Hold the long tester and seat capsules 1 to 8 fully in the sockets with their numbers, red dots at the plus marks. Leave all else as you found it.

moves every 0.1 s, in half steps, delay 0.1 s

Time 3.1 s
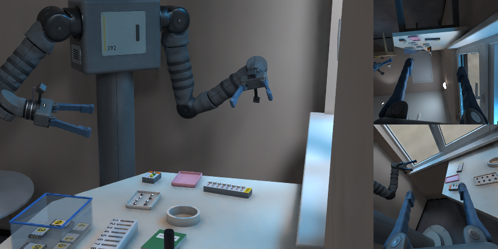C516 R425617673596522516509530405124e321617735 L556615742483530406594476475124e499640822

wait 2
R505494497501500498500
R515486492501502492500e506502494
R528476486502504486500e513506487
R540464482502504480500e516508482
R551452475504506476500e523510476
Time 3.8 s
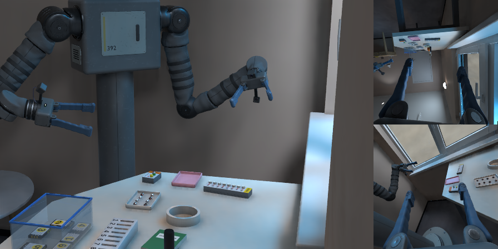C516 R426616673597520515509530405124e322618734 L556615742483530406594476475124e499640822

R559440467507508471500e529510470
R568428459509510465500e535512465
R577416452515514461500e541512459
R582408443518516458500e547512454
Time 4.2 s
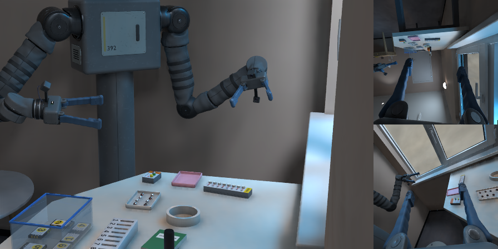C516 R435607668599504512510532406124e326619729 L556615742483530406594476475124e499640822

R585402433523518455500e553510448
R588400424530520455500e559508442
R591402414536520455500e565504437
R594408407543522457500e570500435
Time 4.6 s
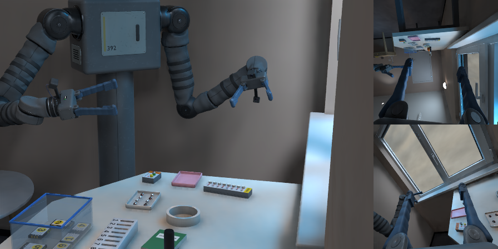C516 R448593658598481503511540409124e334620721 L556615742483530406594476475124e499640822

R598420400550522464500e574494430
R606436396556522470500e575488426
R613458394562522478500e578480423
R620482396565520488500e579472421
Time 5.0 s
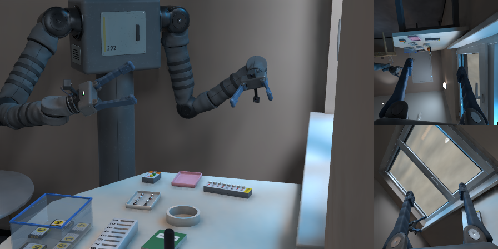C516 R463579644591462486512559420124e345619710 L556615742483530406594476475124e499640822

R628506405570520498500e579462421
R633532415571518509500
R636560431573516522500
R633584447571514534500e578436423
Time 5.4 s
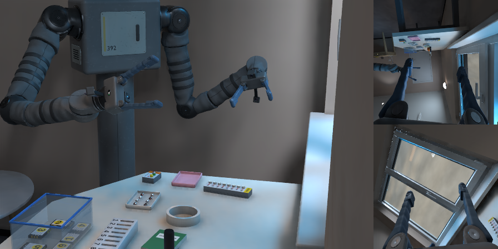C516 R482577628587466464509582444124e357614698 L556615742483530406594476475124e499640822

R623604465567514545500
R607620481562512556500
R587632497555512564500e569410430
R559636507548512573500e567406436
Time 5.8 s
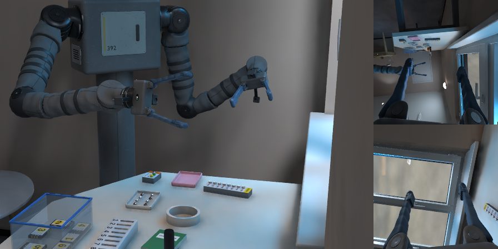C516 R502591621587498452489597477124e370605686 L556615742483530406594476475124e499640822

R529634514541510579500e563404443
R500624519534508581500e559398448
R470612520529508583500e554394452
R444596515523508583500e549394459
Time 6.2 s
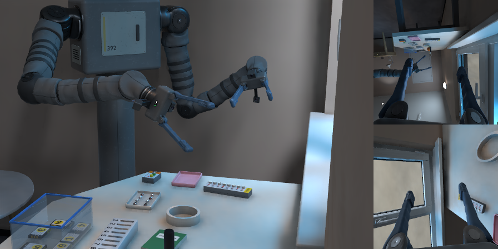C516 R510612623577542451453588500124e380591677 L556615742483530406594476475124e499640822

R423576510519508582500e547396465
R408558505515508581500e543400472
R398538502513508576500e539406479
R394520497510508571500e535412484
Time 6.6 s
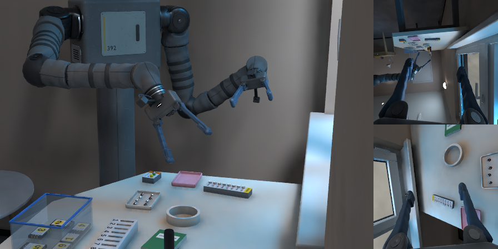C516 R500626625549574454421560511124e386576671 L556615742483530406594476475124e499640822

R394504495508506564500e530418487
R399492492508506559500e528426492
R408484493506506552500e525434495
R418480492504506546500e522442497
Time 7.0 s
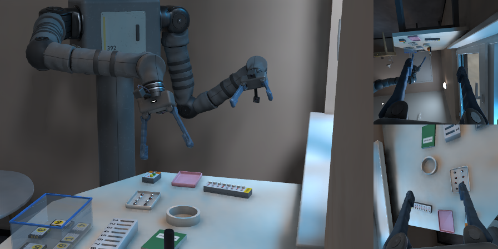C516 R484628624519588457405528516124e390563669 L556615742483530406594476475124e499640822

R429478491503504537500e517450499
R443480494503504530500
R458482494503504522500
R473488498501502515500
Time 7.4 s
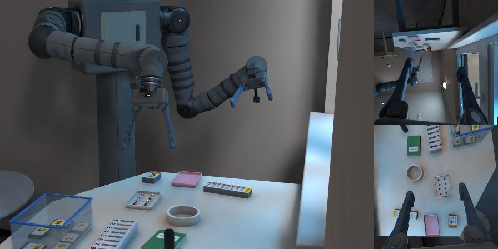C516 R472625622498591458402507519124e392554668 L556615742483530406594476475124e499640822

R486492498
R494498500501500504500
hold
hold
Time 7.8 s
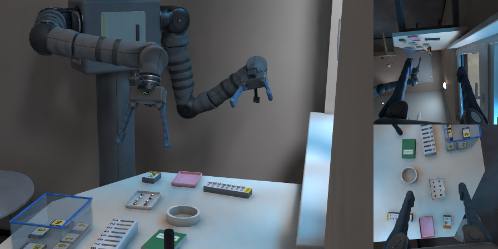C516 R468623622492591458402500520124e393553668 L556615742483530406594476475124e499640822

hold
R500514500500500500462
R500532500
R500560500
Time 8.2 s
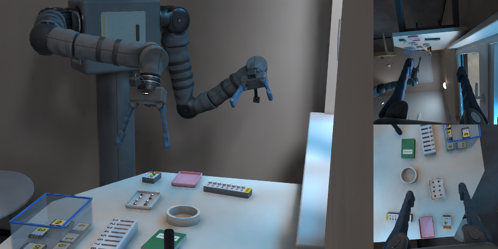C516 R468624622492591459402500520124e393553669 L556615742483530406594476475124e499640822

R500580500
R500592500
R500592500
R500578500
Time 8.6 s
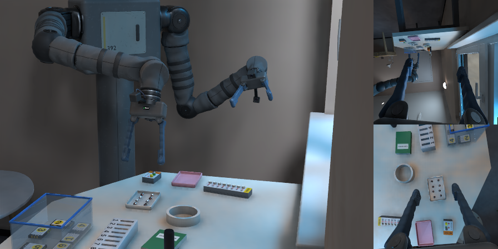C516 R468636622491591459402500520086e395559669 L556615742483530406594476475124e499640822

R500558500
R502536501
R500518500
hold
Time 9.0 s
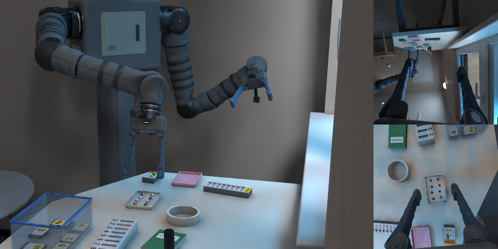C516 R468645622491591459402500520086e396565670 L556615742483530406594476475124e499640822

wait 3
R500500500
hold
hold
R500514494500502500500
R500530487e513510504
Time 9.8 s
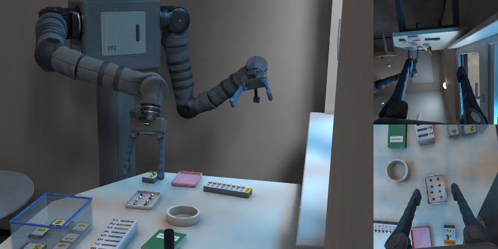C516 R468645622492591459402500520086e396565670 L556615742483530406594476475124e499640822

R501552479
R500564475500502500500
R501566479
R501558485
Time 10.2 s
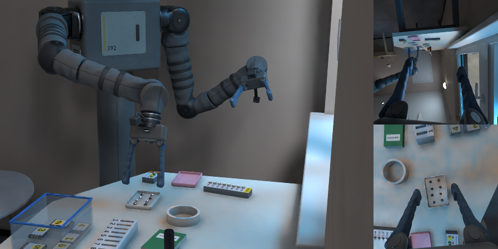C516 R468650620491591459402500521086e398568671 L556615742483530406594476475124e499640822

R501544492
R501532498
hold
R500510500
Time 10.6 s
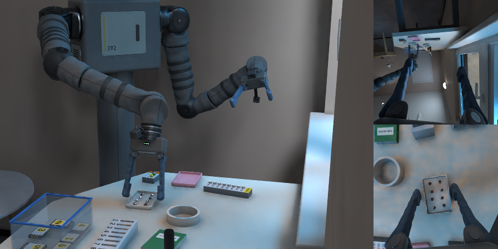C516 R468659618491591459402500522086e401573673 L556615742483530406594476475124e499640822

R500504500
hold
hold
hold
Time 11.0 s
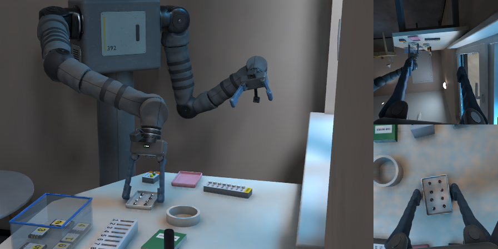C516 R468661618491591459402500522086e401573673 L556615742483530406594476475124e499640822

hold
R500500500500500500485
hold
hold
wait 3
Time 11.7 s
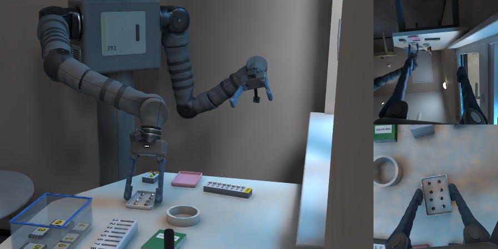C516 R468661618491591459402500522075e401573673 L556615742483530406594476475124e499640822

R500500500500500500495
hold
hold
hold
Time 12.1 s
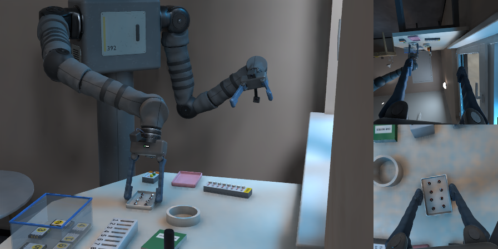C516 R468661618491591459402500522075e401573673 L556615742483530406594476475124e499640822

R500496500
R500492500
R500488500
R498488499500502500500
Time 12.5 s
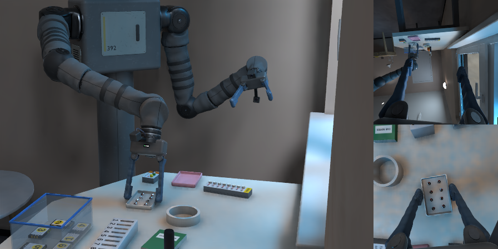C516 R468661618491591459402500522075e401573673 L556615742483530406594476475124e499640822

R491492501500508500500
R480496504500516500500
R465498505500526500500
R451500507500536500500
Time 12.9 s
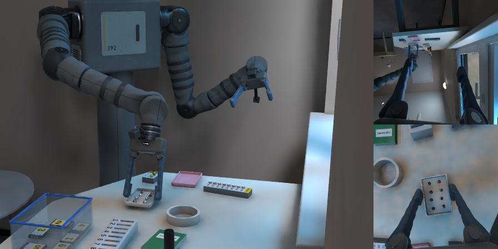C516 R468659618490591459403500523075e400572673 L556615742483530406594476475124e499640822

R444500509502542501500
R440500510502546501500
R437500511501548503500
R436500510499548502500
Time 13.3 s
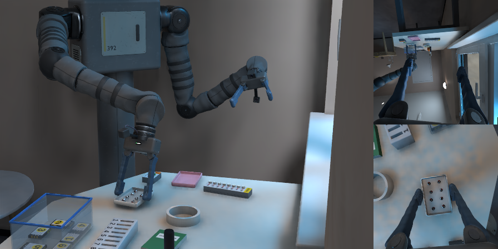C516 R460659619482591462410500544075e398572672 L556615742483530406594476475124e499640822

R437500511499548502500
R436498510499550502500e485488495
R437498511502550501500
R437498511502550501500
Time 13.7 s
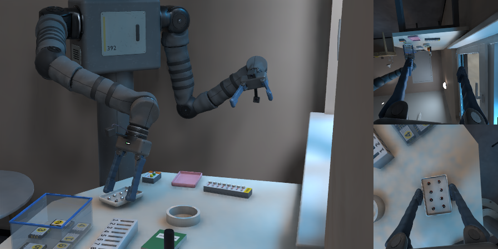C516 R450659621472591468424500565075e395571671 L556615742483530406594476475124e499640822

R437500511502548501500
R437500511500548500500
R439500512500546500500
R444500511500544500500
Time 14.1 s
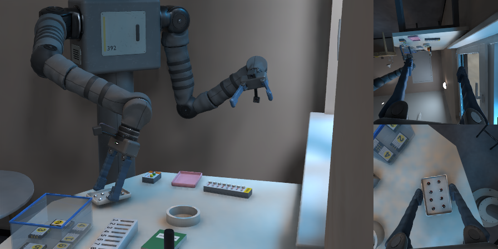C516 R441659622466591476441500581075e392570671 L556615742483530406594476475124e499640822

R453500510501538503500
R462500506501530503500
R478502503
R489506503
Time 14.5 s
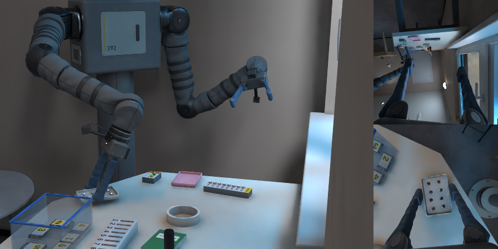C516 R432659624461591485463500593075e389569670 L556615742483530406594476475124e499640822

R496510501
R499510502
R500508500
R500506500
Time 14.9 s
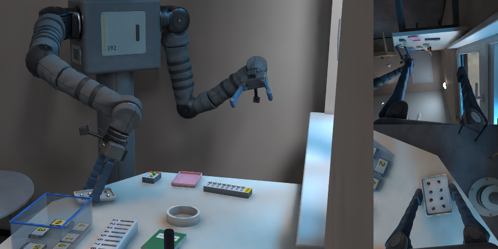C516 R430660624460590486467499594075e389570670 L556615742483530406594476475124e499640822

hold
hold
hold
R500502500500500500511
hold
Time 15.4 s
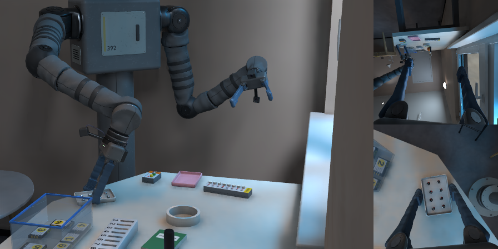C516 R430661624460590486467499594075e389570670 L556615742483530406594476475124e499640822

hold
hold
R500500500
hold
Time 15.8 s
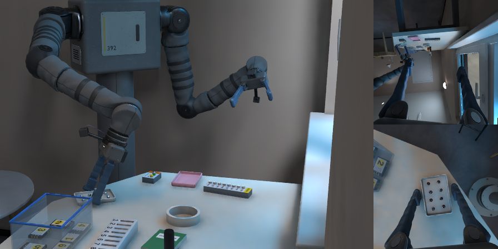C516 R430661624460590486467499594086e389571670 L556615742483530406594476475124e499640822

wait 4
R500498500
R500482500
R500466500500496500500
R499454502497480501500
R498454506495460503500
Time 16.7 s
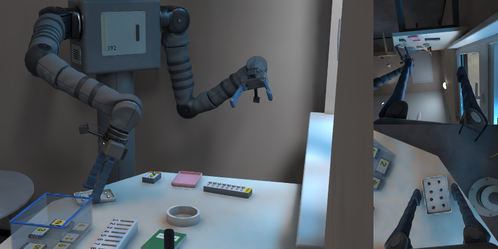C516 R431658624460591486466500594086e388569670 L556615742483530406594476475124e499640822

R497458509492440504500
R498464512490424505500e426474495
R498472514487416506500e419480497
R499476515487410506500
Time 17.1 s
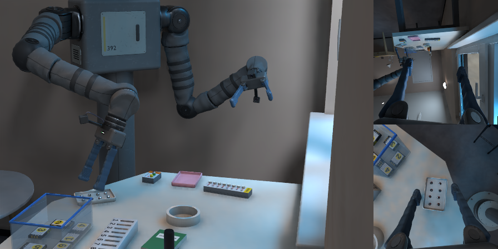C516 R430651625465589470438502578086e379565669 L556615742483530406594476475124e499640822

R501480515487410506500
R501482517487410506500
R501482517487410506500
R501482517485410506500
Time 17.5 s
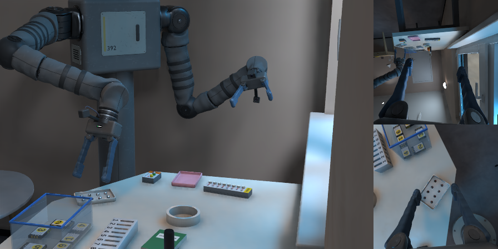C516 R430648628482585450408504540086e366564669 L556615742483530406594476475124e499640822

R503482518486408504500
R502482520488410504500
R502484520488418504500
R501486517490430505500
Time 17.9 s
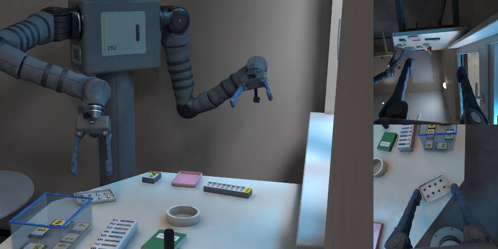C516 R430645630506581442400502492086e350563673 L556615742483530406594476475124e499640822

R501490511493454502500
R500494506496474501500
R501498503
hold
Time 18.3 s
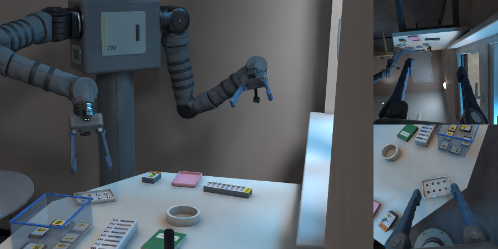C516 R430644632520579442405500468086e340562676 L556615742483530406594476475124e499640822

hold
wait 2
L490504484505504491460
L482508467510508482460e518496516
L465514440519516466460e544488538
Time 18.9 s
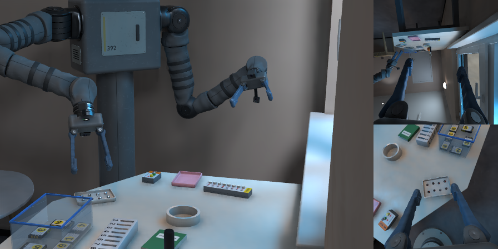C516 R431644632520579442406500467086e340562677 L556615742483531406593475474124e499640822

L452518417527522456500e575478554
L440522400533526445460e610464555
L433524390536530442462e642446542
L430526386537530439500e667426517
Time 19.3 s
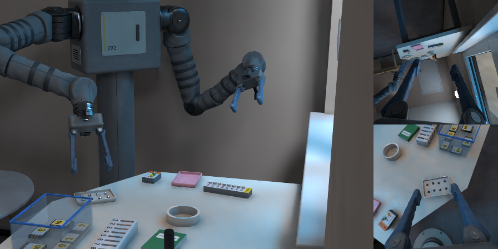C516 R431644632520579442406500467086e340562677 L550618730481546413584461461082e509637828

L430526386535532438500e681406480
L430528386536532436500e684388440
L435528390535532438500e664380398
L443526399534528442500e644370377
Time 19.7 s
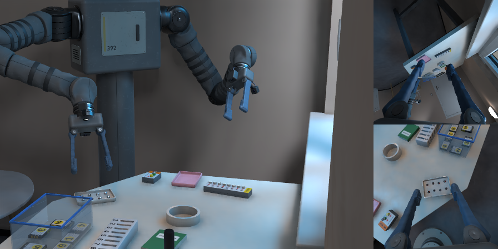C516 R431644632520579442406500467086e340562676 L538621712486568428560447440062e535625827

L450522410530524447500e623358368
L455520418529522451500e603346361
L459520419528522452500e577342350
L460522417528522452500e543348337
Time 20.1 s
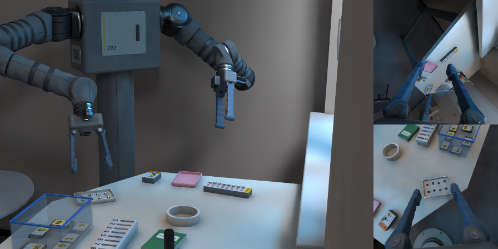C516 R431644632520579442406500467086e340562676 L529625696499581442533445423062e556604807

L458524410531524451500e508354322
L452528402533526445500e469364307
L448532395536530442500e432370299
L447536392536530440500e396374299
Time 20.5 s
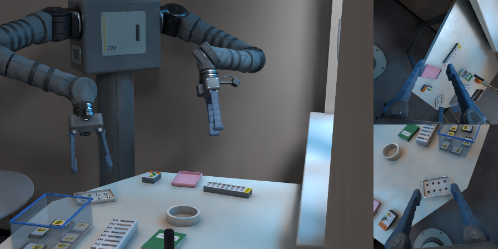C516 R431644632520579442406500467086e340562676 L522629683515588455510453412062e560582780

L445540391535530438500e363382310
L447542392535530438500e331396322
L448544395532528441500e308420346
L451542400531526445500e295450374
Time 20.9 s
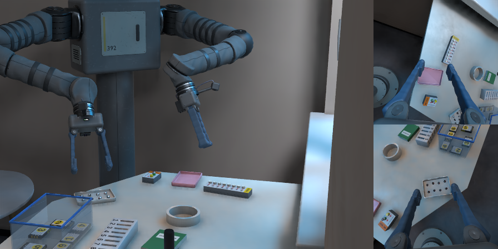C516 R431644632520579442406500467086e340562676 L513636666537587469482473405062e542563749

L457534414525522456500e309478408
L463526433520518465500e341500439
L473516455512512477500
hold
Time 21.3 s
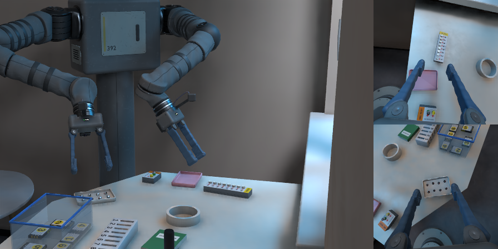C516 R430644632520579442406500467086e340562676 L506642652556579476466496406062e512557732

hold
hold
hold
hold
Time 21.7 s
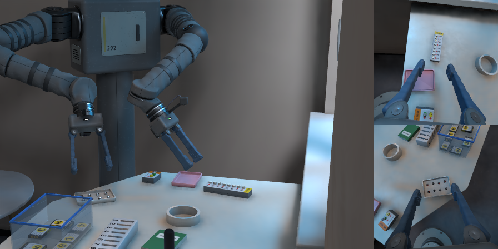C516 R431644632520579442406500467086e340562677 L505643649560576476464500407062e504559730

hold
L503504499
L514516496
L526534492500502500500
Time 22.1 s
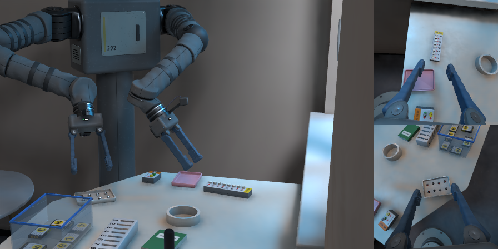C516 R431644632520579442406500467086e340562677 L504644649560576476463500407062e504559730

L540556488
L547572486
L540574488500502500500
L526566492
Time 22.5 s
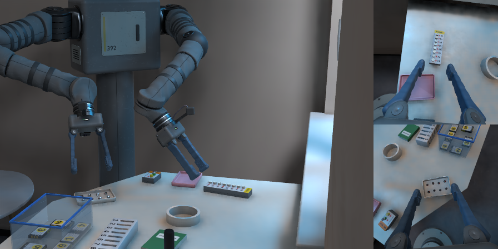C516 R431644632520579442406500467086e340562677 L510652647560577476463500407062e504565730

L515548494
L507534498500502500500
L504520499
hold
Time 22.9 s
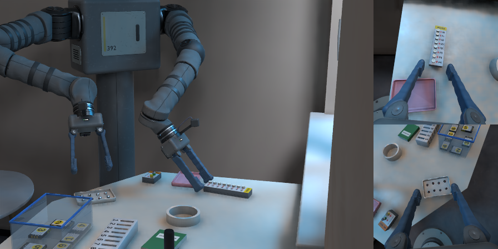C516 R431644632520579442406500467086e340562677 L513660646560577476462500407062e501572731

hold
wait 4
L501500498500500500468
hold
hold
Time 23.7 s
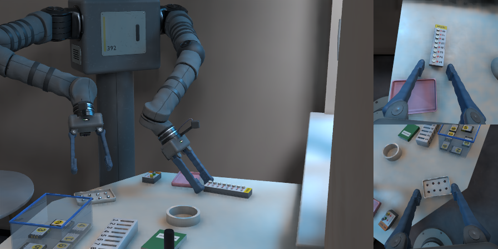C516 R431644632520579442406500467086e340562677 L513661646559577476462500408062e501573731

hold
hold
hold
hold
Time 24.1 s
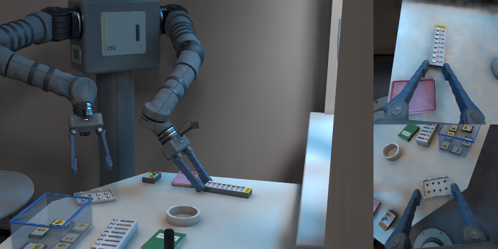C516 R431644632520579442406500467086e340562677 L513661646559577476462500408039e501573731

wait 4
L500500500
hold
hold
L498490499500510500500
L495482496500520500500
L494480494500536500500
L489486494500548500500
L487490494500556500500
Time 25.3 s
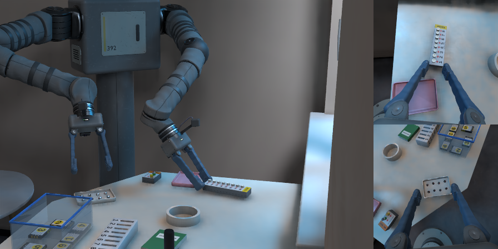C516 R431644632520579442406500467086e340562677 L513659646557577471454500411039e506570732

L485494495500560500500e586478526
L483496494500562500500
L483498494500562500500
L484498492500562500500
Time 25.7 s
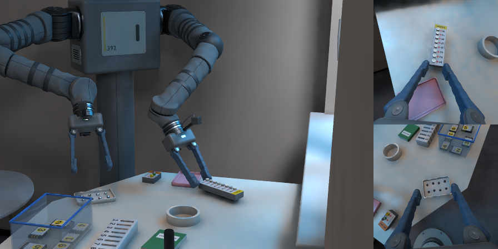C516 R431644632521579442406500467086e340562677 L511658645546577455429500430039e519566735

L483500494499562502500
L483500494499562502500
L482500496500562500500
L480500496500562500500
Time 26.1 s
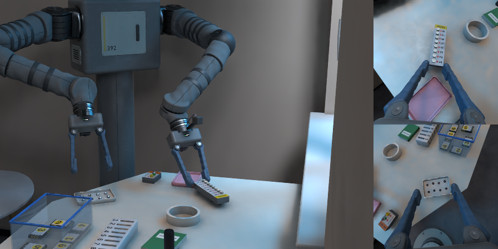C516 R431644632521579442406500467086e340562677 L508658643528577442410500457039e529564740

L475500498500562500500
L465498499500562500500
L449498500499562502500
L430498502499562502500
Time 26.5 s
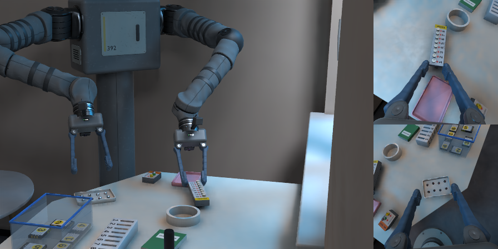C516 R431644632521579442406500467086e340562677 L504658643507577437401500489039e536563745

L412498505499562502500
L399500507500562500500
L396500508500560500500
L413504507498552499500e452466465
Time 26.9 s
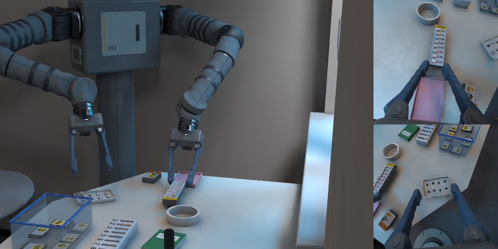C516 R431644632520579442406500467086e340562677 L492658644485577438403500523039e535559743

L436508504497538501500e462484475
L461512502497524501500e478504489
L481514500e492518497
L494512500e499518502
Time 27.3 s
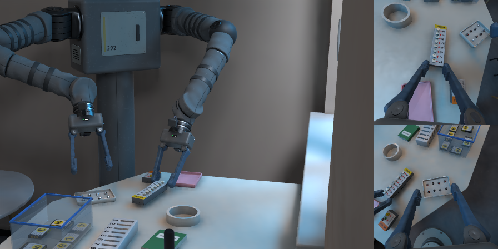C516 R431644632520579442406500467086e340562677 L480659645471577443411500545039e529556739

Le501514503
L500504500
hold
hold
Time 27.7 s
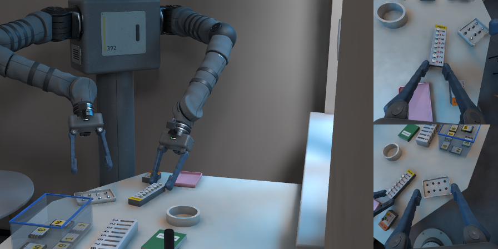C516 R431644632520579442406500467086e340562677 L479661645469576443412500548039e529558739

hold
hold
R498510493498514499460e520502492
R496520486496530501460
R495534477492550499460
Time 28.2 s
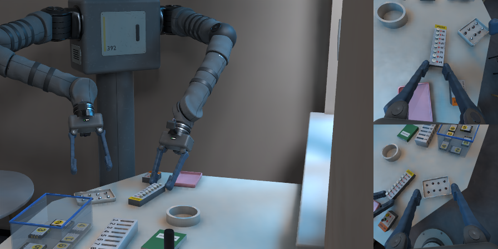C516 R430644632520579441405500468086e340562676 L479661645469576443412500547039e529558739

R492542472489564501460
R491544470487568500460
R492542472487566500467
R493536477487554500500
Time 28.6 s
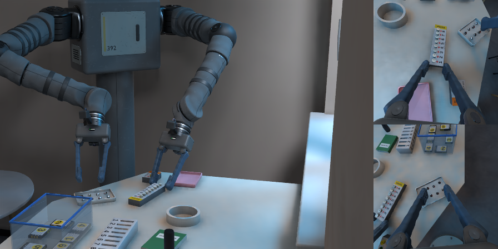C516 R429651627499575434400499501043e352567673 L479661645469576443412500547039e529558739

R495528484491542501500
R497516491494526500500
R497508495
hold
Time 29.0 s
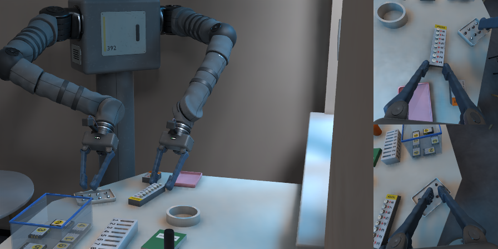C516 R428655625485572433403500522013e362573672 L479661645469576443412500547039e529558739

hold
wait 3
R500510500
R500520500500502500500
R500526500
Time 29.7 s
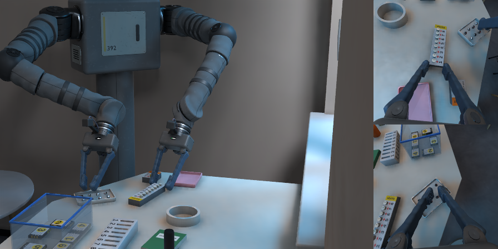C516 R428655625483572433403500524013e363573672 L479661645469576443412500547039e529558739

R500522500
R500514500
hold
hold
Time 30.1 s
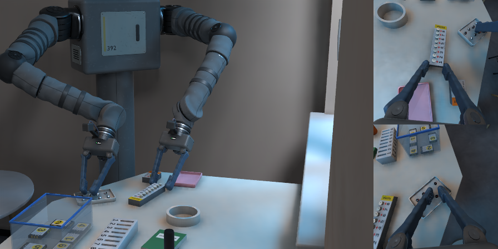C516 R428659625483572433403500525013e364575672 L479661645469576443412500547039e529558739

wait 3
R500502500
hold
R500504500
hold
R500504500
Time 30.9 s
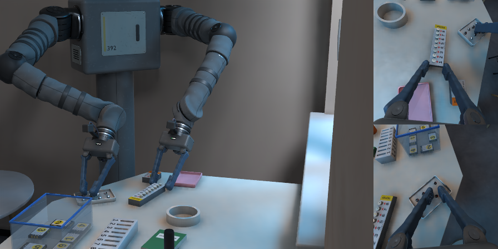C516 R428659625483572433403500525013e364576672 L479661645469576443412500547039e529558739

hold
R500504500
hold
R500504500
hold
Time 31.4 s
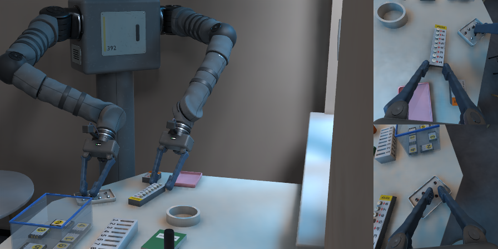C516 R428660625483572433403500525013e365576672 L479661645469576443412500547039e529558739

R500506500
R500500500 L500500500
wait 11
R500498500501498503500
hold
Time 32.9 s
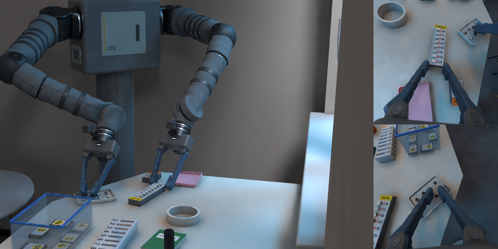C516 R428660625483572433403500525013e365576672 L479661645469576443412500547039e529558739

hold
R500500500500500500500
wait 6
R500500500500500500496
hold
hold
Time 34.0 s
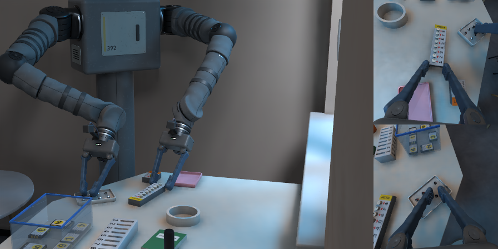C516 R428660625483572433403500525013e365576672 L479661645469576443412500547039e529558739

hold
hold
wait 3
R502482501
R510464501504502499500
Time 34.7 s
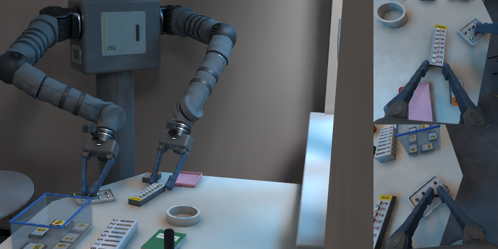C516 R428660625483572433403500525008e365576672 L479661645469576443412500547039e529558739

R540450507516506495500
R575450514530512491500
R607454520542518487500
R627460525550522483500
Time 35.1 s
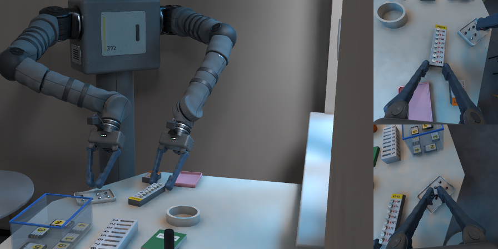C516 R434653626482578440404500528008e367573671 L479661645469576443412500547039e529558739

R638470529555524480500
R644480530557524479500
R645494533559524480500
R641504532557522481500
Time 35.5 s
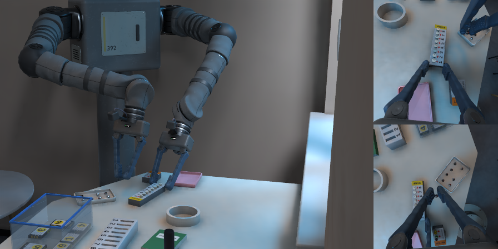C516 R455649630484593468408499540008e383570670 L479661645469576443412500547039e529558739

R623512528548520482500
R598520522539516485500
R561526514
R531528508513506494500
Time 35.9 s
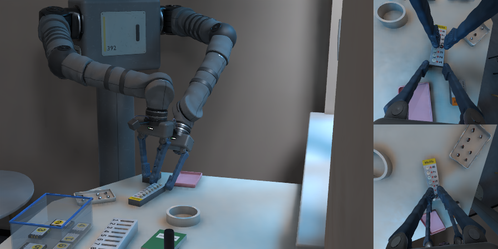C516 R474650634490599494413494549008e405571674 L479661645469576443412500547039e529558739

R511522504503502497500
hold
hold
hold
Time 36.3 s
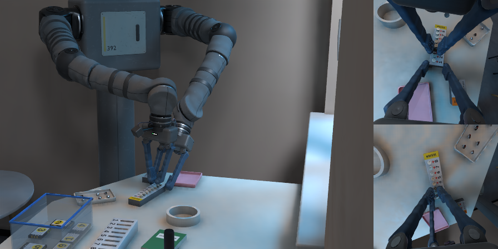C516 R476653635492600498414494550008e410573676 L479661645469576443412500547039e529558739

hold
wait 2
R498504499
R498506499
R498506499500502500500
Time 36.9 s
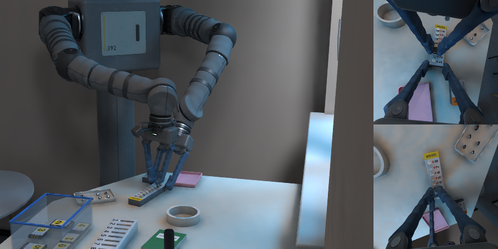C516 R476654635492600497414495550008e410574676 L479661645469576443412500547039e529558739

R500506500
hold
hold
hold
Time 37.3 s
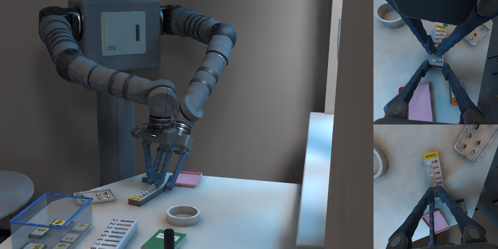C516 R476655635492600498414495551008e410574676 L479661645469576443412500547039e529558739

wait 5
R500500500499500502500
hold
R500502500
hold
R500504500
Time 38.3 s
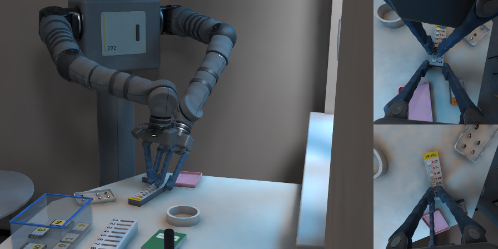C516 R476655635491600497414494551008e410574677 L479661645469576443412500547039e529558739

R500506500
R500506500
R500506500
hold
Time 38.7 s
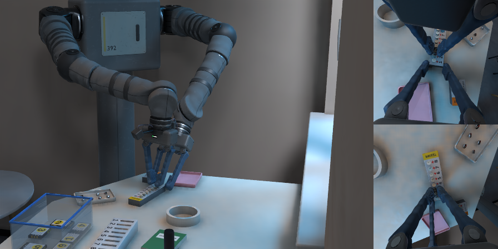C516 R476656635491600497414494551008e411574677 L479661645469576443412500547039e529558739

R500504500
hold
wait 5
R500500500500498500505
hold
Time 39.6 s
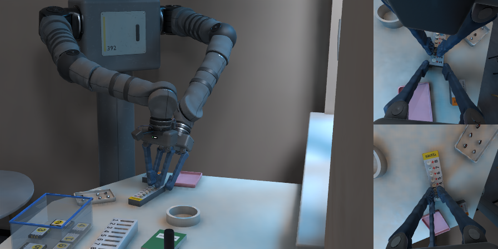C516 R476656635491600497414494551008e411575677 L479661645469576443412500547039e529558739

hold
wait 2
R500500500
R500496500
R497486501
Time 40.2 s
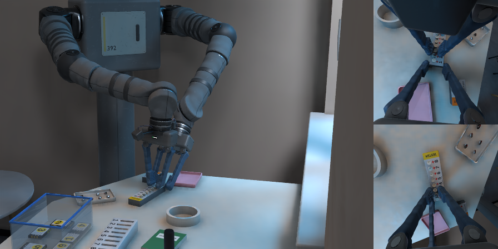C516 R476656635491600497414494550013e411575677 L479661645469576443412500547039e529558739

R492482504497498497500
R485486508494494492500
R480496508495494490500e434496478
R485506508496494492500
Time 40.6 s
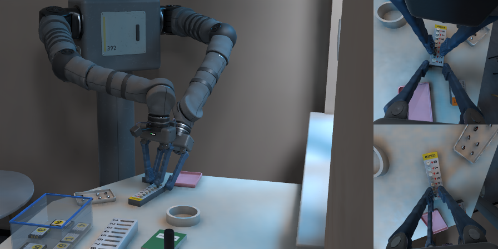C516 R475654635494600495413497549013e407574675 L479661645469576443412500547039e529558739

R492512506
R497512503
R497512501
R497510501
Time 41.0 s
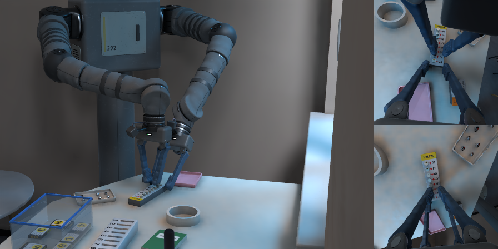C516 R474655636496600494412500547014e401574674 L479661645469576443412500547039e529558739

hold
R497506501
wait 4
R496486499498498499500
R491468497496492499500
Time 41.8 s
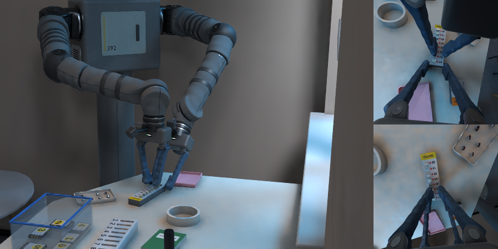C516 R474655636497600494412500547014e401574674 L479661645469576443412500547039e529558739

R475458487484472497500
R457462477474452496500
R437474469464434494500
R426484463456422492500
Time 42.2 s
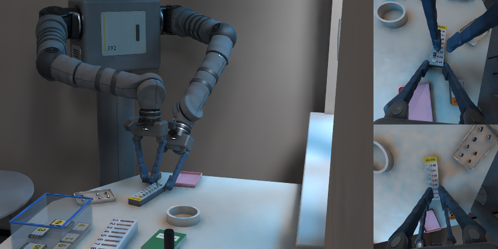C516 R471650635499599487407504537013e394572671 L479661645469576443412500547039e529558739

R421490464453416491500
R421496466451412490500
R421500466451412490500
R421508466451410490500
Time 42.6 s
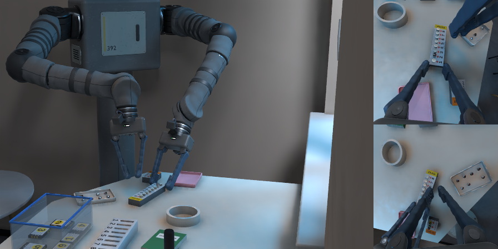C516 R459648629514593466401512493013e370574671 L479661645469576443412500547039e529558739

R421514466451410490500
R422520468451412490500
R429524472457422490500
R440528478463434492500
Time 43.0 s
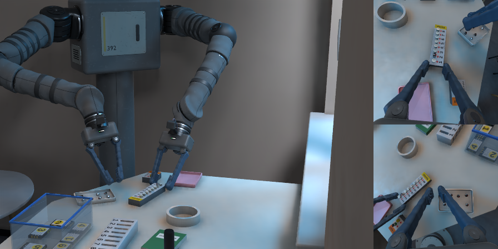C516 R447650623537581456417508445013e346575677 L479661645469576443412500547039e529558739

R461532485475456494500
R478532491
R491524495
hold
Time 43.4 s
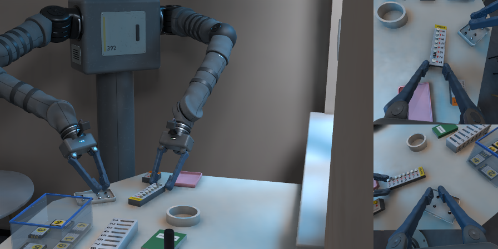C516 R439655620553573456436500423013e335575682 L479661645469576443412500547039e529558739

hold
hold
hold
hold
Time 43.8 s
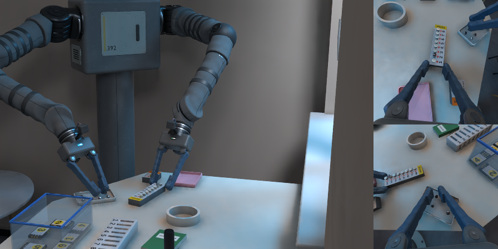C516 R439657620554572456437500422013e335576682 L479661645469576443412500547039e529558739

hold
R502502501494506492500
R502504501488512485500
R499510502486514485500
R500514500489510488500
R500514500
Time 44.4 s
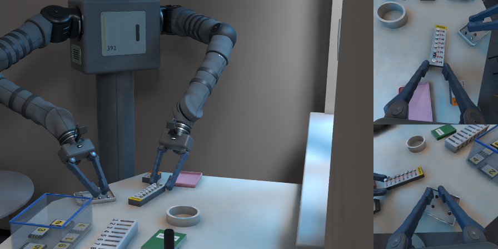C516 R439657620555568451434500425013e334580685 L479661645469576443412500547039e529558739

R500512500
R500508500
hold
hold
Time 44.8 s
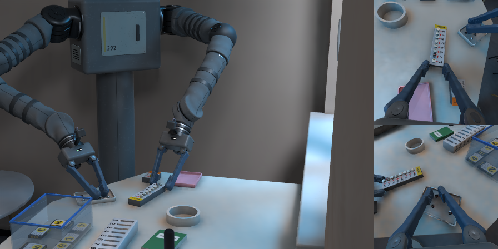C516 R439659620556565448432500427013e333583686 L479661645469576443412500547039e529558739

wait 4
R500500500500500500495
hold
hold
hold
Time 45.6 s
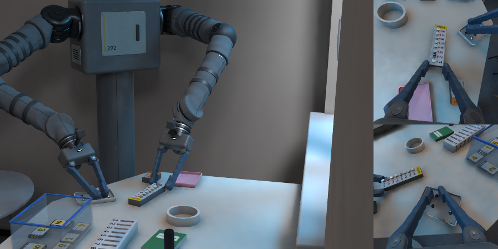C516 R439659620556564448432500427009e333583686 L479661645469576443412500547039e529558739

hold
hold
hold
hold
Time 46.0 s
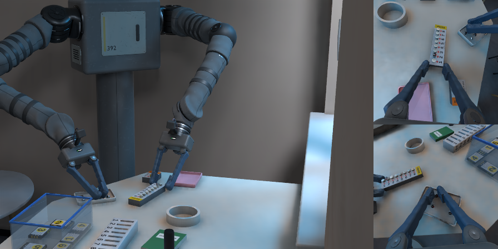C516 R439659620556564448432500427008e333583686 L479661645469576443412500547039e529558739

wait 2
R502482501502502501500
R506466502504508501500
R523456506514524502500
R543456510526542504500
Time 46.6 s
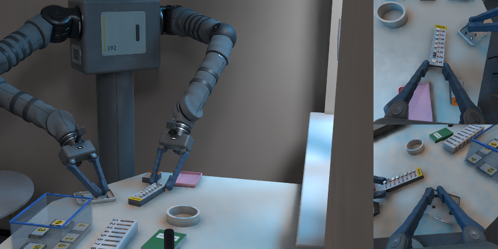C516 R440657620555565448431501428008e333583686 L479661645469576443412500547039e529558739

R562462516538560506500e591504454
R573466520546572509500
R579472524551578512500
R582478527553582513500
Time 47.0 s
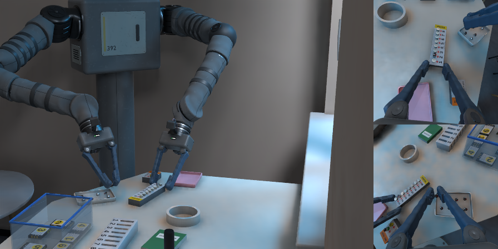C516 R449651622537577447412510454008e344583681 L479661645469576443412500547039e529558739

R584486528553582513500
R587492531553584513500
R587500531553584513500
R586506533551582512500
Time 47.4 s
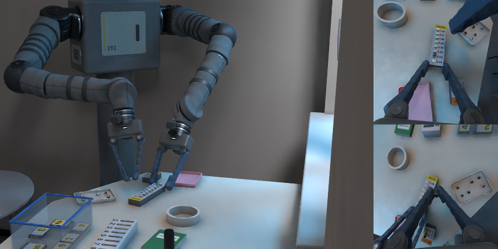C516 R461649626511591461401511499008e370583674 L479661645469576443412500547039e529558739

R577512529545572511500
R563518525537558508500
R541524518525538506500
R522526509
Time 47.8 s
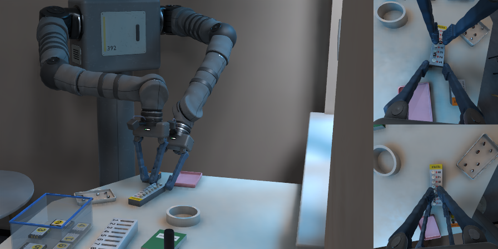C516 R472651630496598481406503534008e398580675 L479661645469576443412500547039e529558739

R509522505
hold
hold
hold
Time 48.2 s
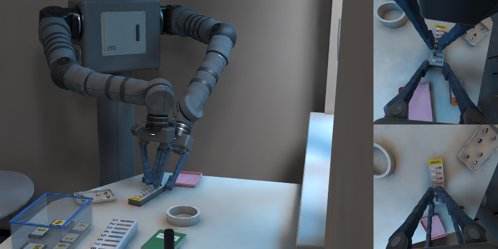C516 R475654631493599488410499543008e405581677 L479661645469576443412500547039e529558739

hold
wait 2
R500500500497504497500
R500500500493506496500
R498502499
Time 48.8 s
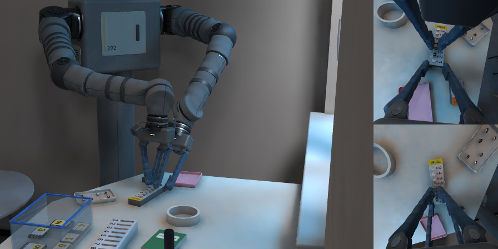C516 R475654631493599487410499543008e405581677 L479661645469576443412500547039e529558739

hold
R500504500
hold
R500504500
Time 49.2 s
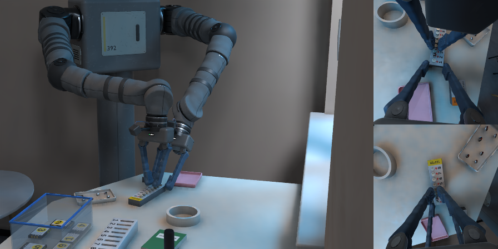C516 R475655631494599485411502545008e403581677 L479661645469576443412500547039e529558739

R500504500
R500506500
R500506500
hold
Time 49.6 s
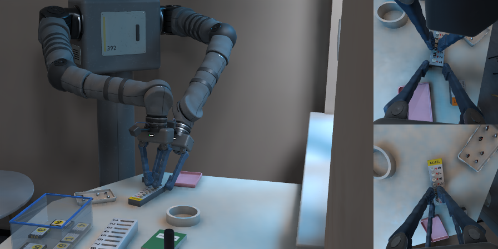C516 R475655631494599485411502545008e403582677 L479661645469576443412500547039e529558739

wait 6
R500502500500500500505
hold
hold
hold
hold
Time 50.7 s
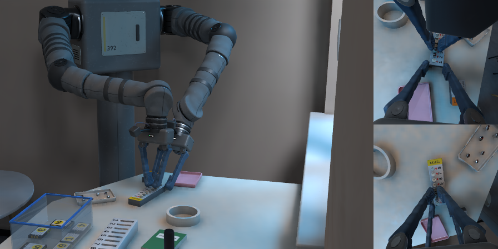C516 R475656631494599485411502545008e403582677 L479661645469576443412500547039e529558739

hold
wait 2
R500496500
R497486501
R490484505501502503500
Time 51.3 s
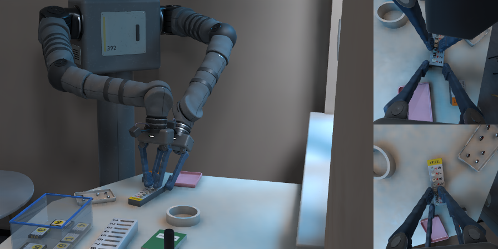C516 R475656631494599485411502545013e403582677 L479661645469576443412500547039e529558739

R482486509501504503500
R480498510501506503500
R485506508501504503500
R492512504
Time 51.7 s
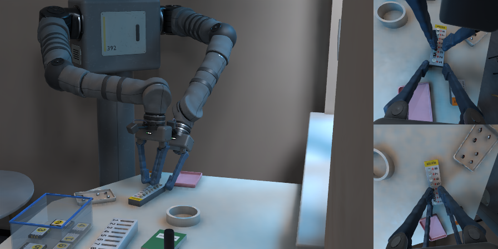C516 R472654632493599485412501547013e401581676 L479661645469576443412500547039e529558739

R497514501
hold
R497510501
hold
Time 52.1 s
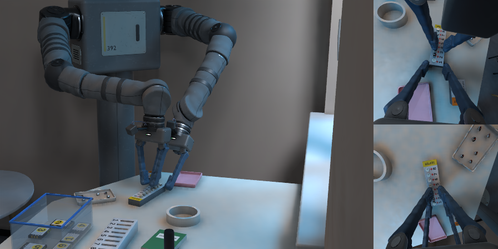C516 R472655633493599485412501547013e401582676 L479661645469576443412500547039e529558739

hold
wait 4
R496488501
R491472497497500501500
R466460487487496506500
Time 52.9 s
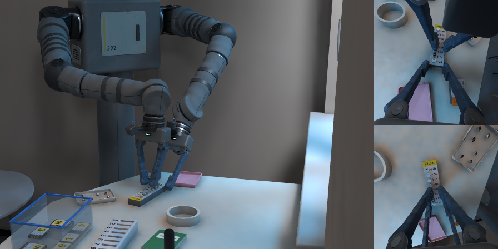C516 R471655633493599486412500547013e400582676 L479661645469576443412500547039e529558739

R437460475475494511500
R404470464463490517500
R385482460455490521500
R375496457453488522500
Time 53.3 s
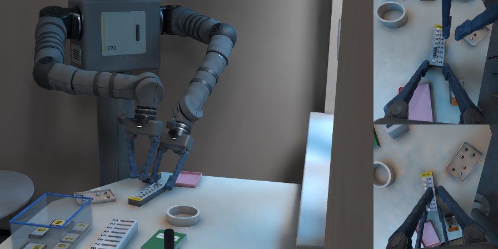C516 R462649629488595472410502544013e393580674 L479661645469576443412500547039e529558739

R373506456453488522500
R375518457453488522500e406508503
R383524459455488521500
R403532468462490519500
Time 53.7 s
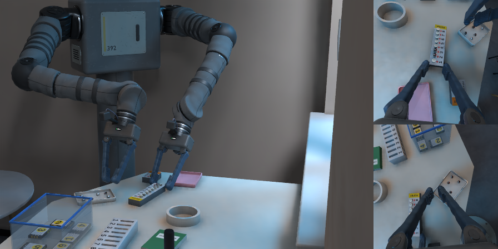C516 R442650622480583448407502538013e376581673 L479661645469576443412500547039e529558739

R428534476472494514500
R458532486
R479528493492498504500
R491520497
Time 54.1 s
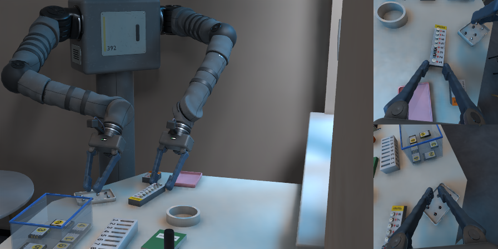C516 R431655618477573435406500534013e368583674 L479661645469576443412500547039e529558739

R496512499
hold
hold
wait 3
R500508500500496500500
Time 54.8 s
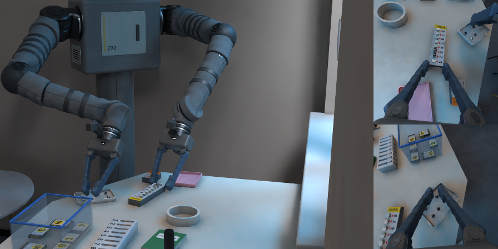C516 R431657618477572435406500534013e367584675 L479661645469576443412500547039e529558739

R500516500499492502500
R500520500
R500518500500494500500
hold
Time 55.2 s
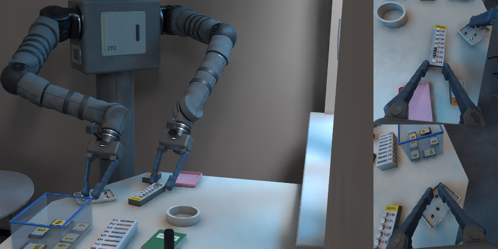C516 R431659618478572434405499531013e367585675 L479661645469576443412500547039e529558739

hold
hold
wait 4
R500500500500500500496
hold
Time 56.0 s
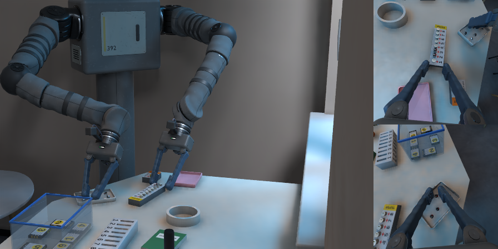C516 R431660618479572434405500530013e367585675 L479661645469576443412500547039e529558739

hold
hold
R500500500500500500497
hold
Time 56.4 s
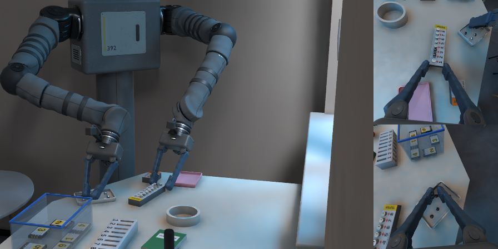C516 R431660618479572434405500530008e367585675 L479661645469576443412500547039e529558739

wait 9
R502482501
R509466499504502499500
R533452494519506494500
R564450492536512487500
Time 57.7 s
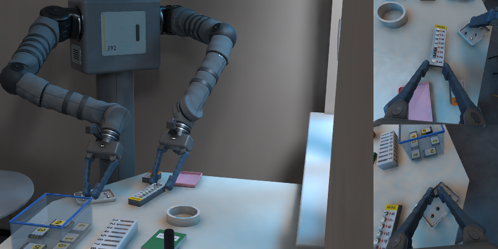C516 R431658618479572434405500530007e366584675 L479661645469576443412500547039e529558739

R598454490553516480500
R619462491564518477500
R623476492567518476500
R620490493565518475500
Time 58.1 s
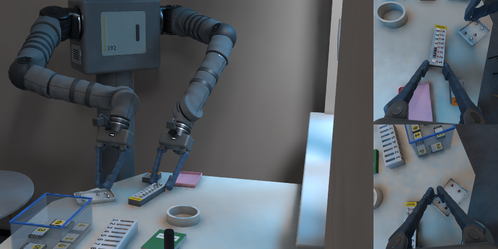C516 R443651616481587454407500537007e377579672 L479661645469576443412500547039e529558739

R607502493556516476500
R590514494547514480500
R571522496537510485500
R544528500522508490500
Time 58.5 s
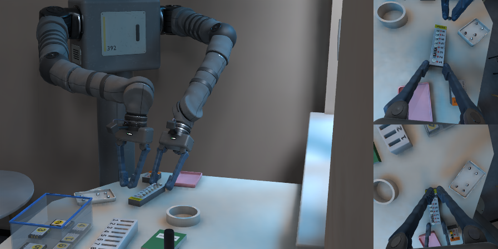C516 R460650615490599486411497545007e401576674 L479661645469576443412500547039e529558739

R523528501510504495500
R504522499503502499500
hold
hold
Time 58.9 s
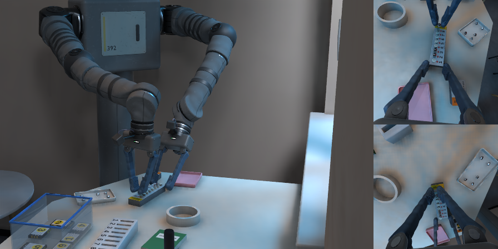C516 R466654615494600497412496547007e416574679 L479661645469576443412500547039e529558739

hold
hold
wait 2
R501502498500496500500
R503502499502492501500
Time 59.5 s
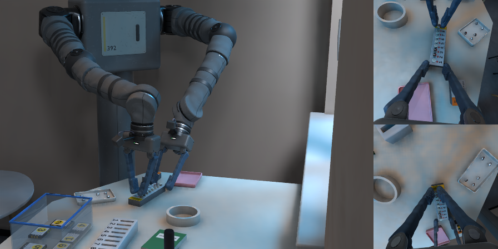C516 R466655615494600497412496547007e416574679 L479661645469576443412500547039e529558739

R503502499502492501500
R502502501
R500504500
hold
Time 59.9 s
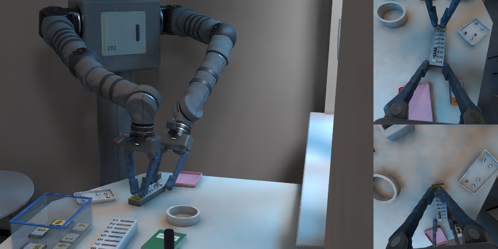C516 R466655615493600497410495544007e419574680 L479661645469576443412500547039e529558739

R500504500
R500504500
R500506500
R500506500
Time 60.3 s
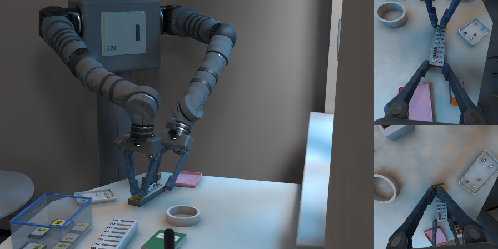C516 R466656615493600497410495544007e419574680 L479661645469576443412500547039e529558739

hold
hold
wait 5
R500502500500500500506
hold
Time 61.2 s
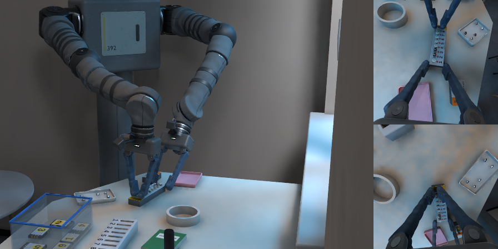C516 R466656615493600497410495544007e420574681 L479661645469576443412500547039e529558739

hold
hold
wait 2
R500494500
R497484501
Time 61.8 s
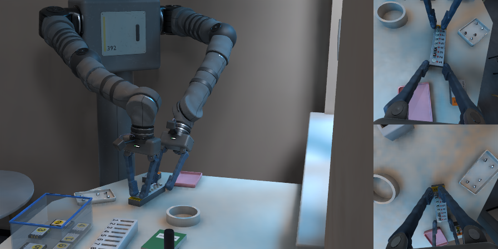C516 R466656615493600497410495544014e420574681 L479661645469576443412500547039e529558739

R493482502497502497500
R483486507494506494500
R479496512494508494500
R481506513496506494500
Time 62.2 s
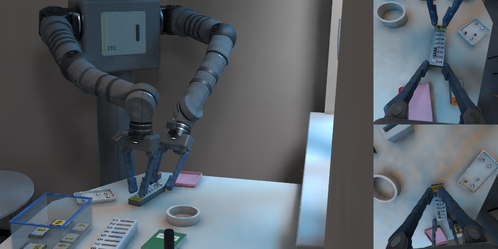C516 R465654615495600495411498545014e413575678 L479661645469576443412500547039e529558739

R489510507
R495512503
R497512501
hold
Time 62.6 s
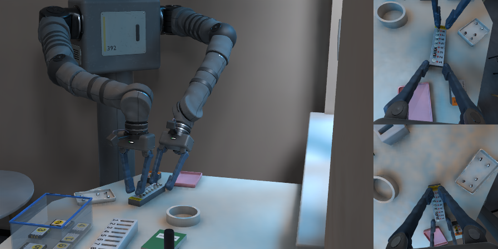C516 R463655616497600494412500547014e403578675 L479661645469576443412500548039e529558739

hold
hold
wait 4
R495486503497498501500
R491466503493494502500
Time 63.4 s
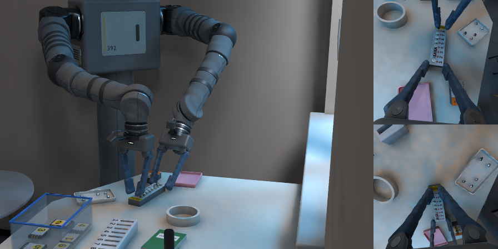C516 R463655616497600494412501547014e403578676 L479661645469576443412500548039e529558739

R473458506482484504500e416492479
R456460513469470505500e381496478
R434476520455458508500
R419488530444448509500
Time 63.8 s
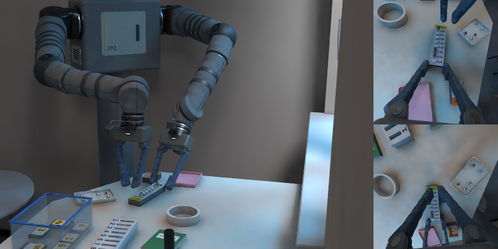C516 R459649617496598482408504538014e393578673 L479661645469576443412500547039e529558739

R408500535437440511500
R403512540433434512500
R409522540433436512500
R422530538442442510500
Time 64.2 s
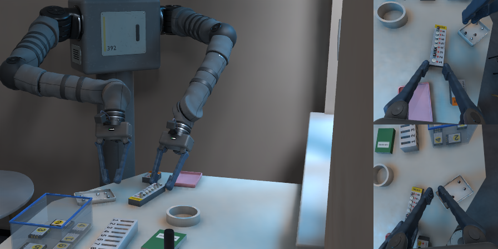C516 R444650621501586450400505506014e367580673 L479661645469576443412500547039e529558739

R444534530456456506500
R466534520473472504500
R484530511
R494520504
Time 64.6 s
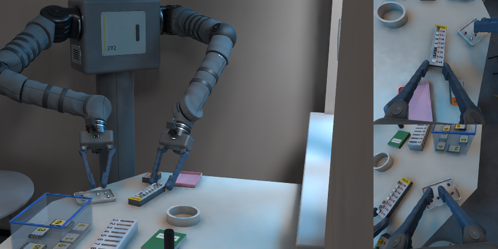C516 R435655626512573432402500483014e348584679 L479661645469576443412500547039e529558739

hold
hold
R500502500
hold
hold
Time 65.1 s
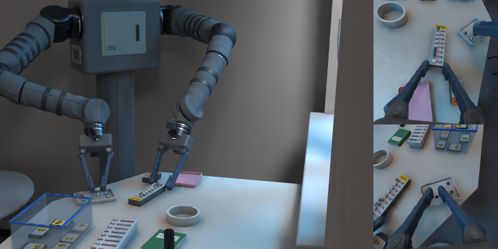C516 R435657626513572432402500481014e347585680 L479661645469576443412500547039e529558739

hold
R499502502500502500486
R499502504
R498502506500504500500
R500502506500504500500
R499502508500504500500
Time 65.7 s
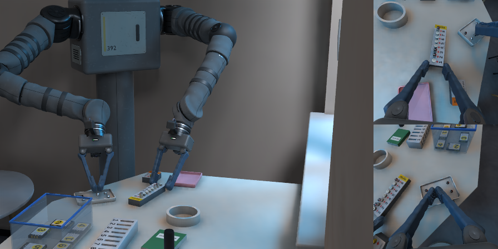C516 R435657626512572432402500482000e348585680 L479661645469576443412500547039e529558739

R499502508500504500500
R499500508500506500500
R500502506
R501508504500504500500
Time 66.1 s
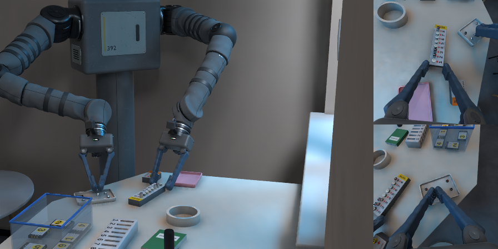C516 R435657628510572431401500485000e348586680 L479661645469576443412500547039e529558739

R497516501
R498518499
R498516499
R501510498500506500500
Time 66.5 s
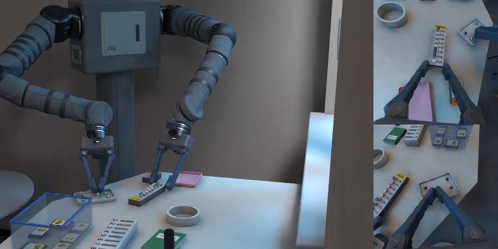C516 R435659628509572431401500486000e349587680 L479661645469576443412500547039e529558739

R499506496500512500500
R500502494500522500500
R498502493500528500500
R496502492500526500500
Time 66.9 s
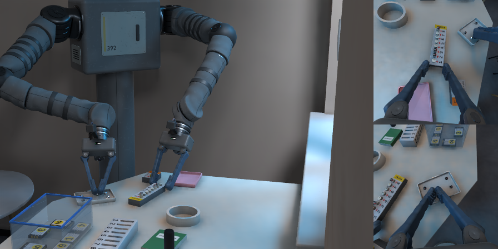C516 R434660628506572431400500491000e351588680 L479661645469576443412500547039e529558739

R498498493500518500500
R498488493
R501476496
R501476498499502502500
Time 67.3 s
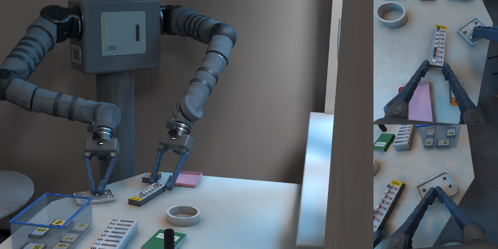C516 R434659626498572431400500503000e355590680 L479661645469576443412500547039e529558739

hold
hold
hold
hold
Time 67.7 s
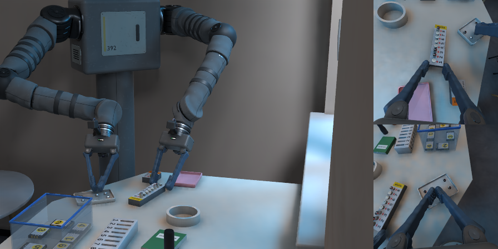C516 R434657626497572431400499504000e355590680 L479661645469576443412500547039e529558739

R500498494488494498513
R499496489479490499500
R499498491479490499500
hold
hold
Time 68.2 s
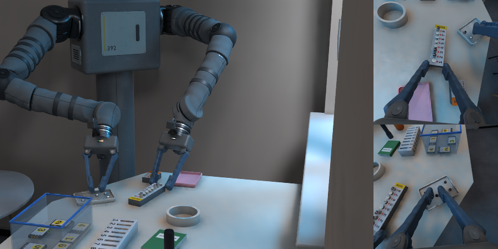C516 R434657625500567425400500500013e354590680 L479661645469576443412500547039e529558739

hold
hold
hold
hold
R499502497500510500500
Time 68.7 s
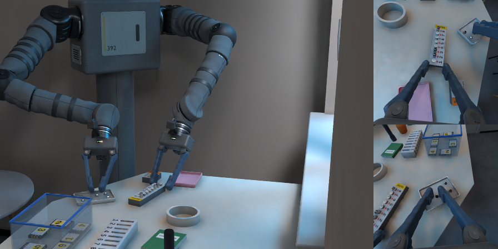C516 R434656625501564424400500499013e354591681 L479661645469576443412500547039e529558739

R497506495500518500500
R499512496500520500500
R499516497
R498516499
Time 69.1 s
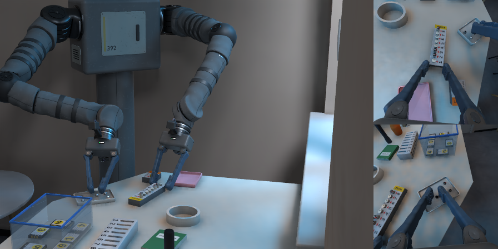C516 R434657624496564424400500505013e356592681 L479661645469576443412500547039e529558739

R500512500
hold
R500504500
hold
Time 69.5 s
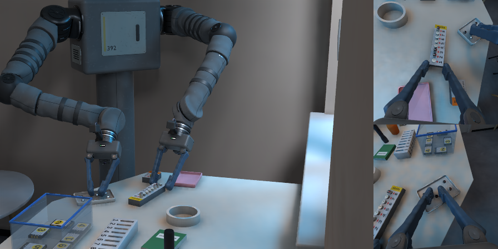C516 R434659624494564424400500508013e358594681 L479661645469576443412500547039e529558739

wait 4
R500500500500500500496
hold
hold
hold
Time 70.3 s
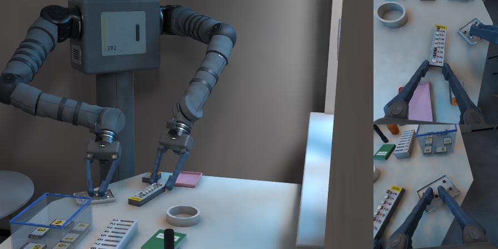C516 R434659624494564424400500508009e358594681 L479661645469576443412500547039e529558739

hold
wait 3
R503482499
R509464499504504499500e504482489
R532452492519512494500
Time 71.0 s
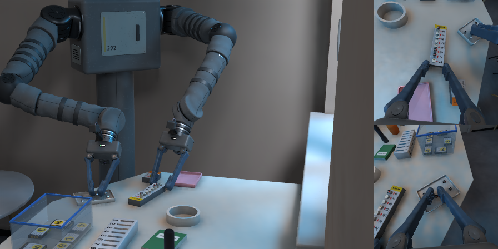C516 R434658624494564424400500508009e358594681 L479661645469576443412500547039e529558739

R559450486537522489500
R591456479557532485500
R612462478571538483500
R620476481574540480500
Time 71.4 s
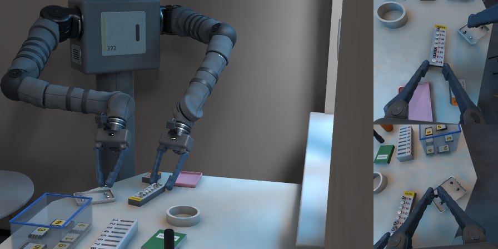C516 R443651622489578439402502521009e366590678 L479661645469576443412500547039e529558739

R619490484572540479500
R607504487565536481500
R594516489556530483500
R570524493540522486500
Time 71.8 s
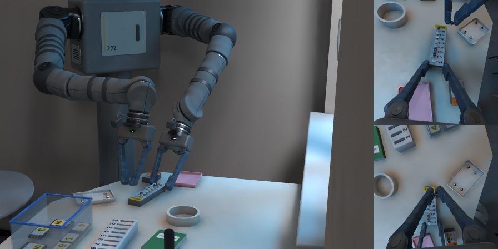C516 R461650618488596475409499541009e392584675 L479661645469576443412500547039e529558739

R540530499524514491500
R517526499
R503518499
hold
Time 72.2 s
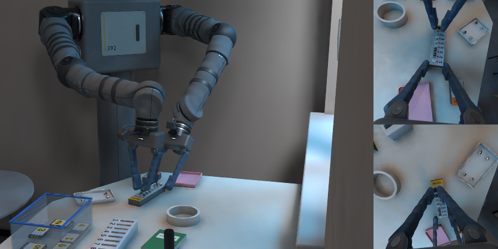C516 R468654618491599490412497548009e410580678 L479661645469576443412500547039e529558739

hold
hold
hold
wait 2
R501500498497498503500
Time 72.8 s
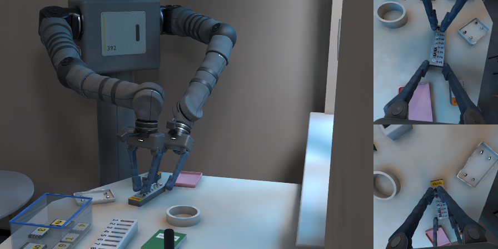C516 R467654618491599490412497548009e410580679 L479661645469576443412500547039e529558739

R501502498496498507500
R503502499496498507500
R500502500
R500504500
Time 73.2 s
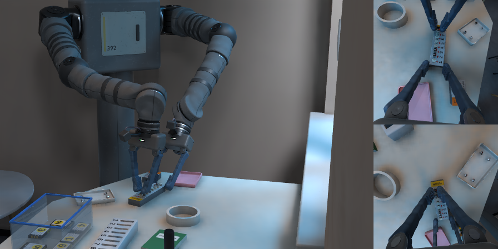C516 R467655618489599488412496547009e411580679 L479661645469576443412500547039e529558739

hold
R500506500
R500506500
hold
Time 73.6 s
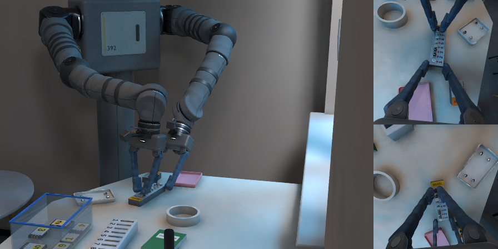C516 R467655618488599488412495547009e412580679 L479661645469576443412500547039e529558739

R500506500
hold
hold
hold
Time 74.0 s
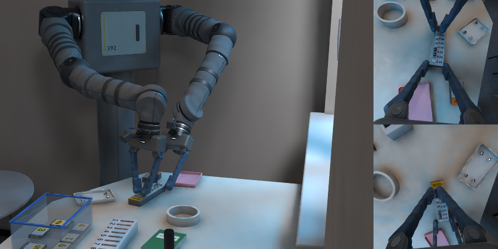C516 R467656618488599488412495547009e412581679 L479661645469576443412500547039e529558739

hold
hold
hold
hold
R500502500500500500505
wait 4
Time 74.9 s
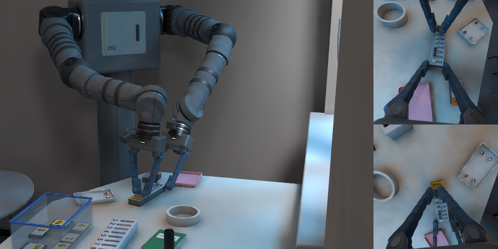C516 R467656618488599488412495547014e412581680 L479661645469576443412500547039e529558739

hold
R500494500
R497484501
R492480504497500497500
R484486510496500494500
R480496510496500492500
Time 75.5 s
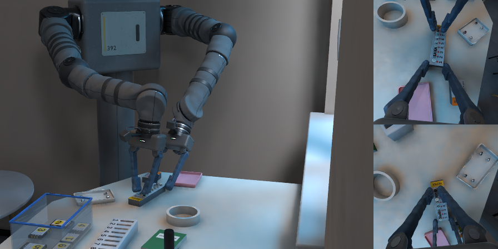C516 R467654618489599487412496547014e410581679 L479661645469576443412500547039e529558739

R484508510
R492512506
R497512503
R497512501
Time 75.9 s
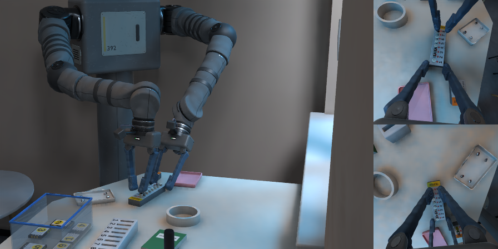C516 R465654619492599485412500547014e402584677 L479661645469576443412500547039e529558739

hold
hold
hold
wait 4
R497486501497496501500
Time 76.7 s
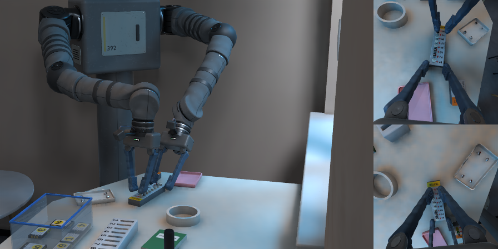C516 R465655619493599486412500547014e402584677 L479661645469576443412500547039e529558739

R493468502496492501500
R479460506484476499500
R463462509473458499500
R446474516462438500500
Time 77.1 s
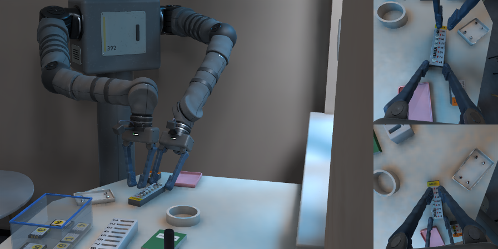C516 R464651620493598482410502544014e398584676 L479661645469576443412500547039e529558739

R438484522456426500500
R435494525452420499500
R432504528450418498500e321514525
R434514529448416500500e322506536
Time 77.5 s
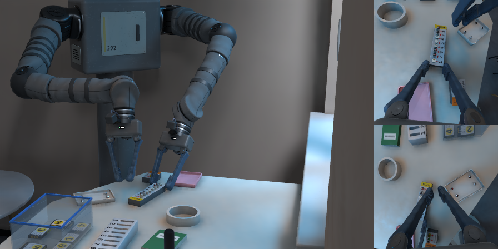C516 R454648622506590457400508503014e374588676 L479661645469576443412500547039e529558739

R436522529449418500500
R444530530456426500500
R456532525465440499500
R471534518475460498500
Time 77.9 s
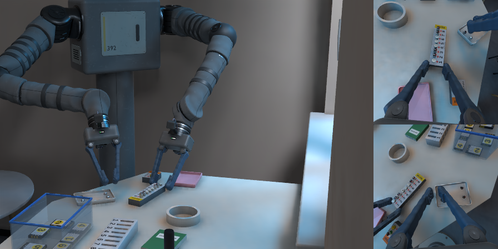C516 R444652626527577442408503460014e348589682 L479661645469576443412500547039e529558739

R484532510
R494524504494490498500
hold
hold
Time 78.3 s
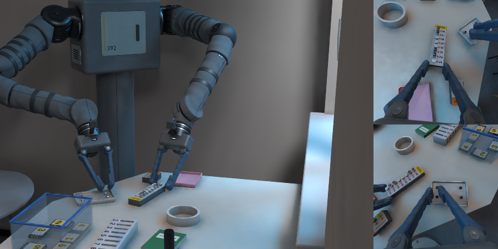C516 R441656628536572440414500448014e339589686 L479661645469576443412500547039e529558739

hold
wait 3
R497500501500496500486
R497502503500494500500
R496502505500490500500
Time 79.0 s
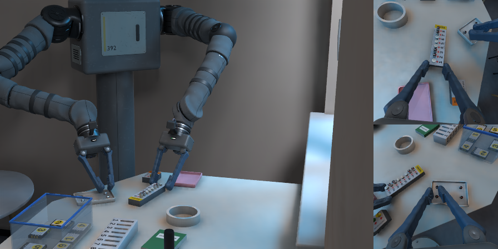C516 R441657628536572440415500448014e339589686 L479661645469576443412500547039e529558739

R496502505500490500500
R496500505500490500500
R496500505500490500500
R496500505500488500500
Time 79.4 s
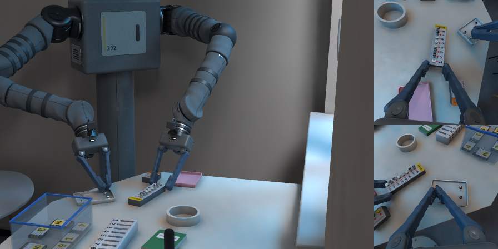C516 R441657629539572442417500444000e337588686 L479661645469576443412500547039e529558739

R496502505500490500500
R497508503500492500500
R499516504
R499520502
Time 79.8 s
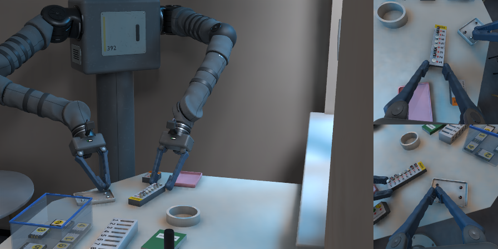C516 R440657630542572444420500440000e335586687 L479661645469576443412500547039e529558739

R500518500502500501500
R501510498500510500500
R500504494500522500500
R500502494500534500500
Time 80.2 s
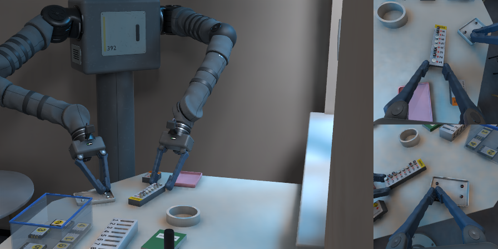C516 R440660630542572445421500439000e336587687 L479661645469576443412500547039e529558739

R501500492500544500500
R498502493500550500500
R498500493500552500500
R496500492500554500500
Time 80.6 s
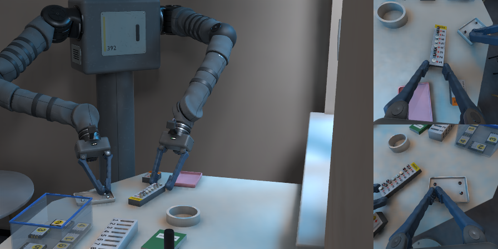C516 R440660629530572438410500456000e341593687 L479661645469576443412500547039e529558739

R496500494499554502500
R496500494499554502500
R496500494499554502500
R496500494499554502500
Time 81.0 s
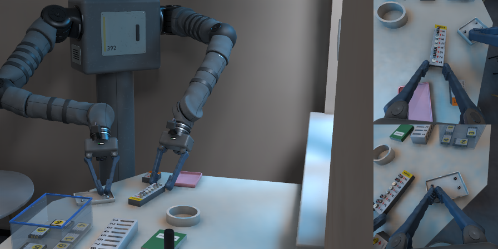C516 R439660628512572432401500484000e351600687 L479661645469576443412500547039e529558739

R495500496500552500500
R496500494500546500500
R494498494500536500500
R496488494
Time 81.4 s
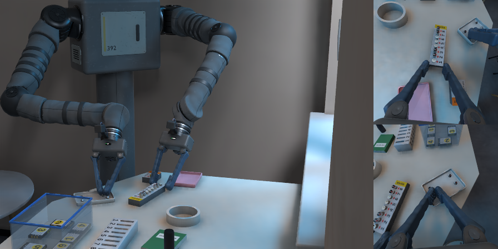C516 R439660627492572431401500511000e362606689 L479661645469576443412500547039e529558739

R497478497
R500478500499504502500
hold
hold
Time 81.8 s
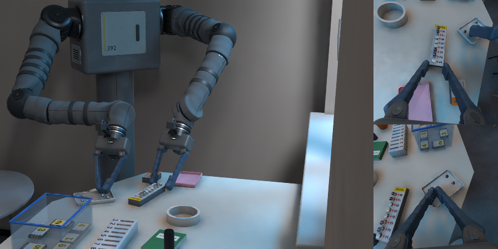C516 R438658626486572432402500520000e366608689 L479661645469576443412500547039e529558739

hold
hold
R497498495498494499513
R497496491498488499500
R497496491500488500500
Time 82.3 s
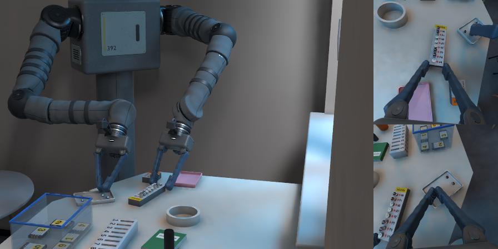C516 R438657626486572432402500520000e366608689 L479661645469576443412500547039e529558739

R499498496
hold
hold
hold
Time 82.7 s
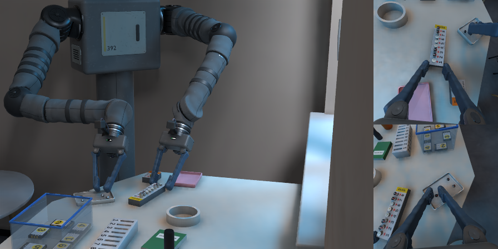C516 R438657625489572431401500515013e364606688 L479661645469576443412500547039e529558739

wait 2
R499506496500502500500
R501510492500504500500
R501514492
R502514494
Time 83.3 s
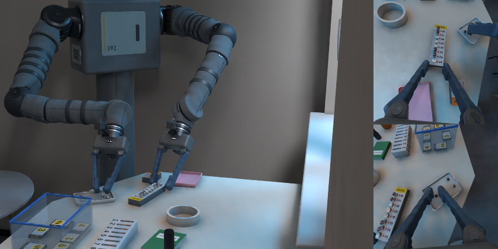C516 R438658624488572432401500516013e364606688 L479661645469576443412500547039e529558739

R501514498500502500500
R500512500
hold
hold
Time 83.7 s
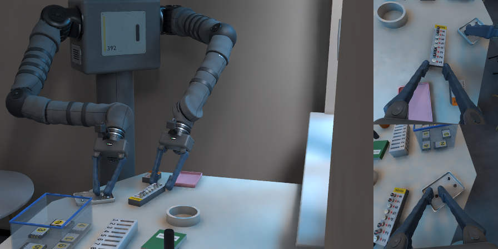C516 R438660624488572432402500517013e365607688 L479661645469576443412500547039e529558739

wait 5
R500500500500500500496
hold
hold
hold
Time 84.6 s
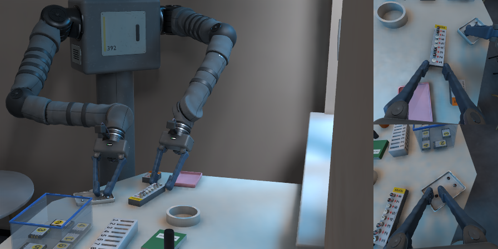C516 R438660624488572432402500517009e365607688 L479661645469576443412500547039e529558739

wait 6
R502482501
R508466501504502499500
R533452502519510494500
R563450506535518488500
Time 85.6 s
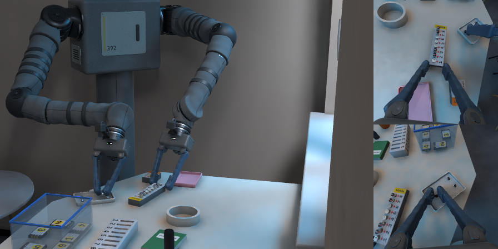C516 R438658624488572432402500518009e365606688 L479661645469576443412500547039e529558739

R596454508554526484500
R618462512566530480500
R634478515575532478500
R637492518575532476500
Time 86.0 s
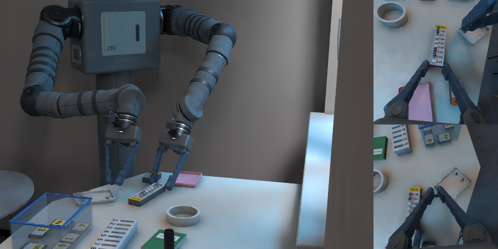C516 R450651625486587452404501529009e381604685 L479661645469576443412500547039e529558739

R622508519566528480500
R595518519550524483500
R559526513531514489500
R530528506515508492500
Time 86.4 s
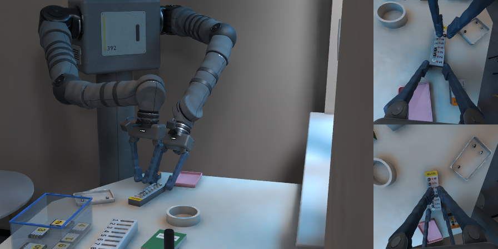C516 R467651627491599486410498543009e407593684 L479661645469576443412500547039e529558739

hold
R503512499
hold
hold
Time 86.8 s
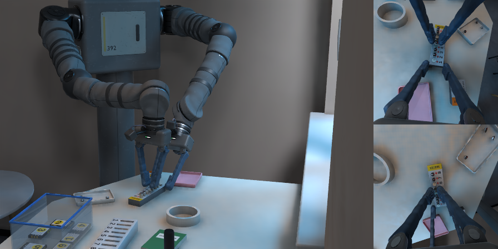C516 R473654628495600496412497547009e412590684 L479661645469576443412500547039e529558739

hold
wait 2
R500502500500498500500
R500504500500496500500
hold
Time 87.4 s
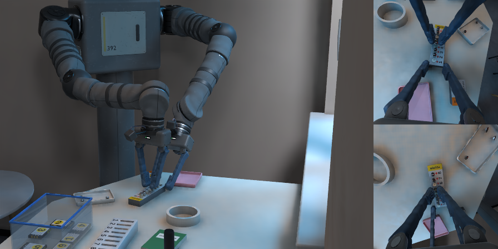C516 R473655628495600496412497547009e412590684 L479661645469576443412500547039e529558739

R500504500
R500504500
hold
R500504500
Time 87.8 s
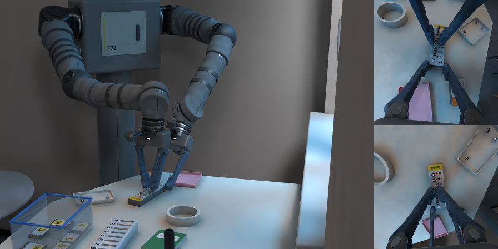C516 R473655628495600496411497545009e412591684 L479661645469576443412500547039e529558739

R500506500
hold
R500506500
hold
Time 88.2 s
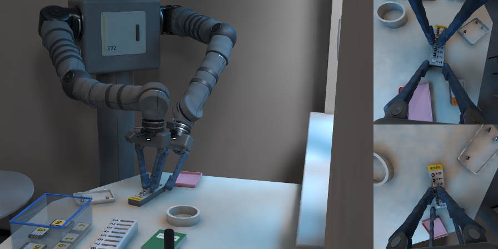C516 R473656628495600496411497545009e412591684 L479661645469576443412500547039e529558739

hold
hold
hold
hold
hold
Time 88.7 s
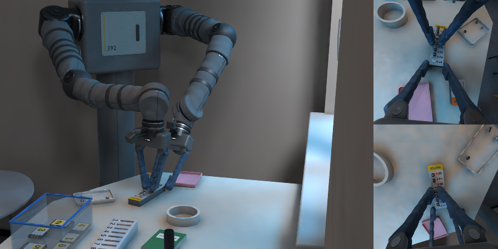C516 R473656628495600496411497545009e412591684 L479661645469576443412500547039e529558739

hold
R499502502500500500505
hold
hold
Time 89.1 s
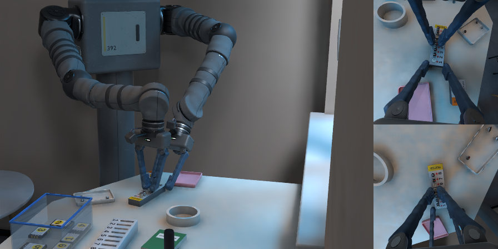C516 R473656628495600496411497545009e412591684 L479661645469576443412500547039e529558739

hold
hold
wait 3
R500494500
R498484499
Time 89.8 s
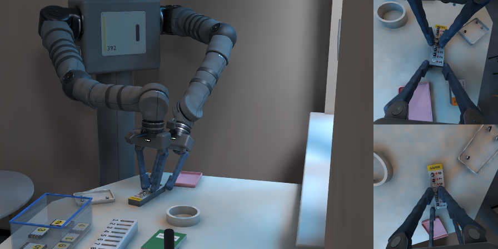C516 R473656628495600496411497545014e412591685 L479661645469576443412500547039e529558739

R493482502498502499500
R485486508497504497500
R480496510497504497500
R484506510
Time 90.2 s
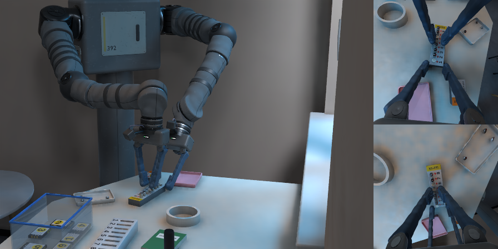C516 R472654628495600495411498546014e410592684 L479661645469576443412500547039e529558739

R490512505
R497512503
R497512501500500500500
R497510501
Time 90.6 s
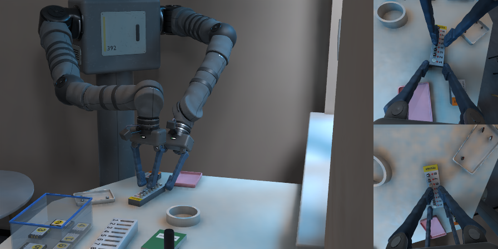C516 R470655629497600494412500547014e406595684 L479661645469576443412500547039e529558739

hold
hold
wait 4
R497488501499500502500
R494472498496496501500
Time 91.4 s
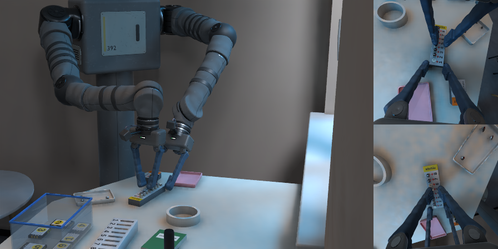C516 R470655629497600493412501547014e406595684 L479661645469576443412500547039e529558739

R479462493484486503500
R461462485472472503500
R440472478458458507500
R427482474447448508500
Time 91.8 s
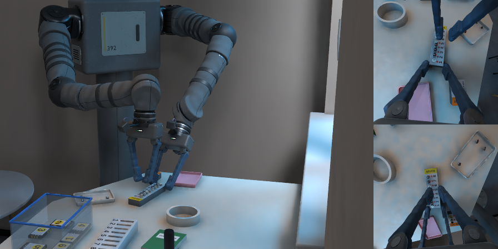C516 R466650628497599484408503539014e401597684 L479661645469576443412500547039e529558739

R420494474440442510500
R418504475438440509500
R418514475438440509500
R421524478440442510500
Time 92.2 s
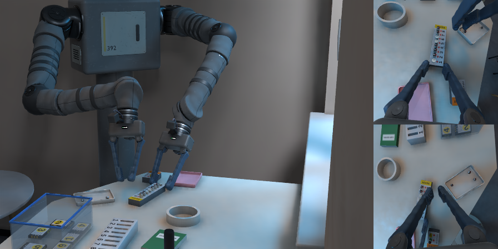C516 R454649624502589454401507509014e380603685 L479661645469576443412500547039e529558739

R434530483451450509500
R451534488462460506500
R473532493478474503500
R486530498
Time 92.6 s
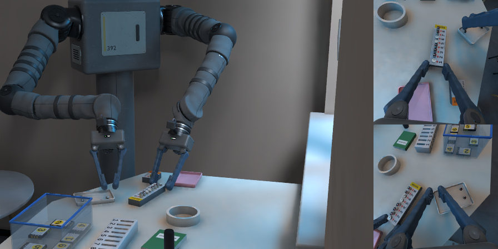C516 R444654621513574434402501482014e358604688 L479661645469576443412500547039e529558739

hold
R498512499
hold
hold
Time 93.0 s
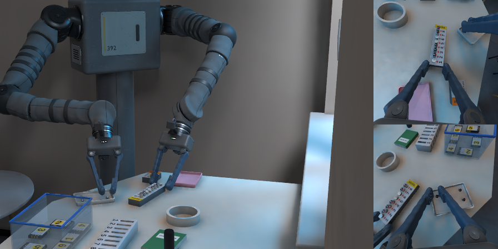C516 R443657621515572432403500478014e354604690 L479661645469576443412500547039e529558739

hold
R500500500
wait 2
R499500497496502499486
R500500494494504500500
R500502494492506499500
R501502492490506499500
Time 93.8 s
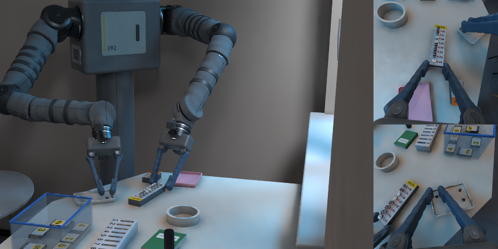C516 R443657620515572432402500478014e354605690 L479661645469576443412500547039e529558739

R499500491491506497500
R499500489491506497500
R499498489491506497500
R499500491490506499500
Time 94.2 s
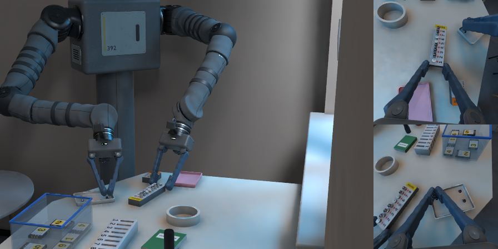C516 R443657619514568428402500481000e355606691 L479661645469576443412500547039e529558739

R500506494
R499512497
R501514498
R500514500
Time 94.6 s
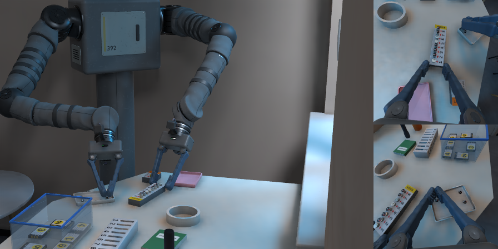C516 R443658618512565425401500484000e356608692 L479661645469576443412500547039e529558739

R501510504498496499500
R497506508500490500500
R496502511500486500500
R496500511500482500500
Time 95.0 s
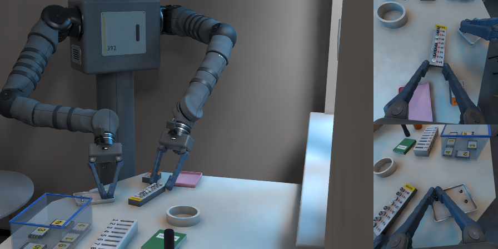C516 R443659618513564424402500483000e355608692 L479661645469576443412500547039e529558739

R496500513500480500500
R494500513500478500500
R496500513500478500500
R496500513500478500500
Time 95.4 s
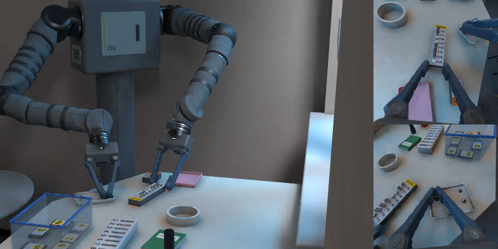C516 R442659620521564426404500473000e350605692 L479661645469576443412500547039e529558739

R494498513500478500500
R494498513501478498500
R492500512501478498500
R492500512501480498500
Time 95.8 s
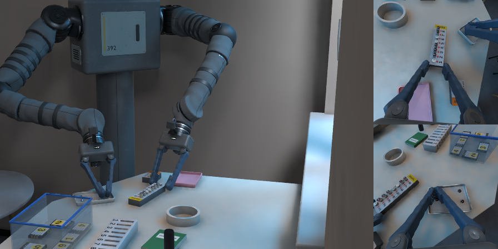C516 R441659622529564429408500462000e344602692 L479661645469576443412500547039e529558739

R494500513500482500500
R494498511500486500500
R497490509
R497482503
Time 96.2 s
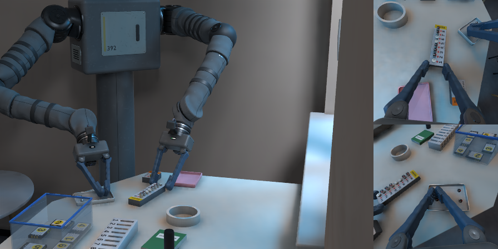C516 R440659624536564432412500453000e339598692 L479661645469576443412500547039e529558739

R499482502
hold
hold
R500498500
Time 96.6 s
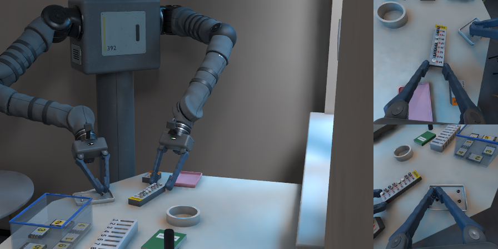C516 R440657624537564433413500451000e337596691 L479661645469576443412500547039e529558739

hold
hold
R497498501500502500513
R496498505500504500500
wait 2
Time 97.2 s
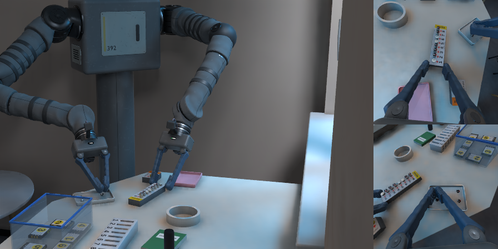C516 R440656624537564433412500452000e337596692 L479661645469576443412500547039e529558739

hold
hold
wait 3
R499500504500492500500
R500500506500484500500
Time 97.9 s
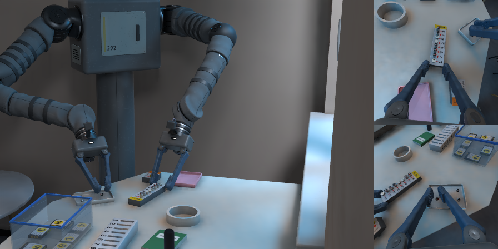C516 R440656625536564432412500453013e337597692 L479661645469576443412500547039e529558739

R497500508500476500500
R499498508500476500500
R498498506500482500500
hold
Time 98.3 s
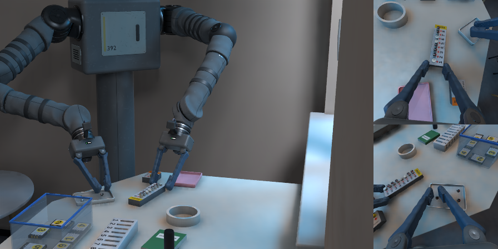C516 R439656626543564436417500445013e334594692 L479661645469576443412500547039e529558739

hold
R500500500
hold
hold
hold
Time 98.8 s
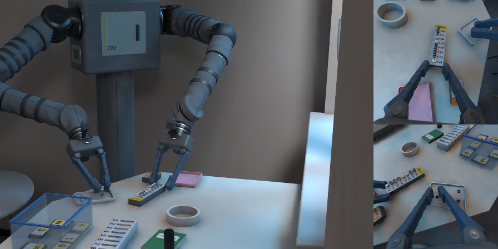C516 R439656627545564438419500441013e333592691 L479661645469576443412500547039e529558739

R498502499500516500500
R499504497500532500500
R498510499500536500500
R498516499500530500500
R496516499
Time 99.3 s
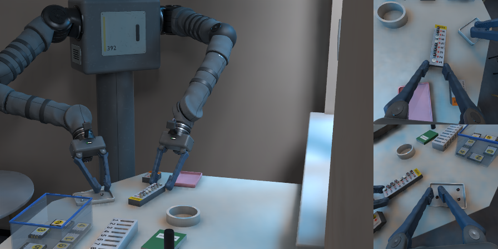C516 R439657626538564433413500450013e336596692 L479661645469576443412500547039e529558739

R498516499
R500510500500504500500
hold
hold
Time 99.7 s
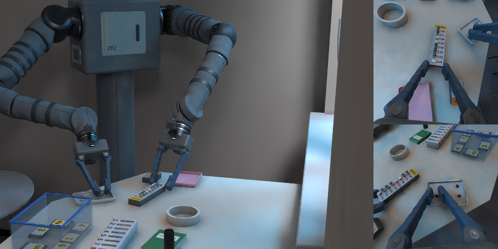C516 R439659626533564431410500457013e339599693 L479661645469576443412500547039e529558739

hold
hold
hold
hold
R500500500500500500496
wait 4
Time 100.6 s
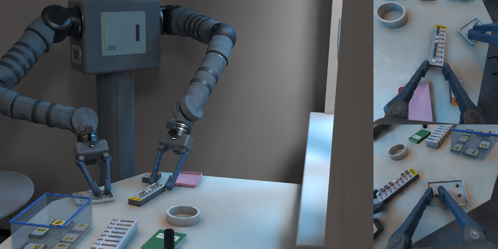C516 R439659626533564431409500458009e339600693 L479661645469576443412500547039e529558739

hold
hold
hold
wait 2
R502482501502502501500
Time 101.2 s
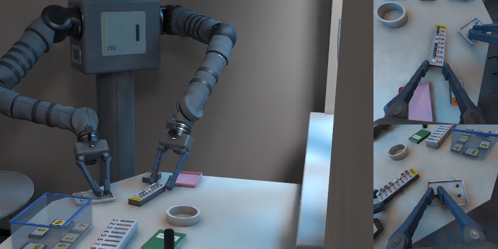C516 R439659626533564431409500458009e339600693 L479661645469576443412500547039e529558739

R507466498504506499500
R523452493517522499500
R544454489530540499500
R564458485543556497500
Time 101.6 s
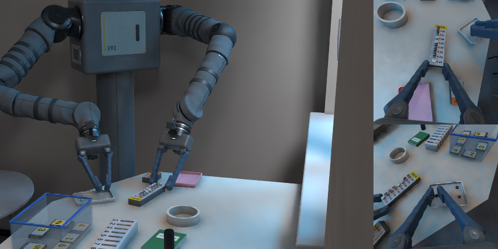C516 R440655626529567431407502463009e340599692 L479661645469576443412500547039e529558739

R578464488553568499500
R584472488559574499500
R590480490561578499500
R594492491561578499500
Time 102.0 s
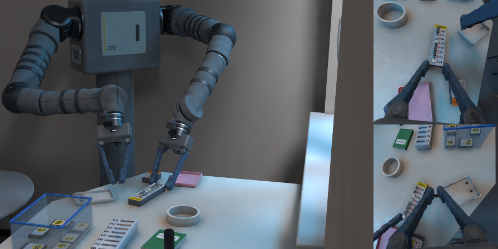C516 R451650623508584446400509499009e363602685 L479661645469576443412500547039e529558739

R592502495559576500500
R583514498552566500500
R568520499544554500500
R542526501528536499500
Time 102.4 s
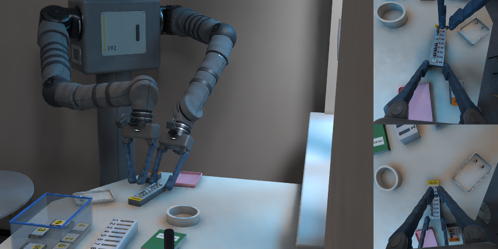C516 R465650621492596475408503540009e396596682 L479661645469576443412500547039e529558739

R523528501
R506522500504510499500
hold
hold
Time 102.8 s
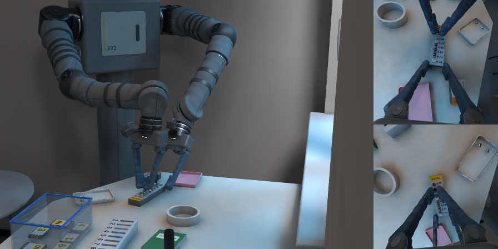C516 R469654622490598485414499551009e410590683 L479661645469576443412500547039e529558739

hold
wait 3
R501502498502494501500
R503502499503492503500
R503502499503492503500
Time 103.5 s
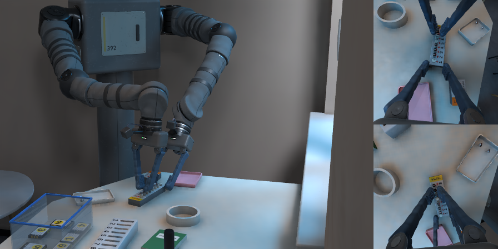C516 R469654621490598485414499550009e410590683 L479661645469576443412500547039e529558739

R502502501
hold
R500504500
R500506500
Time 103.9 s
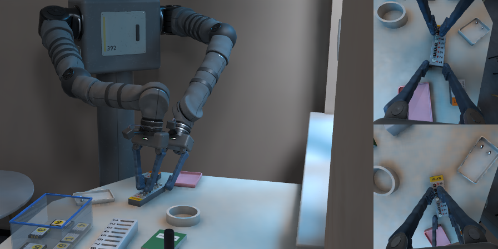C516 R469655621489598486412497548009e412589683 L479661645469576443412500547039e529558739

R500506500
R500506500
hold
R500504500
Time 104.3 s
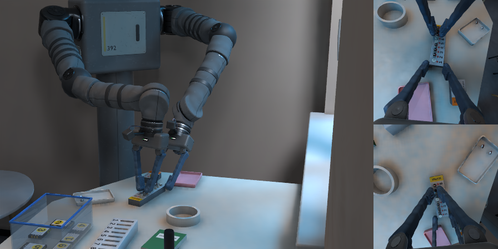C516 R469655621489598486412497548009e412589683 L479661645469576443412500547039e529558739

hold
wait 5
R500502500500500500505
hold
hold
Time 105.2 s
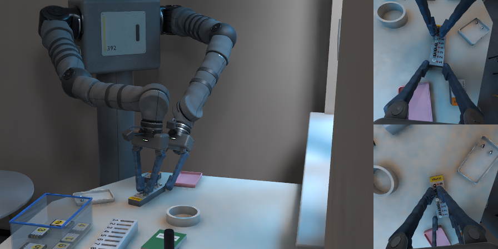C516 R469656621489598486412497548009e412589683 L479661645469576443412500547039e529558739

hold
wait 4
R498494499
R497486501
R492482504499500497500
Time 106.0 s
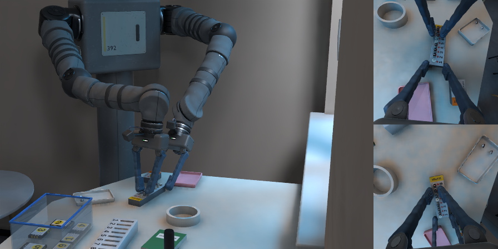C516 R469656621489598486412497548014e412589683 L479661645469576443412500547039e529558739

R484486510497498495500
R480496510497498495500
R482508509
R490512505
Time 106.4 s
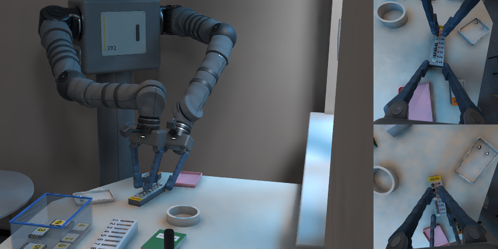C516 R467654622491598485412499547014e407592683 L479661645469576443412500547039e529558739

R497512503
R497512501
hold
hold
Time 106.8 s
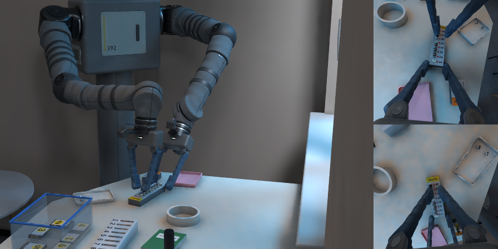C516 R466655623492598484412500547014e405593683 L479661645469576443412500547039e529558739

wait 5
R496486501500498500500
R491468497496494501500
R467460491480482502500
R442462485465468503500
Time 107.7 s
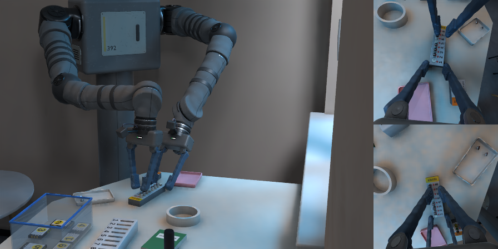C516 R466654623492598484412500547014e404594683 L479661645469576443412500547039e529558739

R409474481450454505500e336542499
R393484480439444505500
R383494478432436507500
R380504480430434507500
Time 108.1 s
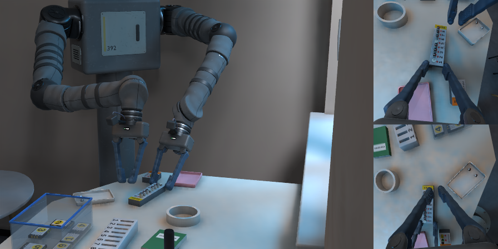C516 R455648620496592461404507527014e383599682 L479661645469576443412500547039e529558739

R380512480430432508500
R385520483432434507500
R403526487441442506500
R427532493454452504500
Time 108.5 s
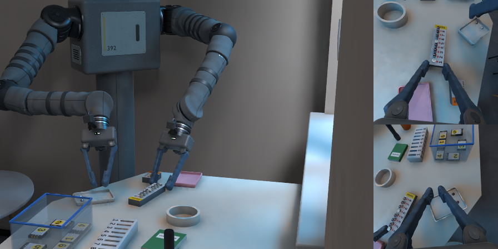C516 R436650616512571431401506490014e349600688 L479661645469576443412500547039e529558739

R454532498472468503500
R477532501485482501500
R489522501
hold
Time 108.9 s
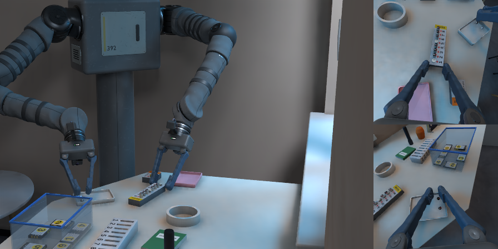C516 R427655615526557422405500469014e334596694 L479661645469576443412500547039e529558739

hold
hold
R500502500
hold
hold
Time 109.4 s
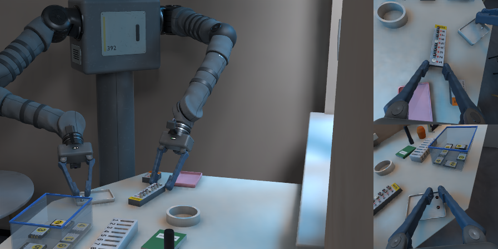C516 R426656615527556422405500468014e333597694 L479661645469576443412500547039e529558739

R501500498500502500486
R502502494500504500500
R503502492500506500500
R503500492500508500500
R503500492500508500500
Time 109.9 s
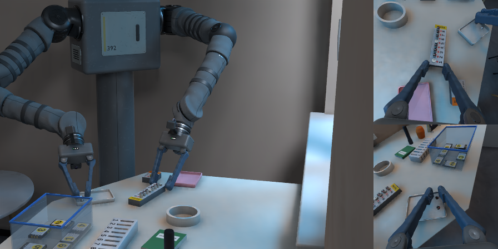C516 R426656614526556421405500469014e334597694 L479661645469576443412500547039e529558739

R503500492500508500500
R503500491500508500500
R503502491
R502506494500504500500
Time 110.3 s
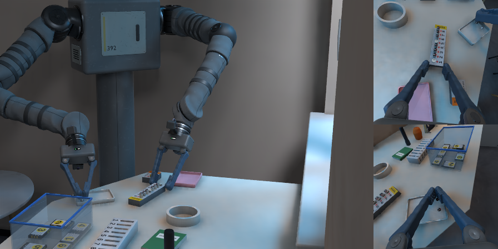C516 R427656613522556420404500473000e337599694 L479661645469576443412500547039e529558739

R501512496
R501514498
R500514500500502500500
R499508504500506500500
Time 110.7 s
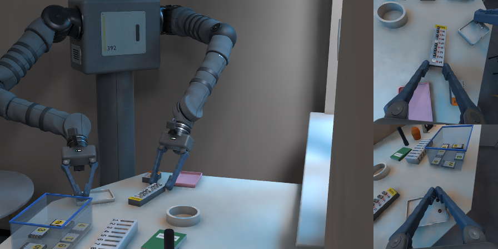C516 R427658612521556420403500475000e338600694 L479661645469576443412500547039e529558739

R499504508500510500500
R501502511500514500500
R502500513500518500500
R502500513500520500500
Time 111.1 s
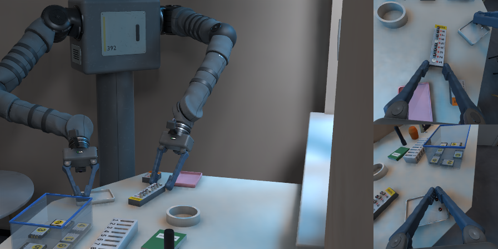C516 R427659613518556419403500478000e340602694 L479661645469576443412500547039e529558739

R502500513499520502500
R504500514499516502500
R502500513500514500500
R501490509
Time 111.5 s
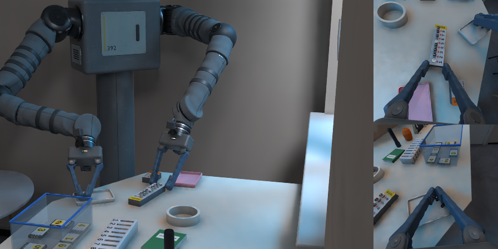C516 R427659615509556418401500489000e344606695 L479661645469576443412500547039e529558739

R501482504
R502482501
hold
hold
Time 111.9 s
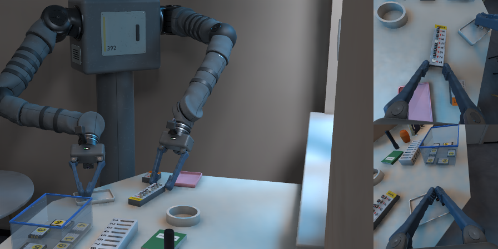C516 R427657616506556418400500492000e345607696 L479661645469576443412500547039e529558739

hold
hold
R498500506510494501513
R497500509520490502500
R497498509520488502500
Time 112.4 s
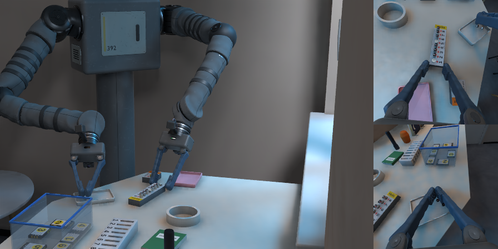C516 R428656616507557418400500492000e345607696 L479661645469576443412500547039e529558739

hold
hold
R500500500
R500500500502500501500
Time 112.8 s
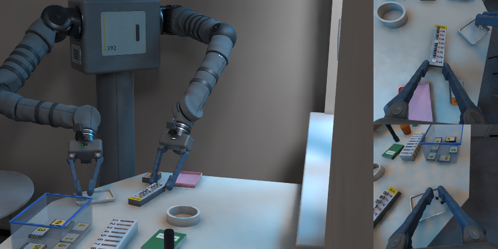C516 R427656618510564424401500487013e342603694 L479661645469576443412500547039e529558739

hold
hold
hold
R501502503500484500500
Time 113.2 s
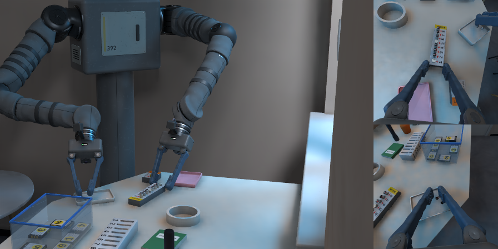C516 R427656618510564424401500487013e342603694 L479661645469576443412500547039e529558739

R503506505500470500500
R501510504500468500500
R503516505500474500500
R503516503500484500500
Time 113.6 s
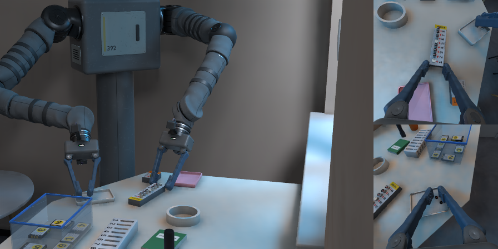C516 R427657618519564426403499475013e338600694 L479661645469576443412500547039e529558739

R501516503
hold
hold
hold
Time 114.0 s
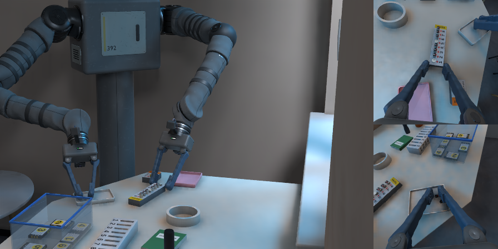C516 R428659618523564427405499470013e336599694 L479661645469576443412500547039e529558739

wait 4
R500500500500500500496
hold
hold
hold
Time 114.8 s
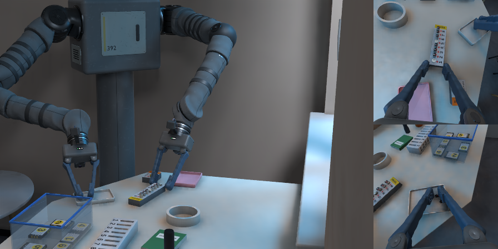C516 R428660618523564427405499470009e336599694 L479661645469576443412500547039e529558739

hold
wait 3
R502484501
R508468503503504499500
R528456509511516497500
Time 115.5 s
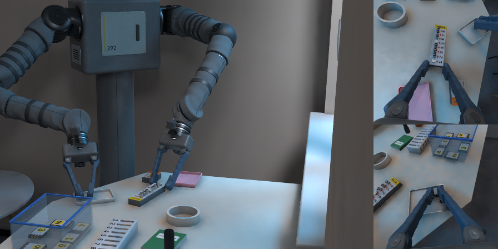C516 R428659619523564427405499470009e336599694 L479661645469576443412500547039e529558739

R554456520525530495500
R586460533536546493500
R605466539545556492500
R617472547549562491500
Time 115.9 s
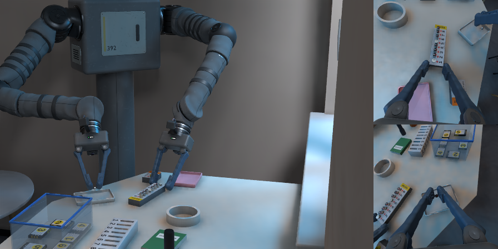C516 R436652621514572432401505486009e344601691 L479661645469576443412500547039e529558739

R625478549552564490500
R628486553554566490500
R630492553554566490500
R630500553554566490500
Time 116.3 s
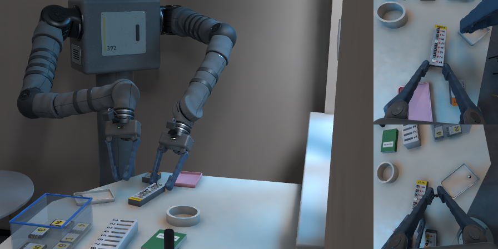C516 R455649628498588453403510523009e374607688 L479661645469576443412500547039e529558739

R624506553551562492500
R606514548542552493500
R582520538533540494500
R551526523520526496500
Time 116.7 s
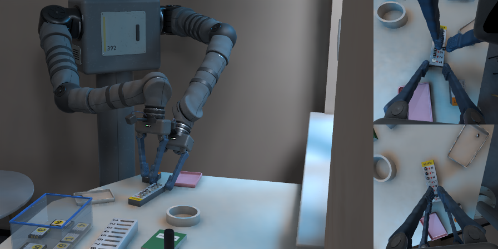C516 R473650636492598480416504554009e404602689 L479661645469576443412500547039e529558739

R526526511
R509520505
hold
hold
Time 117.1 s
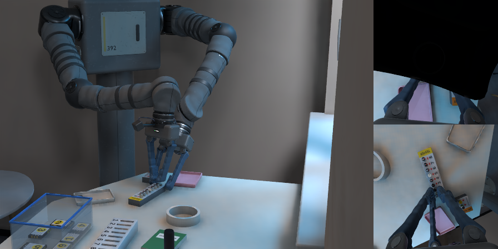C516 R478654638491599487421501561009e413599690 L479661645469576443412500547039e529558739

hold
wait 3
R501502498499498497500
R500502500499496497500
R500502500499496497500
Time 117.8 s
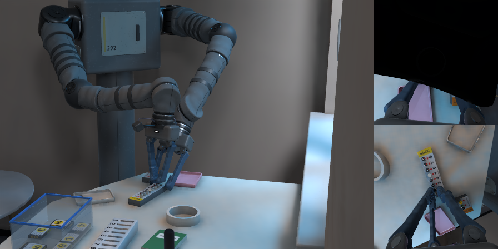C516 R478654638492599487421501561009e412600690 L479661645469576443412500547039e529558739

R500502500
R500504500
hold
R500506500
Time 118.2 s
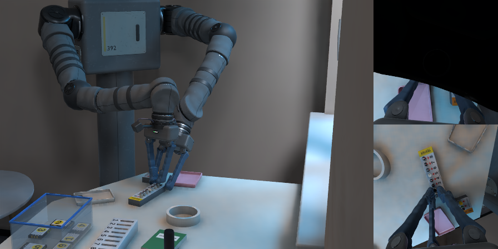C516 R478655638493599486420503560009e411600690 L479661645469576443412500547039e529558739

R500506500
R500506500
R500506500
hold
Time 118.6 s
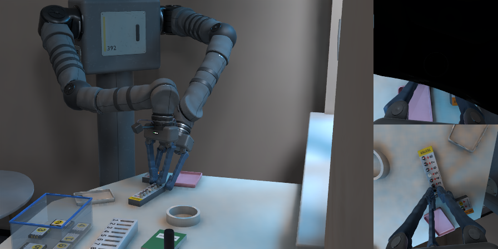C516 R478655638493599486420503560009e411600690 L479661645469576443412500547039e529558739

hold
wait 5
R500500500500500500505
hold
hold
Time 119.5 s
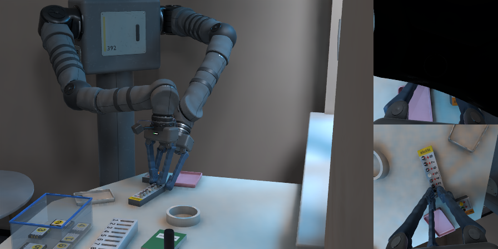C516 R478656638493599486420503560009e411600690 L479661645469576443412500547039e529558739

hold
hold
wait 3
R500496500500498500500
R497486501500496500500
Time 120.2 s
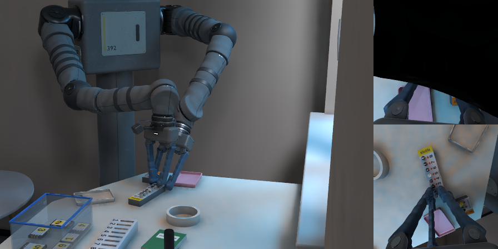C516 R478656638493599486420503560014e411600690 L479661645469576443412500547039e529558739

R492482504501488503500
R485486506501478503500
R484496510503474505500
R487508506503478503500
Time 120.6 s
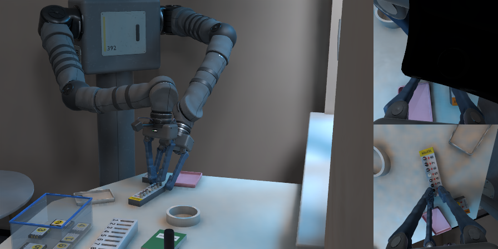C516 R476654639493599486416502554014e410601690 L479661645469576443412500547039e529558739

R492512504
R496512501
R497512501
R497510501
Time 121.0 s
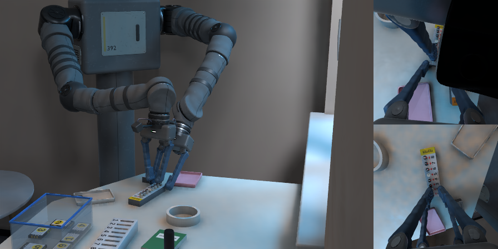C516 R475654639493599486412501547014e408602690 L479661645469576443412500547039e529558739

R497506501499500502500
hold
hold
hold
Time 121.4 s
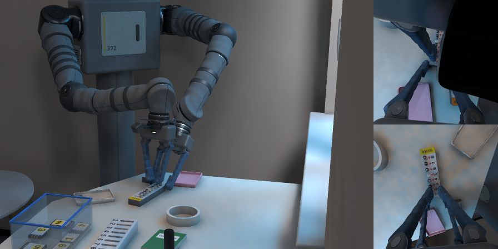C516 R475655639493599486412500547014e408602690 L479661645469576443412500547039e529558739

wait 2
R496486499500500500500
R491470497498496499500
R465460486487486500500
R437462475476472503500
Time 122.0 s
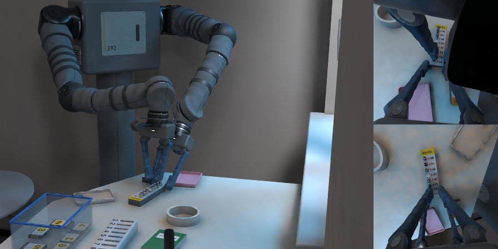C516 R474653639493599486411501546014e407602690 L479661645469576443412500547039e529558739

R406474467467460504500
R387484461462452506500
R375490459458448505500
R371498457456446505500
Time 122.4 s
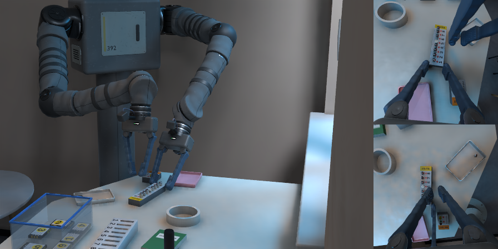C516 R461648634497595467404506527014e392606688 L479661645469576443412500547039e529558739

R371506457456446505500
R375512457456446506500
R377518459456446506500
R384522462458448505500
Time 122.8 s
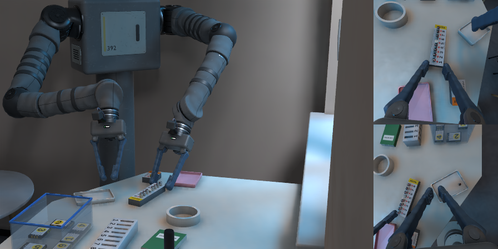C516 R441649627507584447400506497014e362607689 L479661645469576443412500547039e529558739

R402526470465456503500
R427528478474466502500
R456530486483478501500
R477528492
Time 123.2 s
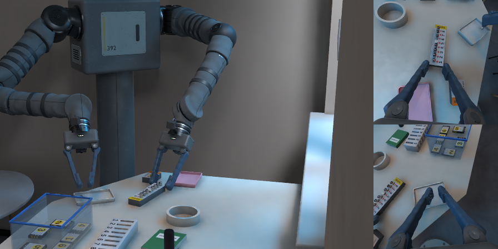C516 R426653622518574435404501474014e338601695 L479661645469576443412500547039e529558739

R491522497
hold
hold
hold
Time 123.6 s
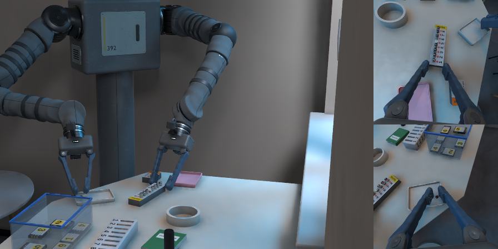C516 R424657622521572434405500470014e334600696 L479661645469576443412500547039e529558739

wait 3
R499500502500500500486
R501502504
R500502506
R500502506
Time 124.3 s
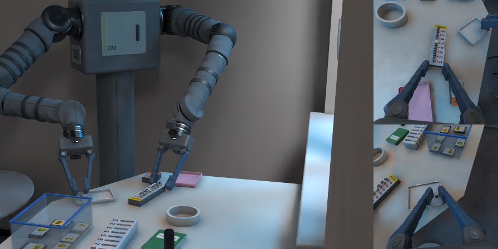C516 R424657622521572434405500470011e334600697 L479661645469576443412500547039e529558739

R499502508
hold
R499500508
R500502506
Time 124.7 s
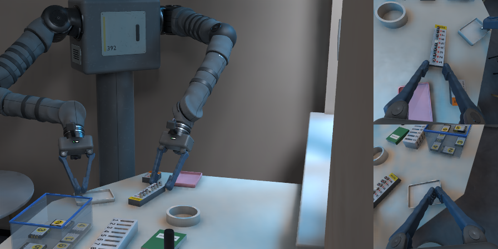C516 R424657623521572434405500470000e333600697 L479661645469576443412500547039e529558739

R500508506
R499516504
R499518502
R500516500500498500500
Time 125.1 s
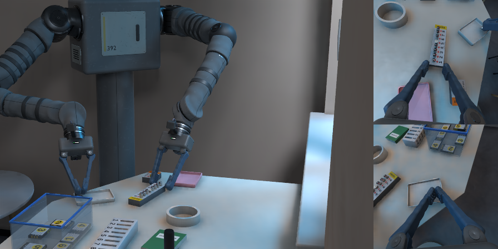C516 R424659624521572434405500470000e333600697 L479661645469576443412500547039e529558739

R503510497500490500500
R504506493500480500500
R506502489500470500500
R508500488502460501500
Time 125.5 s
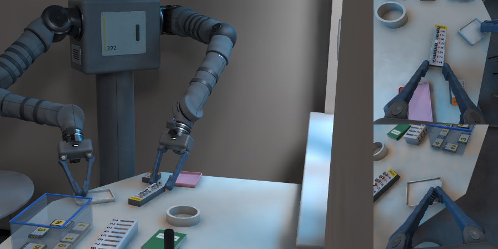C516 R424660623524572435406500465000e333600697 L479661645469576443412500547039e529558739

R511500491502454501500
R512500489500452500500
R511500491500452500500
R511500491501454498500
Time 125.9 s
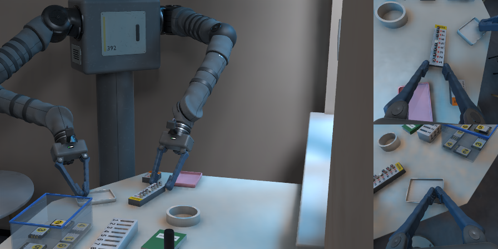C516 R426660622538572443417500444000e329593695 L479661645469576443412500547039e529558739

R511500491501460498500
R509498490501470498500
R508486494498480499500
R503476497498490499500
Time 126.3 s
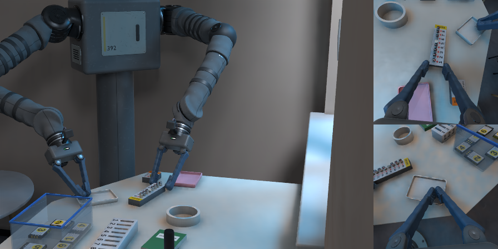C516 R428660620550572452430500428000e327587693 L479661645469576443412500547039e529558739

R501476498
hold
hold
hold
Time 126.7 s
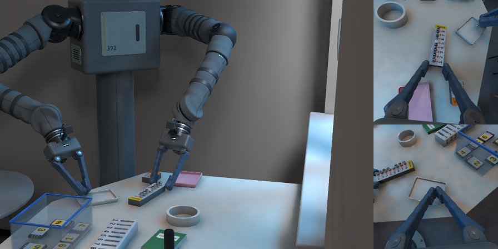C516 R428657620551572453432500426000e326585692 L479661645469576443412500547039e529558739

hold
R504498499492498491513
R506496500486496485500
R506496502486496485500
R504496501
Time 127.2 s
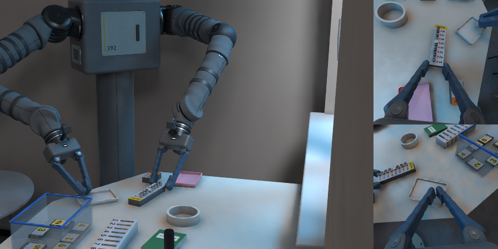C516 R428657620555568451433500426012e326586693 L479661645469576443412500547039e529558739

R502498501496498494500
hold
hold
hold
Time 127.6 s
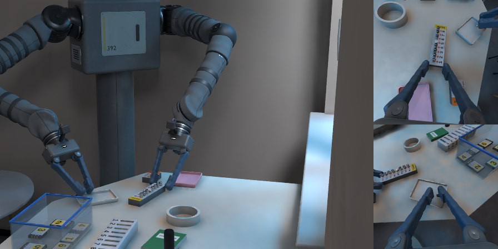C516 R429656620557564450434500425013e324587695 L479661645469576443412500547039e529558739

hold
R500500494
R501498490
R501498490
hold
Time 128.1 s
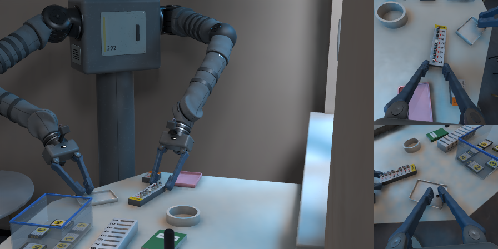C516 R429656619558564450434500425013e324586694 L479661645469576443412500547039e529558739

hold
hold
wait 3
R501502496503508503487
R502502494505514504500
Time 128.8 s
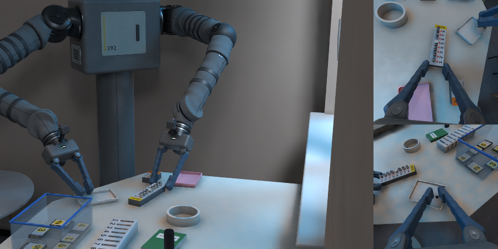C516 R429656619557564450434500425013e325586694 L479661645469576443412500547039e529558739

R505502491507520504500
R503502491506522506500
R504502489506524506500
R505502491506524506500
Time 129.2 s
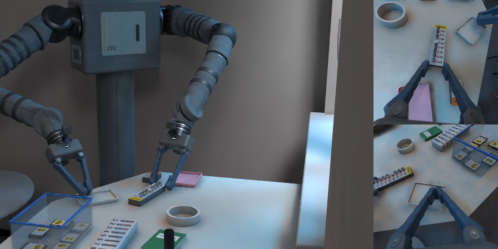C516 R429657617551568446427501432000e327589694 L479661645469576443412500547039e529558739

R503502491506526506500
R505502491506524506500
R503508492504518506500
R503512497
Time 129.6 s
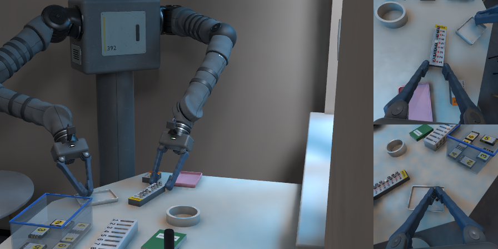C516 R430657616542571443420500441000e331592693 L479661645469576443412500547039e529558739

R501516498
R500514500
R499510504500506500500
R496504507500512500500
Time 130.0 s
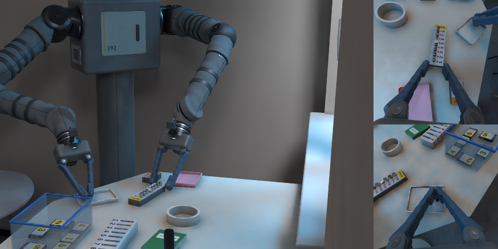C516 R430659616539572442417500444000e333594693 L479661645469576443412500547039e529558739

R494500511500522500500
R494500511500528500500e515530513
R494500513500530500500e519536513
R494502513500532500500
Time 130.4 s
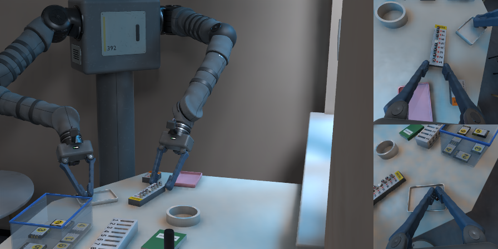C516 R429659617532572439411500454000e334597694 L479661645469576443412500547039e529558739

R494498513500532500500
R494500513500532500500
R496500511500526500500
R498498512500520500500
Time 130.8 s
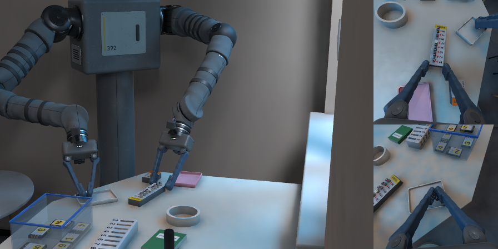C516 R428659619522572434405500469000e338602696 L479661645469576443412500547039e529558739

R497490508
R499482504
R499482502
R500488500499502502500
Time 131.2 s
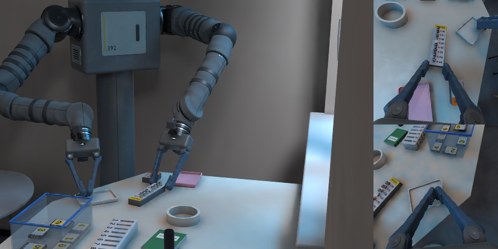C516 R428658620517572433403501475000e340604696 L479661645469576443412500547039e529558739

hold
hold
R500500500500500500500
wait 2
R498498506489494496513
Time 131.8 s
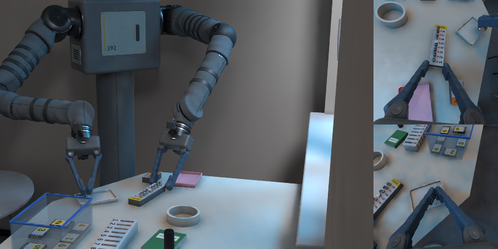C516 R428657620517572433403500476000e340604696 L479661645469576443412500547039e529558739

R497496509478490495500
R496496511478490495500
R499496508
R501498504494496498500
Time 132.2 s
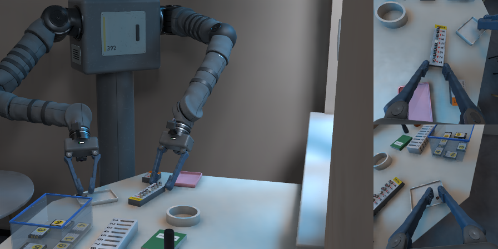C516 R428656622521566427404500472013e337604698 L479661645469576443412500547039e529558739

hold
hold
hold
hold
R501502509500488500500
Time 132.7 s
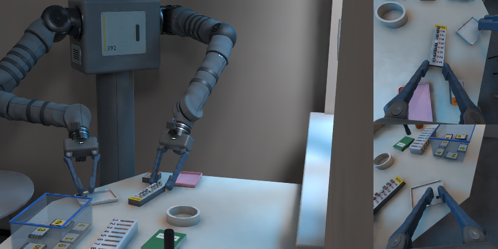C516 R428656622522564427404500471013e336604699 L479661645469576443412500547039e529558739

R501504517500476500500
R500510519500474500500
R499516515500480500500
R501518509
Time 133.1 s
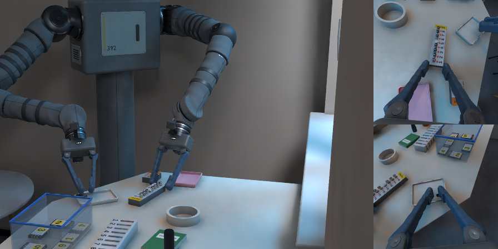C516 R428657624529564429408500462013e332601699 L479661645469576443412500547039e529558739

R501516503
R506510502
R510506501
R514502502
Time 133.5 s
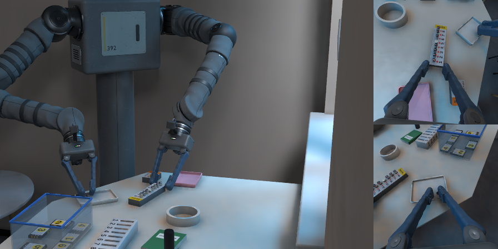C516 R428659625531564430409500459013e331601699 L479661645469576443412500547039e529558739

R514500502
R511500504
R506498502
R502490501
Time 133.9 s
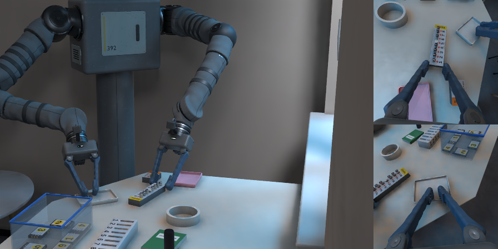C516 R430659625532564430409500459013e332602699 L479661645469576443412500547039e529558739

R499482497500496500500
R496480492500480500500
R494484485500464500500
R494490481500452500500
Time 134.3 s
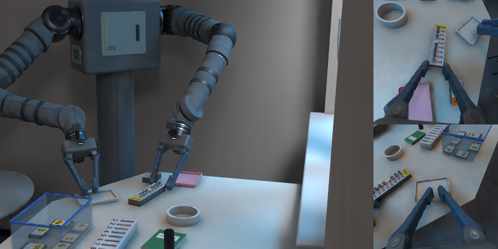C516 R430657625535564432411500454013e332600698 L479661645469576443412500547039e529558739

R492494480501450498500
R494496485501462498500
hold
hold
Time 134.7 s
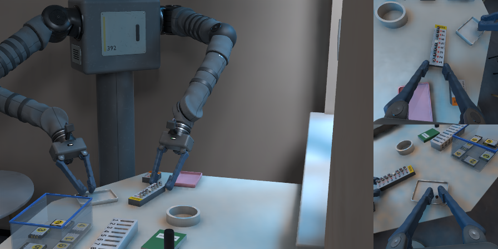C516 R429656622550564442424500435013e326590696 L479661645469576443412500547039e529558739

R499498497
hold
hold
hold
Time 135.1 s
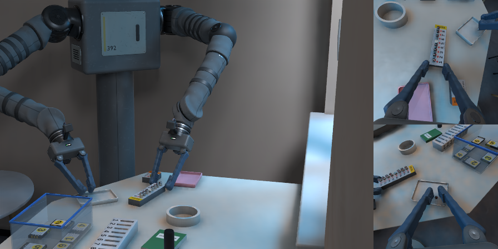C516 R429656622551564443426500433013e325588695 L479661645469576443412500547039e529558739

R501504503500486500500
R503506503500476500500
R503512503500476500500
R503514503500482500500
R501516503
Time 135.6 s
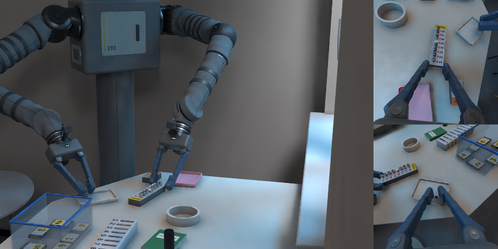C516 R429657622556564448432500427013e324586694 L479661645469576443412500547039e529558739

R500514500
hold
hold
hold
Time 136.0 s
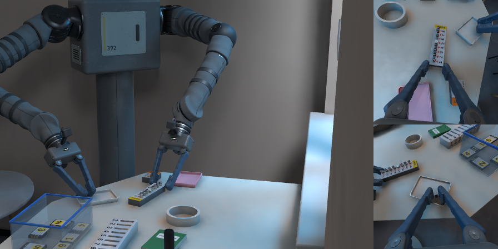C516 R430659622558565450435500424013e325585693 L479661645469576443412500547039e529558739

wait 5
R501498503
hold
hold
hold
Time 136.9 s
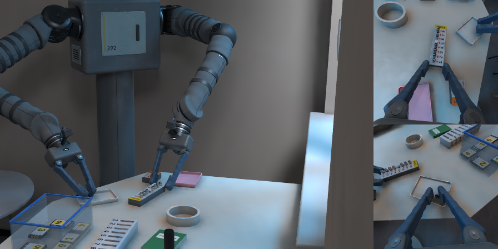C516 R430659623558564450435500424013e325585693 L479661645469576443412500547039e529558739

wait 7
R500500500499500497500
R500502500
hold
hold
hold
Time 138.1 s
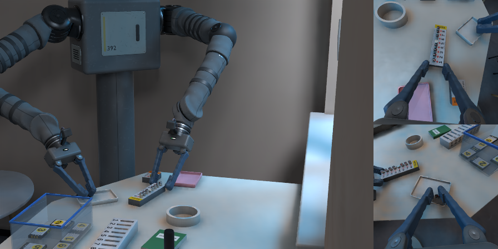C516 R430659622559564450435500424013e325586694 L479661645469576443412500547039e529558739

hold
hold
hold
hold
hold
R500500500500500500496
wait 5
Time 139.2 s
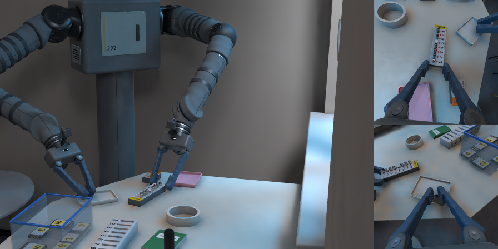C516 R430659623559564450435500424009e325586694 L479661645469576443412500547039e529558739

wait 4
R503482499502502501500
R508466501504508501500
R527454501514524502500
R549456499526544504500
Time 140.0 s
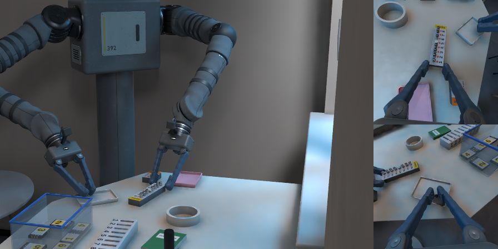C516 R430658623558564450434501425009e325585693 L479661645469576443412500547039e529558739

R572462498538562506500
R586468501546576507500
R594472503549582510500
R597478507551586511500
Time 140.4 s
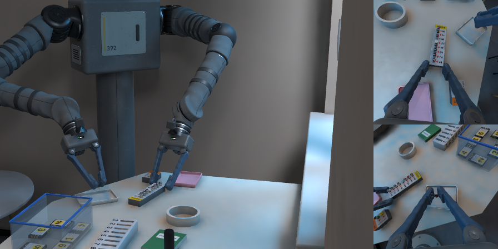C516 R439652622543574448416510446009e335589688 L479661645469576443412500547039e529558739

R599484507551586511500
R599492507551588511500
R601498508551586511500
R600506510551584512500
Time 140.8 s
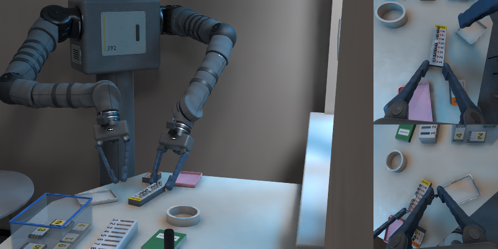C516 R454649623517589457401515493009e364594680 L479661645469576443412500547039e529558739

R589512512545574511500
R574518512537562508500
R547524509525542506500
R525526506
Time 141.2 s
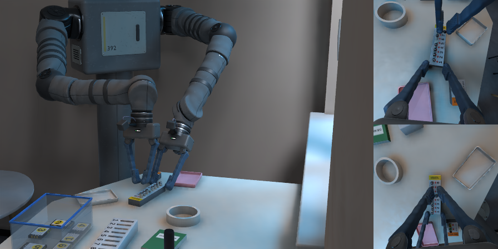C516 R468651624498598479407506536009e396589678 L479661645469576443412500547039e529558739

R509520503
hold
hold
hold
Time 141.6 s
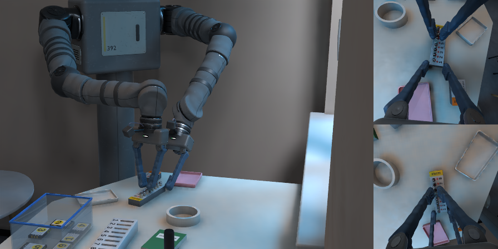C516 R471654625494599485411502546009e405588680 L479661645469576443412500547039e529558739

R500502500
hold
hold
R503500499493504489500
R503500499490506480500
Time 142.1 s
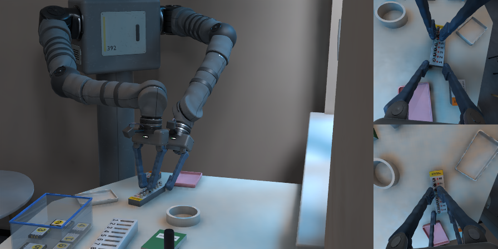C516 R471654625494599485411502545009e405588680 L479661645469576443412500547039e529558739

R500502500490506480500
hold
hold
R500500500
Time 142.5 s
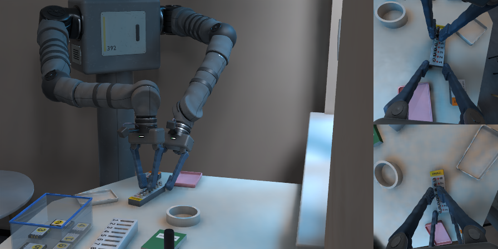C516 R471654625503598480413512548009e397591679 L479661645469576443412500547039e529558739

hold
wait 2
R498500499500502500500
R498502499501504503500
hold
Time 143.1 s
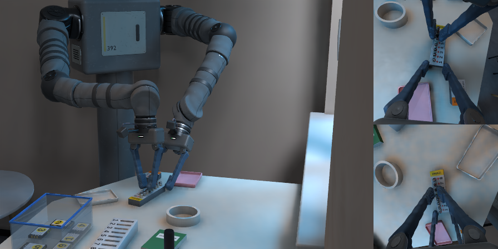C516 R471654625503598480413513548009e397591679 L479661645469576443412500547039e529558739

R500502500
R500502500
R500504500
R500504500
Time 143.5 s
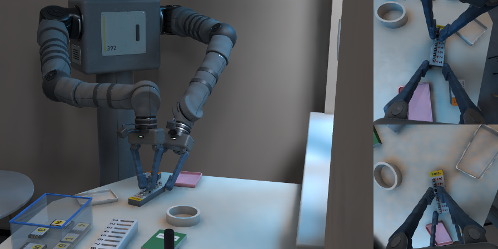C516 R471655625502598480414512549009e398591679 L479661645469576443412500547039e529558739

R500506500
R500506500
R500506500
hold
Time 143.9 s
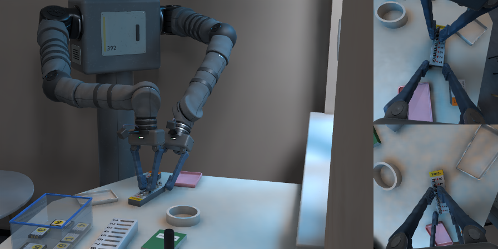C516 R471655624502598480414512549009e398591680 L479661645469576443412500547039e529558739

hold
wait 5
R500502500500500500505
hold
hold
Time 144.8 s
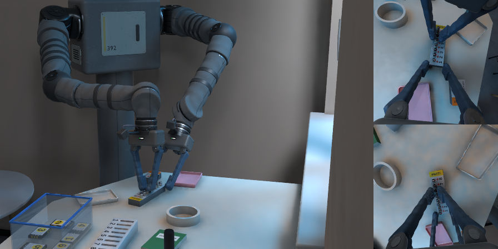C516 R471656624502598480414512549008e398591680 L479661645469576443412500547039e529558739

hold
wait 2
R500494500
R497484501501500503500
R492480504504498508500
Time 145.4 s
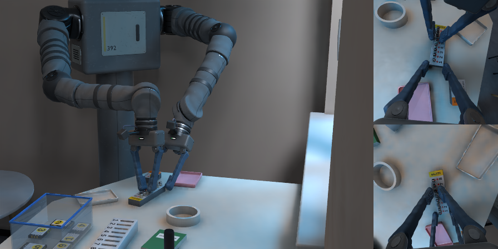C516 R471656625502598480414511549014e398591680 L479661645469576443412500547039e529558739

R482486509510496516500
R481496513511494518500
R484506510510496516500
R492510506
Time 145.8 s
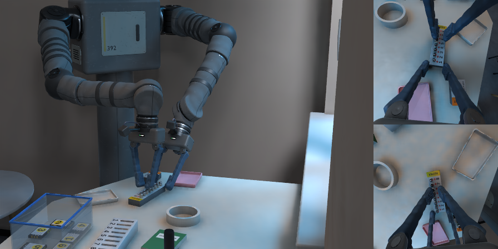C516 R469654626495599484412503548014e400589679 L479661645469576443412500547039e529558739

R497512503
R499512502
hold
hold
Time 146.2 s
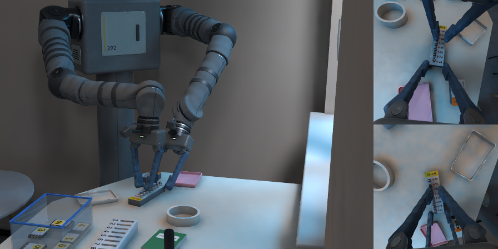C516 R468655626493599486412500547014e402589680 L479661645469576443412500547039e529558739

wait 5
R498496499
R500486500
R500472500
R500464500
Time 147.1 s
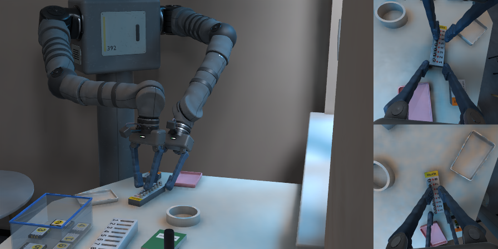C516 R468654626493599486412500547014e402589680 L479661645469576443412500547039e529558739

R500470500
hold
hold
hold
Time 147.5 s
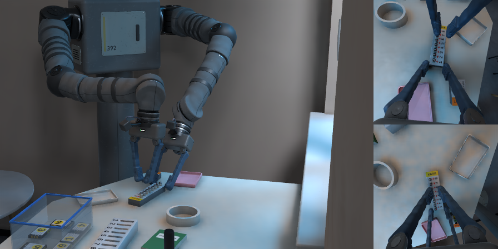C516 R468650626493599486412500547014e402587679 L479661645469576443412500547039e529558739

hold
hold
R496474499498502499540
R488454498497508501540
R461450496491522508540
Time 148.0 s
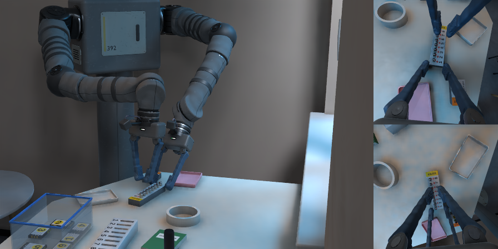C516 R468648626493599486412500548014e402587679 L479661645469576443412500547039e529558739

R430468494489540513540
R399490492483558520540
R380504492482570523540
R376512493480572523533
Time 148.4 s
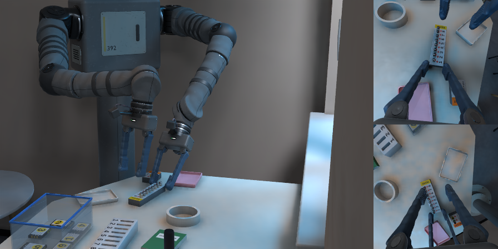C516 R460643625485597482421499562054e396585676 L479661645469576443412500547039e529558739

R382514493482568523500
R403512493486556518500
R428508495489542515500
R457504496492526510500
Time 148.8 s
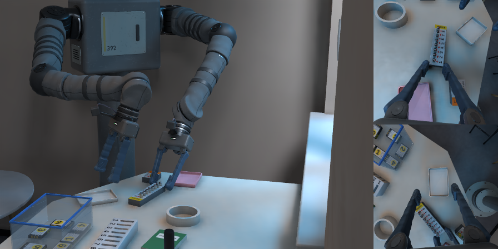C516 R440645624466592482451499587087e389586675 L479661645469576443412500547039e529558739

R477502499
hold
hold
hold
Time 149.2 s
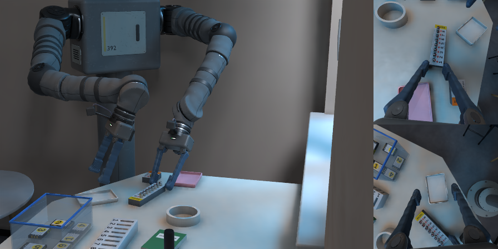C516 R436645624461591482459500591087e388585675 L479661645469576443412500547039e529558739

hold
hold
L511488499500494500500
L523478499500488500500
L550478495500472500500
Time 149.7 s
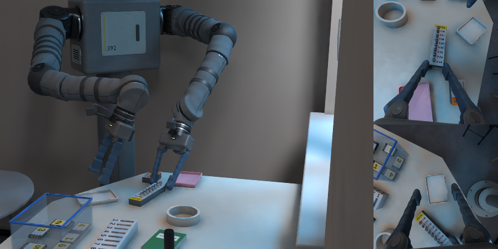C516 R436646624461590482459500591087e388585675 L480660645470577443411500546039e529558739

L575486495499458502500
L595494491497446501500
L605494488497440501500
L598496490498438499500
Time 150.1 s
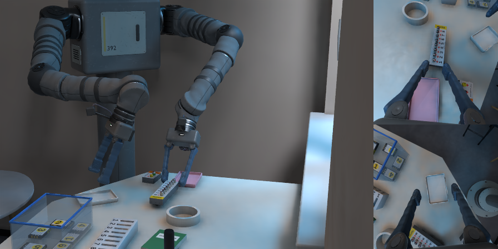C516 R436645624461590482459500591087e388585675 L491658644483577438403500526039e535560744

L585496492498438499500
L564498498498438499500
L546498500498438499500
L531500502498438499500
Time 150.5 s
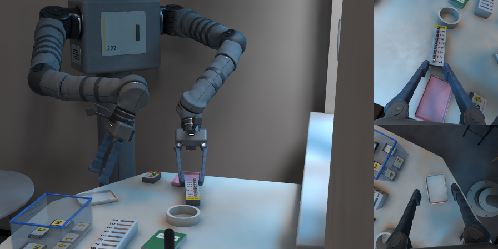C516 R436645624461590482459500591087e388585675 L504658643504577436400500493039e538564747

L522498503498438499500
L518500504498438499500
L516500508500438500500
L515500507501438498500
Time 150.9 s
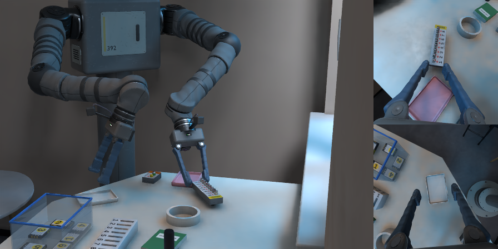C516 R436645624461590482459500591087e388585675 L508658643525576440408499461039e533566743

L514500509501438498500e425490459
L512500508501438498500e419492459
L512498508498440499500
L512498508500440500500
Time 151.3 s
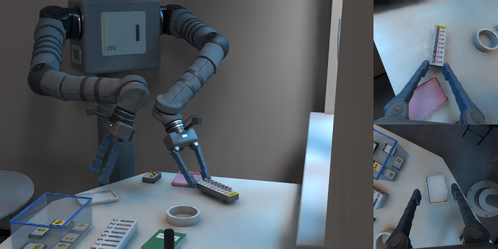C516 R436645624461590482459500591087e388585675 L510658645543577452426500432039e523566737

L514500509500440500500
L512504508501444498500
L508510507501452498500
L505514504499468497500
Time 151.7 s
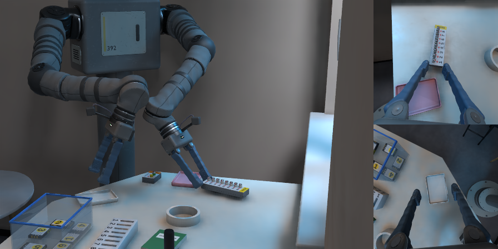C516 R436645624461590482459500591087e388585675 L512658646556577469451500413039e511568733

L501516503
L501512503
hold
L500504500
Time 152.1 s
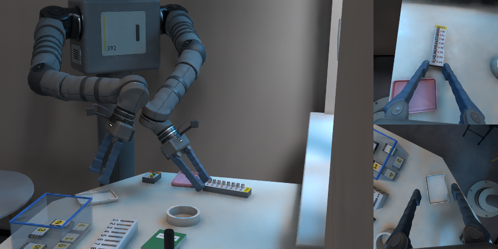C516 R436645624461590482459500591087e388585675 L513660646559576474461500408039e503572732

hold
hold
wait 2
L500500500500500500527
hold
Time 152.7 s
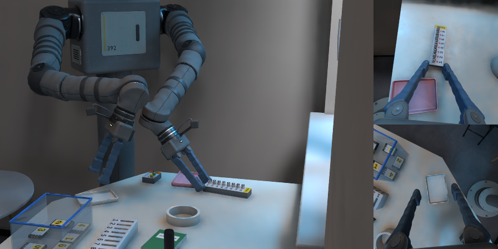C516 R436645624461590482459500591087e388585675 L513661646560576474461500408039e502572732

hold
hold
hold
hold
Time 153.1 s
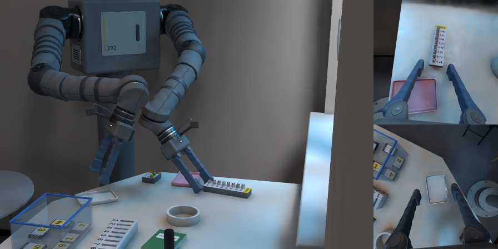C516 R436645624461590482459500591087e388585675 L513661646560576474461500408066e502572732

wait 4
L495492503
L488476504
L479450512500502500500
L470420520500504500500
L480406535500514500500
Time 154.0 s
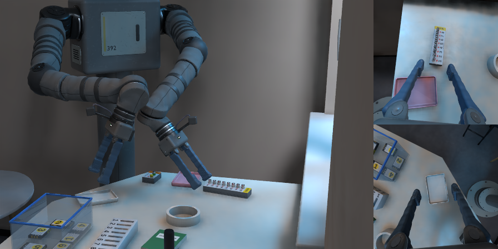C516 R436646624461590482459500591087e388585675 L511656647559576474460500408066e504570731

L503404556500528500500
L533416574502542501500e649394551
R502500501 L556428586502554501500
L560442585502554501500
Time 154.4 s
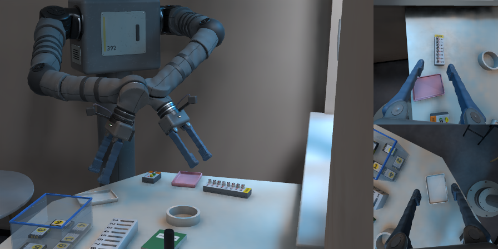C516 R436645624461590482459500591087e388585675 L511642655555576465446500416066e518554734

L553456574502548501500
L537470554502536501500
L523484533
hold
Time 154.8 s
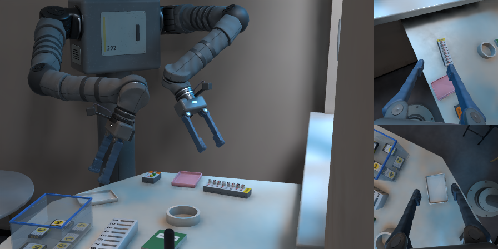C516 R436645624461590482459500591087e388585675 L519636665545576453428500430066e540543746

hold
hold
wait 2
R494514498
R489530494
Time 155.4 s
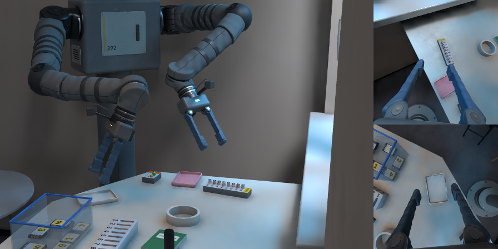C516 R436646624461590482459500591087e388585675 L520635667543576452425500433066e543542749

R480552491
R476564490
R480566491
R485558495
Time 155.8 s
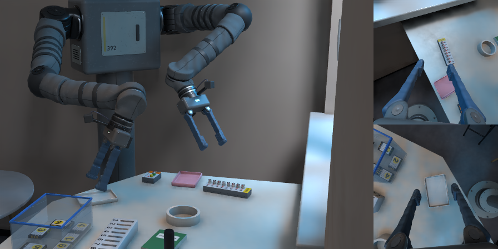C516 R434650623461590483459500591087e387588676 L520635667543576452425500433066e543542749

R495544496
R498532499
R500520500
hold
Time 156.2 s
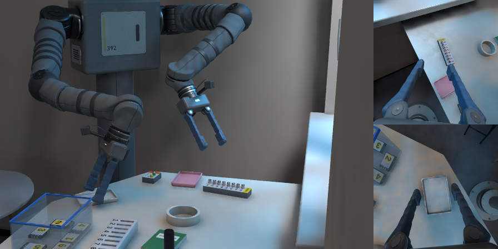C516 R432660622461590483459500591087e387591678 L520635667543576452425500433066e543542749

hold
hold
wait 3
R500500500500500500484
hold
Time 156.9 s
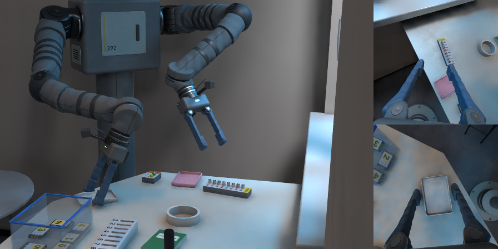C516 R432661622461590482459500591087e387592678 L520635667543576452425500433066e543542749

hold
hold
hold
hold
R500500500500500500494
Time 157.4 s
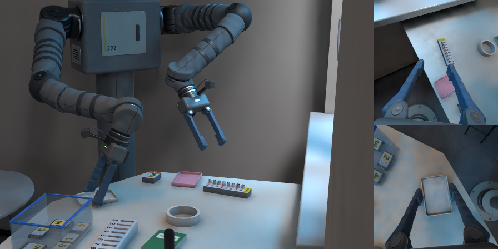C516 R432661622461590482459500591075e387592678 L520635667543576452425500433066e543542749

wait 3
R500496500
R500492500
R500490500
R502488501
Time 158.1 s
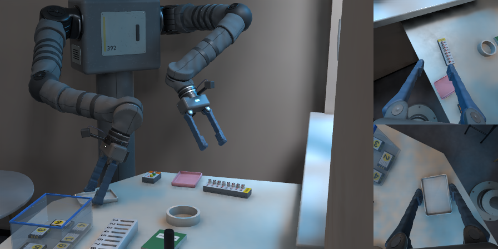C516 R432661622461590482459500591075e387591678 L520635667543576452425500433066e543542749

R509492499500494500500
R518494497500486500500
R531498495500476500500
R544498494500468500500
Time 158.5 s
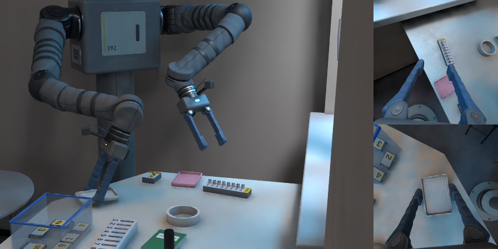C516 R433659622462590481457500590075e387591678 L520635667543576452425500433066e543542749

R553500492500462500500
R558500492500458500500
R559500492500454500500
R561500493500454500500
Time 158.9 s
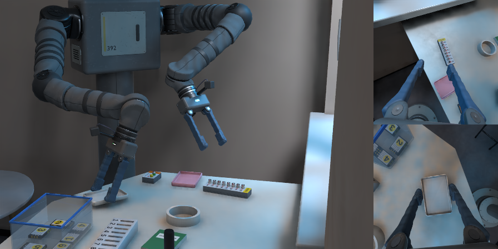C516 R440659621465590475441500581075e391591678 L520635667543576452425500433066e543542749

R561500493498454499500
R561500493499454497500
R563500493501454498500
R562498491501454498500
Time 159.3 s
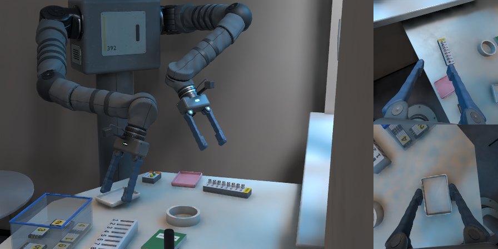C516 R450659620472590467423500564075e394591679 L520635667543576452425500433066e543542749

R562500491500454500500
R562498491498454499500
R561500495500456500500
R556498495501460498500
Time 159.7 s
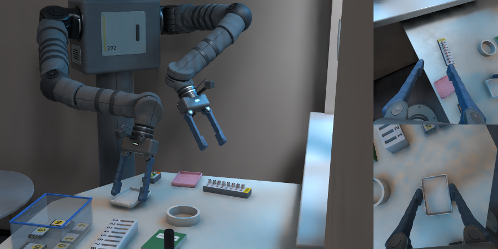C516 R459659619481591462410499543075e397591679 L520635667543576452425500433066e543542749

R544500495501468498500
R533500496499476497500
R520504498498484499500
R511506499
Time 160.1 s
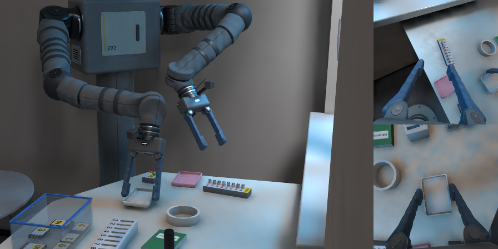C516 R467659618489591459403500525075e399590679 L520635667543576452425500433066e543542749

R504508499500496500500
R502510501
R500510500
hold
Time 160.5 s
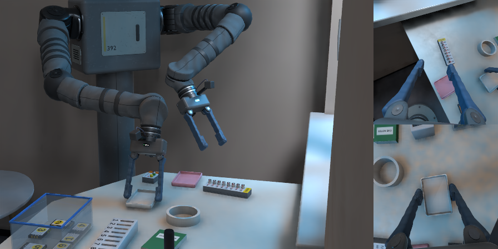C516 R468660618491590458402500521075e399590679 L520635667543576452425500433066e543542749

R500504500
hold
hold
R500500500500500500511
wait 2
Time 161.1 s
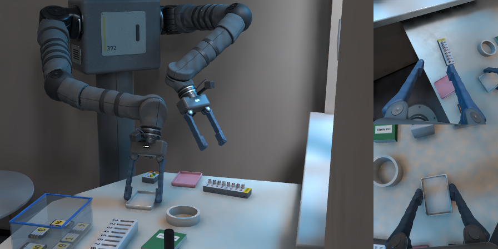C516 R468661618491591458402500521075e399591680 L520635667543576452425500433066e543542749

hold
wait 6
R500498500
R500486500
R499468502
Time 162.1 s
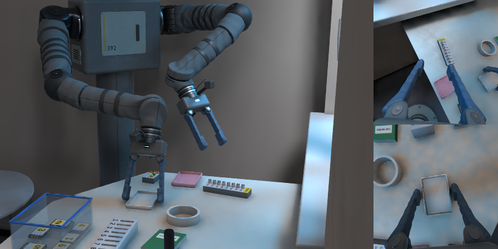C516 R468661618491591459402500521086e399591680 L520635667543576452425500433066e543542749

R495442509
R486424516
R475410532
R465404541
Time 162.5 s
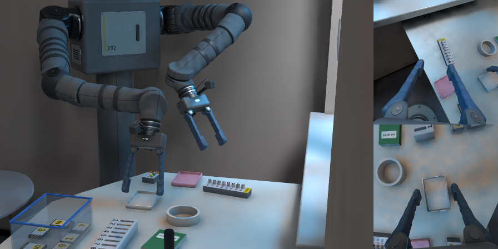C516 R468654619491590458402500521086e396589678 L520635667543576452425500433066e543542749

R462406546
R462416544
R469432538
R477450530
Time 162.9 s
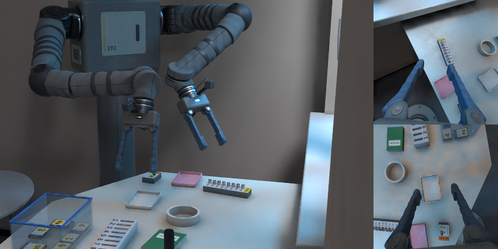C516 R462640625492590458402501521086e387585675 L520635667543576452425500433066e543542749

R486470518
hold
R497494503
hold
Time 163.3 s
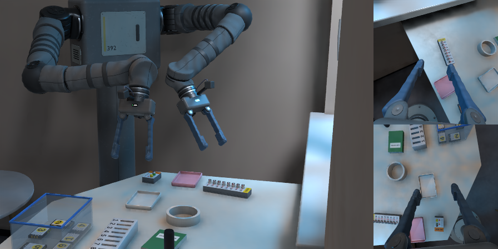C516 R460633629492590458402501521086e384583674 L520635667543576452425500433066e543542749

hold
hold
hold
hold
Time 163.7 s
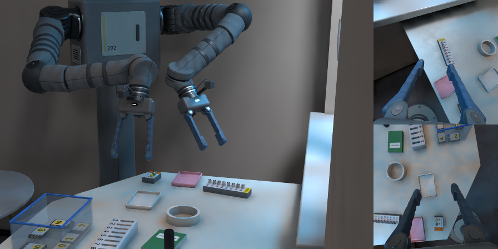C516 R459633629491591458402500521086e384583674 L520635667543576452425500433066e543542749

hold
hold
hold
hold
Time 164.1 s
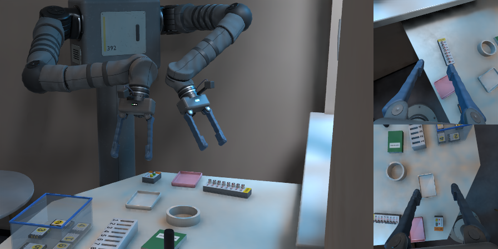C516 R459633629491591459402500521086e384583674 L520635667543576452425500433066e543542749

done
